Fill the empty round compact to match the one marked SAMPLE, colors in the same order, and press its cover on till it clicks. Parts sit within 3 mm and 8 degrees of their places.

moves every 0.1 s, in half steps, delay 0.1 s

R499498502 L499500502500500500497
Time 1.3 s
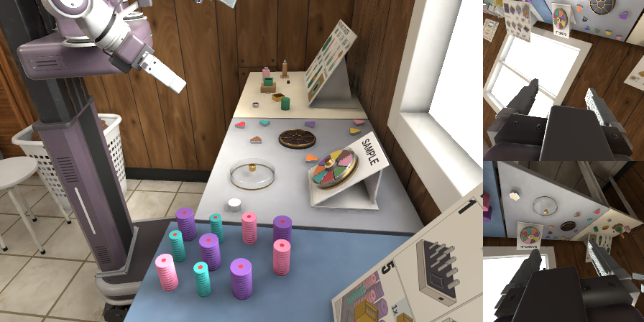C532 R459545416558573536450496587094e419436412 L484513506571533438555529578094e419430538

L513498506495492503500
L537498515486482507495
L563498524478470510500
R502500501 L582500533471458515495
L590500536465452517500
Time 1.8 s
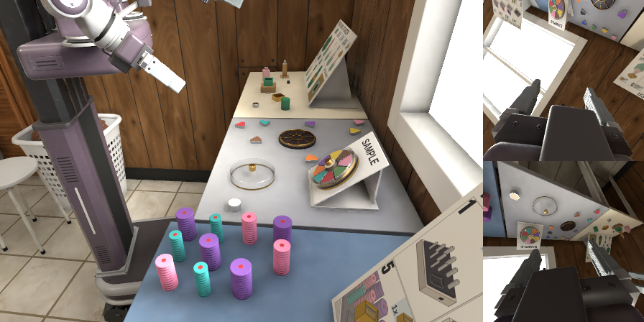C532 R459545416558573536451496587094e419436412 L493512509578530446541541582082e423431538

L590502536460452516496
L583504536460452513500
L575506535458452512495
L569510532457452511500
L565514531455452510496
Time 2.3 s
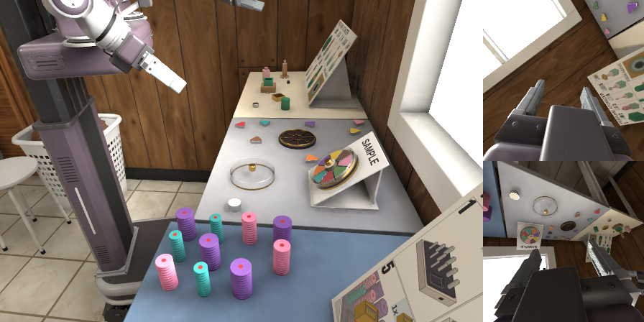C532 R459545416558573536451496587094e419436412 L515514518592526471501572570073e433435535

L558518528455452510500
L552520525454454508496
L544522522452454507500
L539526519452456504495
L531530516453456503500
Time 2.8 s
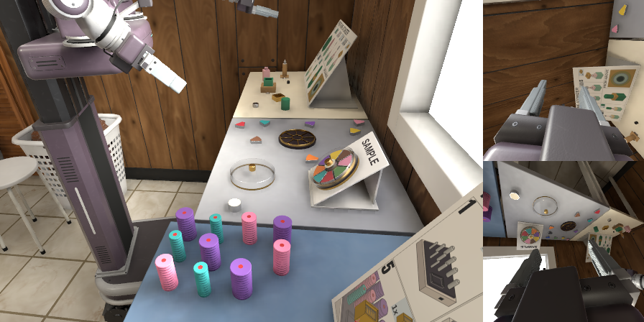C532 R459545416558573536451496587094e419436412 L529519524596527498475592530060e443441529

L525532513453456503500
L521536510452456501500
L515540504452456498500
L507544501452456498500
L503546497453456497497
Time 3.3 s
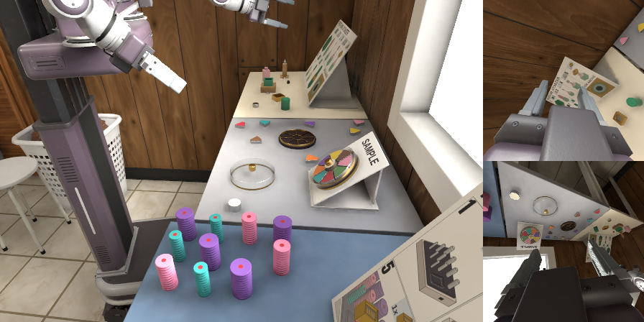C532 R459545416558573536451496587094e419436412 L536529526592532522473594478060e450448521

L497548495453456497500
L492550491453456497500
L488554487454456495500
L483558483455456494500
L478562479455456494500
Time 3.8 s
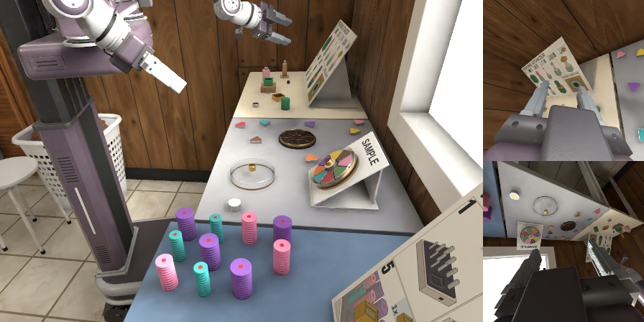C532 R459545415558573536451496587094e419436412 L535543524581542541494575435057e455457512

L474566475455456494500
L469570471455456494500
L463572469457454492500
L459578465457454492500
L457582461460454492500
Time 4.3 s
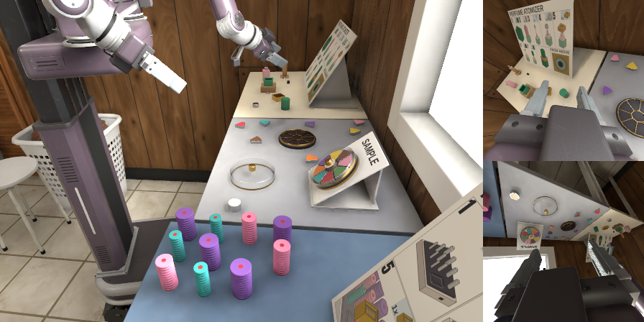C532 R459545415557573536451496587094e419436412 L528561516565555552530544415057e458468502

L454586459461452493500
L451586456461452493500
L448588453461452493500
L446586452464454493500
L452580457470460495500
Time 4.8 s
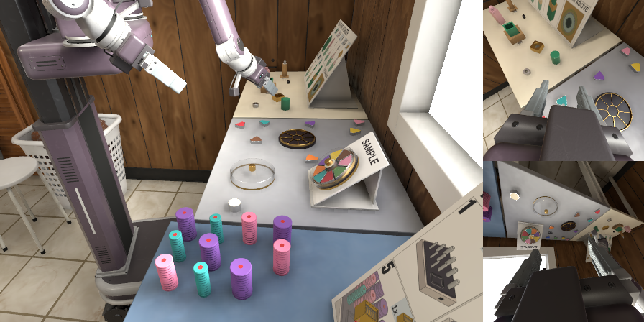C532 R459545415557573536451496587094e419436412 L515584504546570554568512427057e459482492

L462570468477468496500
L476560482484480497500
L491546495493492499500
L499528502
hold
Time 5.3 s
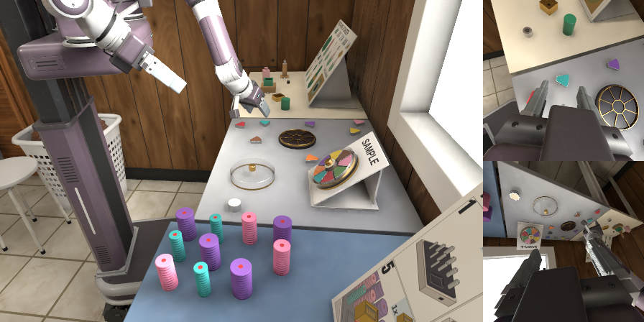C532 R459545415557573536451496587094e419436412 L509600498537577553581500442057e459495488

hold
hold
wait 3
L497498503
L497496503
hold
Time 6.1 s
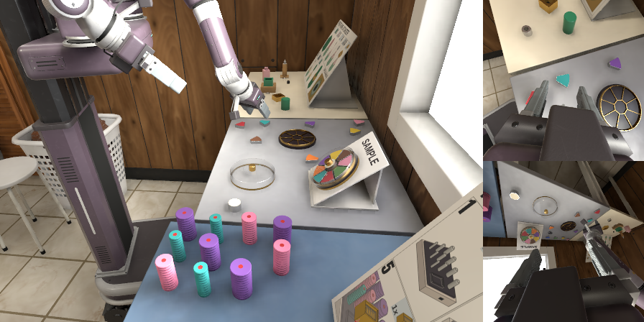C532 R459545415557573536450496587094e419436412 L509601498537577552581500441057e459497488

hold
L500502506
L509514518
L518528528500498500500
L521536534
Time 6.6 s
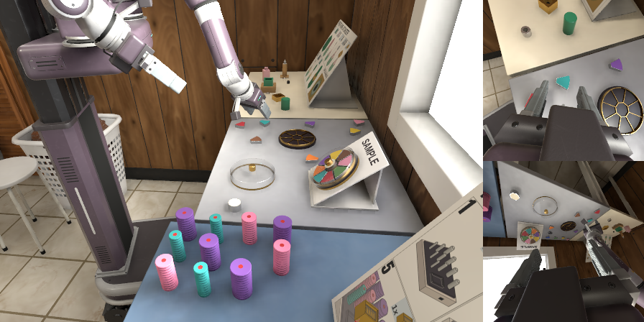C532 R459545415558573536450496587094e419436412 L510603500537577552581500442057e459498489

L520534532
L513528524498500499500
L508518515
L504508508
hold
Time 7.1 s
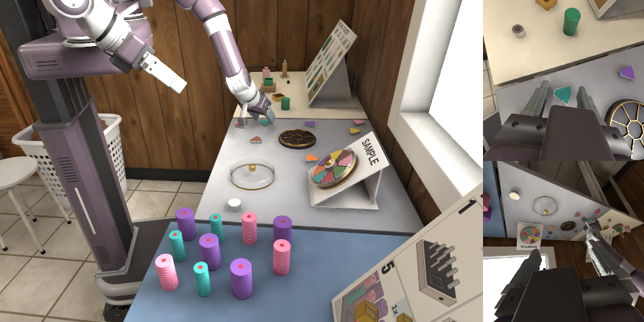C532 R459545416557573536450496587094e419436412 L515610506537577552582500443057e463506493

hold
L499498502500500500470
hold
hold
hold
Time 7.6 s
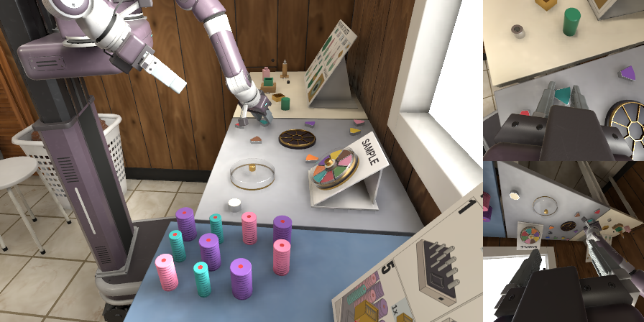C532 R459545415557573536450496587094e419436412 L515610507537577552582500442034e463506494

L497498500
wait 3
L501482498500506500500
L505466494500514500500
L510462482496532502500
L512470473493548505500
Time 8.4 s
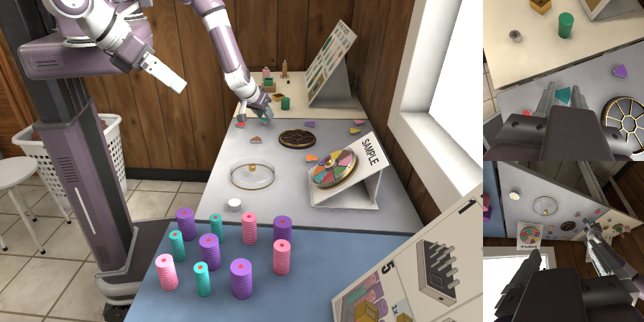C532 R459545415557573536450496587094e419436412 L516606505540577549577500437033e463502493

L516478466492556509500
L517486462491558514500
L517490462490558518500
L512492463492558519500
L512492463493560518500
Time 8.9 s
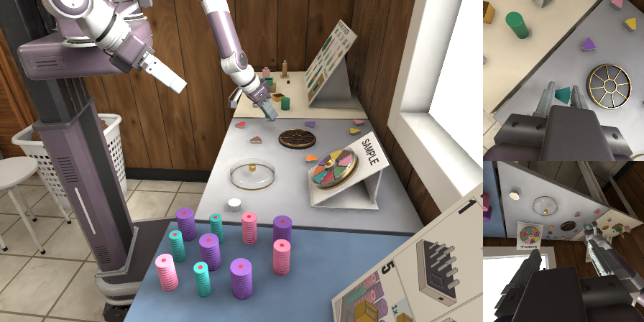C532 R459545415557573536450496587094e419436412 L520602496549585520537501407033e463492498

L510494464494560516500
L512492463497560510500
L514494465498562506500
L514494465498562499500
L514494465497562495500
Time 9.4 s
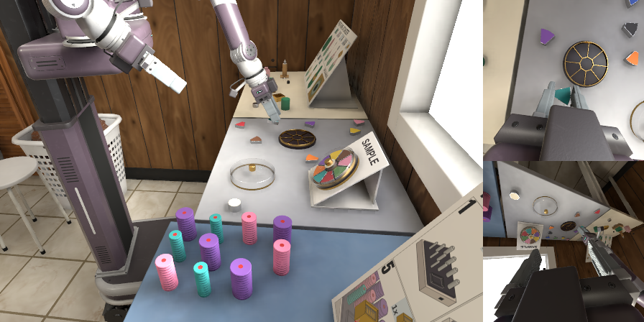C532 R459545415557573536450496587094e419436412 L524601486544590492483500401033e466489503

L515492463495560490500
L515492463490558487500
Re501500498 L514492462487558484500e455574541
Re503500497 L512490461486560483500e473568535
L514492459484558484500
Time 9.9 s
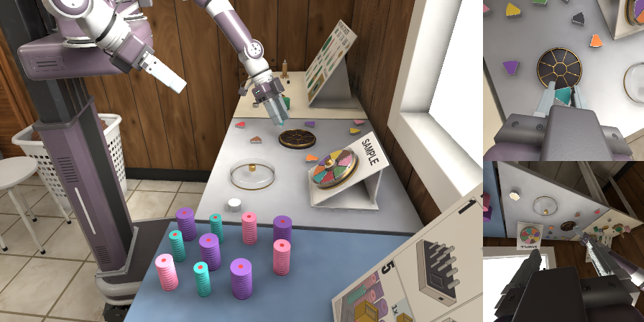C532 R459545416557573536450496587094e419436412 L528599476541584465435500424033e457501512

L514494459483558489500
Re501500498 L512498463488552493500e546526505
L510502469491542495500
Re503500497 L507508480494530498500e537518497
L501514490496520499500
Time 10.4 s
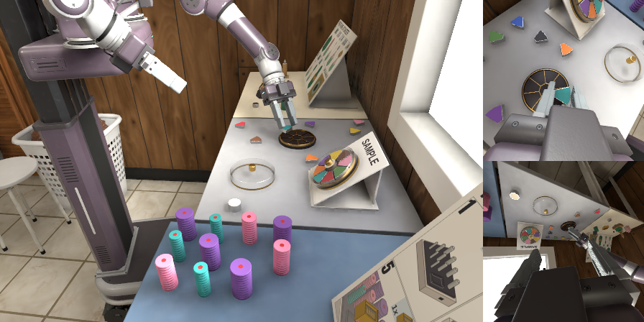C532 R459545415557573536450496587094e419436412 L531600467525577442408500461029e462512515

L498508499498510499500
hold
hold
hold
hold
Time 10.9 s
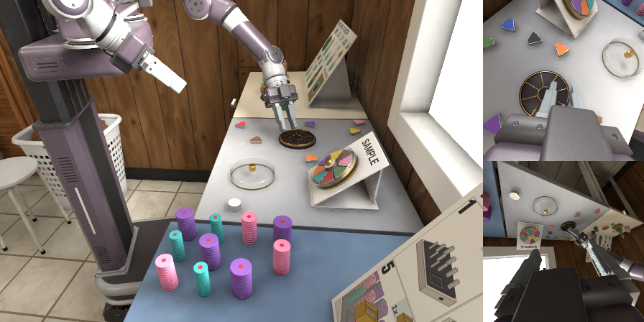C532 R459545416558573536450496587094e419436411 L531601466521577439406500467027e465515516

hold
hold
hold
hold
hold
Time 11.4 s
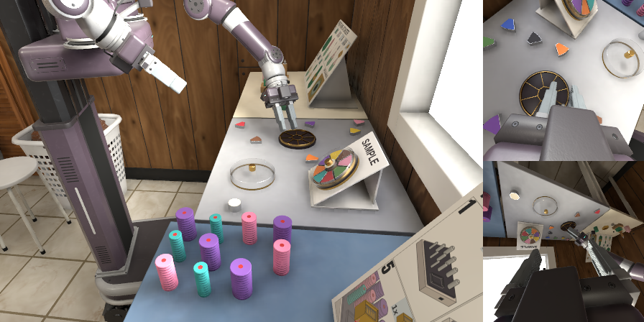C532 R459545415557573536450496587094e419436411 L531601466521577439406500467027e465515516

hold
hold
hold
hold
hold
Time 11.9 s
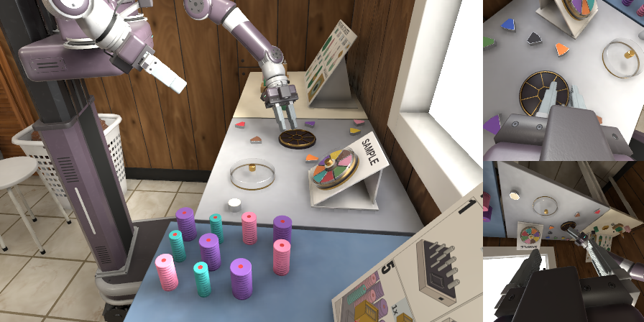C532 R459545415557573536450496587094e419436411 L531601466521577439406500467027e465515516

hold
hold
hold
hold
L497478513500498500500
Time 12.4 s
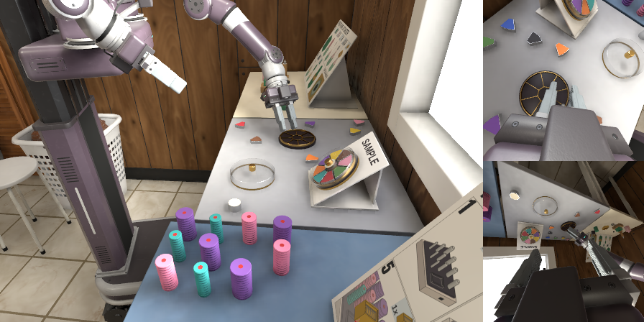C532 R459545415557573536450496587094e419436411 L531601466521577439406500467027e465515516

L493462530500492500507
L488464563500484500500
L482478592500474500513
L480492611500468500500
L480498617502464501506
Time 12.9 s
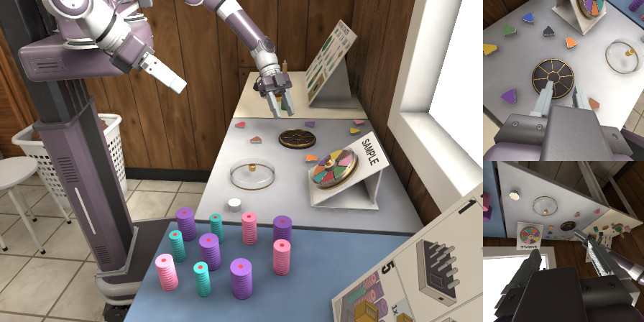C532 R459545415557573536450496587094e419436411 L528595481530577443411500454040e461506521

L480502617502462501500
L480502614502462501500
L481504612502460501500e464484540
Re500498497 L483502611500460500500e475478539
L483502611501460498500
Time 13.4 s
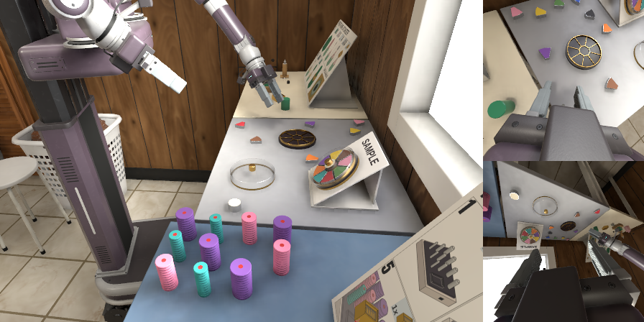C532 R459545416557573536450496587094e419436411 L524596510546577456432500427046e451500533

L481504612502460501500
L481504612502460501500
L481502612502460501500
L479504615502460501500
L479504618502460501500
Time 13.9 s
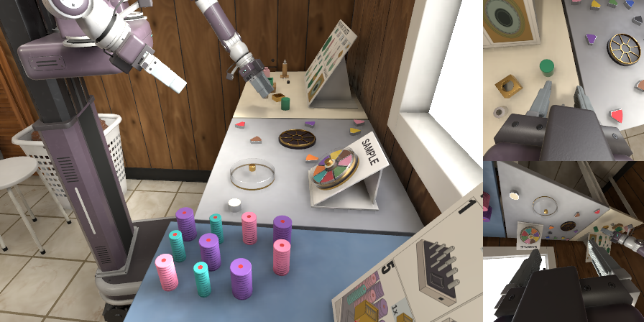C532 R459545416557573536450496587094e419436411 L519597538558577475461499408046e445497543

L479504618503460500500
L480504617503462500500
L484510606502468501500
L491518589502474501500
L502524559502482501500
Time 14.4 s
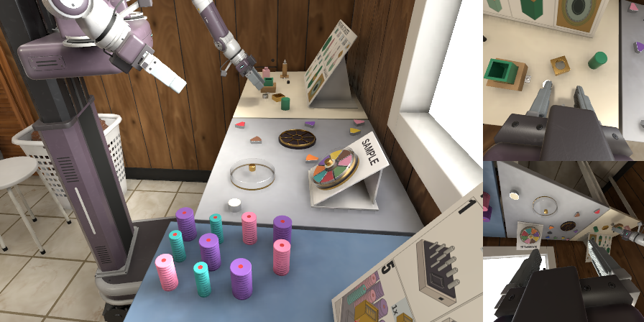C532 R459545416558573536450496587094e419436411 L514599566563578494490500400046e442496553

L510528532500488500500
L508518512
hold
hold
hold
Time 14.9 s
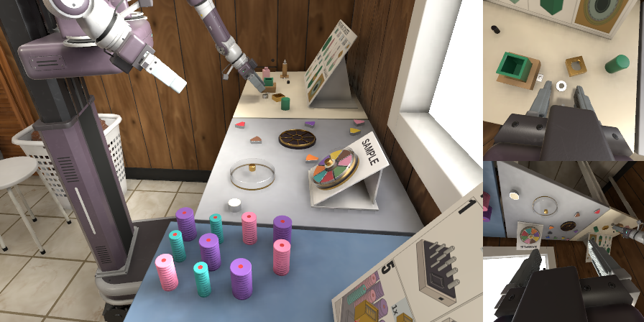C532 R459545416557573536450496587094e419436411 L515604572563578498497500400046e443501556

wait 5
L498498499
hold
hold
hold
L509514502
L517528504
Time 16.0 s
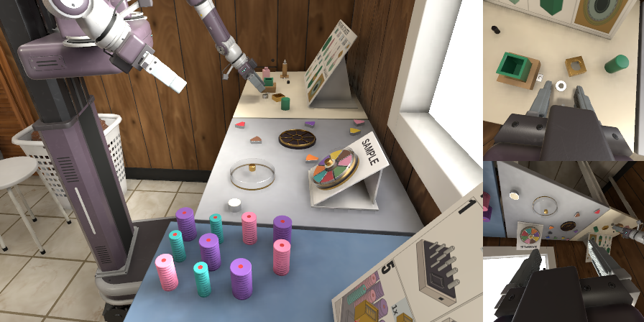C532 R459545416558573536450496587094e419436411 L515604572563578498497500400046e443501555

L521532502
L520526501503500500500
L516518500
L508512499
L503504500
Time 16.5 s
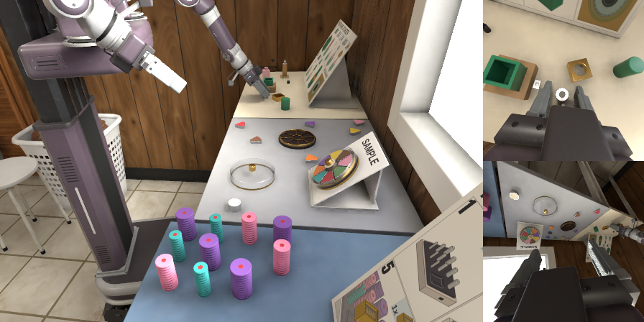C532 R459545416557573536450496587094e419436411 L521611573563578499497501400046e447509556

L500500500
hold
L499498502500500500475
L499498502
hold
hold
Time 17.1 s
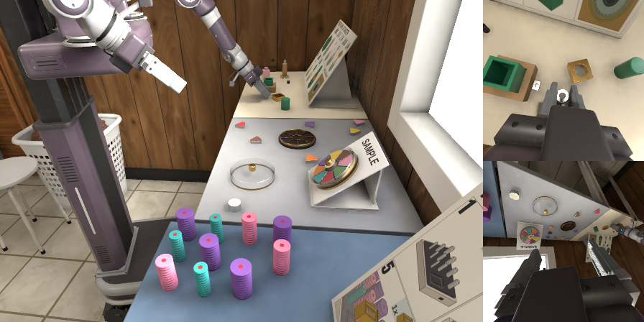C532 R459545416557573536450496587094e419436411 L521611573563578499497501400025e447510556

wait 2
L497480495498498499500
Re499500502 L492464485e495462493
Re497500503 L481464460e490458478
L467478433
L460490417
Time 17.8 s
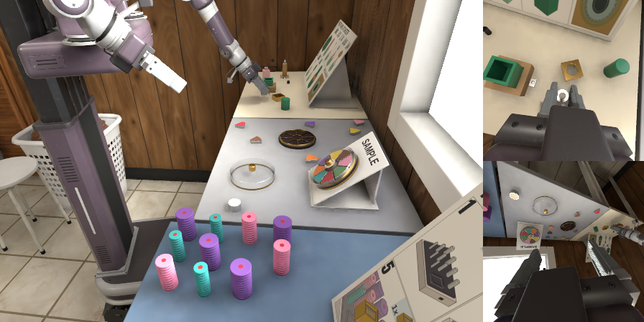C532 R459545416558573536450496587094e419436411 L518606567563578499499500400025e446504554

L459496416
L462506427
L470514443
L481522466e513506485
L492524485e514512493
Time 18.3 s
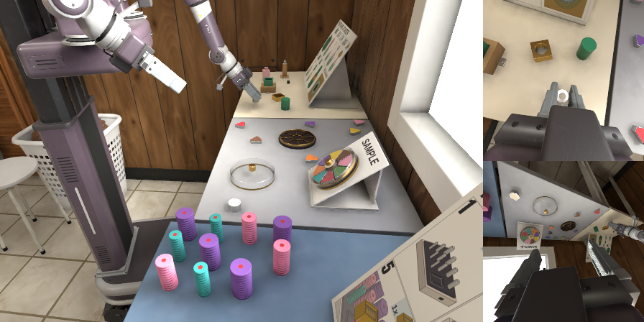C532 R459545416557573536450496587094e419436411 L510607549563577499498500400025e444499544

L495516496e510510501
hold
hold
L500498500
hold
L500502500
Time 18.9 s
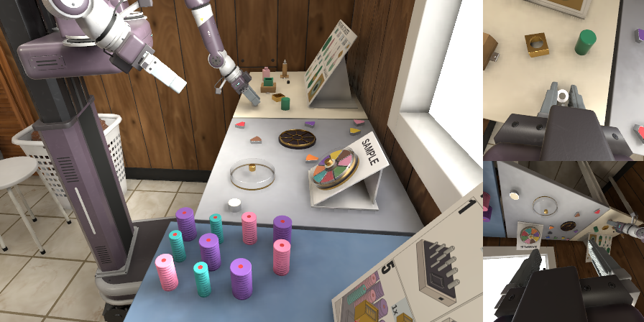C532 R459545416558573536450496587094e419436412 L509610548563578499498500400025e446501543

L500506500
L500508500500502500500
L499506502
hold
hold
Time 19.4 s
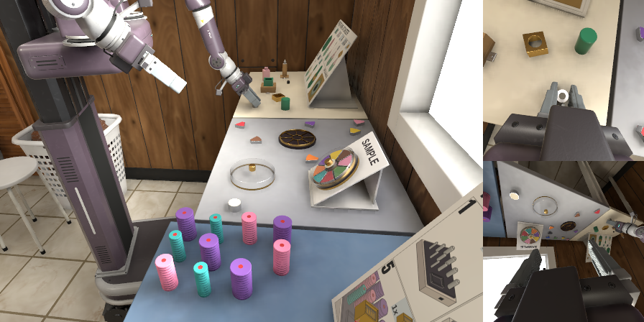C532 R459545416557573536450496587094e419436412 L510611548563578498497500400025e447502543

hold
hold
L497500500500500500510
L497496500500500500507
Re499500502 L500474500e504474501
L499450504499498502503
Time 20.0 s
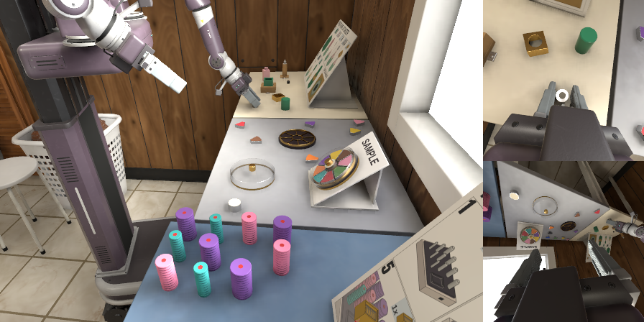C532 R459545416557573536450496587094e419436412 L509611548563578498497500400032e447502543

L493428518496490505500
L482422534491480508506
L465426560486466514500
L451440579482454519506
L442456587478444520500
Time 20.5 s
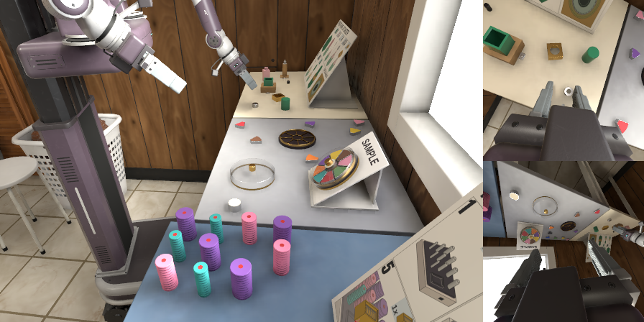C532 R459545416557573536450496587094e419436412 L504593556557582503515493401047e444485546

L435468586478442520507
L428482583480440520500
Re499500502 L422492578482440519505e483470538
L418498572482438519500
L414500568482438519500
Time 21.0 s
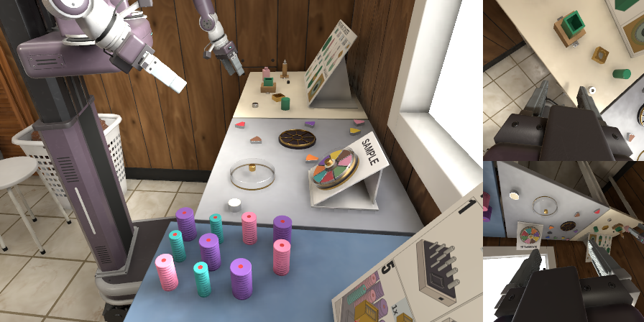C532 R459545416558573536450496587094e419436412 L486588577539591511563482425058e440472556

L410500563485438518500
L408498556485436518500
L406494549486436517500
L401494543487436518500
L401492537489438517500
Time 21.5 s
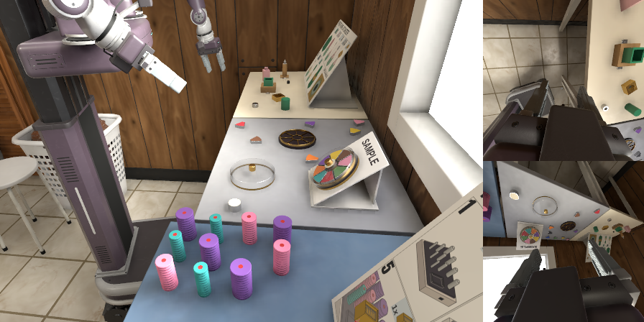C532 R459545416558573536450496587094e419436412 L463587591519597513595486472058e437466568

L402490530489438517500
L411488522491444516500
L425490515494452513500
L443490509497464510500
L459492505496474507500
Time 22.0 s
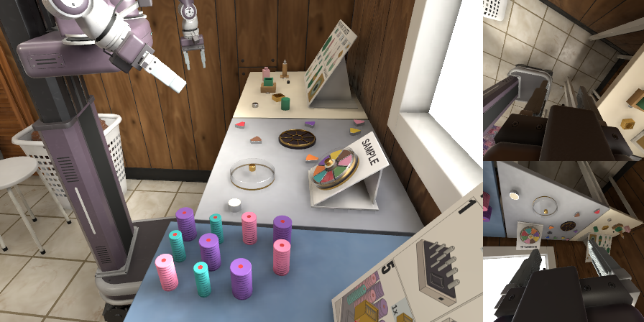C532 R459545416558573536450496587094e419436412 L441585597502600509598497520058e429461575

L477496502498486506500
hold
L499498502
hold
hold
hold
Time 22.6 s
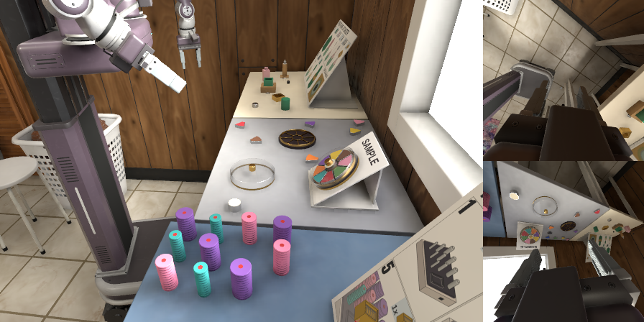C532 R459545416558573536450496587094e419436412 L436584597498600508596500529058e427461576

B496500500
B484500500
B468500500
B454500500
B447500500
B447500500
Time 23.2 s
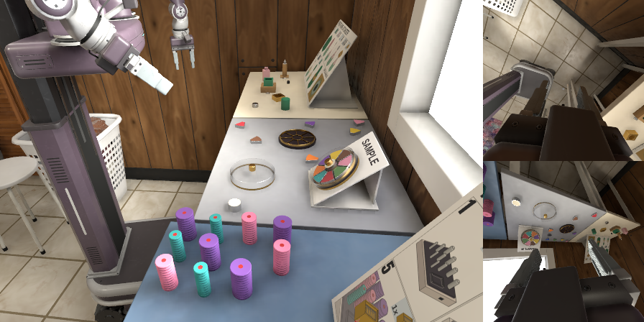C532 R449545415557574536450496587094e408436411 L426585596497600508596501529058e416460574

B456500500
L510502501 B471500500
B488500500
hold
hold
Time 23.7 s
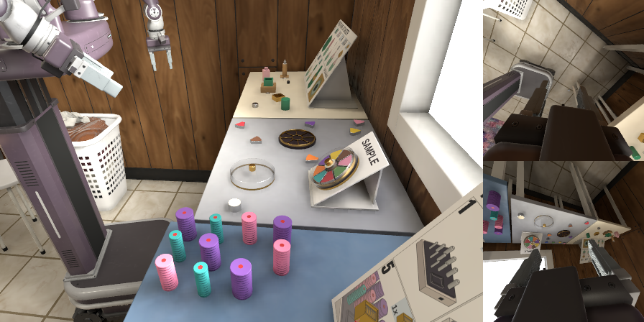C532 R428545412558573536450496587094e389436409 L405584593498600508596500529058e397461572

hold
hold
hold
hold
hold
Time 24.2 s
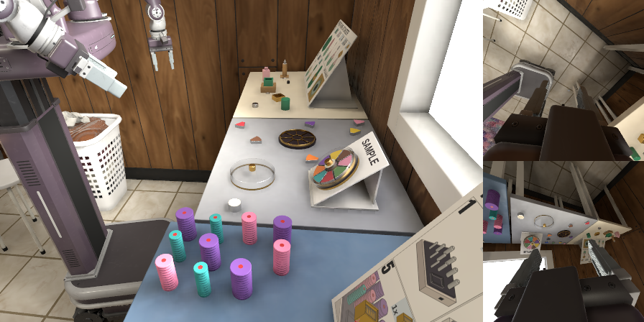C532 R429545412558573536450496587094e389436409 L407584594498600508596500529058e397461572

hold
hold
hold
R498500499 L498500499
R498506499e500506500 L498506499e500506500
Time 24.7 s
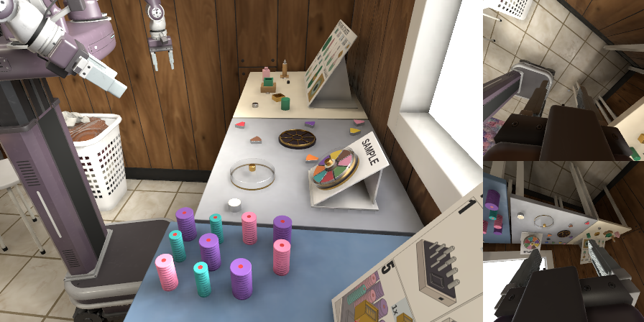C532 R429545412558573536450496587094e389436409 L407584594497600508596500529058e397461572

R500514500e500514500 L500512500e500514500
R500520500e499520502 L500520500e500520500
R500526500e499526502 L500526500e500526500
R500532500e499534502 L500532500e500534500
R500538500e500540500 L500538500e500540500
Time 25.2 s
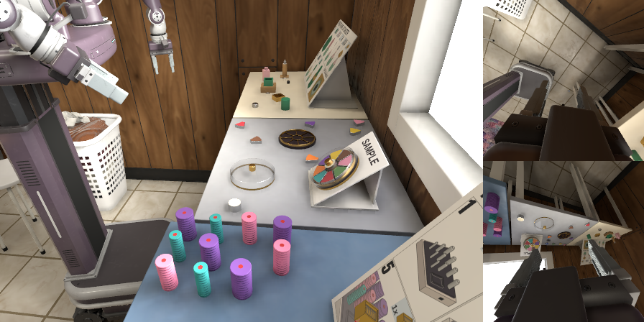C532 R429549412558573536450496587094e389440408 L407589594498600508596500529058e397465572

R498544499e500544497 L500544500e500544500
R498550499e502550494 L498550499e500550500
R500554500e502552494 L498554499e500554500
R500552500e503552497 L500552500e500552500
R500548500e500550500 L500548500e500550500
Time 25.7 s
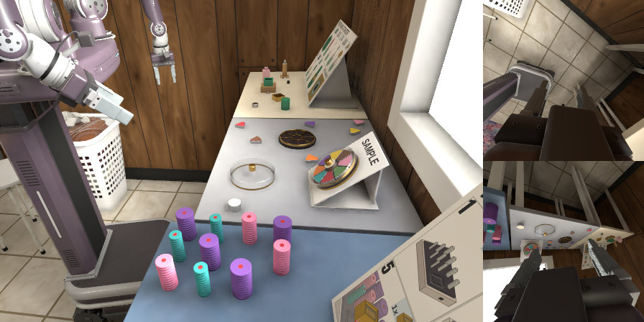C532 R429562412558573536450496587094e390453407 L407601594498600508596500529058e398477572

R498548499e500548500 L500548500e500548500
R498546499e499546502 L500546500e500546500
R500544500e499546502 L498544499e500544500
R500544500e500544500 L498542499e500544500
R500546500e501546498 L500544500e500546500
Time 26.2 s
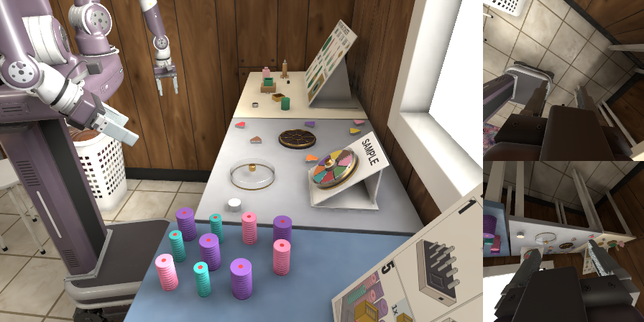C532 R429574412558573536450496587094e390465407 L407614594498600508596500529058e398490573

R500546500e500546500 L500546500e500548500
R500542500e500544503 L500544500e498546499
R498544499e499544502 L500544500e500544500
R498546499e500548500 L500546500e500546500
R500546500e499546502 L498544499e500546500
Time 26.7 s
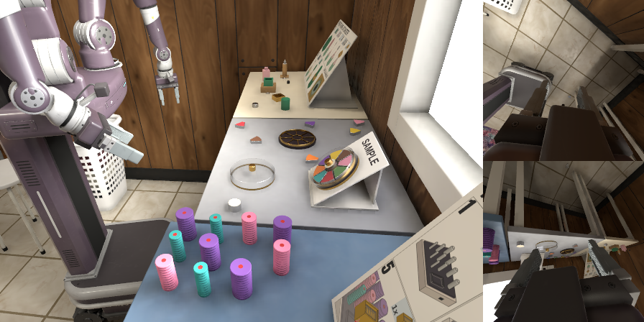C532 R429586412558573536450496587094e390477407 L407626594498600508596500529058e398502572

R500546500e500546500 L498544499e500546500
R500544500e500544500 L500544500e500544500
R500542500e499542502 L500542500e500544500
R500544500e500544500 L500544500e500544500
R498544499e500544500 L500544500e500544500
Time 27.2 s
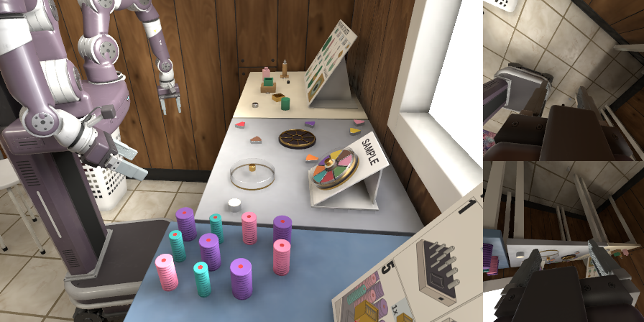C532 R429598412558573536450496587094e390489407 L407637594498600508596500529058e398513573

R498544499e500546500 L500546500e500546500
R500542500e499544502 L498542499e498544499
R500544500e500544500 L498542499e498544499
R500546500e501546498 L500544500e500546500
R498542499e499544502 L500542500e500544500
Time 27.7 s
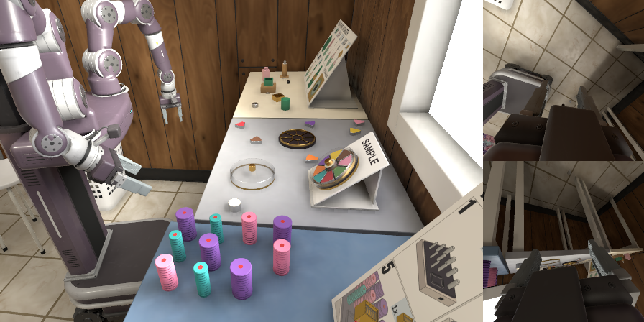C532 R429610412558573536450496587094e390501407 L407649594498600508596500529058e397525572

R500542500e499542502 L500542500e500542500
R500542500e500544500 L500542500e500544500
R500542500e500544500 L500542500e500544500
R498542499e500542500 L500542500e500542500
R498540499e500542500 L498540499e500542500
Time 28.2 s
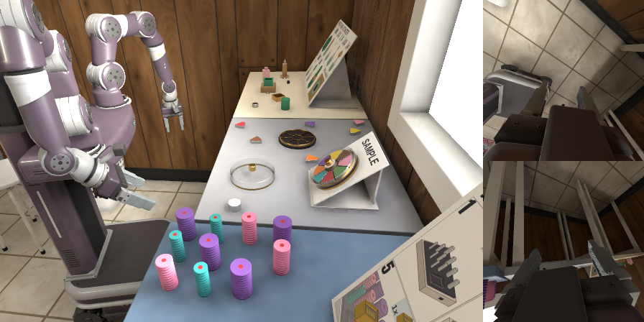C532 R429621412558573536450496587094e390512407 L407660594498600508596500529058e398536572

R500538500e499540502 L500538500e500540500
R500540500e500540500 L500538500e500540500
R500540500e500542500 L500540500e500542500
R500540500e500542500 L498540499e500542500
R500540500e500540500 L500540500e500540500
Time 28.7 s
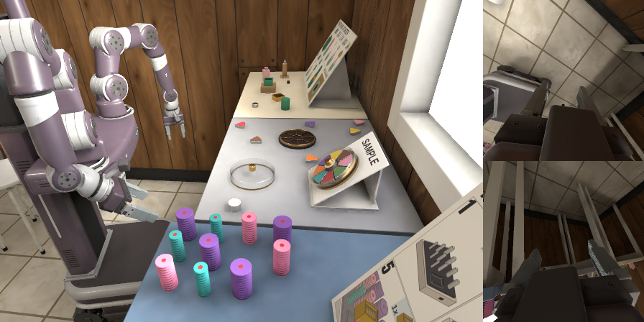C532 R429632412558573536450496587094e390523407 L407671594497600508596500529058e398547572

R500542500e501542498 L500540500e500542500
R498538499e499540502 L500538500e500540500
R498534499e498536506 L500534500e498536499
R500528500e498530509 L500528500e500530497
R500520500e498524509 L500520500e500522497
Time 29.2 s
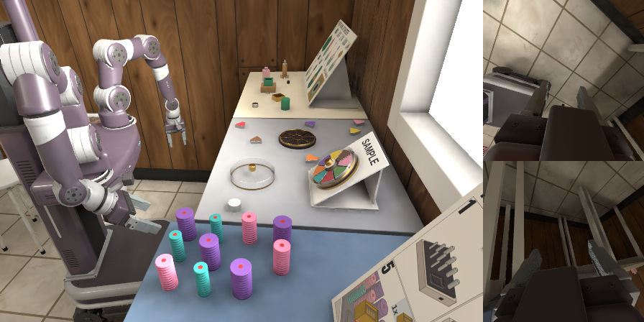C532 R429642412558573536450496587094e390533408 L407681594498600508596500529058e397557572

R500514500e499516504 L500514500e501516498
hold
hold
hold
hold
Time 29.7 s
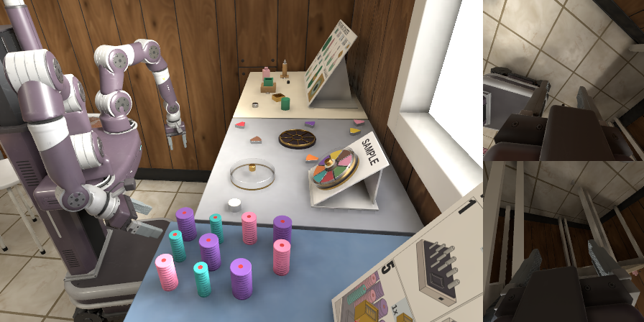C532 R429645412558573536450496587094e389536409 L407684594497600508596500529058e397561572

hold
R498506499e501508498 L500506500e500508500
R498514499e501516498 L500514500e500516500
R500524500e500526500 L498524499e500524500
R500532500e503532497 L498532499e502532501
R500540500e502538491 L500540500e502540501
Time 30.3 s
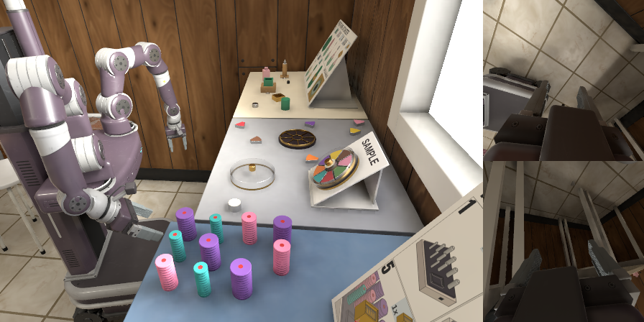C532 R429649412558573536450496587094e389539409 L407688594498600508596500529058e397563572

R500542500e502540491 L500542500e502542501
R500540500e500540497 L498540499e500540500
R500538500e500540500 L500538500e500540500
R500540500e500540500 L500538500e500540500
R500540500e500542500 L500540500e500540500
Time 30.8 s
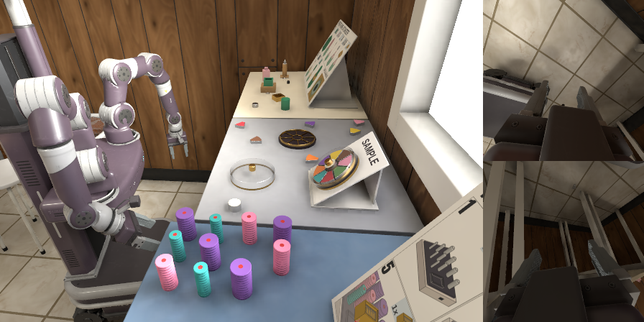C532 R429659412558573536450496587094e390549407 L407699594498600508596500529058e398574572

R500538500e499540502 L500538500e500540500
R500540500e500540500 L500540500e500540500
R500540500e500540500 L500538500e500540500
R498538499e500540500 L498538499e500540500
R498536499e500538500 L500536500e500538500
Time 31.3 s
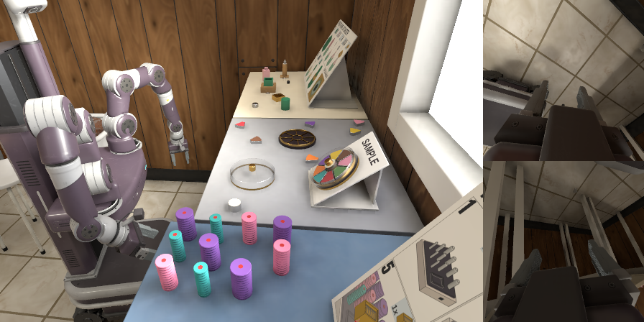C532 R429670412558573536450496587094e390560407 L407709594498600508596500529058e398585573

R500538500e501538498 L500538500e500540500
R500536500e499538502 L501536498e500538500
R500536500e499536502 L500536500e500536500
R500538500e500538500 L500538500e500538500
R500540500e501540498 L498540499e500540500
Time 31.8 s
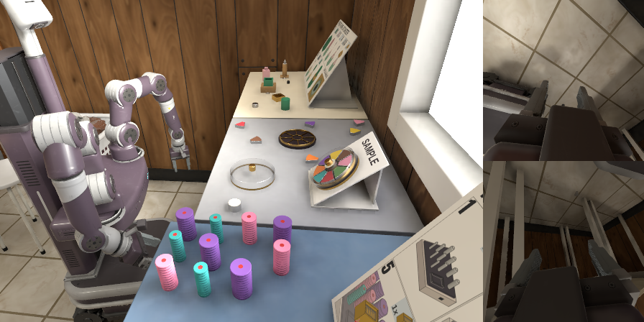C532 R429680412558573536450496587094e390570407 L407719594498600508596500529058e398594572

R500536500e499536502 L500536500e498536499
R500536500e499536502 L500534500e498536499
R500536500e500538500 L500536500e500538500
R498538499e500538500 L500538500e500538500
R498536499e500538500 L500536500e500538500
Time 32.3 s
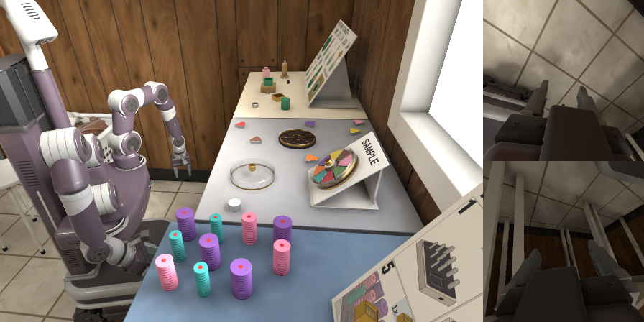C532 R429690412558573536450496587094e390580407 L407729594497600508596500529058e398604572

R500536500e500538500 L500536500e500536500
R500534500e500536500 L500534500e500536500
R500534500e500536500 L500534500e500534500
R500536500e500536500 L500534500e500536500
R500536500e500538500 L500536500e500538500
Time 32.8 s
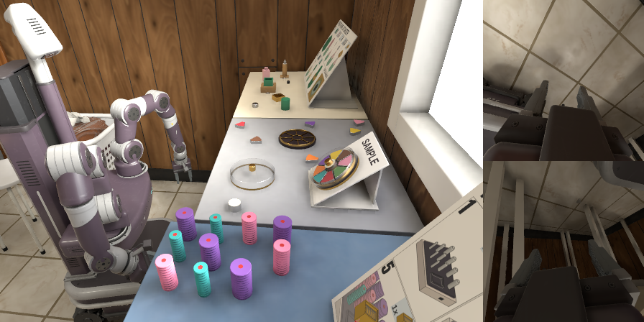C532 R429699412558573536450496587094e390589407 L407738594498600508596500529058e398614572

R500536500e500536500 L500536500e500536500
R500534500e500536500 L500534500e500536500
R500534500e500536500 L500534500e500536500
R500534500e499534502 L500532500e500534500
R500532500e499534502 L500532500e500534500
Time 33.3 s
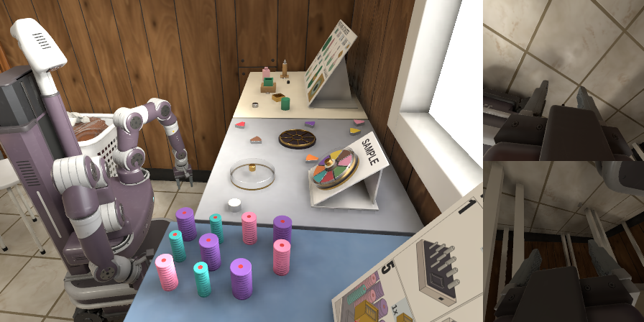C532 R429708412558573536450496587094e390598407 L407748594498600508596500529058e398623572

R500530500e497530503 L500530500e500530500
R500522500e498526509 L500522500e500524497
R498512499e498516509 L500512500e498514496
Re499506502 Le498504499
Re500502500 Le500502500
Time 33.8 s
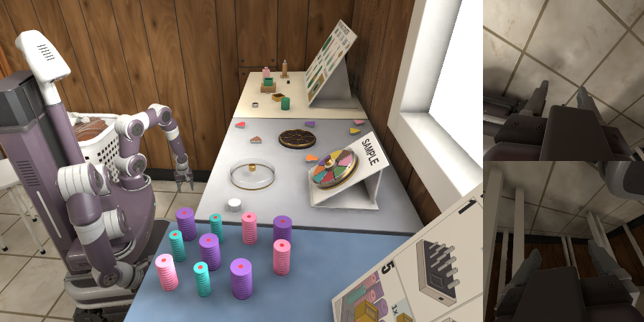C532 R429714412558573536450496587094e389605409 L407753594498600508596500529058e397630572

hold
hold
hold
R506518500493488505497
R513536498485474508491
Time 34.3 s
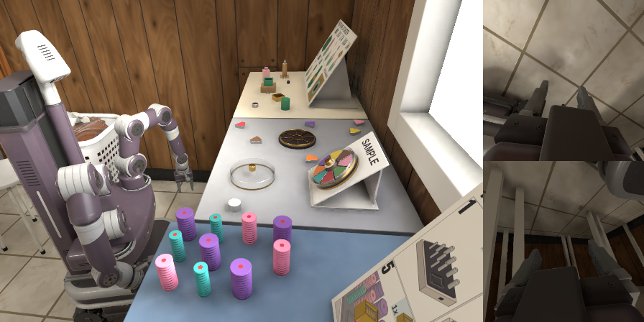C532 R429714412557574536450496587093e389605409 L407753594498600508596500529058e397630572

R519554495480460512500
R525564495474452512493
R534570497470446511500
R540572499468444510494
R544570503467446509500
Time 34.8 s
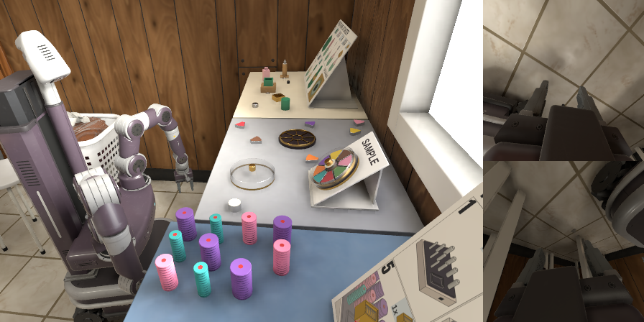C532 R436730412534586538420505560072e402613405 L407754594498600508596500529058e397630572

R548568509466446506494
R552568513466444503500
R555566518467444499494
R559562526467446496500
R561558533467446496496
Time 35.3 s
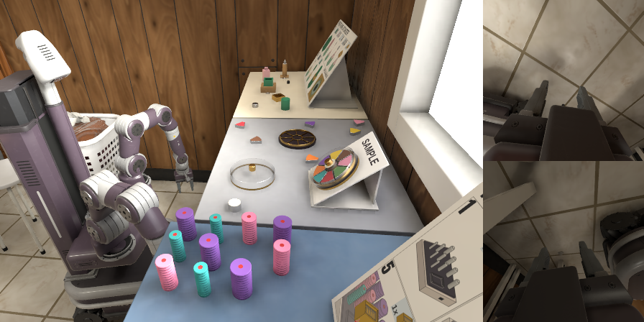C532 R450748415515596522401513511060e422625410 L407754594497600508596500529058e397630572

R562558542467444493500e558548565
R561556549468444491500
R560552559469444490500
R560548566470444486500
R556546576472444484500
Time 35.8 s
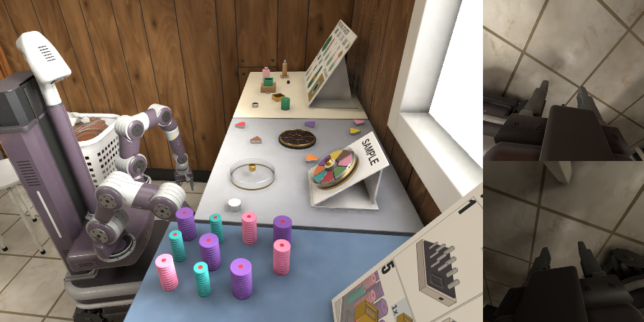C532 R465763428515599501410514459056e437638427 L407754594497600508596500529058e397630572

R551544585473446482500
R545542590474446481500
R538542595476448479500
R531542597478450479500
R523544600481450479500
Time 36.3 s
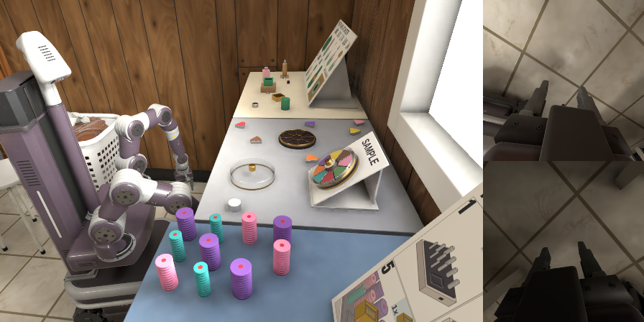C532 R476775451532594488441510420056e437653450 L407754594497600508596500529058e397630572

R516544602484450479500
R509542604485452477500
R500542602485456477500
R496542598488458477500
R492542584491462479500
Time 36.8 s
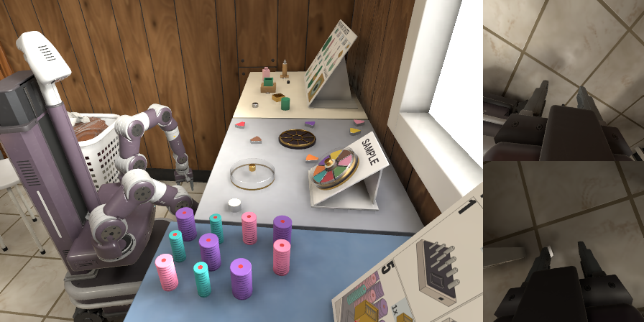C532 R479787477553584492480503402056e431670468 L407754594497600508596500529058e397630572

R491540566494472485500
R496540539498484493500
R503534515500494497500
R504520501
R501506498
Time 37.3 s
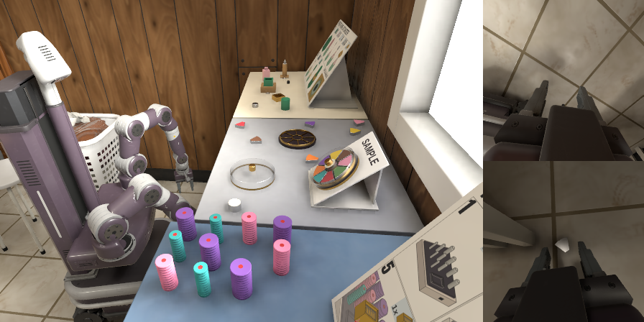C532 R478797488561579498497499400056e426685476 L407754594497600508596500529058e397630572

hold
hold
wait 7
R515514504
R528530508501498498500
R532536506
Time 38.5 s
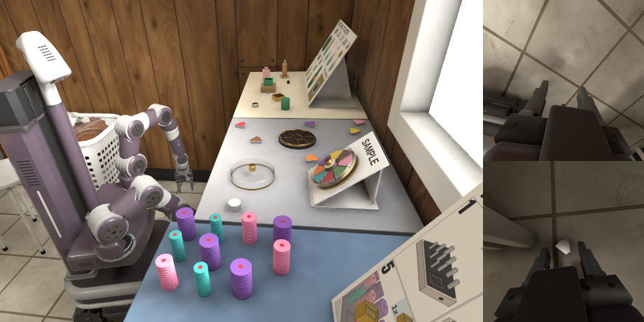C532 R480799489561579498497500400056e426687475 L407754594498600508596500529058e397630572

R529532506
R521526502
R516518500
R508508499
hold
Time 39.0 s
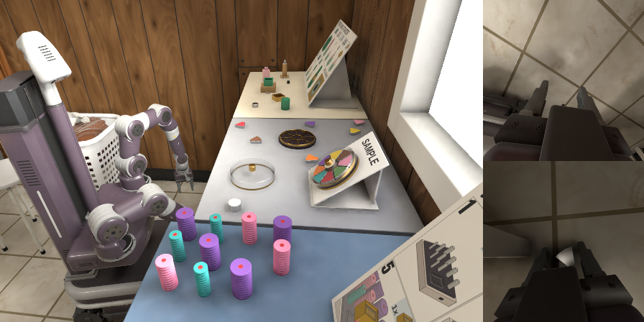C532 R486807490562579499498500400056e429697474 L407754594497600508596500529058e397630572

hold
R500498500500500500476
hold
hold
hold
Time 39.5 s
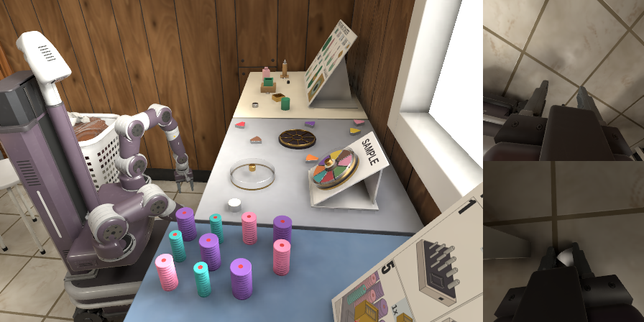C532 R486807489562579499498500400034e429697474 L407754594497600508596500529058e397630572

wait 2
R497478500
R494456500
R487432497
R478418492
R469408487
R459410484
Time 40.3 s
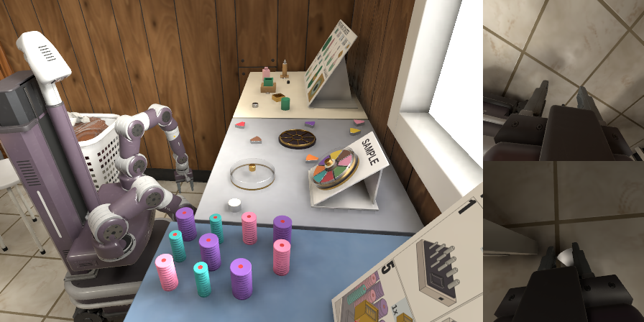C532 R483794489562579499498500400034e429684475 L407754594497600508596500529058e397630572

R450414482
R444416479
R441420477
R443426478
R450436479
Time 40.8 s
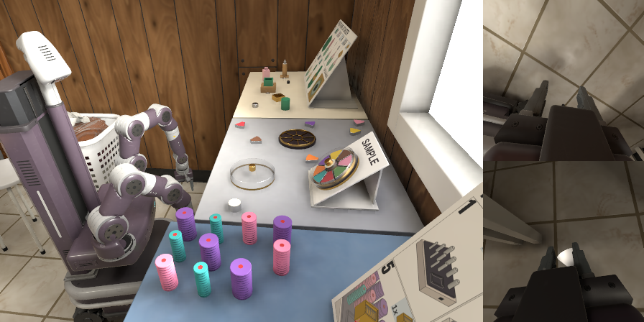C532 R471772484562579499498500400034e421660473 L407754594497600508596500529058e397630572

R460446482
R469458487
R478470492
R488484495
hold
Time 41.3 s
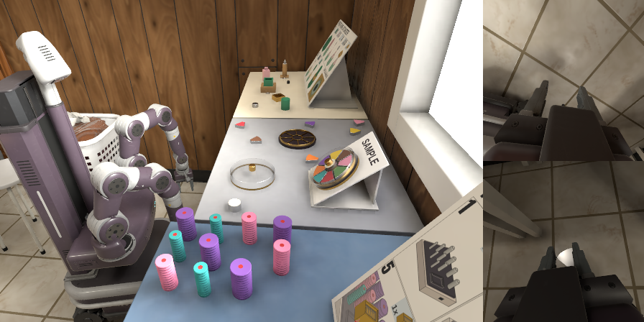C532 R461760481562579499498500400034e415647471 L407754594497600508596500529058e397630572

hold
hold
R498496499 L498496499
R498492499 L498492499
R500486500e500488500 L500486500e503486503
R500480500e501480498 L500478500e503480503
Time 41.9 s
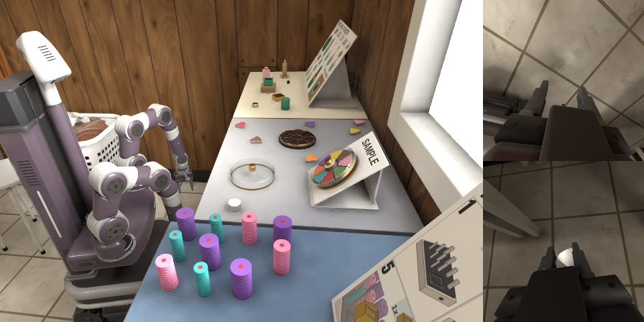C532 R460758480562579499498500400034e414645471 L407753594498600508596500529058e397629572

R500472500e503474500 L500472500e502472501
R500466500e501468498 L498464499e500468500
R500458500e501460498 L500458500e500460500
R500454500e501456498 L500452500e500456500
R500448500e501450498 L501448498e500450500
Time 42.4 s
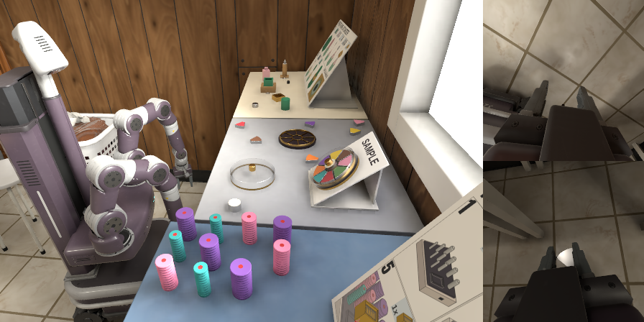C532 R460751481562579499498500400034e414638471 L407746594497600508596500529058e397622572

R501442498e500444497 L500442497e500444500
R500442497e500444497 L498442499e500444500
R498448499e500450500 L500446500e500450500
R500456500e500456500 L500454500e500456500
R500460500e500460500 L500460500e500460500
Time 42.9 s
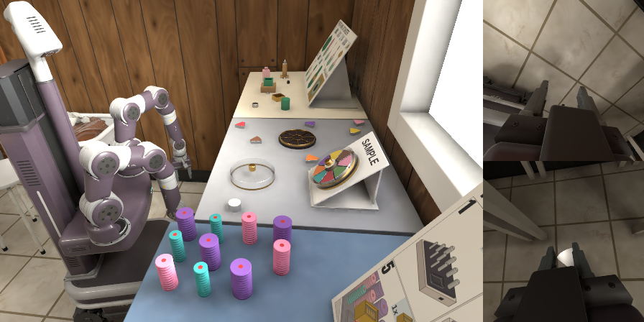C532 R460737480562579499498500400034e414624471 L407732594498600508596500529058e397608572

R498462499e500462500 L498462499e500464500
R498462499e500462500 L498460499e500462500
R500462500e500462500 L500460500e500462500
R500460500e500460500 L500458500e500460500
R500458500e500460500 L498458499e500460500
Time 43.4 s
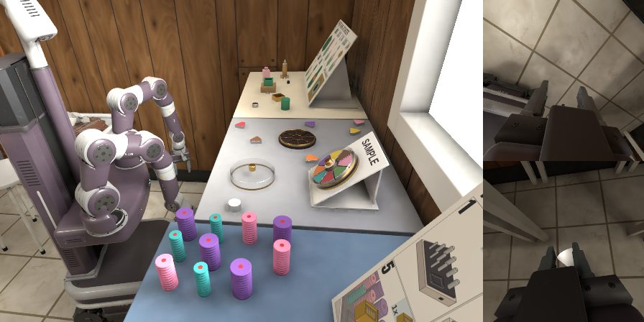C532 R460727480562579499498500400034e414614471 L407722594498600508596500529058e397598572

R498458499e500460500 L498458499e500460500
R498460499e500460500 L500460497e502462501
R500458500e500460500 L501458498e502460501
R501458498e501458498 L500456500e500460500
R500458497e501458498 L500456500e500460500
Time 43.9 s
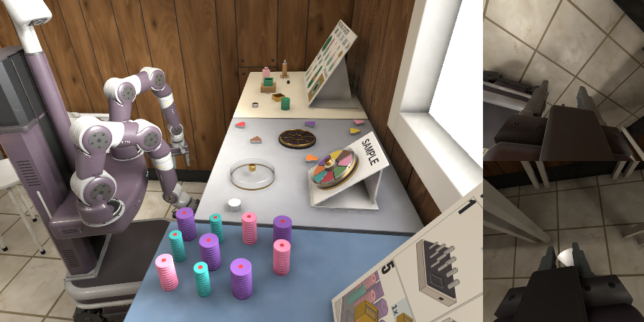C532 R460717481562579499498500400034e414604471 L407711594497600508596500529058e397587572

R498458499e500458500 L498456499e500460500
R500456500e500458500 L498456499e500458500
R500458500e500458500 L500458500e500460500
R500460500e502462501 L500460500e502462501
R498462499e500462500 L498460499e500462500
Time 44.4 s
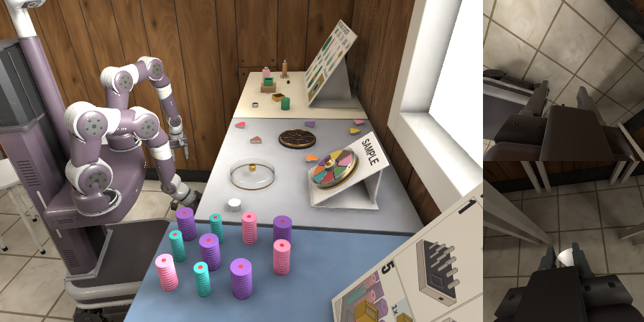C532 R461706481562579499498500400034e414593471 L407700594498600508596500529058e397577572

R498460499e500460500 L498458499e500460500
R498458499e500458500 L500458497e500460500
R500458500e500458500 L501458498e500460500
R501462498e501464498 L500462500e500464500
R500462497e501464498 L500462500e500464500
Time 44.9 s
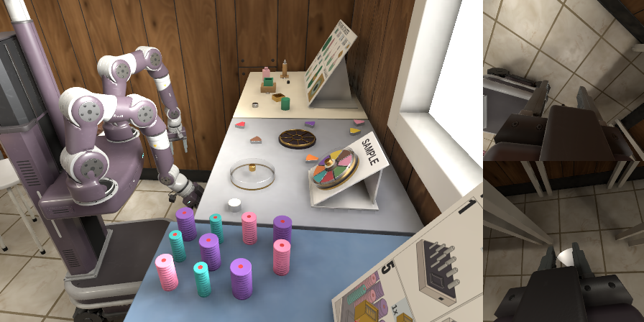C532 R460696481562579499498500400034e414583471 L407690594498600508596500529058e397566572

R498460499e500462500 L498460499e500462500
R500460500e500462500 L498458499e500460500
R500462500e500464500 L498460499e500462500
R498462499e500464500 L500462497e500464500
R498462499e500464500 L501462498e500464500
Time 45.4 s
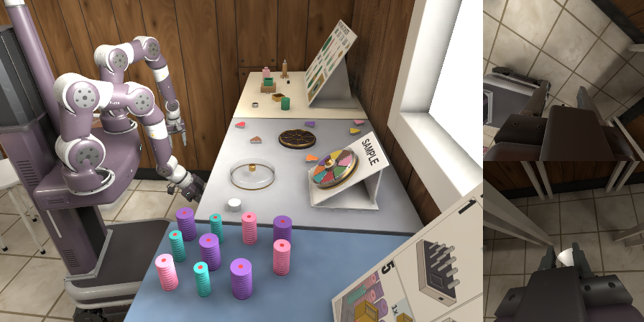C532 R461686481562579499498500400034e414573471 L407681594497600508596500529058e397557572

R500464497e500464500 L500462500e500466500
R500466497e501466498 L498464499e500466500
R498466499e500466500 L498466499e500466500
R500466500e500468500 L498466499e500468500
R500466500e500466500 L498464499e500466500
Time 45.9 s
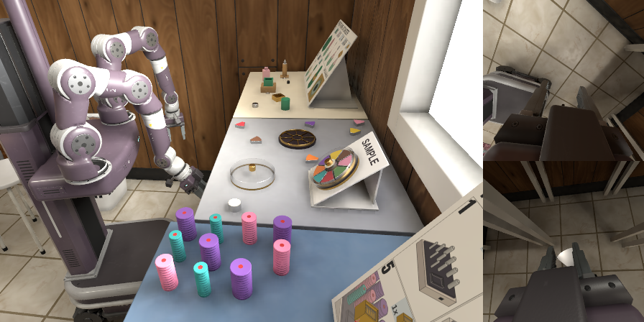C532 R460677480562579499498500400034e414564471 L407672594497600508596500529058e397548572

R498464499e500466500 L498464499e500466500
R498466499e500466500 L501466498e502466501
R498466499e500466500 L501466498e500468500
R500466497e501468498 L498464499e500468500
R500464497e501466498 L498462499e500466500
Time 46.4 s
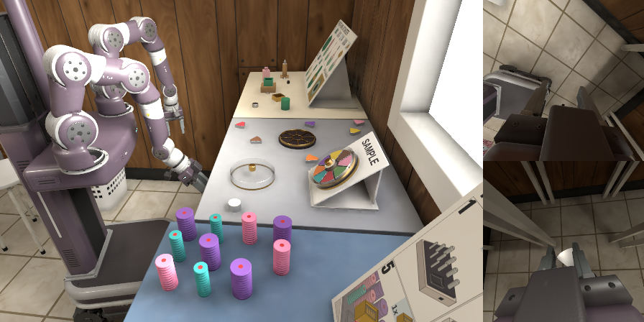C532 R460668481562579499498500400034e414555471 L407663594497600508596500529058e397539572

R500464500e500466500 L498464499e500466500
R500468500e500470500 L498468499e502470501
R498474499e502474501 L498474499e500474503
R500482497e503480503 L500480497e502480501
R498488499e503488503 L501486498e500488500
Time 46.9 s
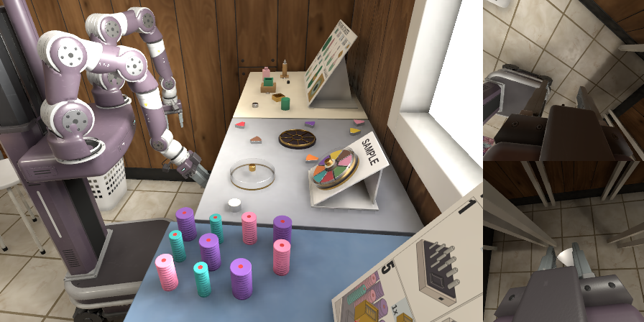C532 R460660481562579499498500400034e414547471 L407655594497600508596500529058e397531572

hold
Re500496500 L498496499e500498500
Le498500499
Re500498500 Le500498500
hold
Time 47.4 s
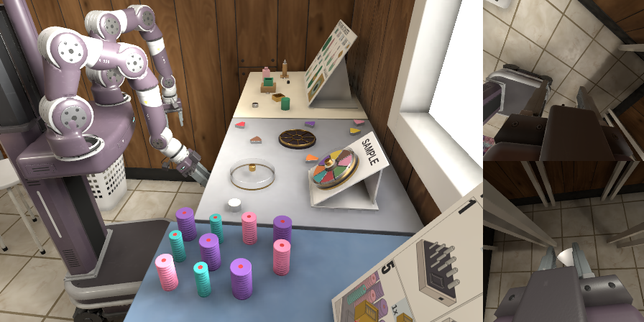C532 R460659481562579499498500400034e414546471 L407654594497600508596500529058e397530572

hold
R500494497 L498492499
R500486497e501486498 L498486499e500488500
R498478499e500478500 L500478500e500480500
R498470499e500472500 L500470497e502472501
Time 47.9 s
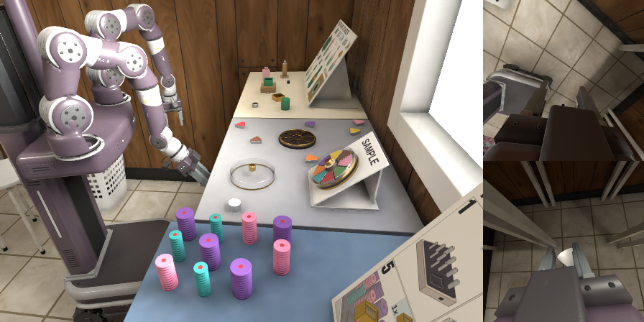C532 R460658480562579499498500400034e414545471 L407653594498600508596500529058e397529572

R498464499e500466500 L500464497e502466501
R501458498e500458500 L500456497e500458500
R498452499e498454499 L498450499e498454499
R498444499e497446497 L498444499e498446499
R498446499e498448499 L498448499e500450500
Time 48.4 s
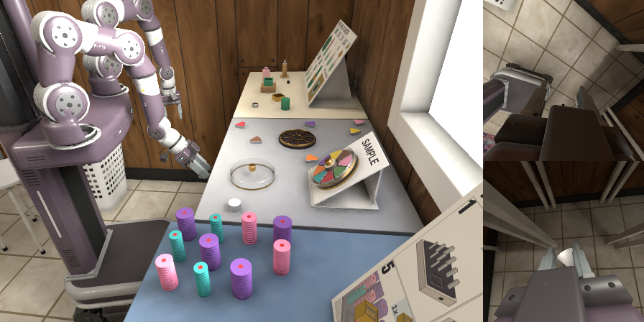C532 R461648481562579499498500400034e414535471 L407643594498600508596500529058e397519572

R500452497e500452500 L498450499e502452501
R498454499e502454501 L498452499e502454501
R500454500e502454501 L500452500e500454500
R500454500e500454500 L498454499e500456500
R500454497e500456497 L500454497e500456500
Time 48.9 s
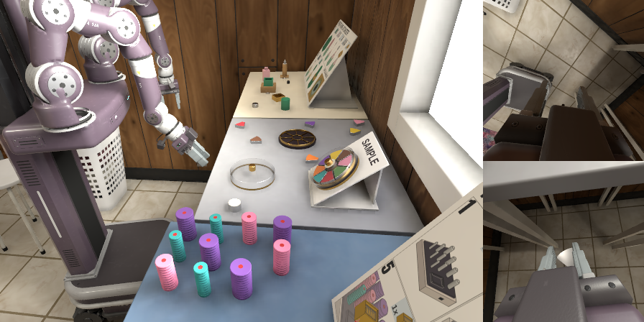C532 R460636481562579499498500400034e414522471 L407630594497600508596500529058e397506572

R500454497e500456500 L500454497e500456500
R498456499e500456500 L498454499e500456500
R498456499e500458500 L498456499e500458500
R498458499e500458500 L498456499e500458500
R500458497e500458500 L500456497e500460500
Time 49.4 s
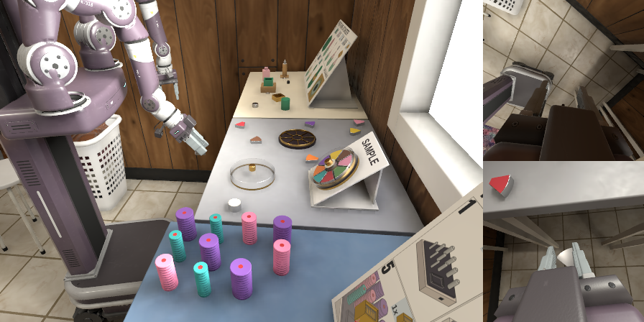C532 R460624481562579499498500400034e414511471 L407619594498600508596500529058e397495572

R498458499e500458500 L500456497e500460500
R498458499e500458500 L500458497e500460500
R498458499e500458500 L498458499e502460501
R500458497e500458500 L498458499e500460503
R500458497e500458500 L498458499e500460500
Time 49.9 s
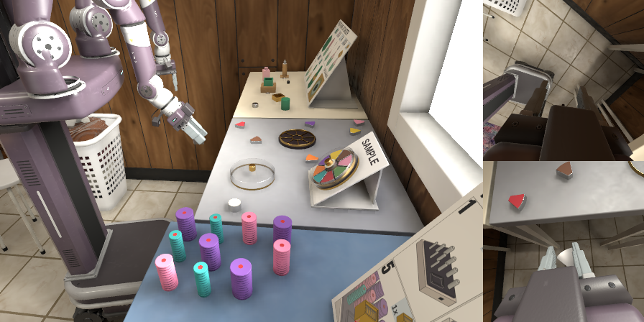C532 R460614481562579499498500400034e414501471 L407608594497600508596500529058e397484572

R498458499e500460500 L498458499e500460500
R498458499e500460500 L498458499e500460500
R498458499e500460500 L500458497e500460500
R500460497e500460500 L500458497e500460500
R500460497e500462500 L500458497e500460500
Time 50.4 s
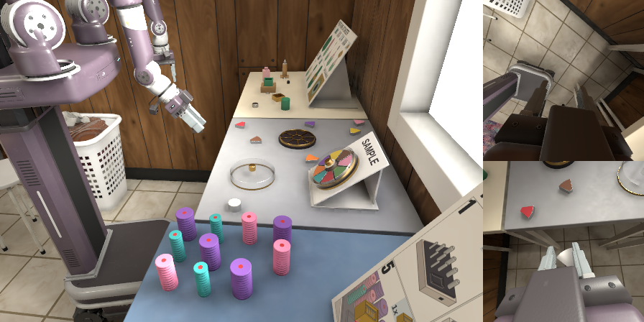C532 R460603481562579499498500400034e414490471 L407598594498600508596500529058e397474572

R500460497e500462500 L498460499e500462500
R498460499e500462500 L497462497e500464500
R498462499e500464500 L498462499e500464500
R498464499e500464500 L500462497e500464500
R500466497e502466501 L500462497e500464500
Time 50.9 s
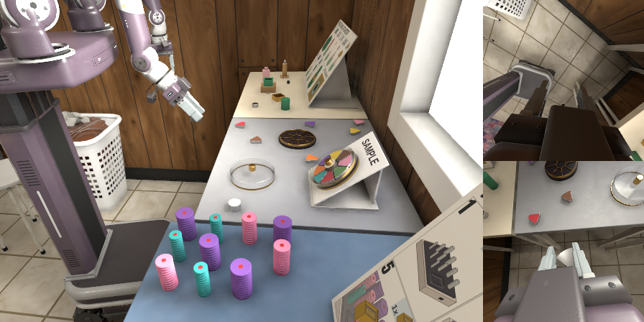C532 R461593481562579499498500400034e414480471 L407588594497600508596500529058e397464572

R500462497e500464500 L498462499e500464500
R498462499e500462500 L498462499e500464500
R497462497e500464500 L497462497e500464500
R497462497e500464500 L498460496e500462500
R500462497e500464500 L500460497e500462500
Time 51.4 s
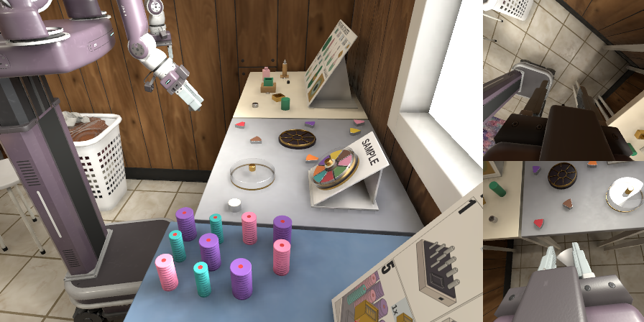C532 R460584481562579499498500400034e414471471 L407579594497600508596500529058e397455572

R500462497e500464500 L500462497e500464500
R500462497e500464500 L498464499e500466500
R498464499e500466500 L498464499e500466500
R498470499e502470501 L498468499e502470501
R498476499e503476503 L500474497e500474503
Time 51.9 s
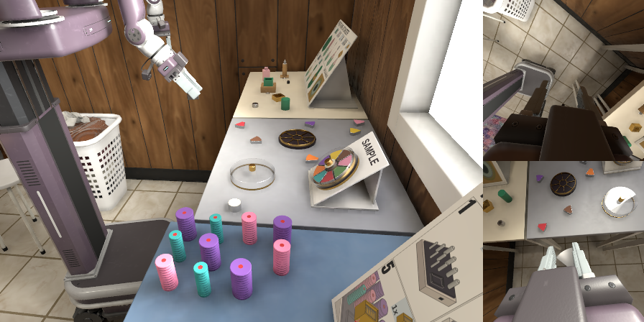C532 R461575481562579499498500400034e414461471 L407569594497600508596500529058e397445572

R500484497e503482503 L498482496e500484503
hold
R498496496e500496500 Le499498502
Re498498499
hold
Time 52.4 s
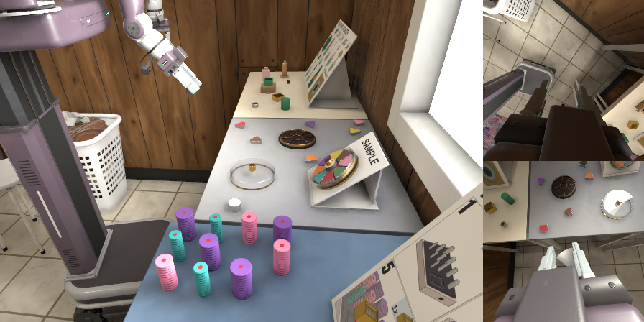C532 R461571481562579499498500400034e415458471 L407566594498600508596500529058e398442573

Re499498502 Le499498502
R498498499
hold
hold
B504500495
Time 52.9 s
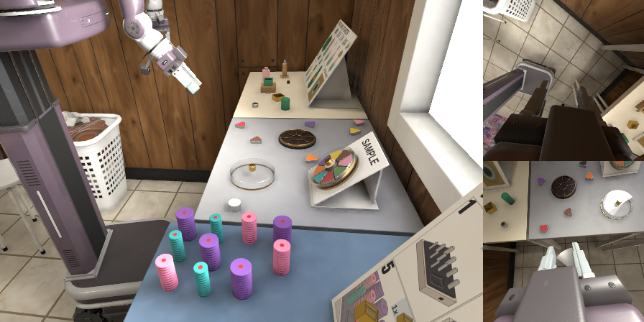C532 R461571481562579499498500400034e415458471 L407566594497600508596500529058e398442573

B511500484
L501498498 B522500470
B531499456
B540498445
B547498435
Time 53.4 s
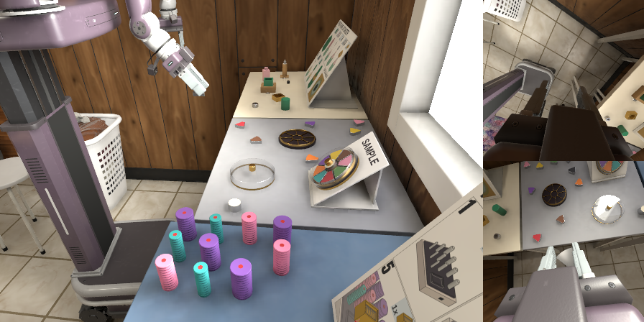C532 R469571472562578493488500401034e421458468 L427566590499600508598500519058e412442570

B552498428
B555497424
B557496421
B556496422
B554497425
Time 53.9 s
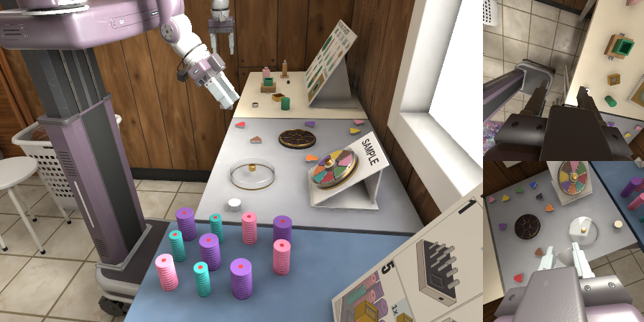C532 R491571443557579477462500407034e443458452 L481566568500600508600500493058e460442553

B549498432
B543498439
B536498449
B527499462
B518500476
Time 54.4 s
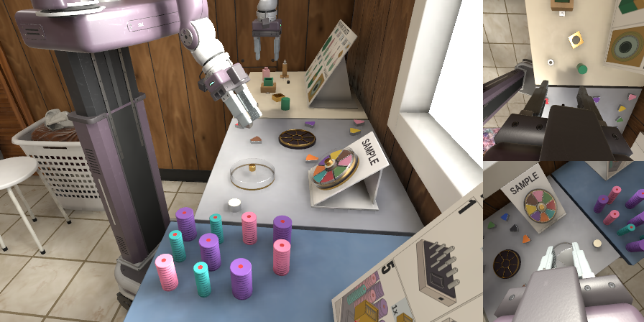C532 R502571415551579465443500418034e457458434 L520566539502600508596500471058e498442528

B509501489
B510503498
B518507501
B526510501
B523509500
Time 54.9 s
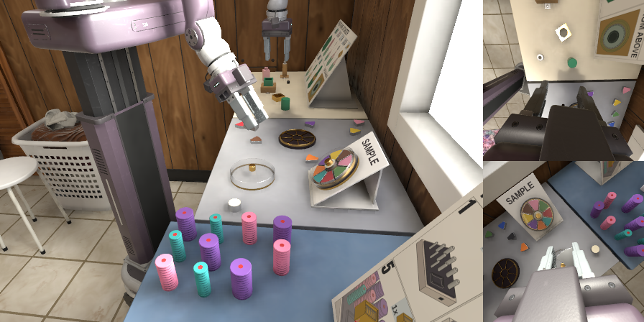C532 R506570411550578463441500420034e464458430 L528565535503600508595499468058e508442522

hold
hold
hold
hold
hold
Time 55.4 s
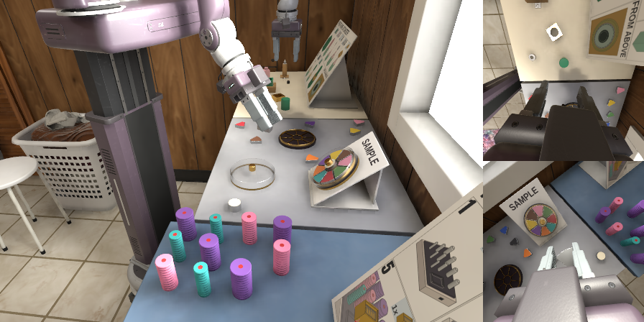C532 R512571410550578463441500420034e470458429 L533565533503600508595500468058e514441521

hold
hold
hold
hold
hold
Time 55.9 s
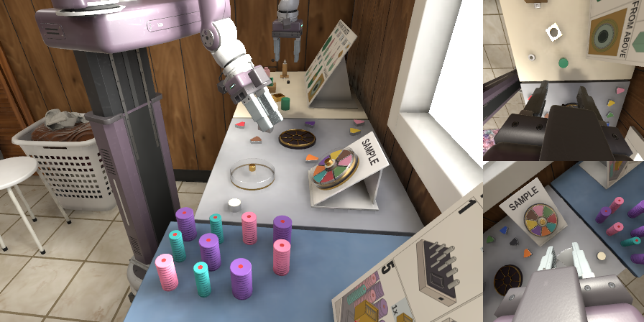C532 R513571410549579463441500420034e470458429 L535566533502600508595500468058e515442521

R518502494505504488500 L513502488500498494500
R546508492511506475500 L536510473496498489497
R565516497521506463500e517544480 L554514451493496484500
R570522507530506458500e519552477 L559516432487496481500
R563524519540504458500e519554474 L554518417483496483500e549516473
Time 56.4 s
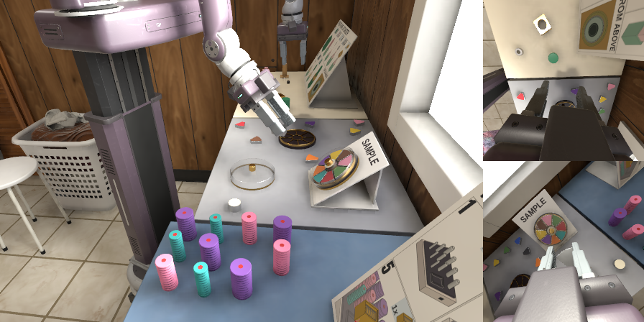C532 R523574409562571469439519423034e471463427 L542568527510599505595491470055e517444519

R551524527547502463500e516552474 L543518411478496486500e547518472
R537526537551500470500 L529518404472496492500
R526522543553498474500 L517514399471498497500
R514524548558496478500 L503514398472498502500
R506524552562494482500 L494512398471498507500
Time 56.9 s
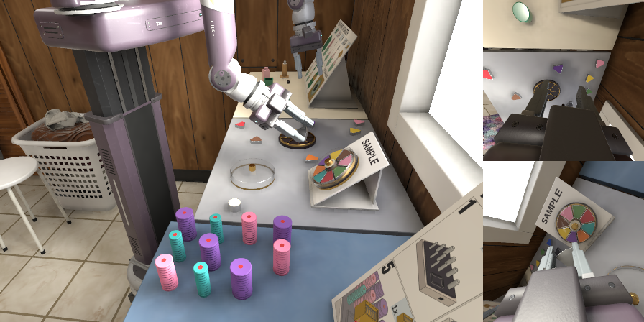C532 R534580418580559495449564442034e475477421 L552573503517597485595479476055e530448511

R496522554566494487500 L480512400470498514500
R489520556566492493500 L469510403472498518500
R481516557567492499500 L458510410474500522500
R472512555567492501500 L449508415475500526500
R465508554567492504500 L439506423479500532500
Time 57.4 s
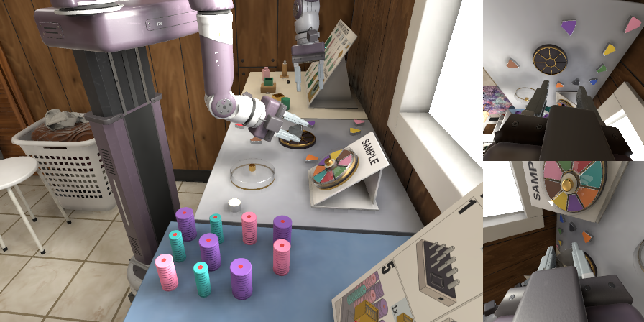C532 R533586432584546529456589485034e475490415 L546577478504593463598489481055e538453500

R459506552566490509500 L431504429483502536500
R454504548565488510500 L424504438489502538500
R451500545562488513500 L419502447495502540500
R452498538557490514500 L419500460498504540500
R457494532549490513500 L425498471500504537500
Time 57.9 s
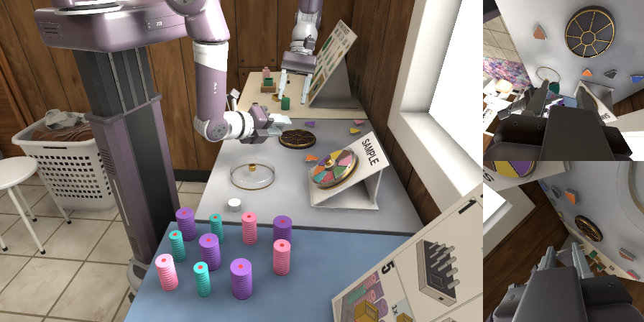C532 R522587444577529557448580530034e475501411 L529578462475585455596518480055e541459490

R465494523538492511500 L440498481504504529500
R476494516526494509500 L457498490505504522500
R485496508 L475498495502502513500
R495498503504498501500
hold
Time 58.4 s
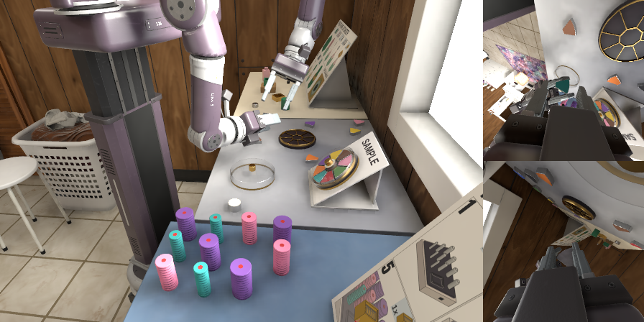C532 R516587448572519567440566545034e474507409 L518578458457580457590537479055e541463483

hold
R497498500 L497498500
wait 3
L491510492500500503500
L483524483
L480528480502500504500
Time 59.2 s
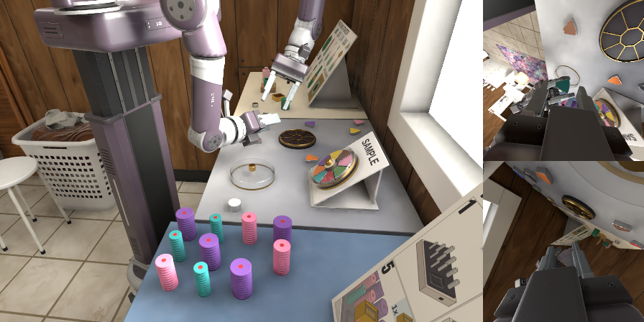C532 R516587448572519567440566545034e474507409 L517579458456579457590538479055e541464482

L484524484
L488518490
L490512494
L493506496
hold
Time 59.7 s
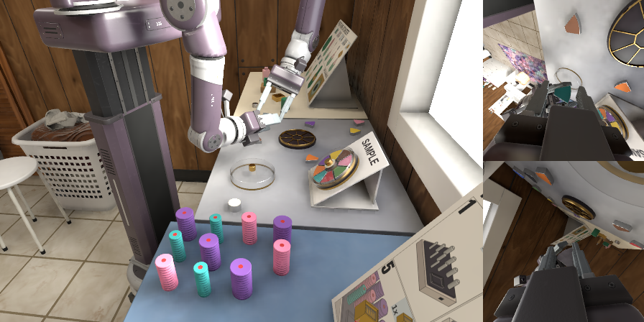C532 R516587448572519567440566545034e474507409 L514585454455579458589540479055e541470478

hold
L500498500500500500475
hold
L497498500
L497498500
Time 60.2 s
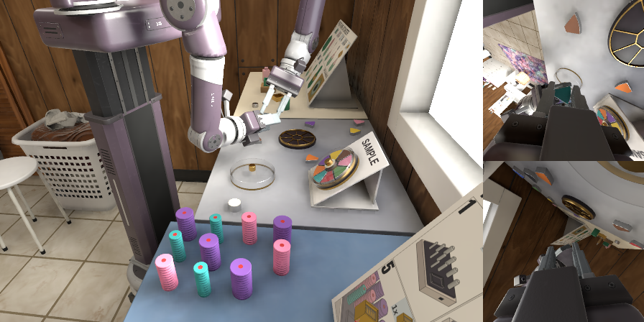C532 R516587448571519567440566545034e474507409 L514586454455579458589540479034e541471478

hold
L497498500500500500496
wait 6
R497500500500500500516
hold
hold
hold
R492498491
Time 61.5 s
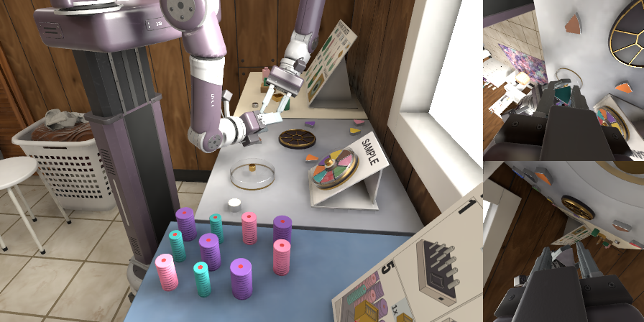C532 R516587448571519567440566545050e474507409 L513585454455579458589540479034e541471478

R478498474
R477498452493502496500 L494500510501506496500
R489496438481504492500 L490500531504520493500
R511492431466506487503 L488502555506536487500
R532488428453510484500 L487504578507550482500
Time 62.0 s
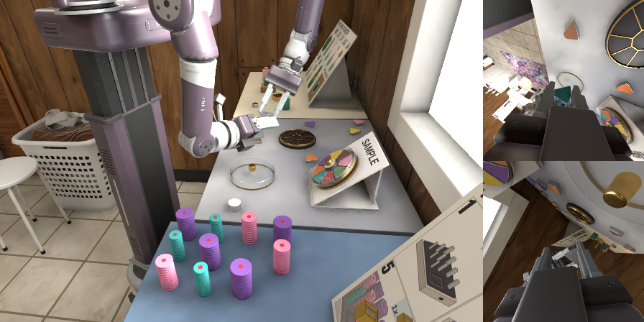C532 R513586438573522564443572540050e471506401 L513586458454581463588537471034e541470478

R545484428445510482500 L491504589507558480500
R545482425440510484500 L498504590505562478500
R537478422438508487504 L506506583505564478500
R530476418437508491500 L512506576502566479500
R524472416437506494500 L519506568501566477500
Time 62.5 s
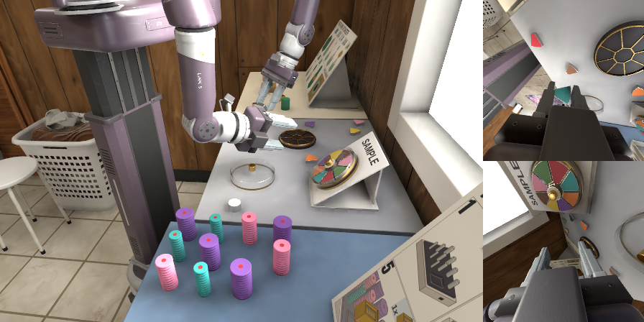C532 R523582418582539542456590502057e470493396 L513587479458590490568524431034e541466483

R518470416437504497500 L522508561497564476500
R510468414438504500500 L527510552495564475500
R501466415436502504500e490436497 L529512543494564476500
R491462414437500510500e495432493 L531514531492562475500
R483460415437500512500e491432495 L534516521489562475500
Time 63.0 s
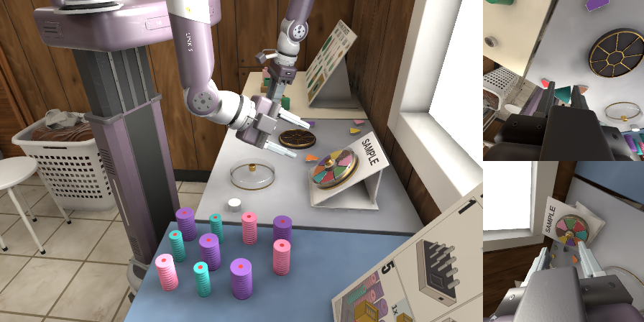C532 R527574396583554514457578454057e467477394 L520590493476597505523511403034e541465487

R472460419440498518500e477436502 L533520510487562476500
R462456421441496521500e476432503 L534518500485560474500e482514519
R451458428444494526500 L532522490482558475500
R443458434449492530500 L530520480481558473500
R440460444453490531500 L527520471478558474500
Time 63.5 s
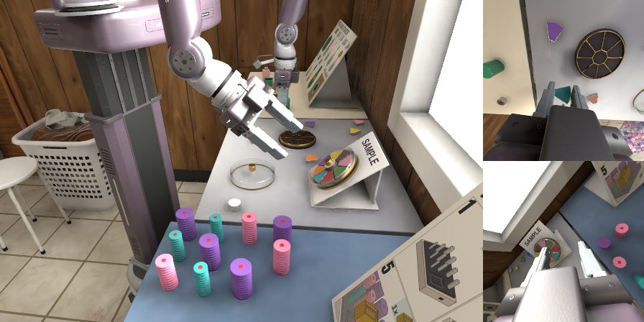C532 R517564376572568485449536422057e462460394 L529595493500600499471499404034e537468492

R440466457461490530500 L522522461478556474500
R446474471471492528500 L515520455475556474500
R457482480479494522500 L510518448472554471500
R472488490488496514500 L501514443469552471500
R485494496495498506500 L495510438466550472500
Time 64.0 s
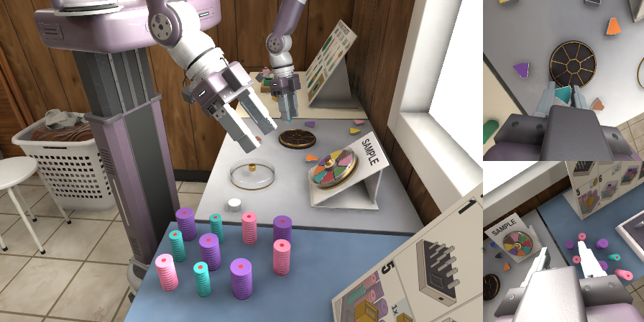C532 R505557367558576470452502412057e454448397 L534601482518595473427494432034e538477496

L489504438468546473500
L484500445468540476500
L483496455473532480500
L484494466479524485500
L488496480486514491500
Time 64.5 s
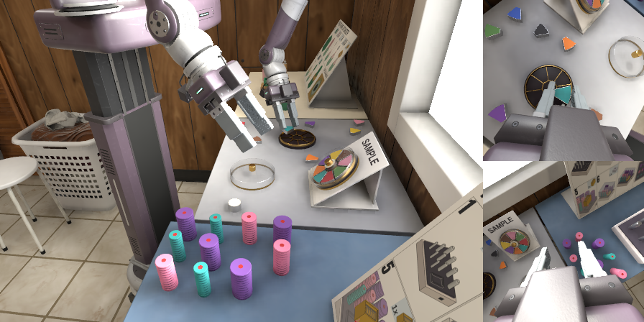C532 R504557367557577470452500412057e453447397 L531602468521580443407499463034e537488500

hold
L498498499498502499500
hold
hold
hold
hold
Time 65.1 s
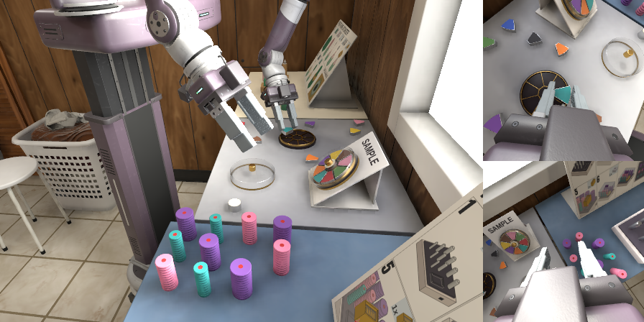C532 R504557367557577469452500412057e453447397 L531601466521577439405500467034e537490501

hold
L497500503500498500500
L499502504500496500500
L499506504500496500500
L499508502
L499510502
L499510502
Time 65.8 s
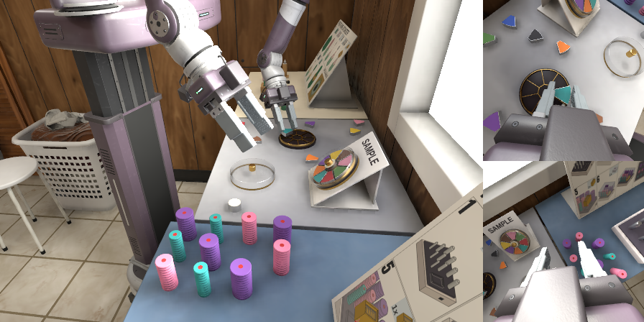C532 R504557367557577469452500412057e453447397 L531603467522577440406500465034e537492501

L499510502
L500510500
L498510499
L497510500
L497510500
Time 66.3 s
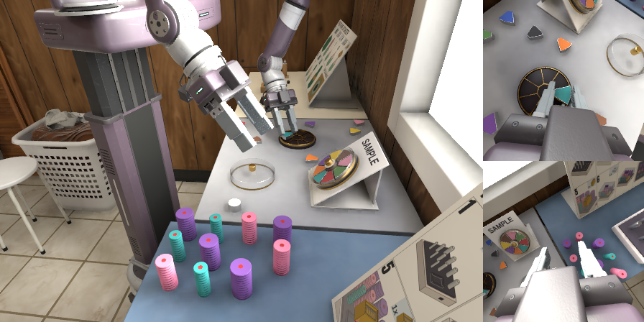C532 R504557367557577469452500412057e453447397 L531606467522577440406500466034e536495501

L497510500
L497508500
L497508500
hold
hold
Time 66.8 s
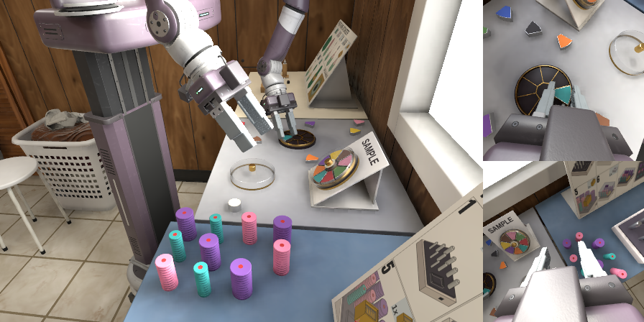C532 R504557367557577469452500412057e453447397 L530609467522577440406500465034e536498501

L499500502
hold
hold
L499498502
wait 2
L498498499
hold
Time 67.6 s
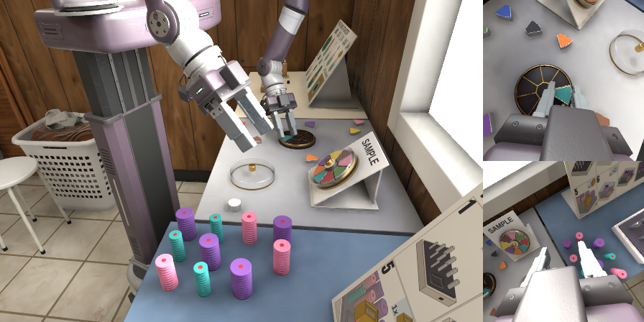C532 R504557367557577469452500412057e453447397 L530609467522577440406500465034e536498501

hold
L499498502500500500510
L500496500
L506480500
L520462498504498501508
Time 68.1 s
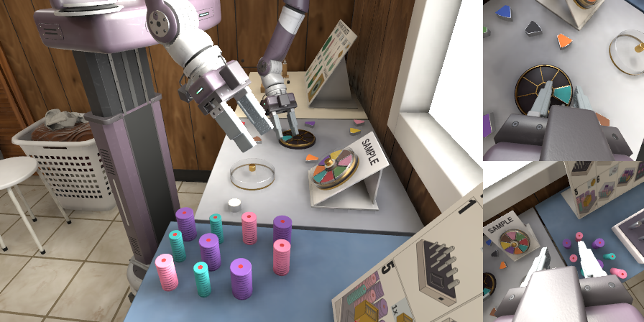C532 R504557367557577469452500412057e453447397 L530609467522577440406500465044e536498501

L551462496512492505500
L581472490518488507506
L602482487522486508500
L607488488524486509500
L608492489525484511500
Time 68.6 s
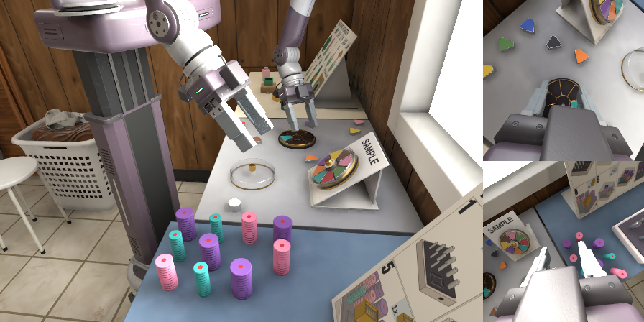C532 R504557367556577469452500412057e453447397 L546601465522584450409500459058e539484493

L604494491524484512500
L594494490521484512500
L584494490518486510500
L575496492516488509500
L563500493512490505500
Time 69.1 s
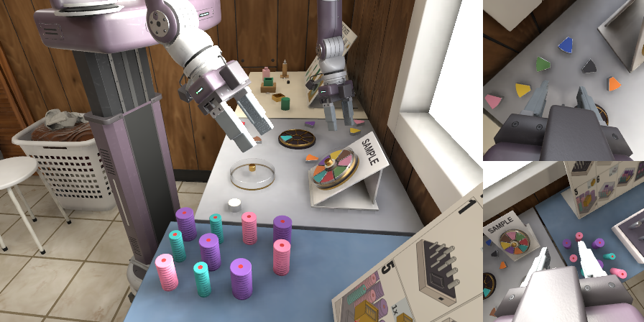C532 R504557367557577469452500412057e453447397 L572600462517594470415499447058e543479484

L555502494509492502500
L546504492507494504500
L534512494507494504500
L519518495
L507512498503498500500
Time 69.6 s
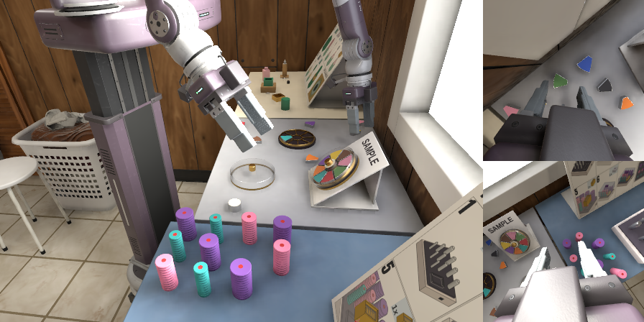C532 R504557367557577469452500412057e453447397 L585602461514597479419500442058e544485481

hold
hold
hold
hold
L501518498499498502500
L503536497
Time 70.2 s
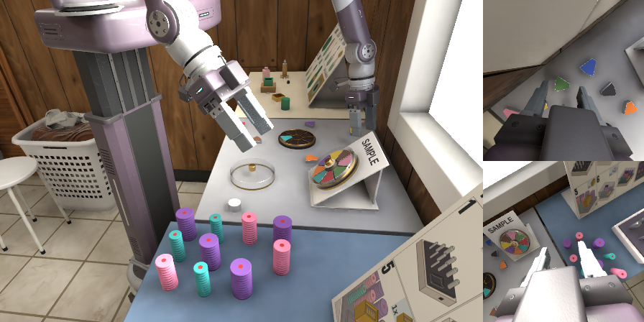C532 R504557367557577469452500412057e453447397 L586604460515597481419500441058e544488481

L501540496
L501526496
L500512497
hold
hold
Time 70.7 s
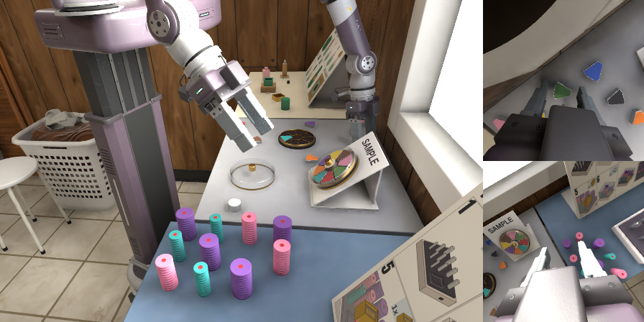C532 R504557367557577469452500412057e453447397 L587611459514597480420499440058e542497481

L499498502498500499473
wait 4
L497498500500500500496
hold
hold
L497476500501506498500
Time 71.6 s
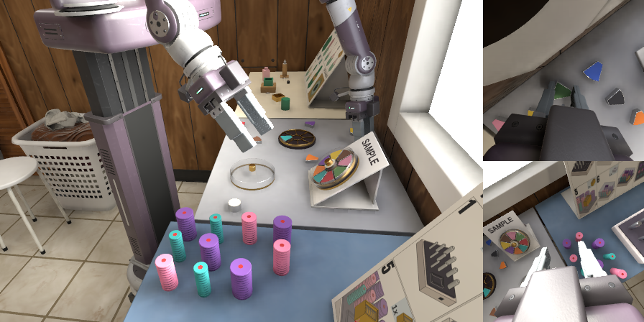C532 R504557367557577469452500412057e453447397 L587611459514597480420499440034e542497481

L494454500501516498500
L484436500502534501500
L467434501502550501500
L453440503500560500500
L442454504499564502500
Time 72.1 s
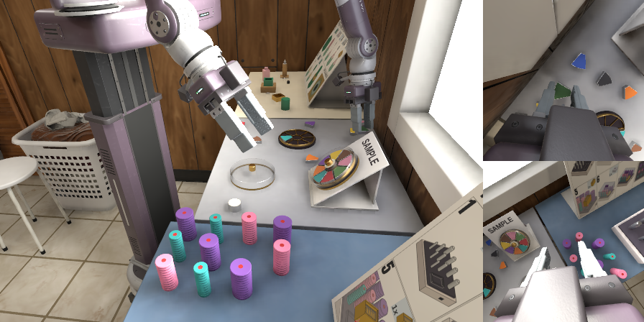C532 R504557367557577469452500412057e453447397 L583599459510597478407501464034e544485481

L434470504500566503500
L431482505500566503500
L428492505499564502500
L430494506500564500500
L430498506500564500500
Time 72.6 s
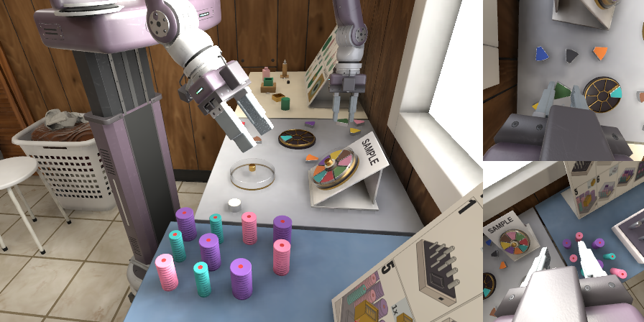C532 R504557367557577469452500412057e453447397 L567593460495597476402500521034e543474481

L432498506500564500500
L430502506499564502500
L428504508502564501500
L430512509500564500500
L433520509500562500500
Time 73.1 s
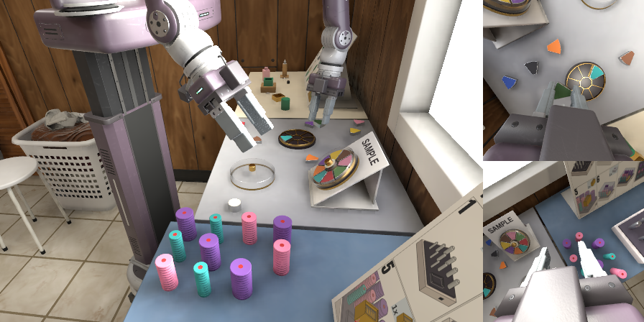C532 R504557367557577469452500412057e453447397 L550594461483597483429500571034e542471478

L445534506499554502500
L461540506500546500500
L478540505500534500500
L492532504500520500500
L497518500500510500500
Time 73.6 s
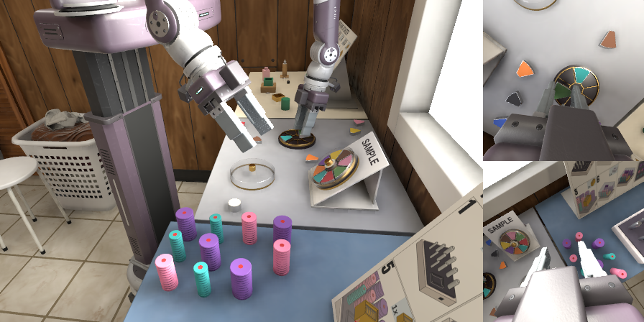C532 R504557366557577470452500412057e453447397 L539604463477597491464500593034e540478472

L500504500
hold
L499498502
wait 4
L499502502500498500500
L499506502
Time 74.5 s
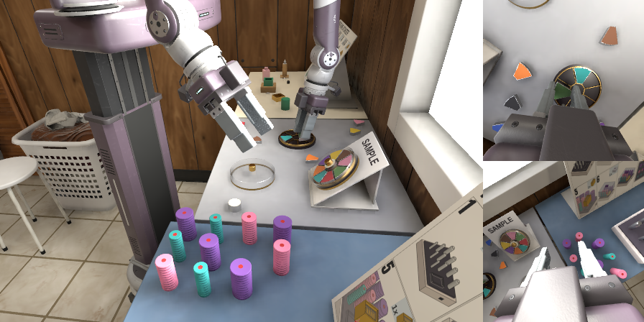C532 R504557367557577470452500412057e453447397 L539605463477597492466500594034e540481472

L497508500
L498506499
L499506502
L499508502
L497508500
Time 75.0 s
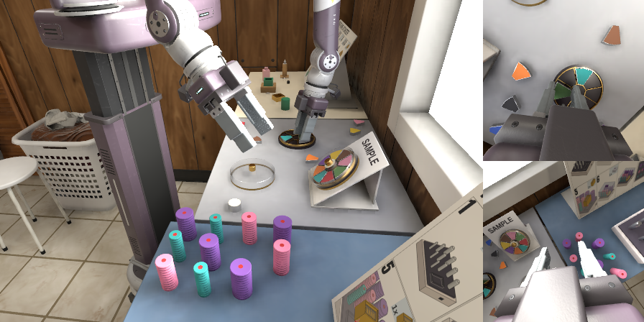C532 R504557367557577470452500412057e453447397 L539607463477597492466500594034e540483472

L498508499
L500506500
L499504502
hold
hold
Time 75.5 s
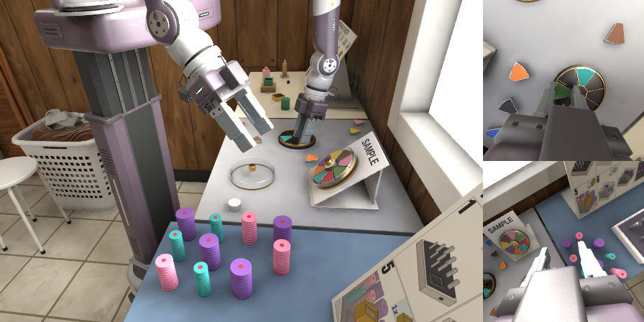C532 R504557367557577470452500412057e453447397 L539609463477597492466500594034e540485472

hold
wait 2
L499500502500500500510
L498496499500498500511
L500480497497494503500
L501466493496486507512
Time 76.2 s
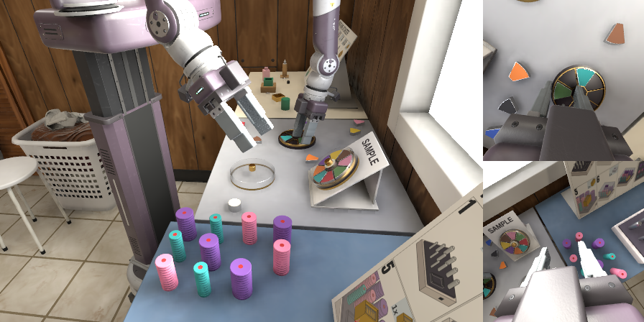C532 R504557367557577470452500412057e453447397 L539609462477597491465500594045e540485472

L504464480493470515500
L507472467489456522500
L514482459484448526500
L516488456479446524500
L515494455478446523500
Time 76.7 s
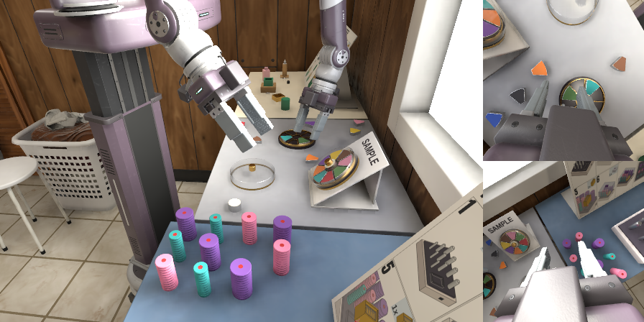C532 R504557367557577470452500412057e453447397 L542602455467591473436500577057e542483476

L515496455475446521500
L515500458476452516500
L511506462480460512500
L505512473485470508500
L499514483489480504500
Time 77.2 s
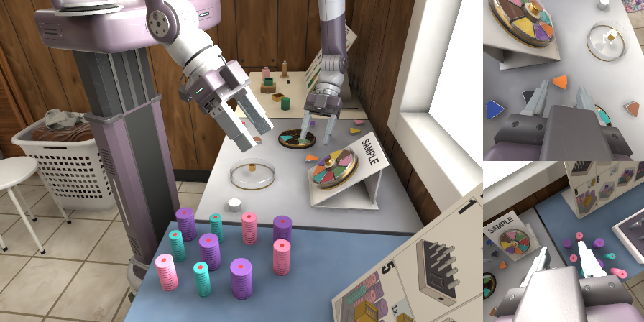C532 R504557367557577469452500412057e453447397 L545603444472578444411499545057e543490482

L496508492
hold
hold
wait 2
L495510490499498502500
L491522482
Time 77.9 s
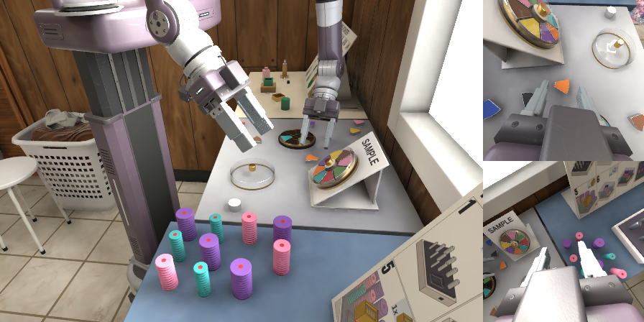C532 R504557367557577470452500412057e453447397 L545604443474576440408500539057e543494482

L491526479
L491522482
L493516486
L494510492
L498504496
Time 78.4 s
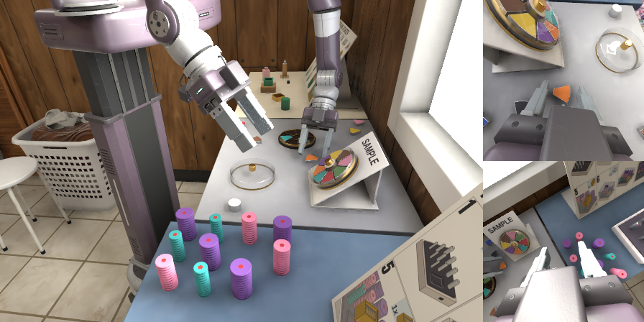C532 R504557366557577470452500412057e453447397 L544610438474575439408500539057e541500479

hold
hold
L497498500500500500474
hold
hold
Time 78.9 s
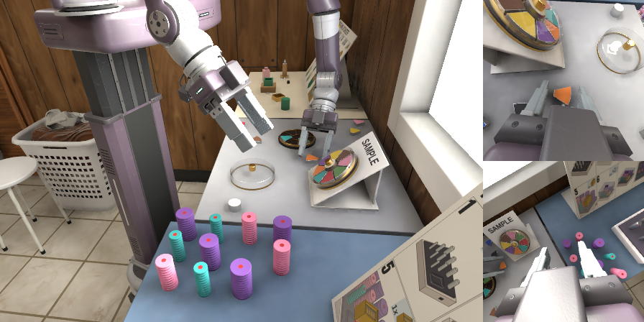C532 R504557367557577470452500412057e453447397 L544611437474575439408500538051e540501479

L499498502
hold
L499498502500500500496
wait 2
L496478505
L493458512
L483454538
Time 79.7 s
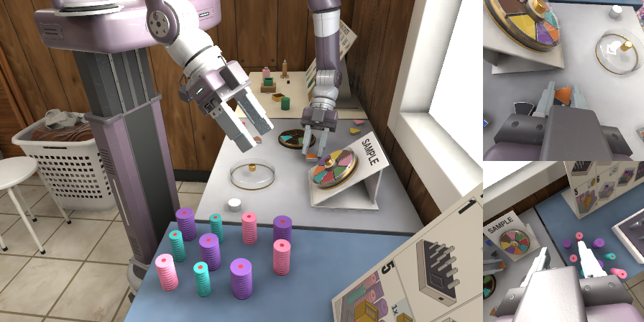C532 R504557367557577470452500412057e453447397 L543608438475575439408500538034e541499479

L472460565500502500500
L463472584500504500500
L461482593500506500500
L460490594
L461494590500504500500
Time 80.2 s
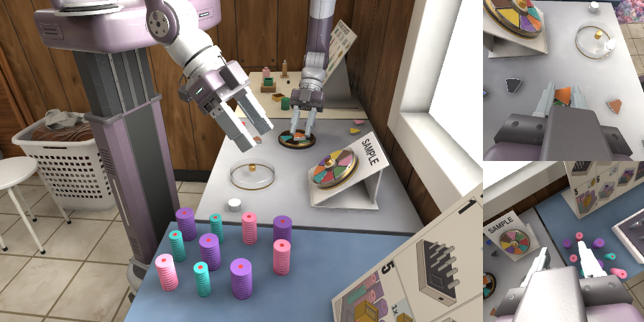C532 R504557367557577470452500412057e453447397 L536601456474575439408501540034e544489490

L466500578502504501500
L473506563502504501500
L481514541
L488520521500502500500
L494516508
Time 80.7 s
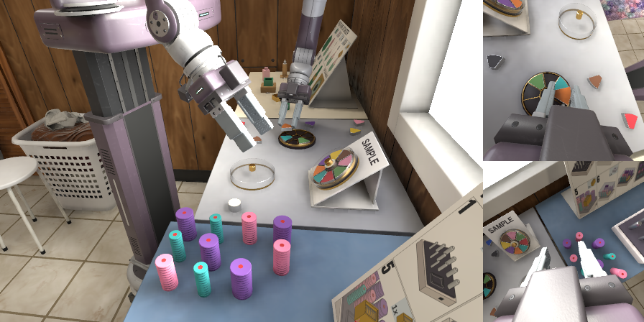C532 R504557367557577469452500412057e453447397 L529602473472575440409500542034e545489507

L497506503
hold
hold
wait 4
L499502502
L499506502500502500500
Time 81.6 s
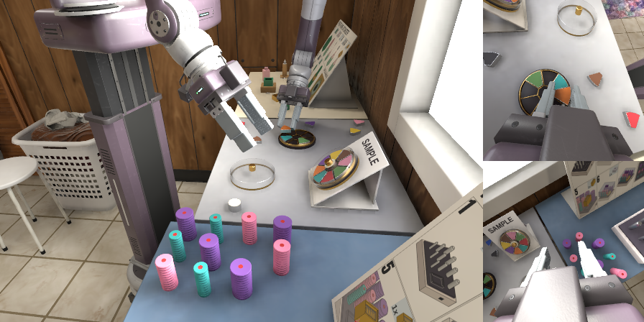C532 R504557367557577469452500412057e453447397 L529604473472575440409500542034e545491508

L499508502
L498510499
L498510499
L497508500
L496508502
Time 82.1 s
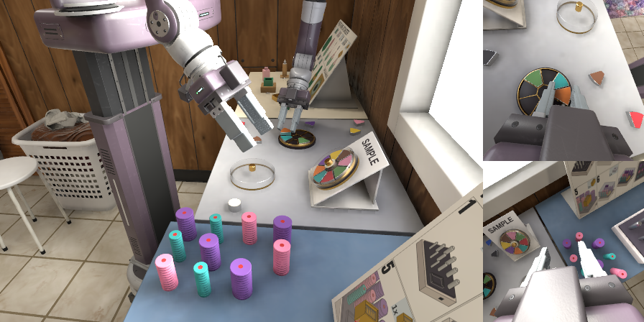C532 R504557367557577469452500412057e453447397 L529607473471575440410500543034e545494508

L497508500
L500508500
L498506499
hold
hold
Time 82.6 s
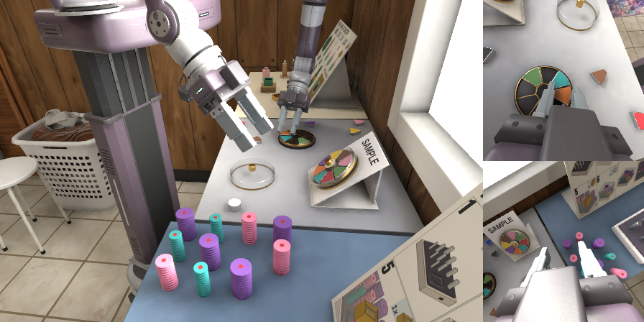C532 R504557367557577469452500412057e453447397 L529609473471575440410500543034e544496508

hold
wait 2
L499498502500500500510
L497496500
L493480502500494500500
L484464500500486500512
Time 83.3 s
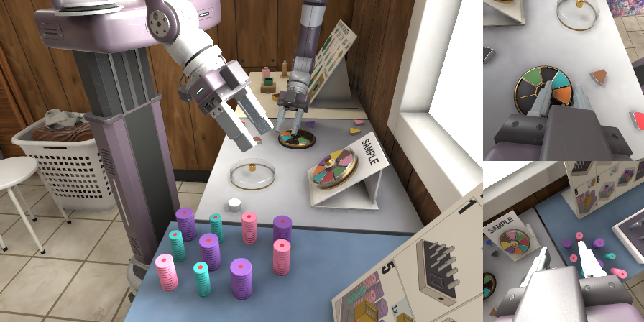C532 R504557367557577469452500412057e453447397 L529608473472575440410500543044e544496508

L466462500501470498500
L446470502501454498500
L435482506500446500500e486508541
L437490507502442501500
L441496508503442500500
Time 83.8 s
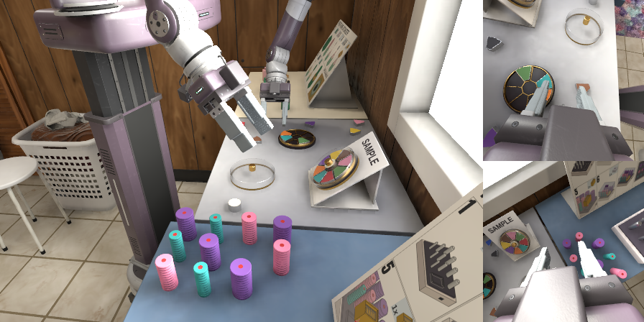C532 R504557367557577470452500412057e453447397 L517601474494575435400500509056e542491514

L441498508503444500503
L444502505503450500500
L451506503503458500500
L469514497503472500500
L486518491500484500500
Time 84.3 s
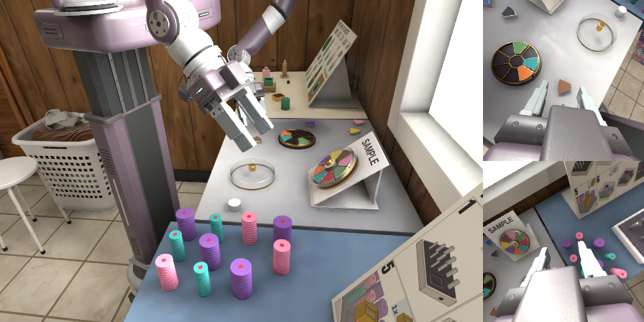C532 R504557367557577469452500412057e453447397 L504602475522577440406500465059e534504522

L496512492500492500500
L500504497
hold
hold
hold
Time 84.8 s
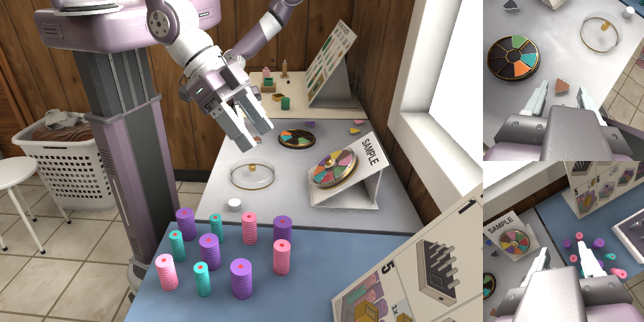C532 R504557367557577469452500412057e453447397 L503605474525577441408500461059e533509518

L502516488
L508532478500498500500
L509532476
L507522482
L502510491
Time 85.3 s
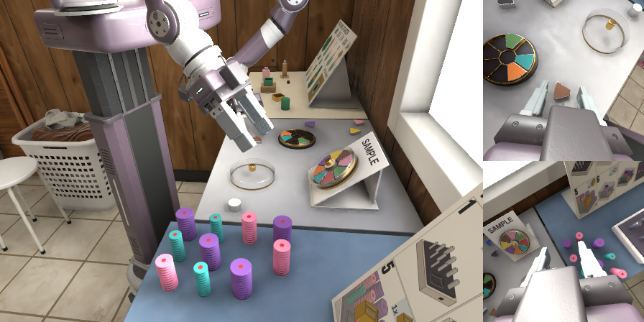C532 R504557366556577469452500412057e453447397 L505610470526577441408500460059e533512507

hold
hold
L499500502500500500472
hold
hold
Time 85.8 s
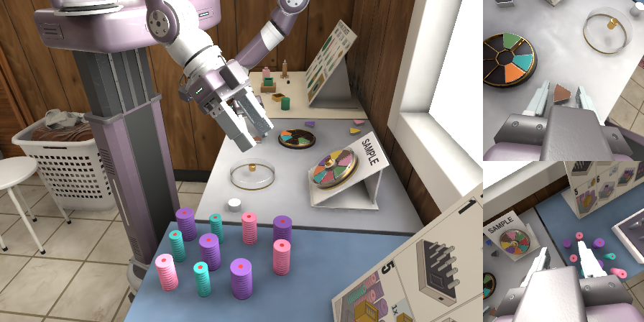C532 R504557367557577469452500412057e453447397 L505611469526577441408500460038e533513503

hold
hold
L500498500500500500496
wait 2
L497498500
L499494502
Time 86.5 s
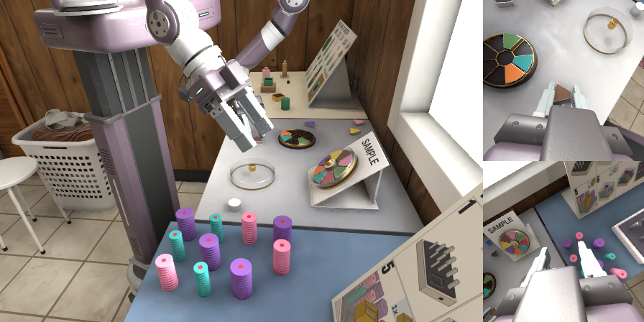C532 R504557367557577469452500412057e453447397 L506611469525577442408500460034e533513503

L502478501
L512460502
L543456502498502499500
L574462505498504499500
L596474507498506499500
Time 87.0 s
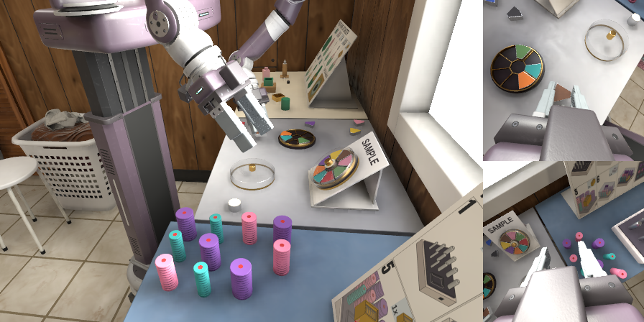C532 R504557367557577470452500412057e453447397 L512604470525577441408500460034e536506504

L603484508500506500500
L606492508500506500500
L601494507
L589498507500504500500
L573504507
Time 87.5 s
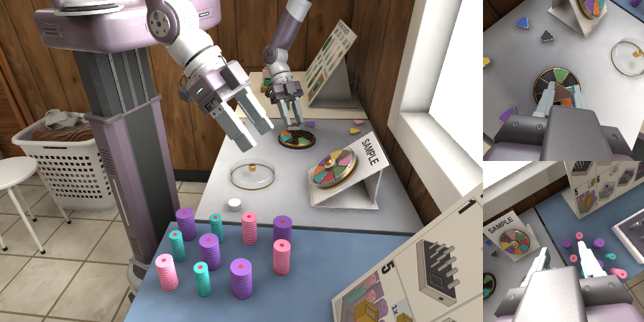C532 R504557367557577469452500412057e453447397 L538601472522577440406500465034e542491508

L549512504501502498500
L524518502
L506514500
L500504500
hold
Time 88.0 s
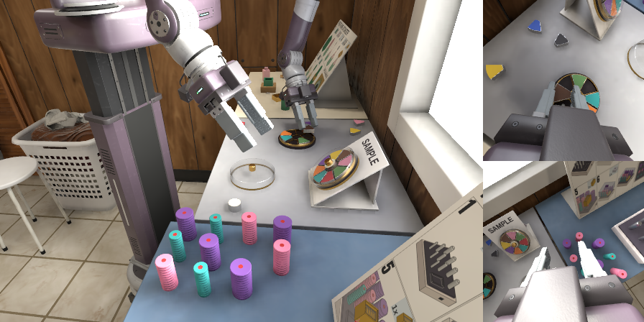C532 R504557367557577469452500412057e453447397 L547604473522577440406500466034e543491508

hold
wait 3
L497500500
L496502502
L496506502
L499508502
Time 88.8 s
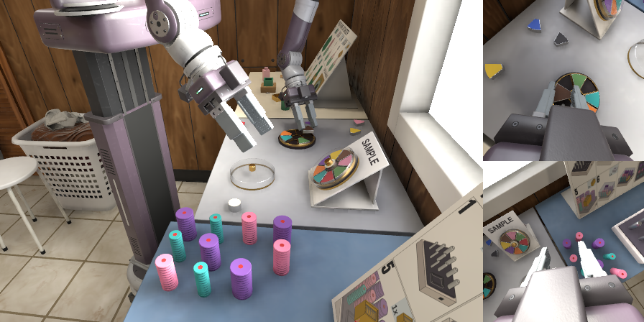C532 R504557367557577469452500412057e453447397 L547605473522577440406500466034e543492508

L500508500
L500508500
L497508500
L499508502
L499508502
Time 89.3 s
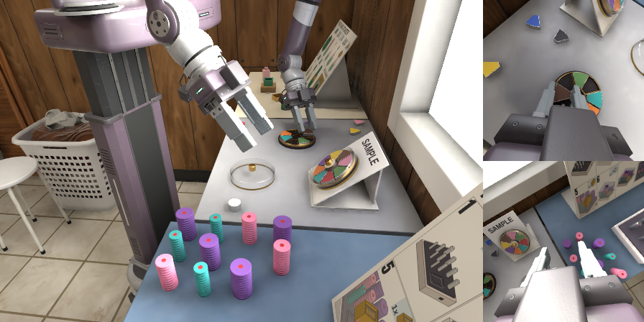C532 R504557367557577469452500412057e453447397 L547607473522577440406500466034e543494508

L500506500
L497504500
hold
L497500500
hold
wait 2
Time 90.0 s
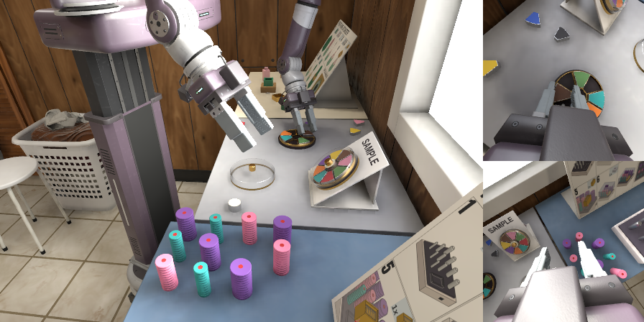C532 R504557367557577469452500412057e453447397 L547609473522577440406500466034e543496508

L498498499500500500510
L498498499500500500508
hold
hold
L497490503500502500500
L499472507503506500500
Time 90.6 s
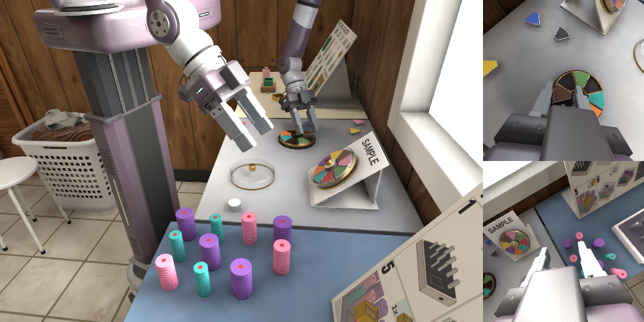C532 R504557367557577469452500412057e453447397 L547609473522577440406500466042e543496508

L503464521506518502514
L509468539513534503500
L512478557517544504503
L514486564521550502500
L516492565523552501500
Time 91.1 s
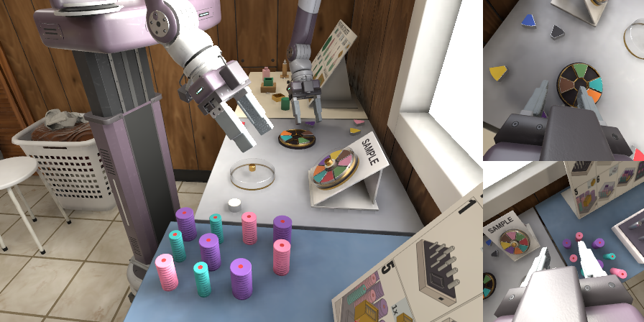C532 R504557367557577470452500412057e453447397 L548602480508582443401500487058e544486513

L517496564523552498500
L515500563521546497500
L515502557518540497500
L512508542514530496500
L505516522510520498500
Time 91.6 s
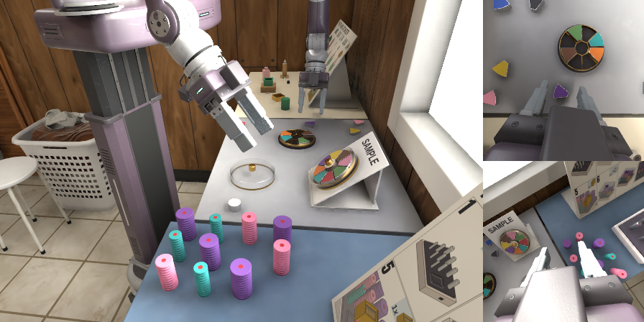C532 R504557367557577469452500412057e453447397 L553602496488591459404500528058e545481517

L499518507507510498500
hold
hold
L497498500500500500500
L497498500
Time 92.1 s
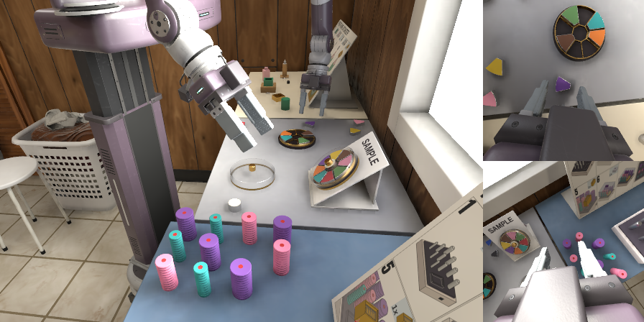C532 R504557367557577469452500412057e453447397 L553605499486593465407500537058e545484516

hold
hold
L495516493
L490532487
L490534487
L492524491
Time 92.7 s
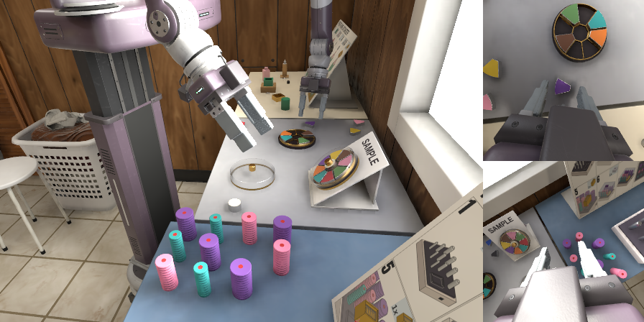C532 R504557367557577469452500412057e453447397 L553608498486593465407499537058e545487515

L494512495
L497502497
hold
L500498500498500499472
hold
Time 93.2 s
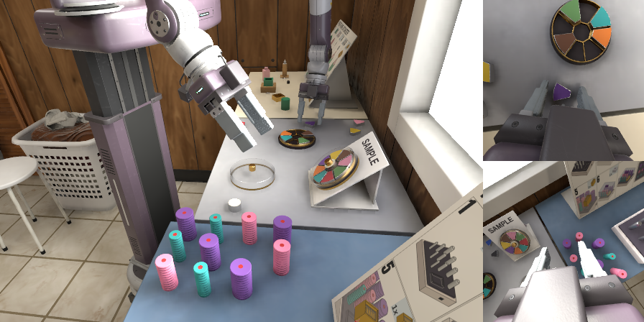C532 R504557367557577469452500412057e453447397 L552612496486593465407500537058e545490514

L497498500
hold
hold
hold
L498482499501492498500
L497468497503482500500
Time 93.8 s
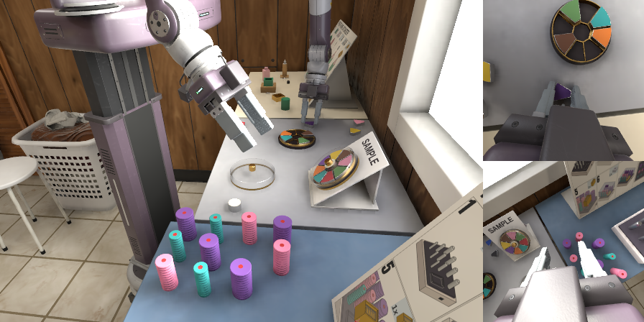C532 R504557367557577469452500412057e453447397 L552612496486592465407500537034e545490514

L494464492502466501500
L489470485499452502500
L487478481500442500500
L487484481500438500500
L484488481500436500500
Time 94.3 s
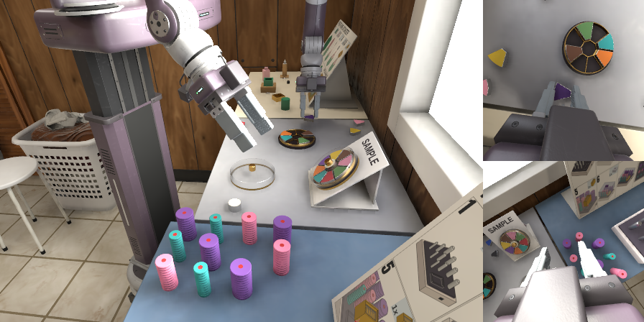C532 R504557367556577469452500412057e453447397 L551605494498593463400500504034e545482514

L484490484500436500500e491492482
Re501500498 L486492486500438500500e495496475
L486494486500438500500
L488496487501436498500
L486496488501436498500
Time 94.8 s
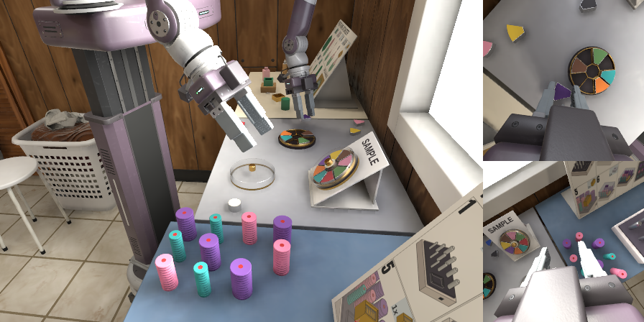C532 R504557367556577469452500412057e453447397 L547603489518593467413499450034e542480508

L485494487501436498500
L483496489500436500500
L483496489500438500500
L483498489500438500500
L482498487503438500500
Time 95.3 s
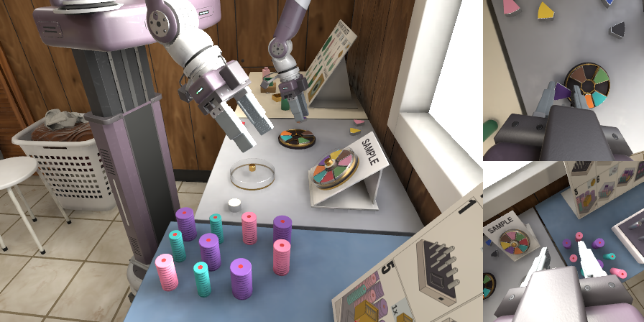C532 R504557367556577469452500412057e453447397 L544602486533593482454500411034e540481494

L479498488503438500500
L479498488501438498500
L479500488500440500500
L482504487500448500500
L483508489500456500500
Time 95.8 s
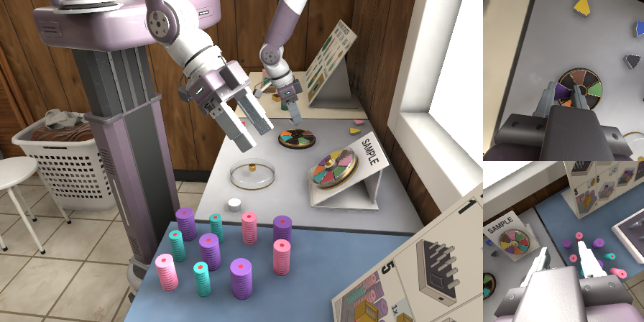C532 R504557366556577469452500412057e453447397 L539602482537593503508500400034e533481473

L488512495500468500500
L493514499500480500500
L496508502500490500500
L499502502
hold
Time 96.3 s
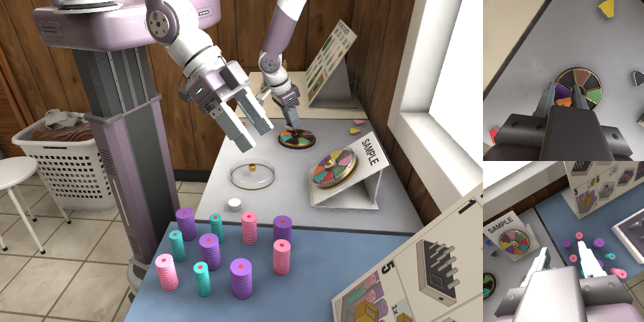C532 R504557366557577470452500412057e453447397 L537605481535593513533500406034e529484465

L500498500500500500500
hold
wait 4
L500500503
hold
hold
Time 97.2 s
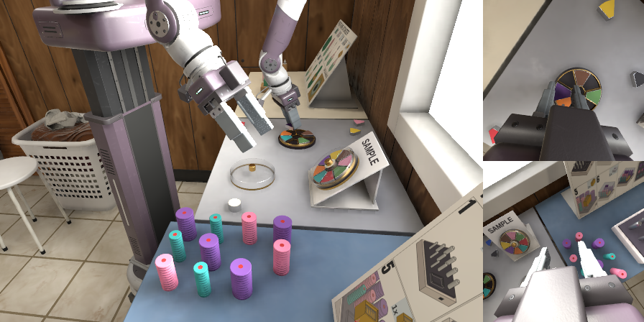C532 R504557366557577470452500412057e453447397 L537605481535593513534500406034e529484465

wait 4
L497500500
L495502496500502500500
L497506495
L498508496
L497508500
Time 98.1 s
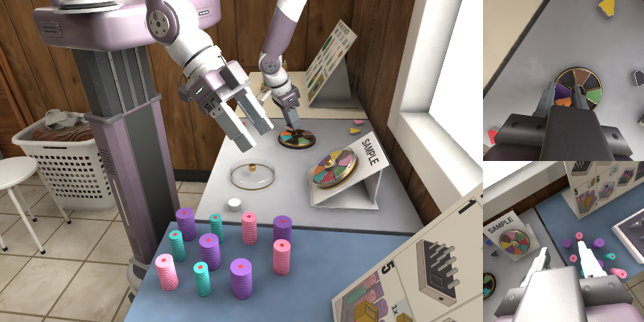C532 R504557367557577470452500412057e453447397 L537606480535593512533500406034e529485464

L499508502
L499508502
L499508502
L497508503
L499508502
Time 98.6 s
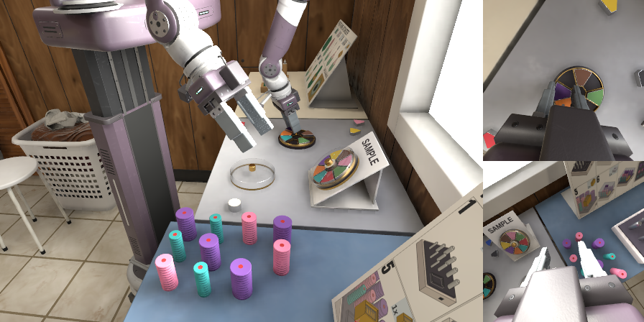C532 R504557367557577470452500412057e453447397 L537608480535593512533500406034e529487464

hold
hold
hold
L499500502
hold
hold
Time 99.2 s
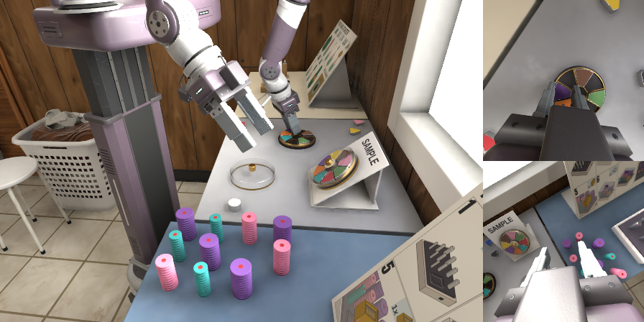C532 R504557366557577470452500412057e453447397 L537610480535593512533500406034e529489464

L499498502500500500510
L500496503500500500509
L507480504501502498500
L518464507501506496507
L544464519502516491500
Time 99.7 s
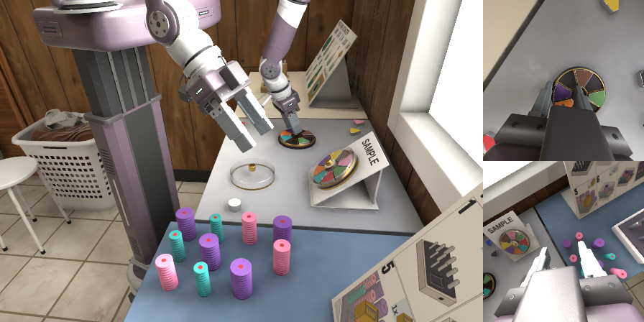C532 R504557366557577470452500412057e453447397 L538608480535593512532500405043e529487465

L572476529502526488506
L587486534502532486500
L587492534501532483500
L581494531501532483500
L576494528501534483500
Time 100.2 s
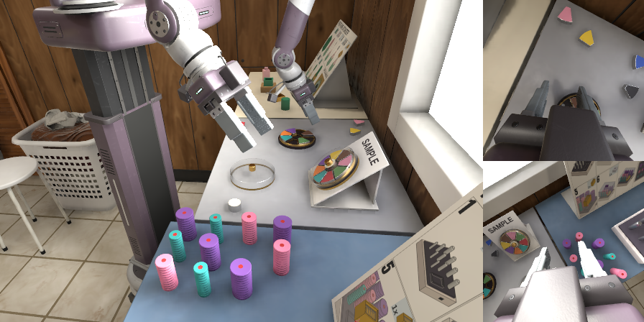C532 R504557367557577470452500412057e453447397 L555603487547588505511500401056e537483481

L577494526499534483500
L577494526497532482500
L579496527496532483500
L580498526496532483500
L574502523496528486500
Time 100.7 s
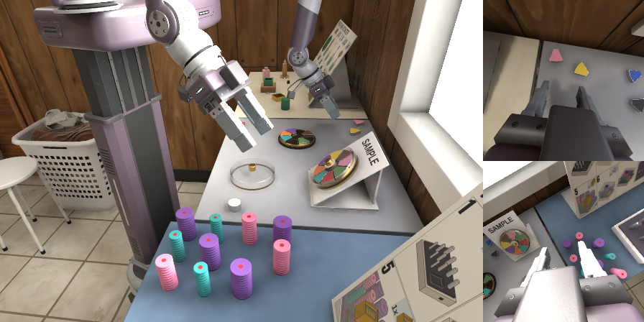C532 R504557367557577470452500412057e453447397 L576602495559580488481500402056e541486501

L564508517496522489500
L546514507498516493500
L527518499498510496500
L511512496
hold
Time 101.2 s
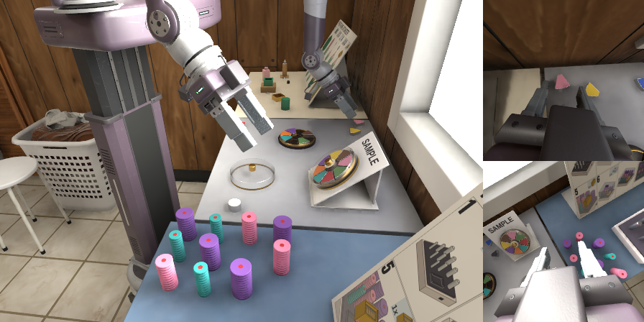C532 R504557367557577469452500412057e453447397 L591605498562575476463500407056e542493511

hold
hold
hold
hold
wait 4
L511512493
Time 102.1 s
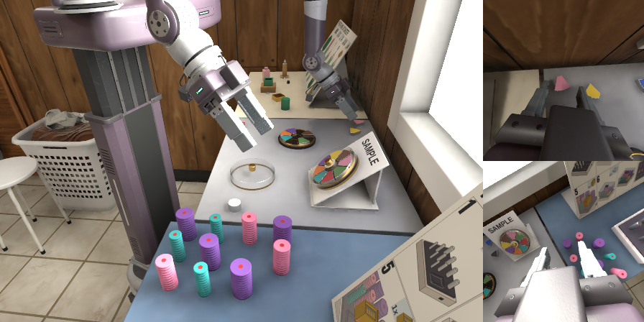C532 R504557367557577469452500412057e453447397 L591605498562575475463500407056e542494511

L523526488
L523528488
L518518491500498497500
L508508496
L501500498
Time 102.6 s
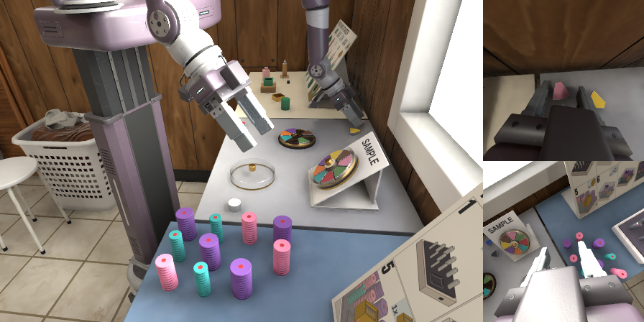C532 R504557367556577469452500412057e453447397 L596611496563574475463500407056e541501509

L497498500500500500500
L497498500500500500474
hold
hold
hold
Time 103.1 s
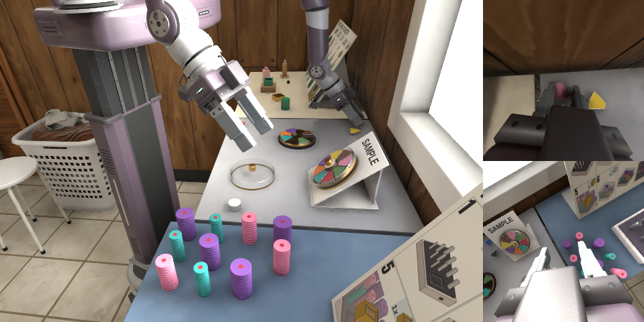C532 R504557367557577469452500412057e453447397 L596611496563574475464500407034e541502508

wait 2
L496476499500496500500
L488456495502490501500
L472452490500480500500
L452462483500470500500
Re499500502 L440476481500464500500e502470436
L439488480502460501500
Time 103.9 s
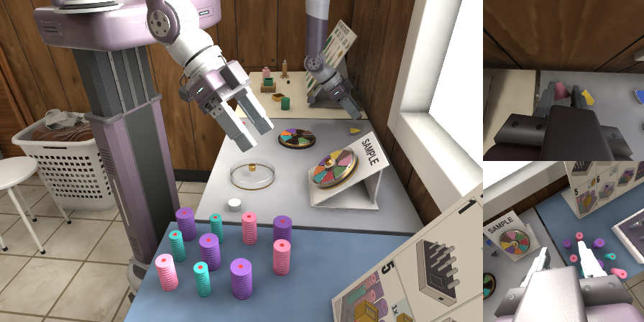C532 R504557367556577469452500412057e453447397 L591603494565574484476500403034e542492503

L437496481502460501500
L437500481501462498500
L440504481501466498500
L448510485501470498500
L464516490500478500500
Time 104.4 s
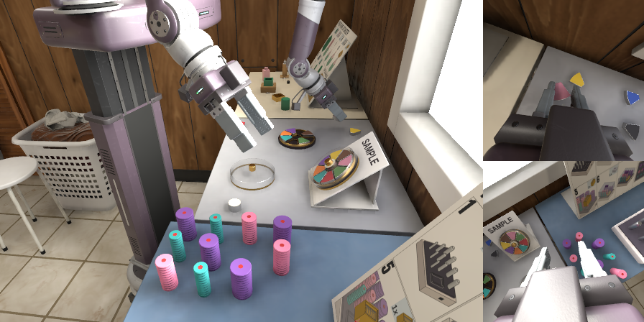C532 R504557367556577469452500412057e453447397 L576603489567574506509500400034e539490484

L478522495500488500500
L491514498
hold
L500498500500500500500
hold
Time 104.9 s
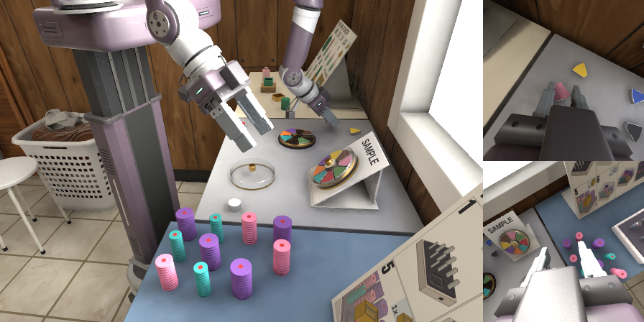C532 R504557367557577469452500412057e453447397 L570606487566574513520500402034e536494477

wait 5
L499498502
hold
hold
L499498502
hold
hold
L499502502
L498504499499500502500
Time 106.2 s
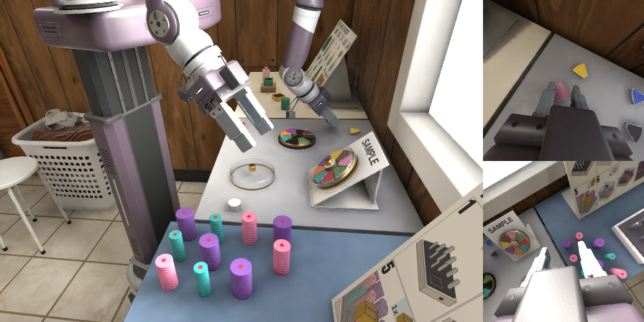C532 R504557367557577470452500412057e453447397 L571606487566574513520500402034e536494477

L498508499
L499508502
L499510502
L497510500
L497510500
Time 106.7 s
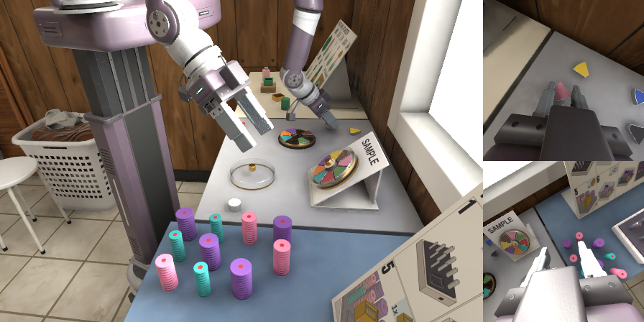C532 R504557367557577470452500412057e453447397 L571609487565575513520500402034e536496478

L499510502
L499510502
L497508500
L498504499
L499498502
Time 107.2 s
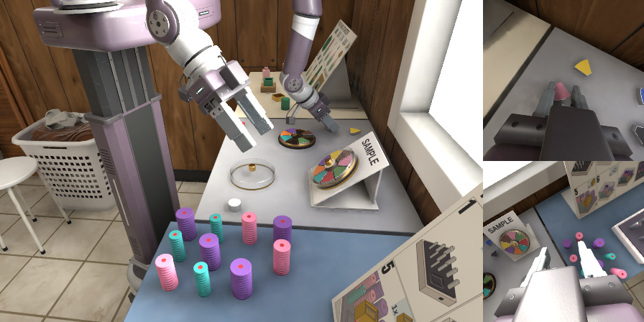C532 R504557367557577470452500412057e453447397 L571611487565575513520499402034e535499478

hold
hold
hold
hold
hold
L497498500500500500510
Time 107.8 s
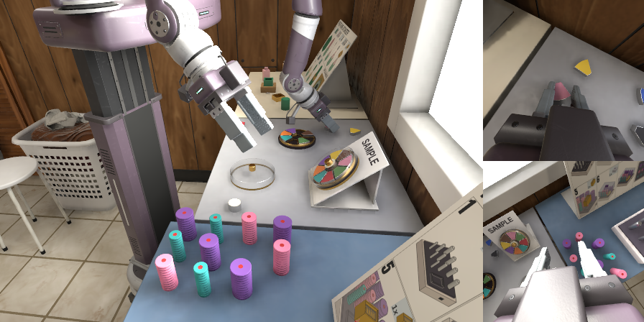C532 R504557367557577469452500412057e453447397 L571611487565575513520500402034e536499478

L498498499500500500507
hold
hold
L499494502500502500503
L499480502500506500500
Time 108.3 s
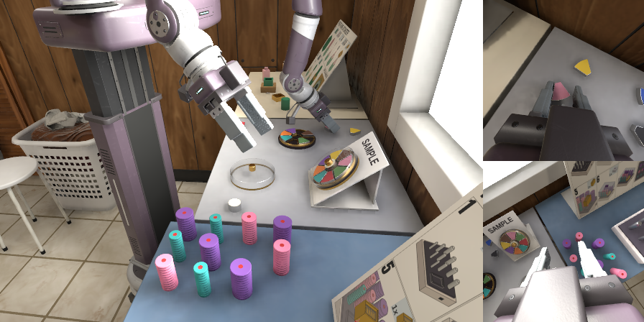C532 R504557367557577470452500412057e453447397 L571611487565575513520500402043e536499478

L501466498500514500512
L508460496500532500500
L516462493498548499500
L525470492498556499500
L531480492498558499500
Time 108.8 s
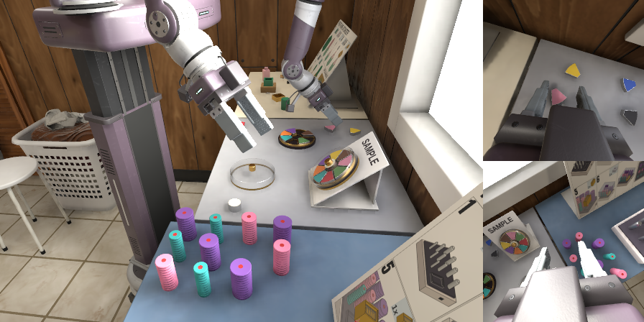C532 R504557366557577470452500412057e453447397 L573603486566575496494500400056e539492485

L535488490498560499500
L532496490498558499503
L529504490498550499500
L523508491500542500500
L515512492500530500500
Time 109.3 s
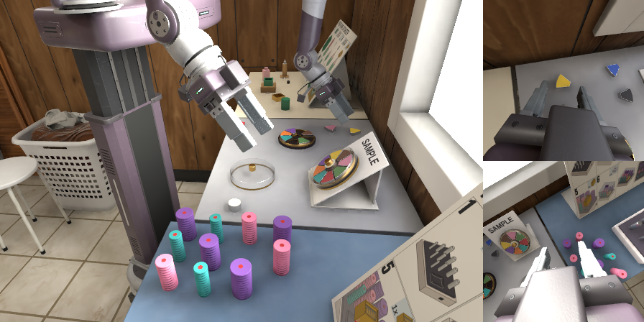C532 R504557367557577470452500412057e453447397 L582602483558574465449500414059e542490502

L511512493500518500500
L504508495
hold
hold
hold
hold
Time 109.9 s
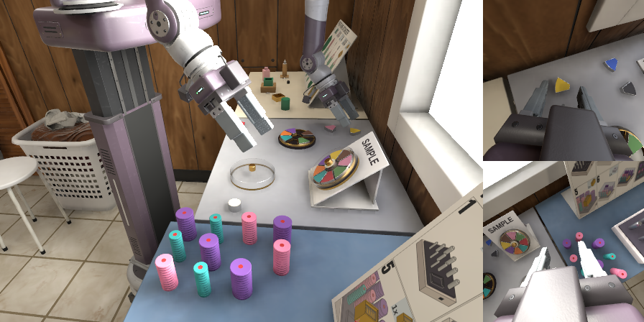C532 R504557367557577469452500412057e453447397 L584605482553574459439500421059e543493505

L511512491
L520526483
L521528481
L513520488
L505510494
hold
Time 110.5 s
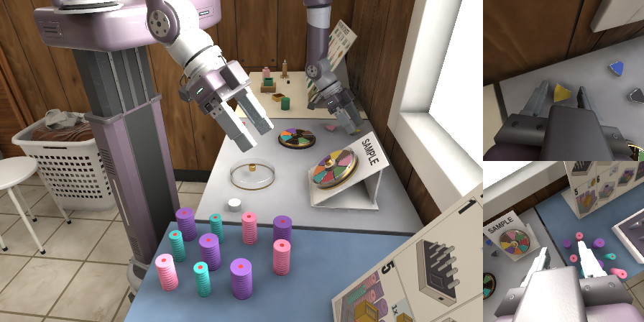C532 R504557367556577469452500412057e453447397 L588610479553574459439500421059e542499503

hold
L498496499500498500471
hold
hold
hold
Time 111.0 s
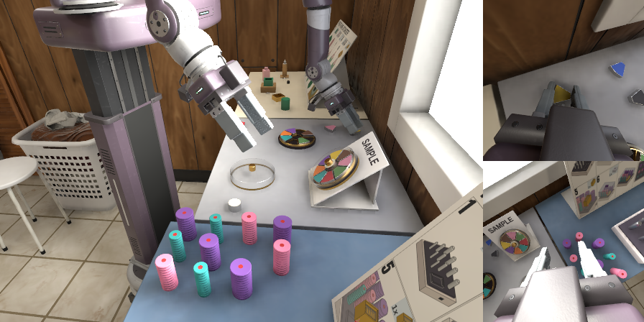C532 R504557367557577469452500412057e453447397 L588610479553574460440500420034e542500502

L499498502
hold
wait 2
L492478501501500498500
L479458500501498498500
L449452499500494500500
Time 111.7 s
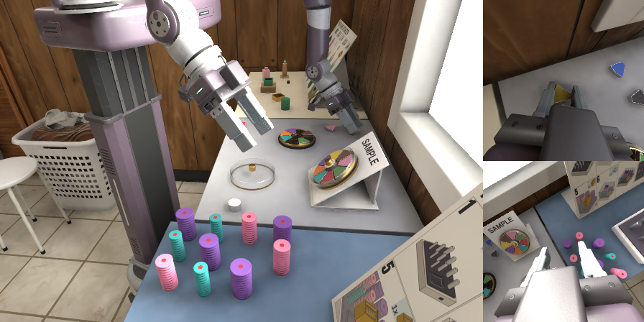C532 R504557367556577469452500412057e453447397 L588609479553574460440500420034e542498502

L418462499500490500500
L396474499500488500500
L389486498500486500500
L389492498500484500500
L392496501500484500500
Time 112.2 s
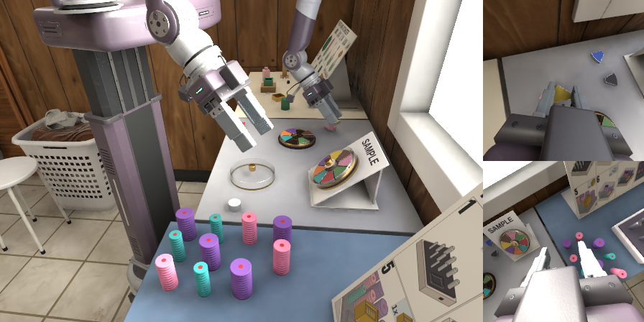C532 R504557367557577469452500412057e453447397 L567601478557574465447500415034e540489498

L402500501500488497500
L416506500501490498500
L443514499500494500500
L470520501500496500500
L489516501
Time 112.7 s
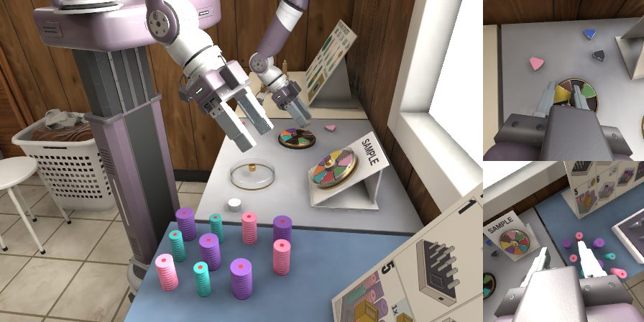C532 R504557367557577469452500412057e453447397 L545602478560574471456501410034e535495489

hold
hold
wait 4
L499500502
L499502502
L499504502
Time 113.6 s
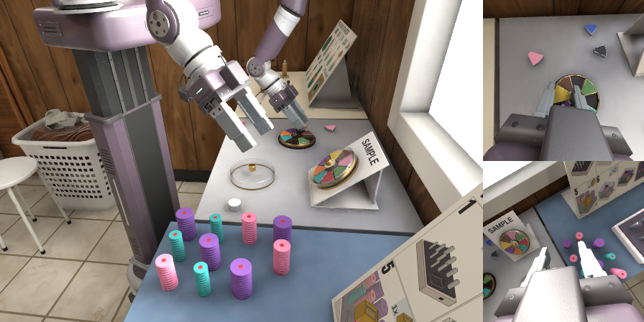C532 R504557367557577470452500412057e453447397 L544604478561574472457501410034e534497489

L499506502
L499508502
L499508502
L499506502
L499508502
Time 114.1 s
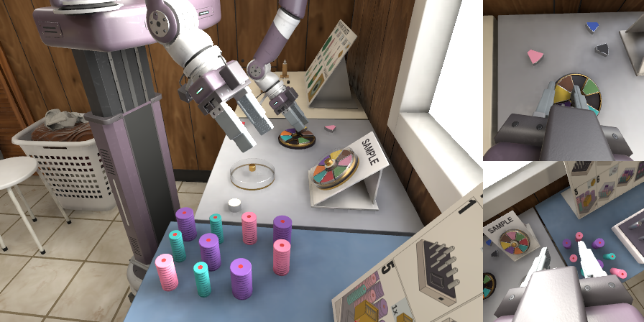C532 R504557367557577470452500412057e453447397 L544606478561574472457501410034e534499489

L499508502
L497508500
hold
hold
hold
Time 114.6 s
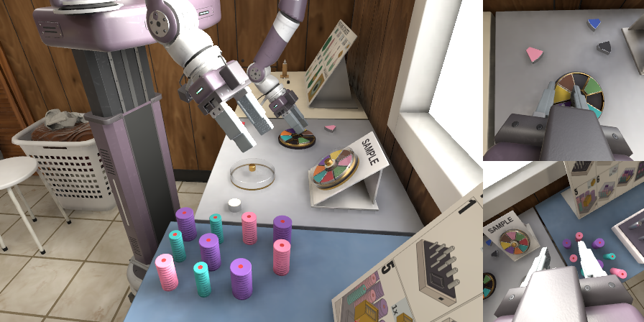C532 R504557367557577469452500412057e453447397 L544608478561574472457501410034e534501489

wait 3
L499500502500502500510
L499496502
L503480503500504500500
L510464506500508500512
L528464516498518499500
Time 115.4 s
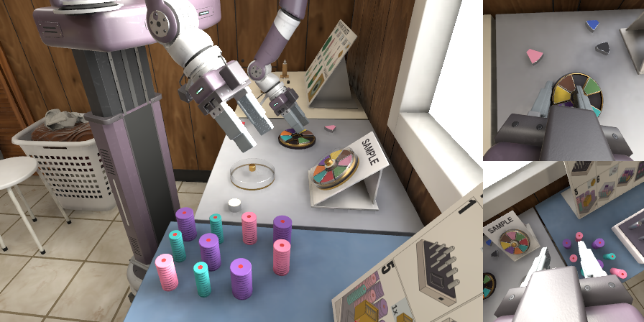C532 R504557367557577470452500412057e453447397 L545606479560574470455501411056e534500491

L545476527497528500500
L553486534499534502500
L553490534500536500500
L552494531500536500500
L549496528500534500503
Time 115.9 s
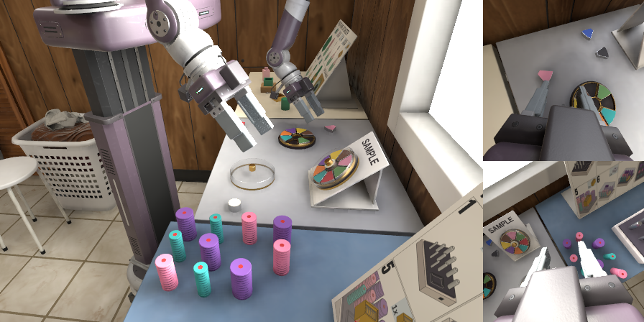C532 R504557367557577469452500412057e453447397 L557601486550574455433500426056e539491511

L546500526500532500500
L540506521500526500500
L529514509500518500500
L518516497500510500500
L508510494
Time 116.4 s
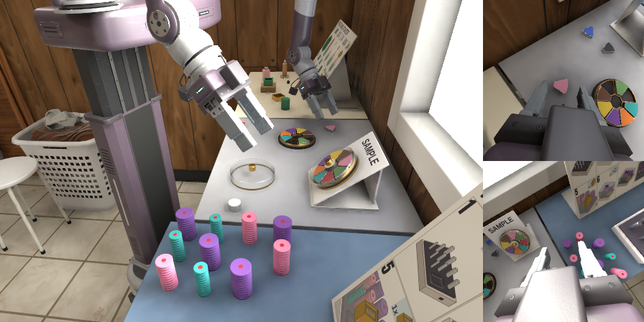C532 R504557367557577469452500412057e453447397 L567604491538574445418500443059e540491521

L500502497500502500500
hold
hold
hold
L498498499
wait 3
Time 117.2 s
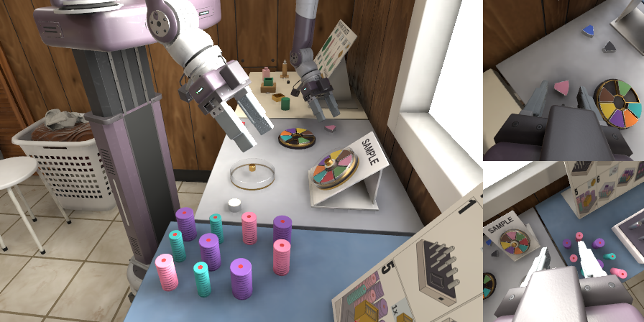C532 R504557367556577469452500412057e453447397 L568605490537574445417500444059e540493521

hold
L505514491
L514528483500498500500
L515528482
L510520485
hold
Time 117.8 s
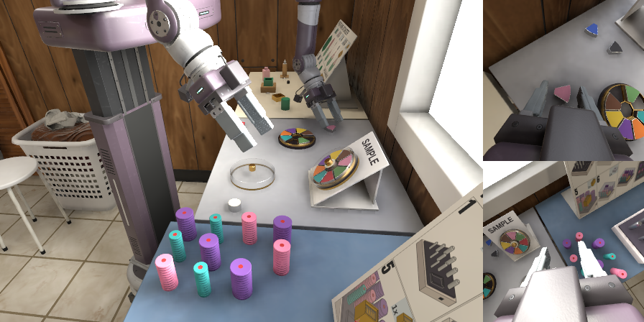C532 R504557367556577469452500412057e453447397 L570610487537575445418499443059e540497518

hold
L497498500
L497498500500500500471
hold
L500498500
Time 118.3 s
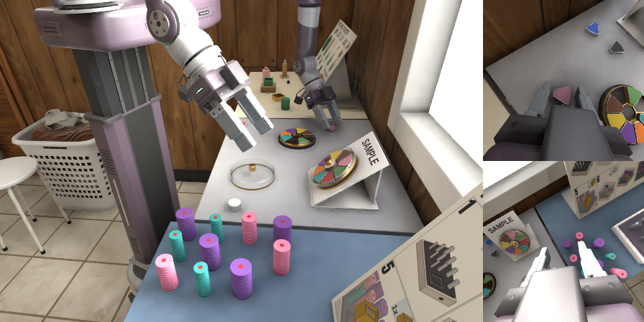C532 R504557367557577469452500412057e453447397 L571610487538574445418500443036e540499517

hold
hold
hold
L497482500501492498500
L495466496501482498500
L491460489500466500500
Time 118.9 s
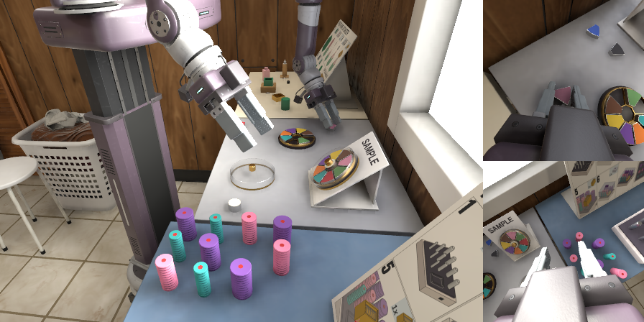C532 R504557367556577469452500412057e453447397 L571608487540575447420500440034e540498517

L486468483500450500500
L481478482500440500500e505482426
Re499500502 L479484482501438498500e499492408
L479488485501436498500
L478490486501436498500
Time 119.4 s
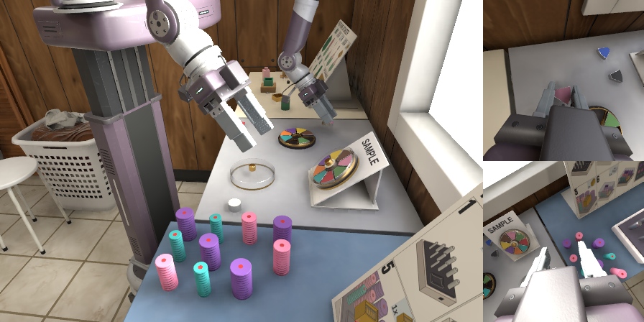C532 R504557367556577469452500412057e453447397 L567602483560575470456500410034e541491502

L476494488501436498500
L478494486501434498500
L476496485501434498500
L476496485501436498500
L473496485500434500500
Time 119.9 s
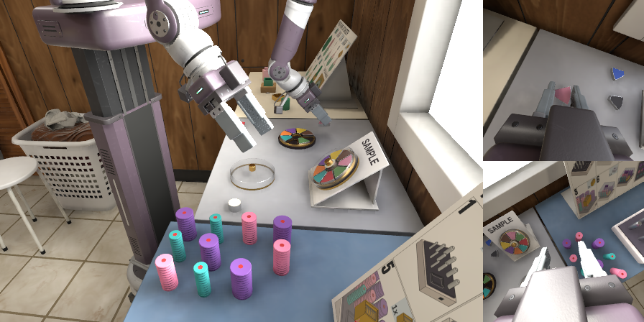C532 R504557367556577469452500412057e453447398 L561601479567574508511500401034e533490472

L472496484500434500500
L470496483500436500500
L469498481500436500500
L467500477500436500500
L465504476500438500500
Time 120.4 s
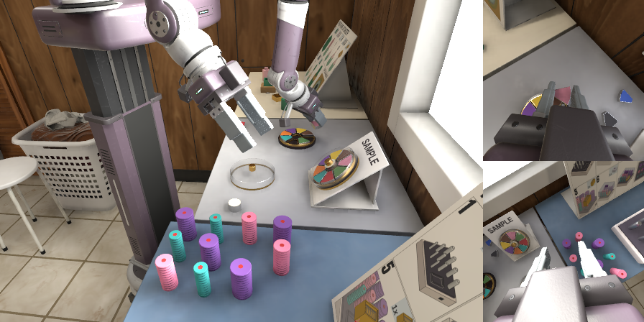C532 R504557366556577469452500412057e453447398 L554600475552574543564501423034e522488452

L468506476497444500500
L473508480497454500500
L480514486499466502500
L490518494499478502500
L496512499498488499500
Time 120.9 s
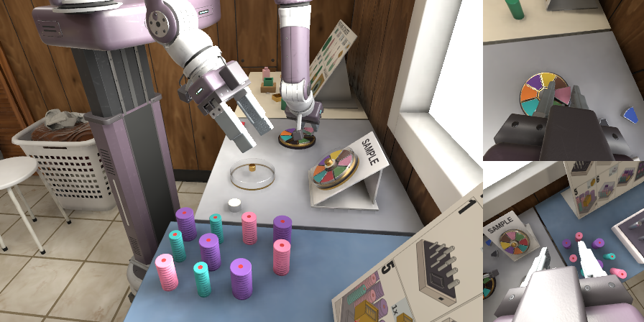C532 R504557366557577470452500412057e453447398 L547603470530574560589501455034e519491446

L499504502498496499500
hold
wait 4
L499500502
L498502499
L498506499
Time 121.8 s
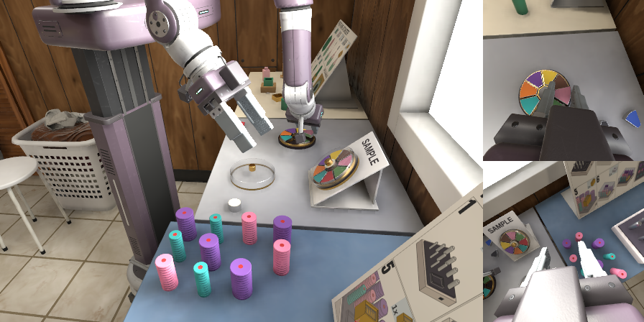C532 R504557366557577470452500412057e453447398 L547604470528574561591500458034e519494446

L497508500
L499508502
L499508502
L499510502
L500510500
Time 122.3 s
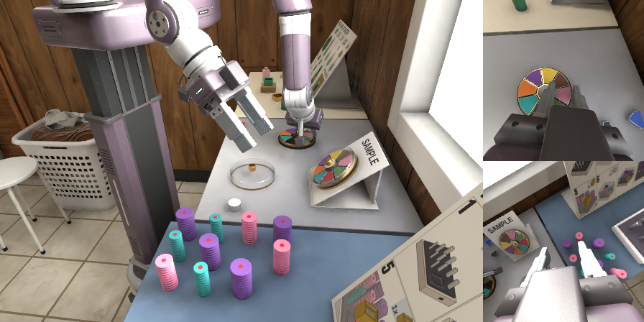C532 R504557366557577470452500412057e453447398 L547606470528574561591500458034e518496446

L500508500
L499506502
L499506502
hold
hold
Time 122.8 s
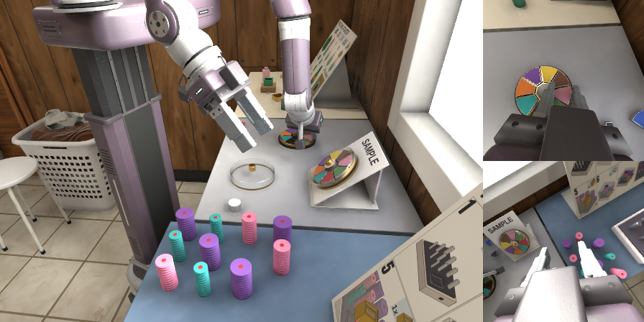C532 R504557366557577470452500412057e453447398 L547609469528574561591500458034e518498446

L499498502
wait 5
L499498502500500500510
L499500502500500500507
hold
hold
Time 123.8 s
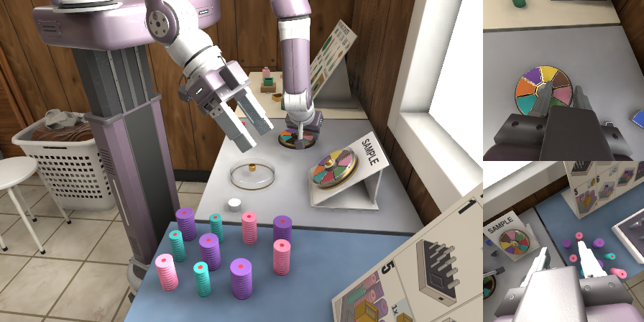C532 R504557366557577470452500412057e453447398 L547609469528574561591500457041e518499446

L497488503499502502500
L492472506496508502500
L479464516490520505508
L460470529481536510500
L444480539477546518509
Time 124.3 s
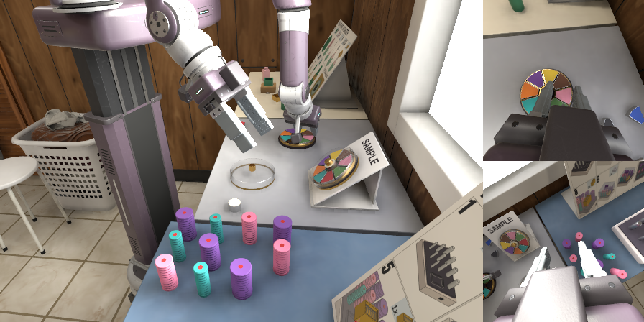C532 R504557366557577470452500412057e453447398 L545604471531577556587500451046e518492446

L437490541476552522500
L437496538478554526503
L436498535478554529500
L439498532480554530500
L440498531483554530500
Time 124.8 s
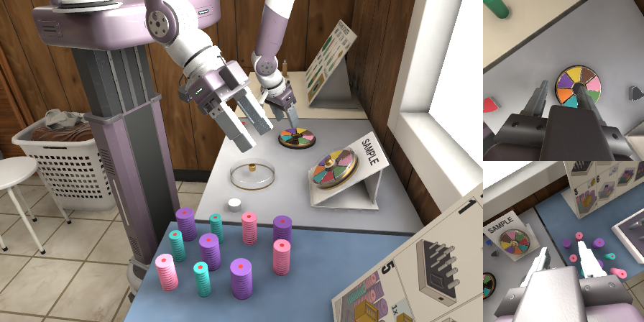C532 R504557366557577470452500412057e453447397 L530602480533591524557501418058e520481457

L439498532486554532500
L440496534490556533500
L438496537493556533500
L439496538496554533500
L436496542500554534500
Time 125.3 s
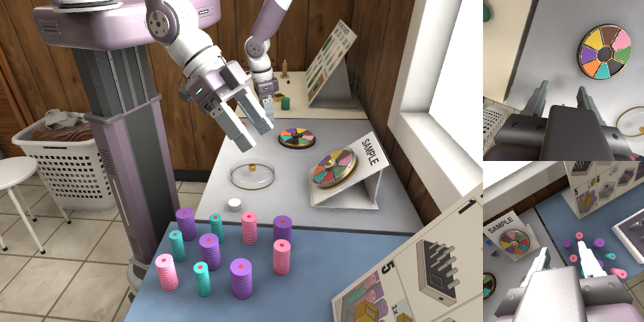C532 R504557367557577470452500412057e453447397 L514601488511599502511501401058e529479478

L433496545503554534500
L433498545505550531500
L437502544508544528500
L451508537509536521500
L467518524507524514500
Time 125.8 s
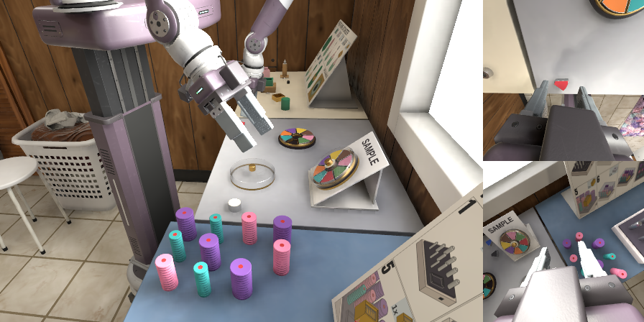C532 R504557367557577470452500412057e453447397 L497601499484599506466500406058e534481491

L481520513505514507500
L493510505503506503500
L499502502
hold
hold
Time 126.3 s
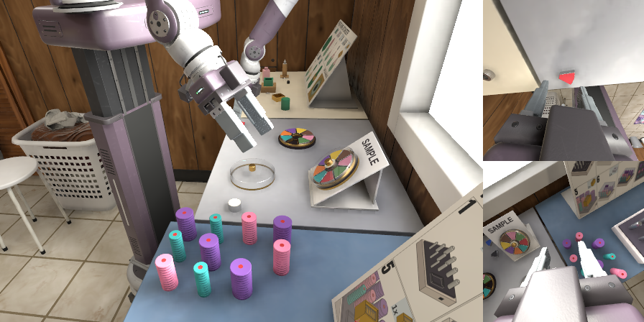C532 R504557367557577470452500412057e453447397 L493604503478597511454500411058e534485490

hold
L496512499
L494526495
L493532496
L491528498
L493520502
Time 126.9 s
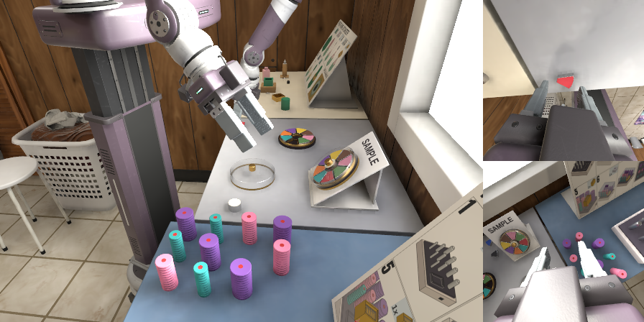C532 R504557367557577470452500412057e453447397 L492609502478597511454500411058e533490489

L496514502
hold
L499502502
hold
L499498502498500499472
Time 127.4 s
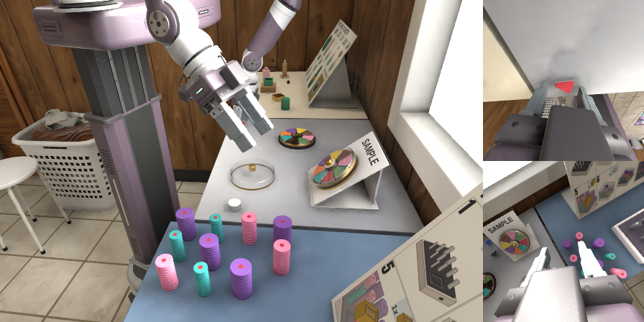C532 R504557367557577470452500412057e453447397 L491612502478597511454500411058e533494489

hold
hold
hold
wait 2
L502478494
L512460486502498501500
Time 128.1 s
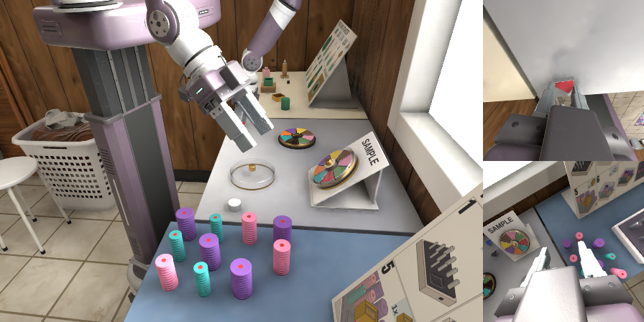C532 R504557367557577470452500412057e453447397 L491612502479597511454500411034e533494490

L534456466
L558464444
L573476428
L579486425500498500500
L575492430
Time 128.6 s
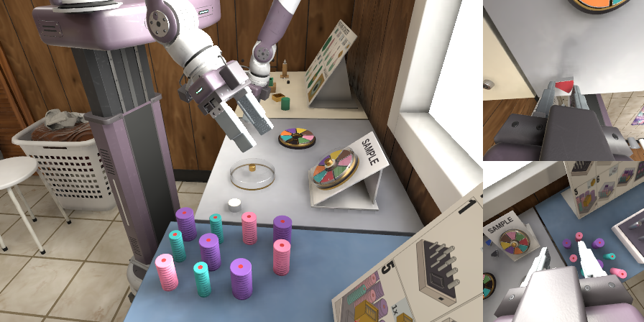C532 R504557367556577469452500412057e453447398 L502603492478597512455501411034e532481478

L568494437497498500500
L568496437497498500500
L575496433
L574498434
L569502440
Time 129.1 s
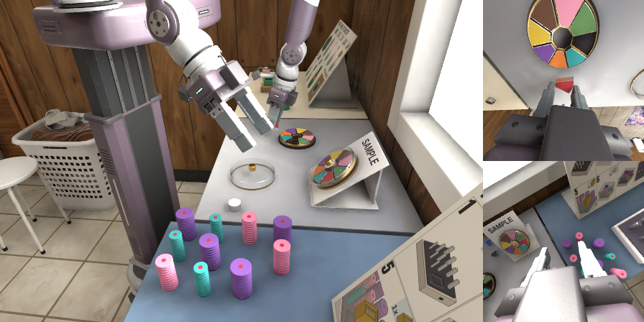C532 R504557367556577469452500412057e453447398 L521602474478597511457500410034e535477466

L549510455498498499500
L529518472
L512518489
L504510498
hold
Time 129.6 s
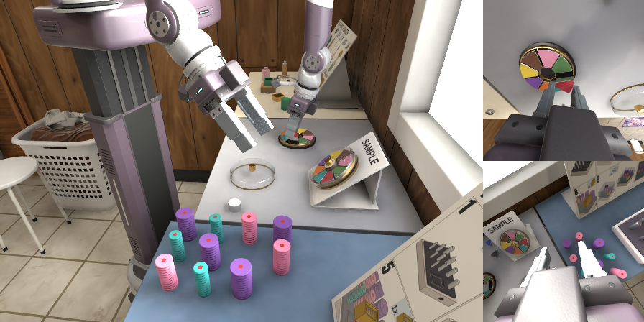C532 R504557366557577470452500412057e453447398 L532605464478597510457500410034e535480463

hold
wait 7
L499500502
L499504502500498500500
L500506503
L499506504
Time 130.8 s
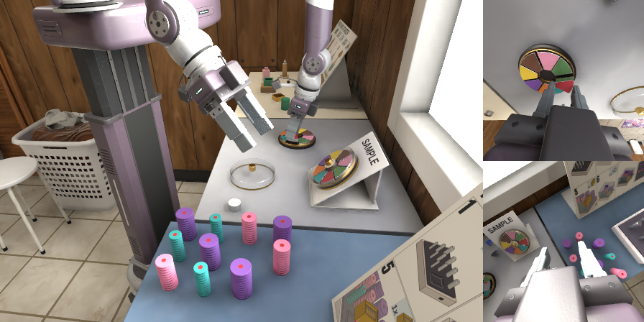C532 R504557366557577470452500412057e453447398 L532606464478597510458500409034e535481463

L499506502
L499508502
L498508499
L498508499
L497508500
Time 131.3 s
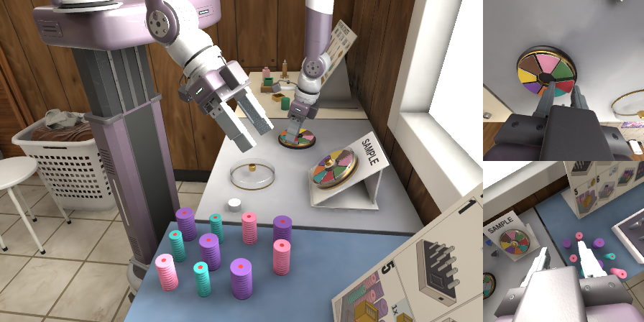C532 R504557367557577470452500412057e453447398 L533608464478597510458500409034e535484464

L499508502
L499506502
hold
L499498502
hold
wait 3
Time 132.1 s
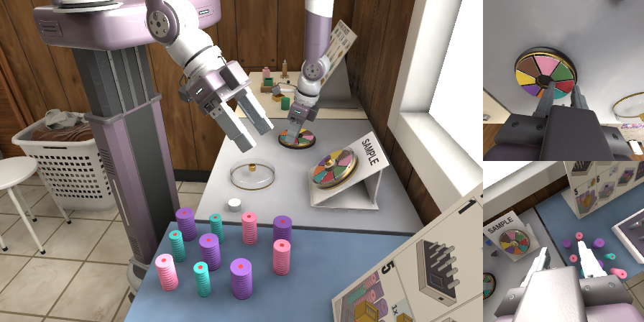C532 R504557366557577470452500412057e453447398 L532610464478597510458500409034e535485464

hold
L499498502500500500510
L498496499500500500508
L495480493498504499500
L487464484497510495505
L471464460495520490500
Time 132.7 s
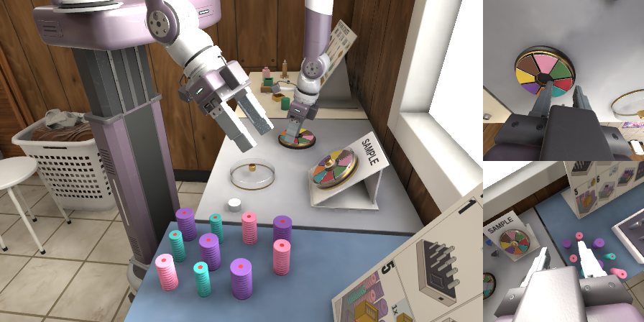C532 R504557367557577470452500412057e453447398 L532607463479597510456500410042e535484463

L456474434492532488505
L446484418493544489500
L442490414494550492500
L441494411491552492500
L443496413486552491500
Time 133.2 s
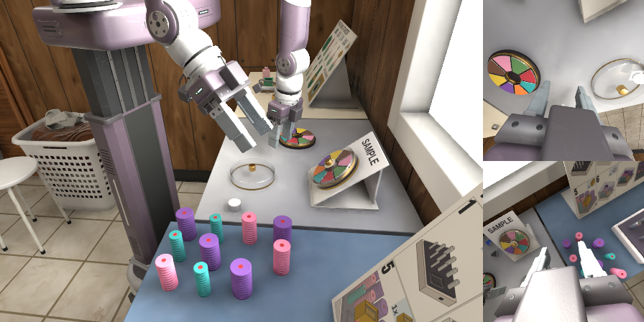C532 R504557366556577469452500412057e453447398 L520602444491599509429500430052e521476447

L447496417479552488500
L452496418472550484503
L456494421462546483500
L456494421455542485500
L455492426452540488500
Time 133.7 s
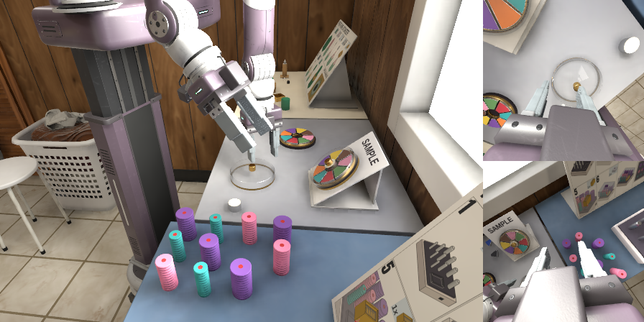C532 R504557366557577470452500412057e453447398 L507601422505599487406500467055e503475434

L455492426451538490500
L452494423450538494500
L451496422452538498500
L452500426459534502500
L460506435467530501500
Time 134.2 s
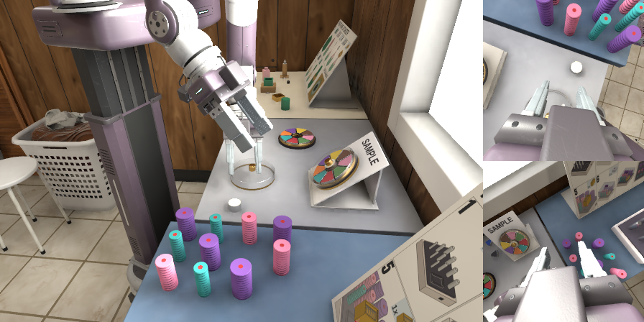C532 R504557366557577470452500412057e453447398 L495600402500585447400500500055e496480432

L473514451477522502500
L486518470487512502500
L495514488493506502500
hold
hold
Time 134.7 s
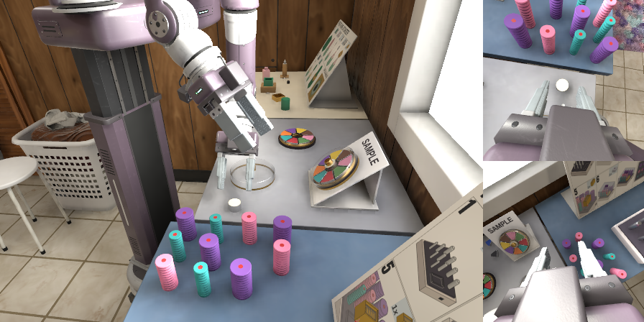C532 R504557366557577470452500412057e453447398 L490603392491577437401500514055e494489431

L500498503
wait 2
L498512487
L498526475501500498500
L498526475
L496518483
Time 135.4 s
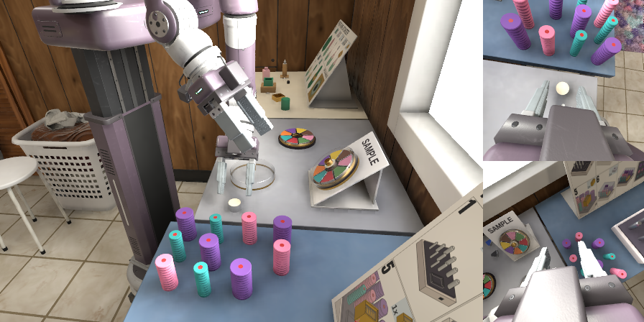C532 R504557366557577470452500412057e453447398 L490606390491577437401500514055e493493431

L498508493
hold
L500498503
L499498502500500500471
L499498502
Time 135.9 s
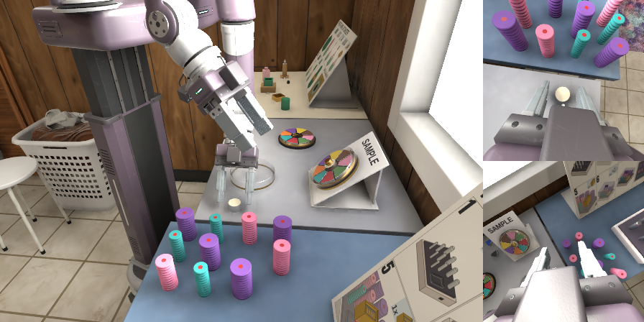C532 R504557366557577470452500412057e453447398 L490609387491577437401500514055e492495431

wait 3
L500498503500500500497
hold
L499498502500500500497
L499498502498500499497
L499498502498500499497
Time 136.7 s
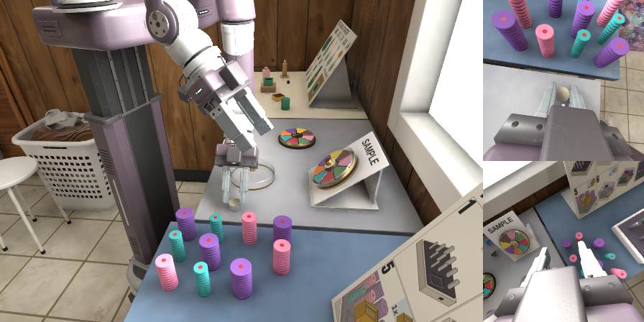C532 R504557366557577470452500412057e453447398 L490609387491577437401500514029e492495431

hold
L499494504499498502500
L500476506499496502500
L504452508500494500500
L515432523500486500500
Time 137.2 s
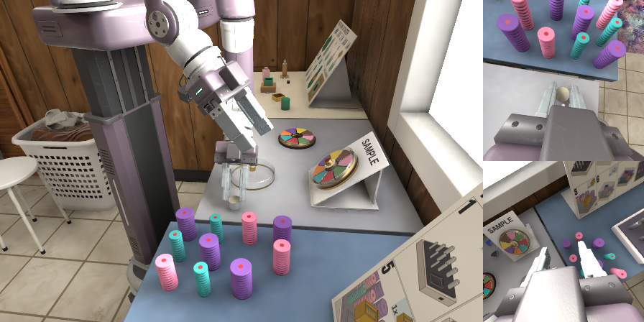C532 R504557366557577470452500412057e453447398 L490606387492577437401500512029e492494431

L528426544500478500500
L543440570500474500500
L553464586500470500500
L559486597500468500500
L561496598500466500500
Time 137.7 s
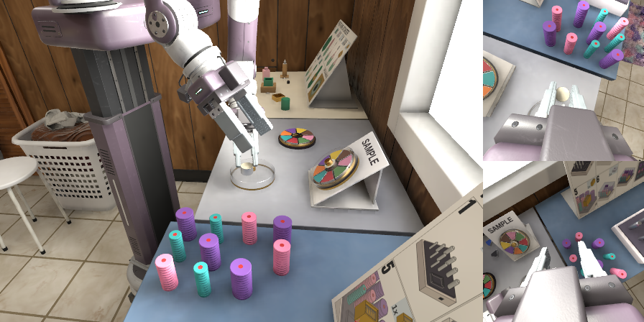C532 R504557366557577470452500412057e453447398 L500592403505577437400500491029e497479433

L560500600500464500500
L561498601500464500500e563518540
L561500601500464500500
L561500601501462498500
L560500603500462497500
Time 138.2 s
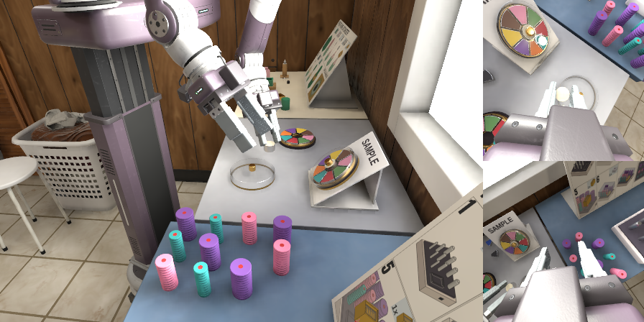C532 R504557366557577470452500412057e453447397 L515592428524577441408499461029e513481444

L560498603500462497500
L558500601500464500500
L558502601500466500500
L558506601500468500500
L557512597500468500500
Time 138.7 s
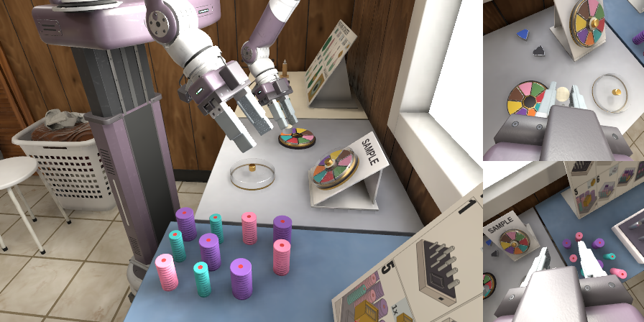C532 R504557366557577470452500412057e453447397 L530592454541577451424499435029e530485466

L545526580501474498500
L532540558501480498500
L519544534501486498500
L507536516500490500500
L500520506
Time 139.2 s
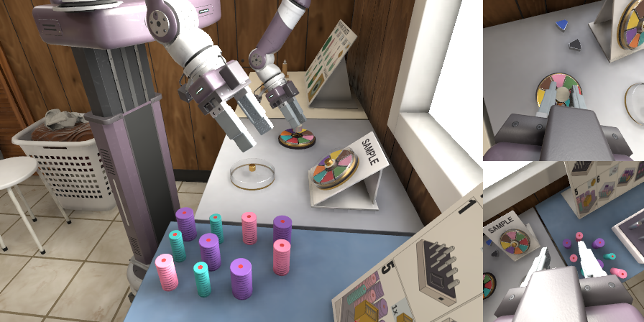C532 R504557367557577470452500412057e453447397 L540601470550577459437500422029e538492487

hold
hold
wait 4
L498500499
L497504500
L499506502
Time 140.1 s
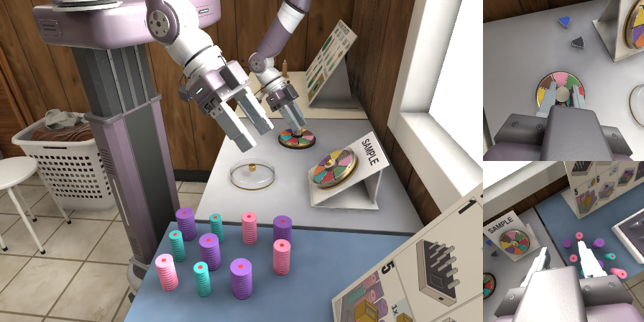C532 R504557367557577470452500412057e453447397 L540603470550577460438500421029e537495487

L499506502
L500506500
L498508499
L497508500
L499508502
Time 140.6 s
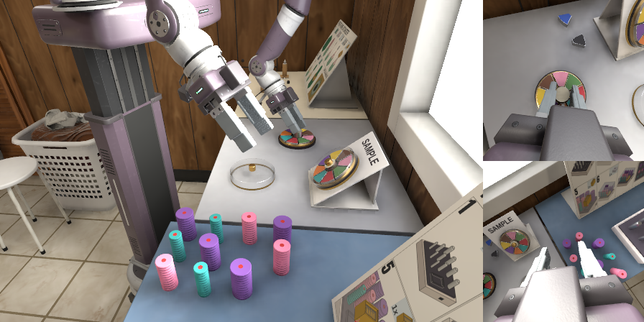C532 R504557367557577469452500412057e453447397 L540605470550577460438500421029e537497487

L499508502
L499508502
L497506500
hold
L499498502
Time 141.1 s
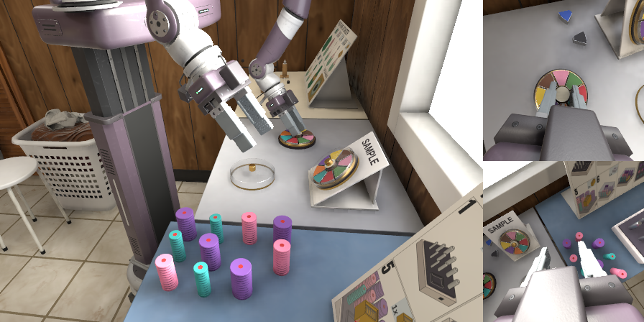C532 R504557367557577469452500412057e453447397 L540607470550577460438500421029e537499487

hold
hold
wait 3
L499498502500500500510
L499498502500500500507
hold
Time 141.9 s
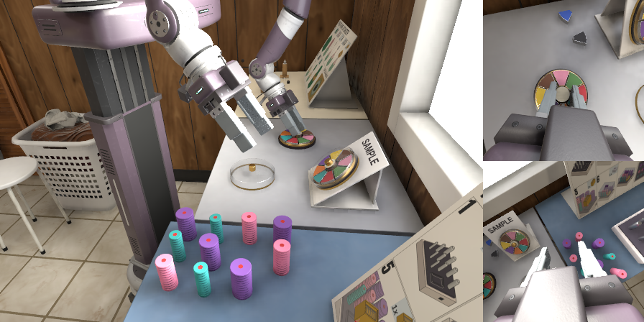C532 R504557367557577470452500412057e453447397 L540607470550577460438499421039e537499487

hold
L498496499
L492482494500504500500
L484464484500510500506
L464460459500526500500
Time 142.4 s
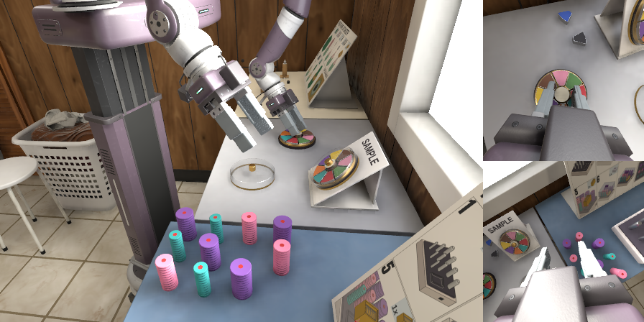C532 R504557367557577469452500412057e453447397 L540606470550577460437499422036e537498487

L442468433502540501503
L427476415502552501500
L423482412503560503500
L420486412503564503500
L422488416502564501500
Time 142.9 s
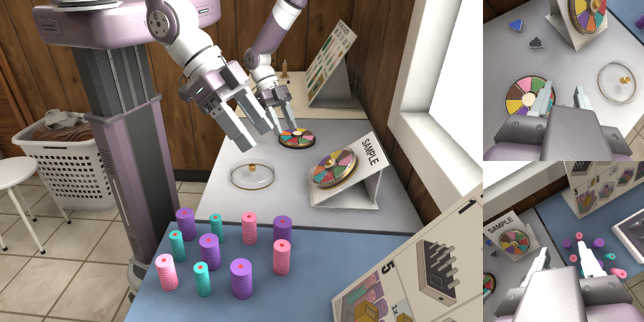C532 R504557366556577469452500412057e453447397 L526598453531578447414500449045e532490472

L421490417502564501500
L423490417503562500500
L431496424503552500500
L442504435502542501500
L462512455502528501500
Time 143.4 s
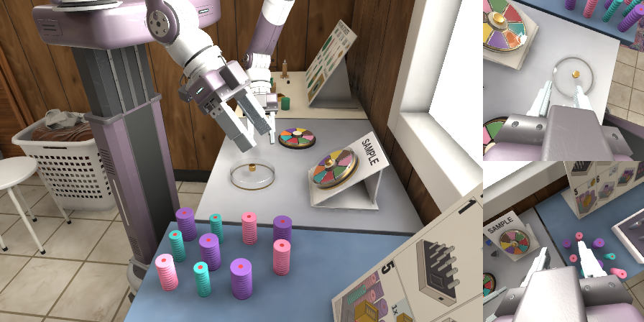C532 R504557366556577469452500412057e453447397 L507596431501580441400501499045e520484452

L480518470502518501500
L490514487
hold
hold
hold
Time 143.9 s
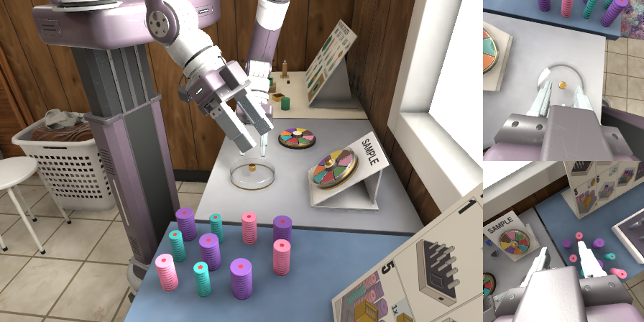C532 R504557366557577470452500412057e453447397 L501600424492581442401500514045e515485446

hold
L499516489497502500500
L497534479
L495534478
L496522486
L498510493
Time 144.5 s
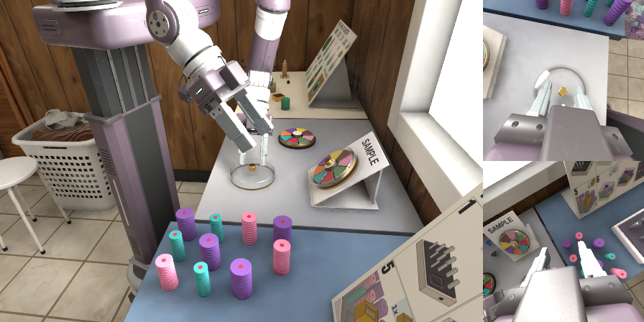C532 R504557366557577470452500412057e453447397 L501605420491580441401500515045e513490445

hold
hold
L499498502500500500460
L499498502500500500460
L499498502500500500473
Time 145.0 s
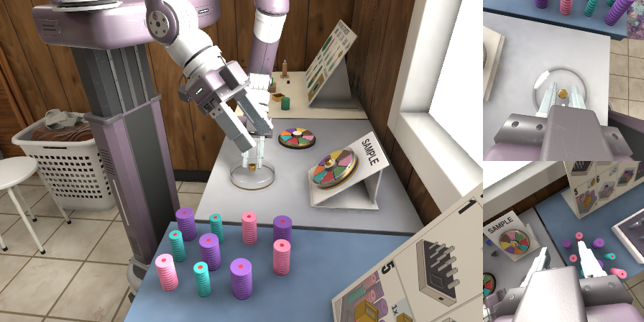C532 R504557366557577470452500412057e453447397 L501606419491581441401500515017e513492444

hold
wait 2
L503480505500496500500
L510464516500490500500
L529460537501478498500
L546468560500468500500
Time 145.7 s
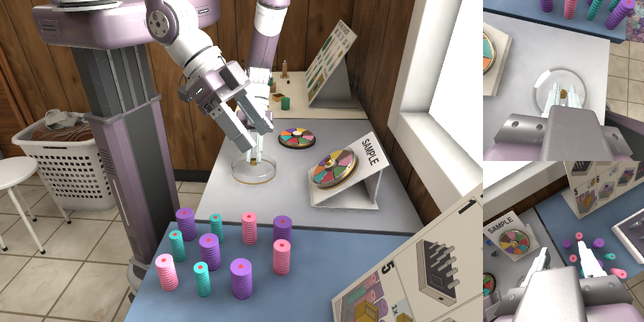C532 R504557366557577470452500412057e453447397 L503602421494581441400500510016e513488445

L561476577500458500500
L565484584500450500500
L567488585501446498500
L565488584500444497500e546506560
L564488585501444498500
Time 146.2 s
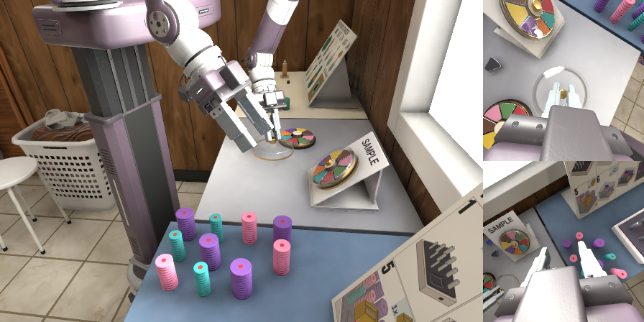C532 R504557367557577470452500412057e453447397 L518597441518581444405500470016e525485459

L566488587501444498500
L566490587501446498500
L563492584501450498500
L553498574500460500500
L542504559500470500500
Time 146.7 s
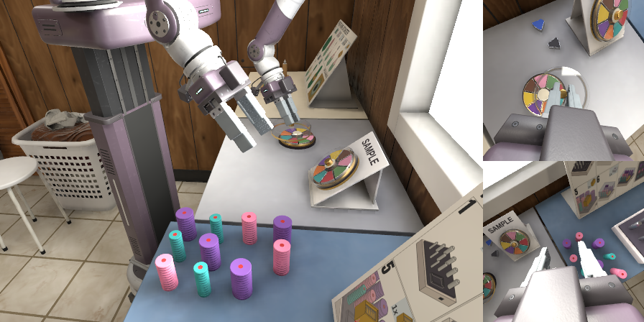C532 R504557367557577470452500412057e453447397 L535594463541581458428500430016e535484476

L527514539500480500500
L513520522501486498500
L504514508
hold
hold
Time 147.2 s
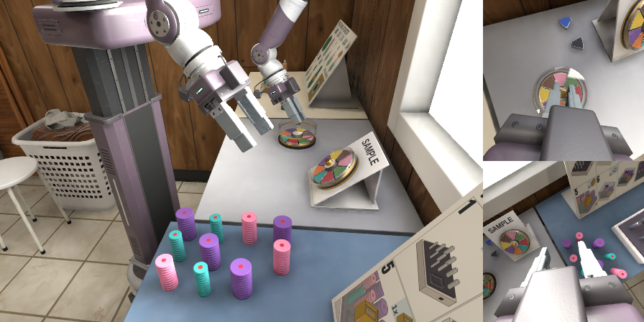C532 R504557367557577470452500412057e453447397 L540598470547581464438500421016e538487484

hold
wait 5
L499500502
L500502500
L498506499
L498508499
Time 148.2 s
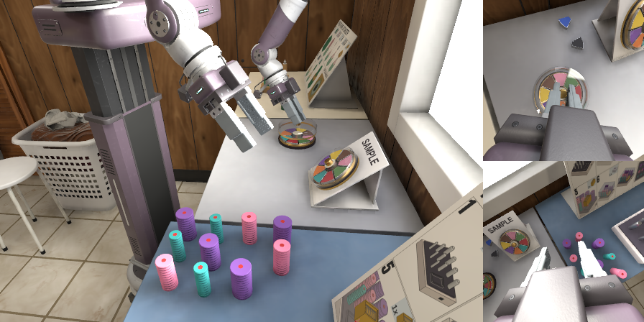C532 R504557367557577470452500412057e453447397 L540598470547581464438500421016e538488484

L497508500
L499508502
L499508502
L499508502
L497508500
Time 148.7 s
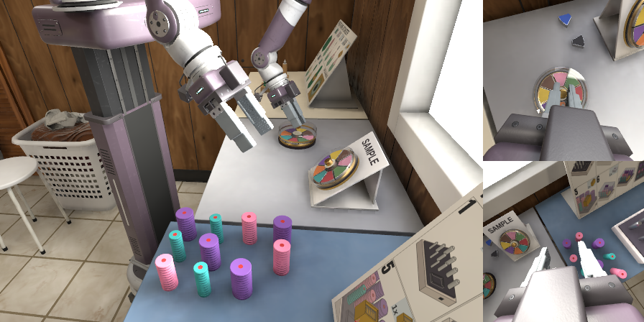C532 R504557367557577470452500412057e453447397 L540601470547581464438500421016e537490484

L497508500
L497508500
L499508502
L499508502
L499508502
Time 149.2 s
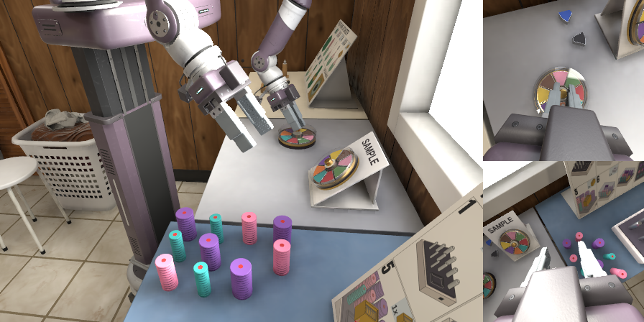C532 R504557367557577470452500412057e453447397 L540603470547581464438500421016e537493484

L499506502
L499498502
hold
hold
hold
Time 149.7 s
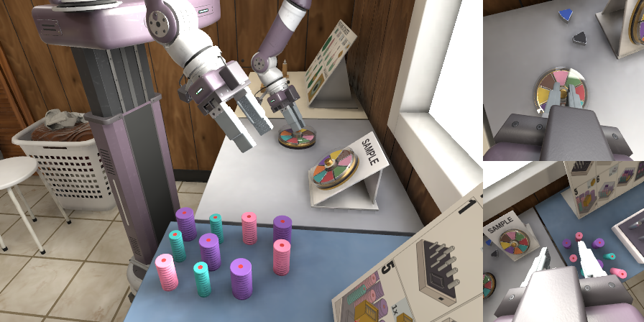C532 R504557366557577470452500412057e453447397 L540604470547581464438500421016e537493484

hold
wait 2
L497504500
L497510500
L499516502
L499518502
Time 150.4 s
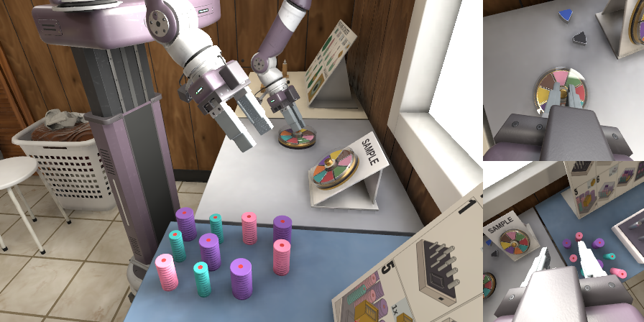C532 R504557367557577469452500412057e453447397 L540604470547580464438501421016e537494484

L499520502
L500520500
hold
hold
L500510500
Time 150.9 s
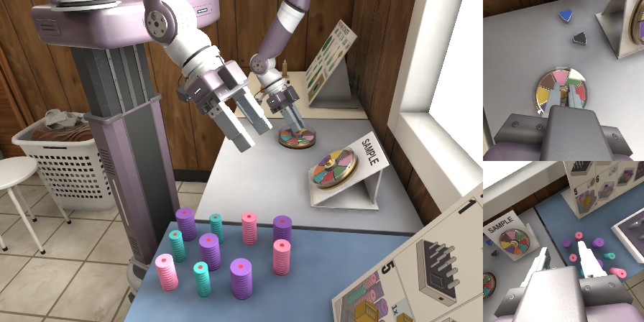C532 R503557367557577470452500412057e453447397 L540604470548580463438501421016e537495485

L499502502
L499494502
L499488502
hold
L497492500
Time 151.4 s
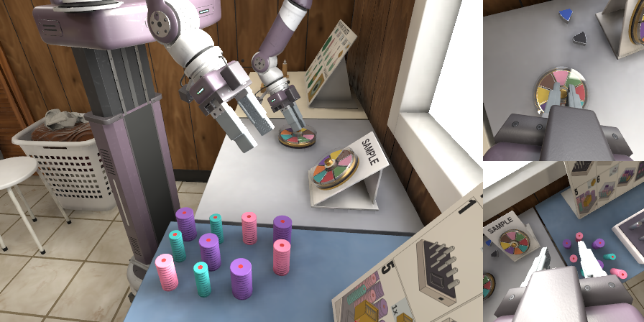C532 R504557367556577470452500412057e453447397 L540604470546581464438500421016e537493484

hold
hold
hold
hold
hold
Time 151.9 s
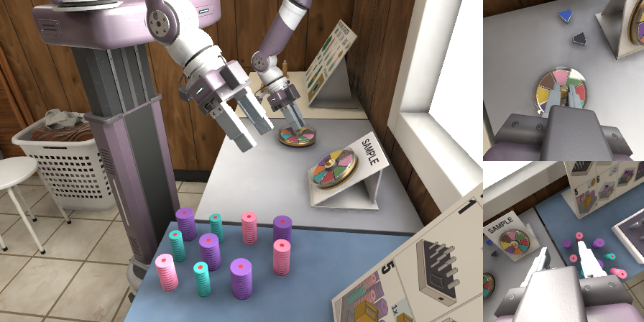C532 R504557367557577470452500412057e453447397 L540603470546581464438500421016e537492484

L497502500
L497506500
hold
L499500502500500500514
hold
hold
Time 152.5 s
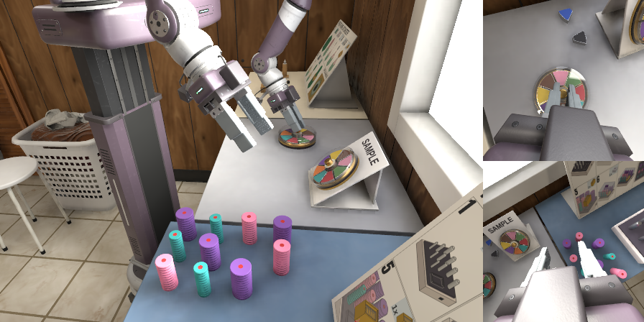C532 R504557367557577470452500412057e453447397 L540604470547581464438500421025e537494484

hold
L497494500500500500509
L496476502
L493454502500500500521
L486428507
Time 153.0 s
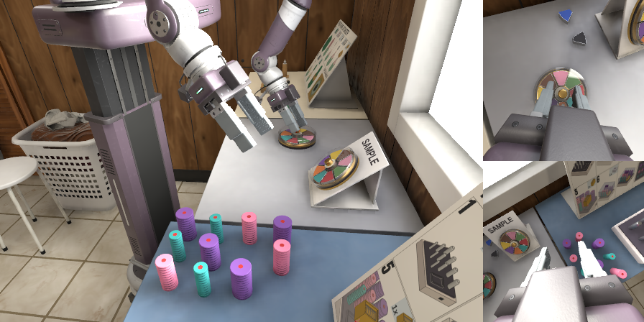C532 R504557367557577470452500412057e453447397 L540602470546581464438500421039e537492484

L477414509
L471414512
L474428512
L481458510
L488488505
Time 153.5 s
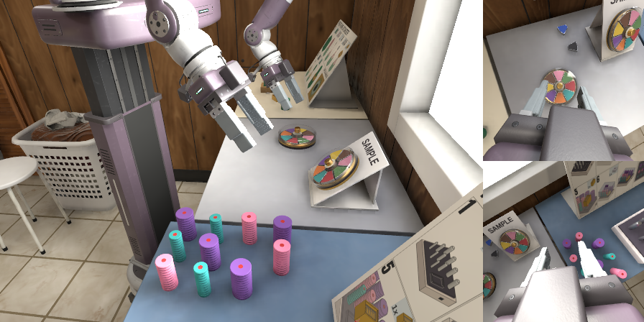C532 R504557367557577469452500412057e453447397 L535583472547581464438500421060e537475486

hold
hold
hold
hold
hold
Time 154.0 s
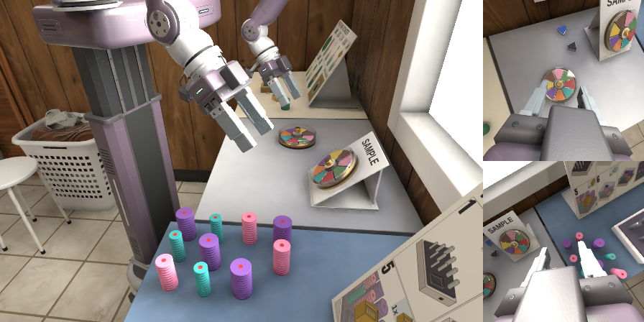C532 R504557367557577470452500412057e453447397 L533582473547581464438500421060e537474486

hold
hold
hold
hold
hold
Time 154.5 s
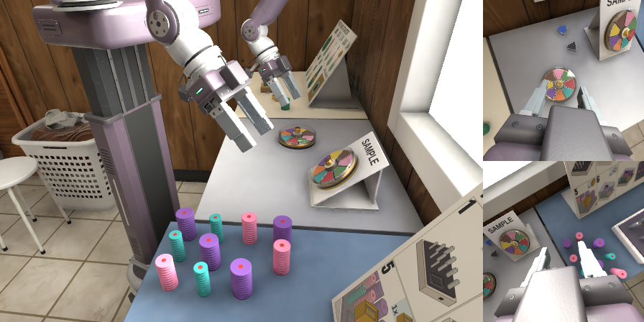C532 R504557367557577470452500412057e453447397 L533582473547581464438500421060e537474486

done
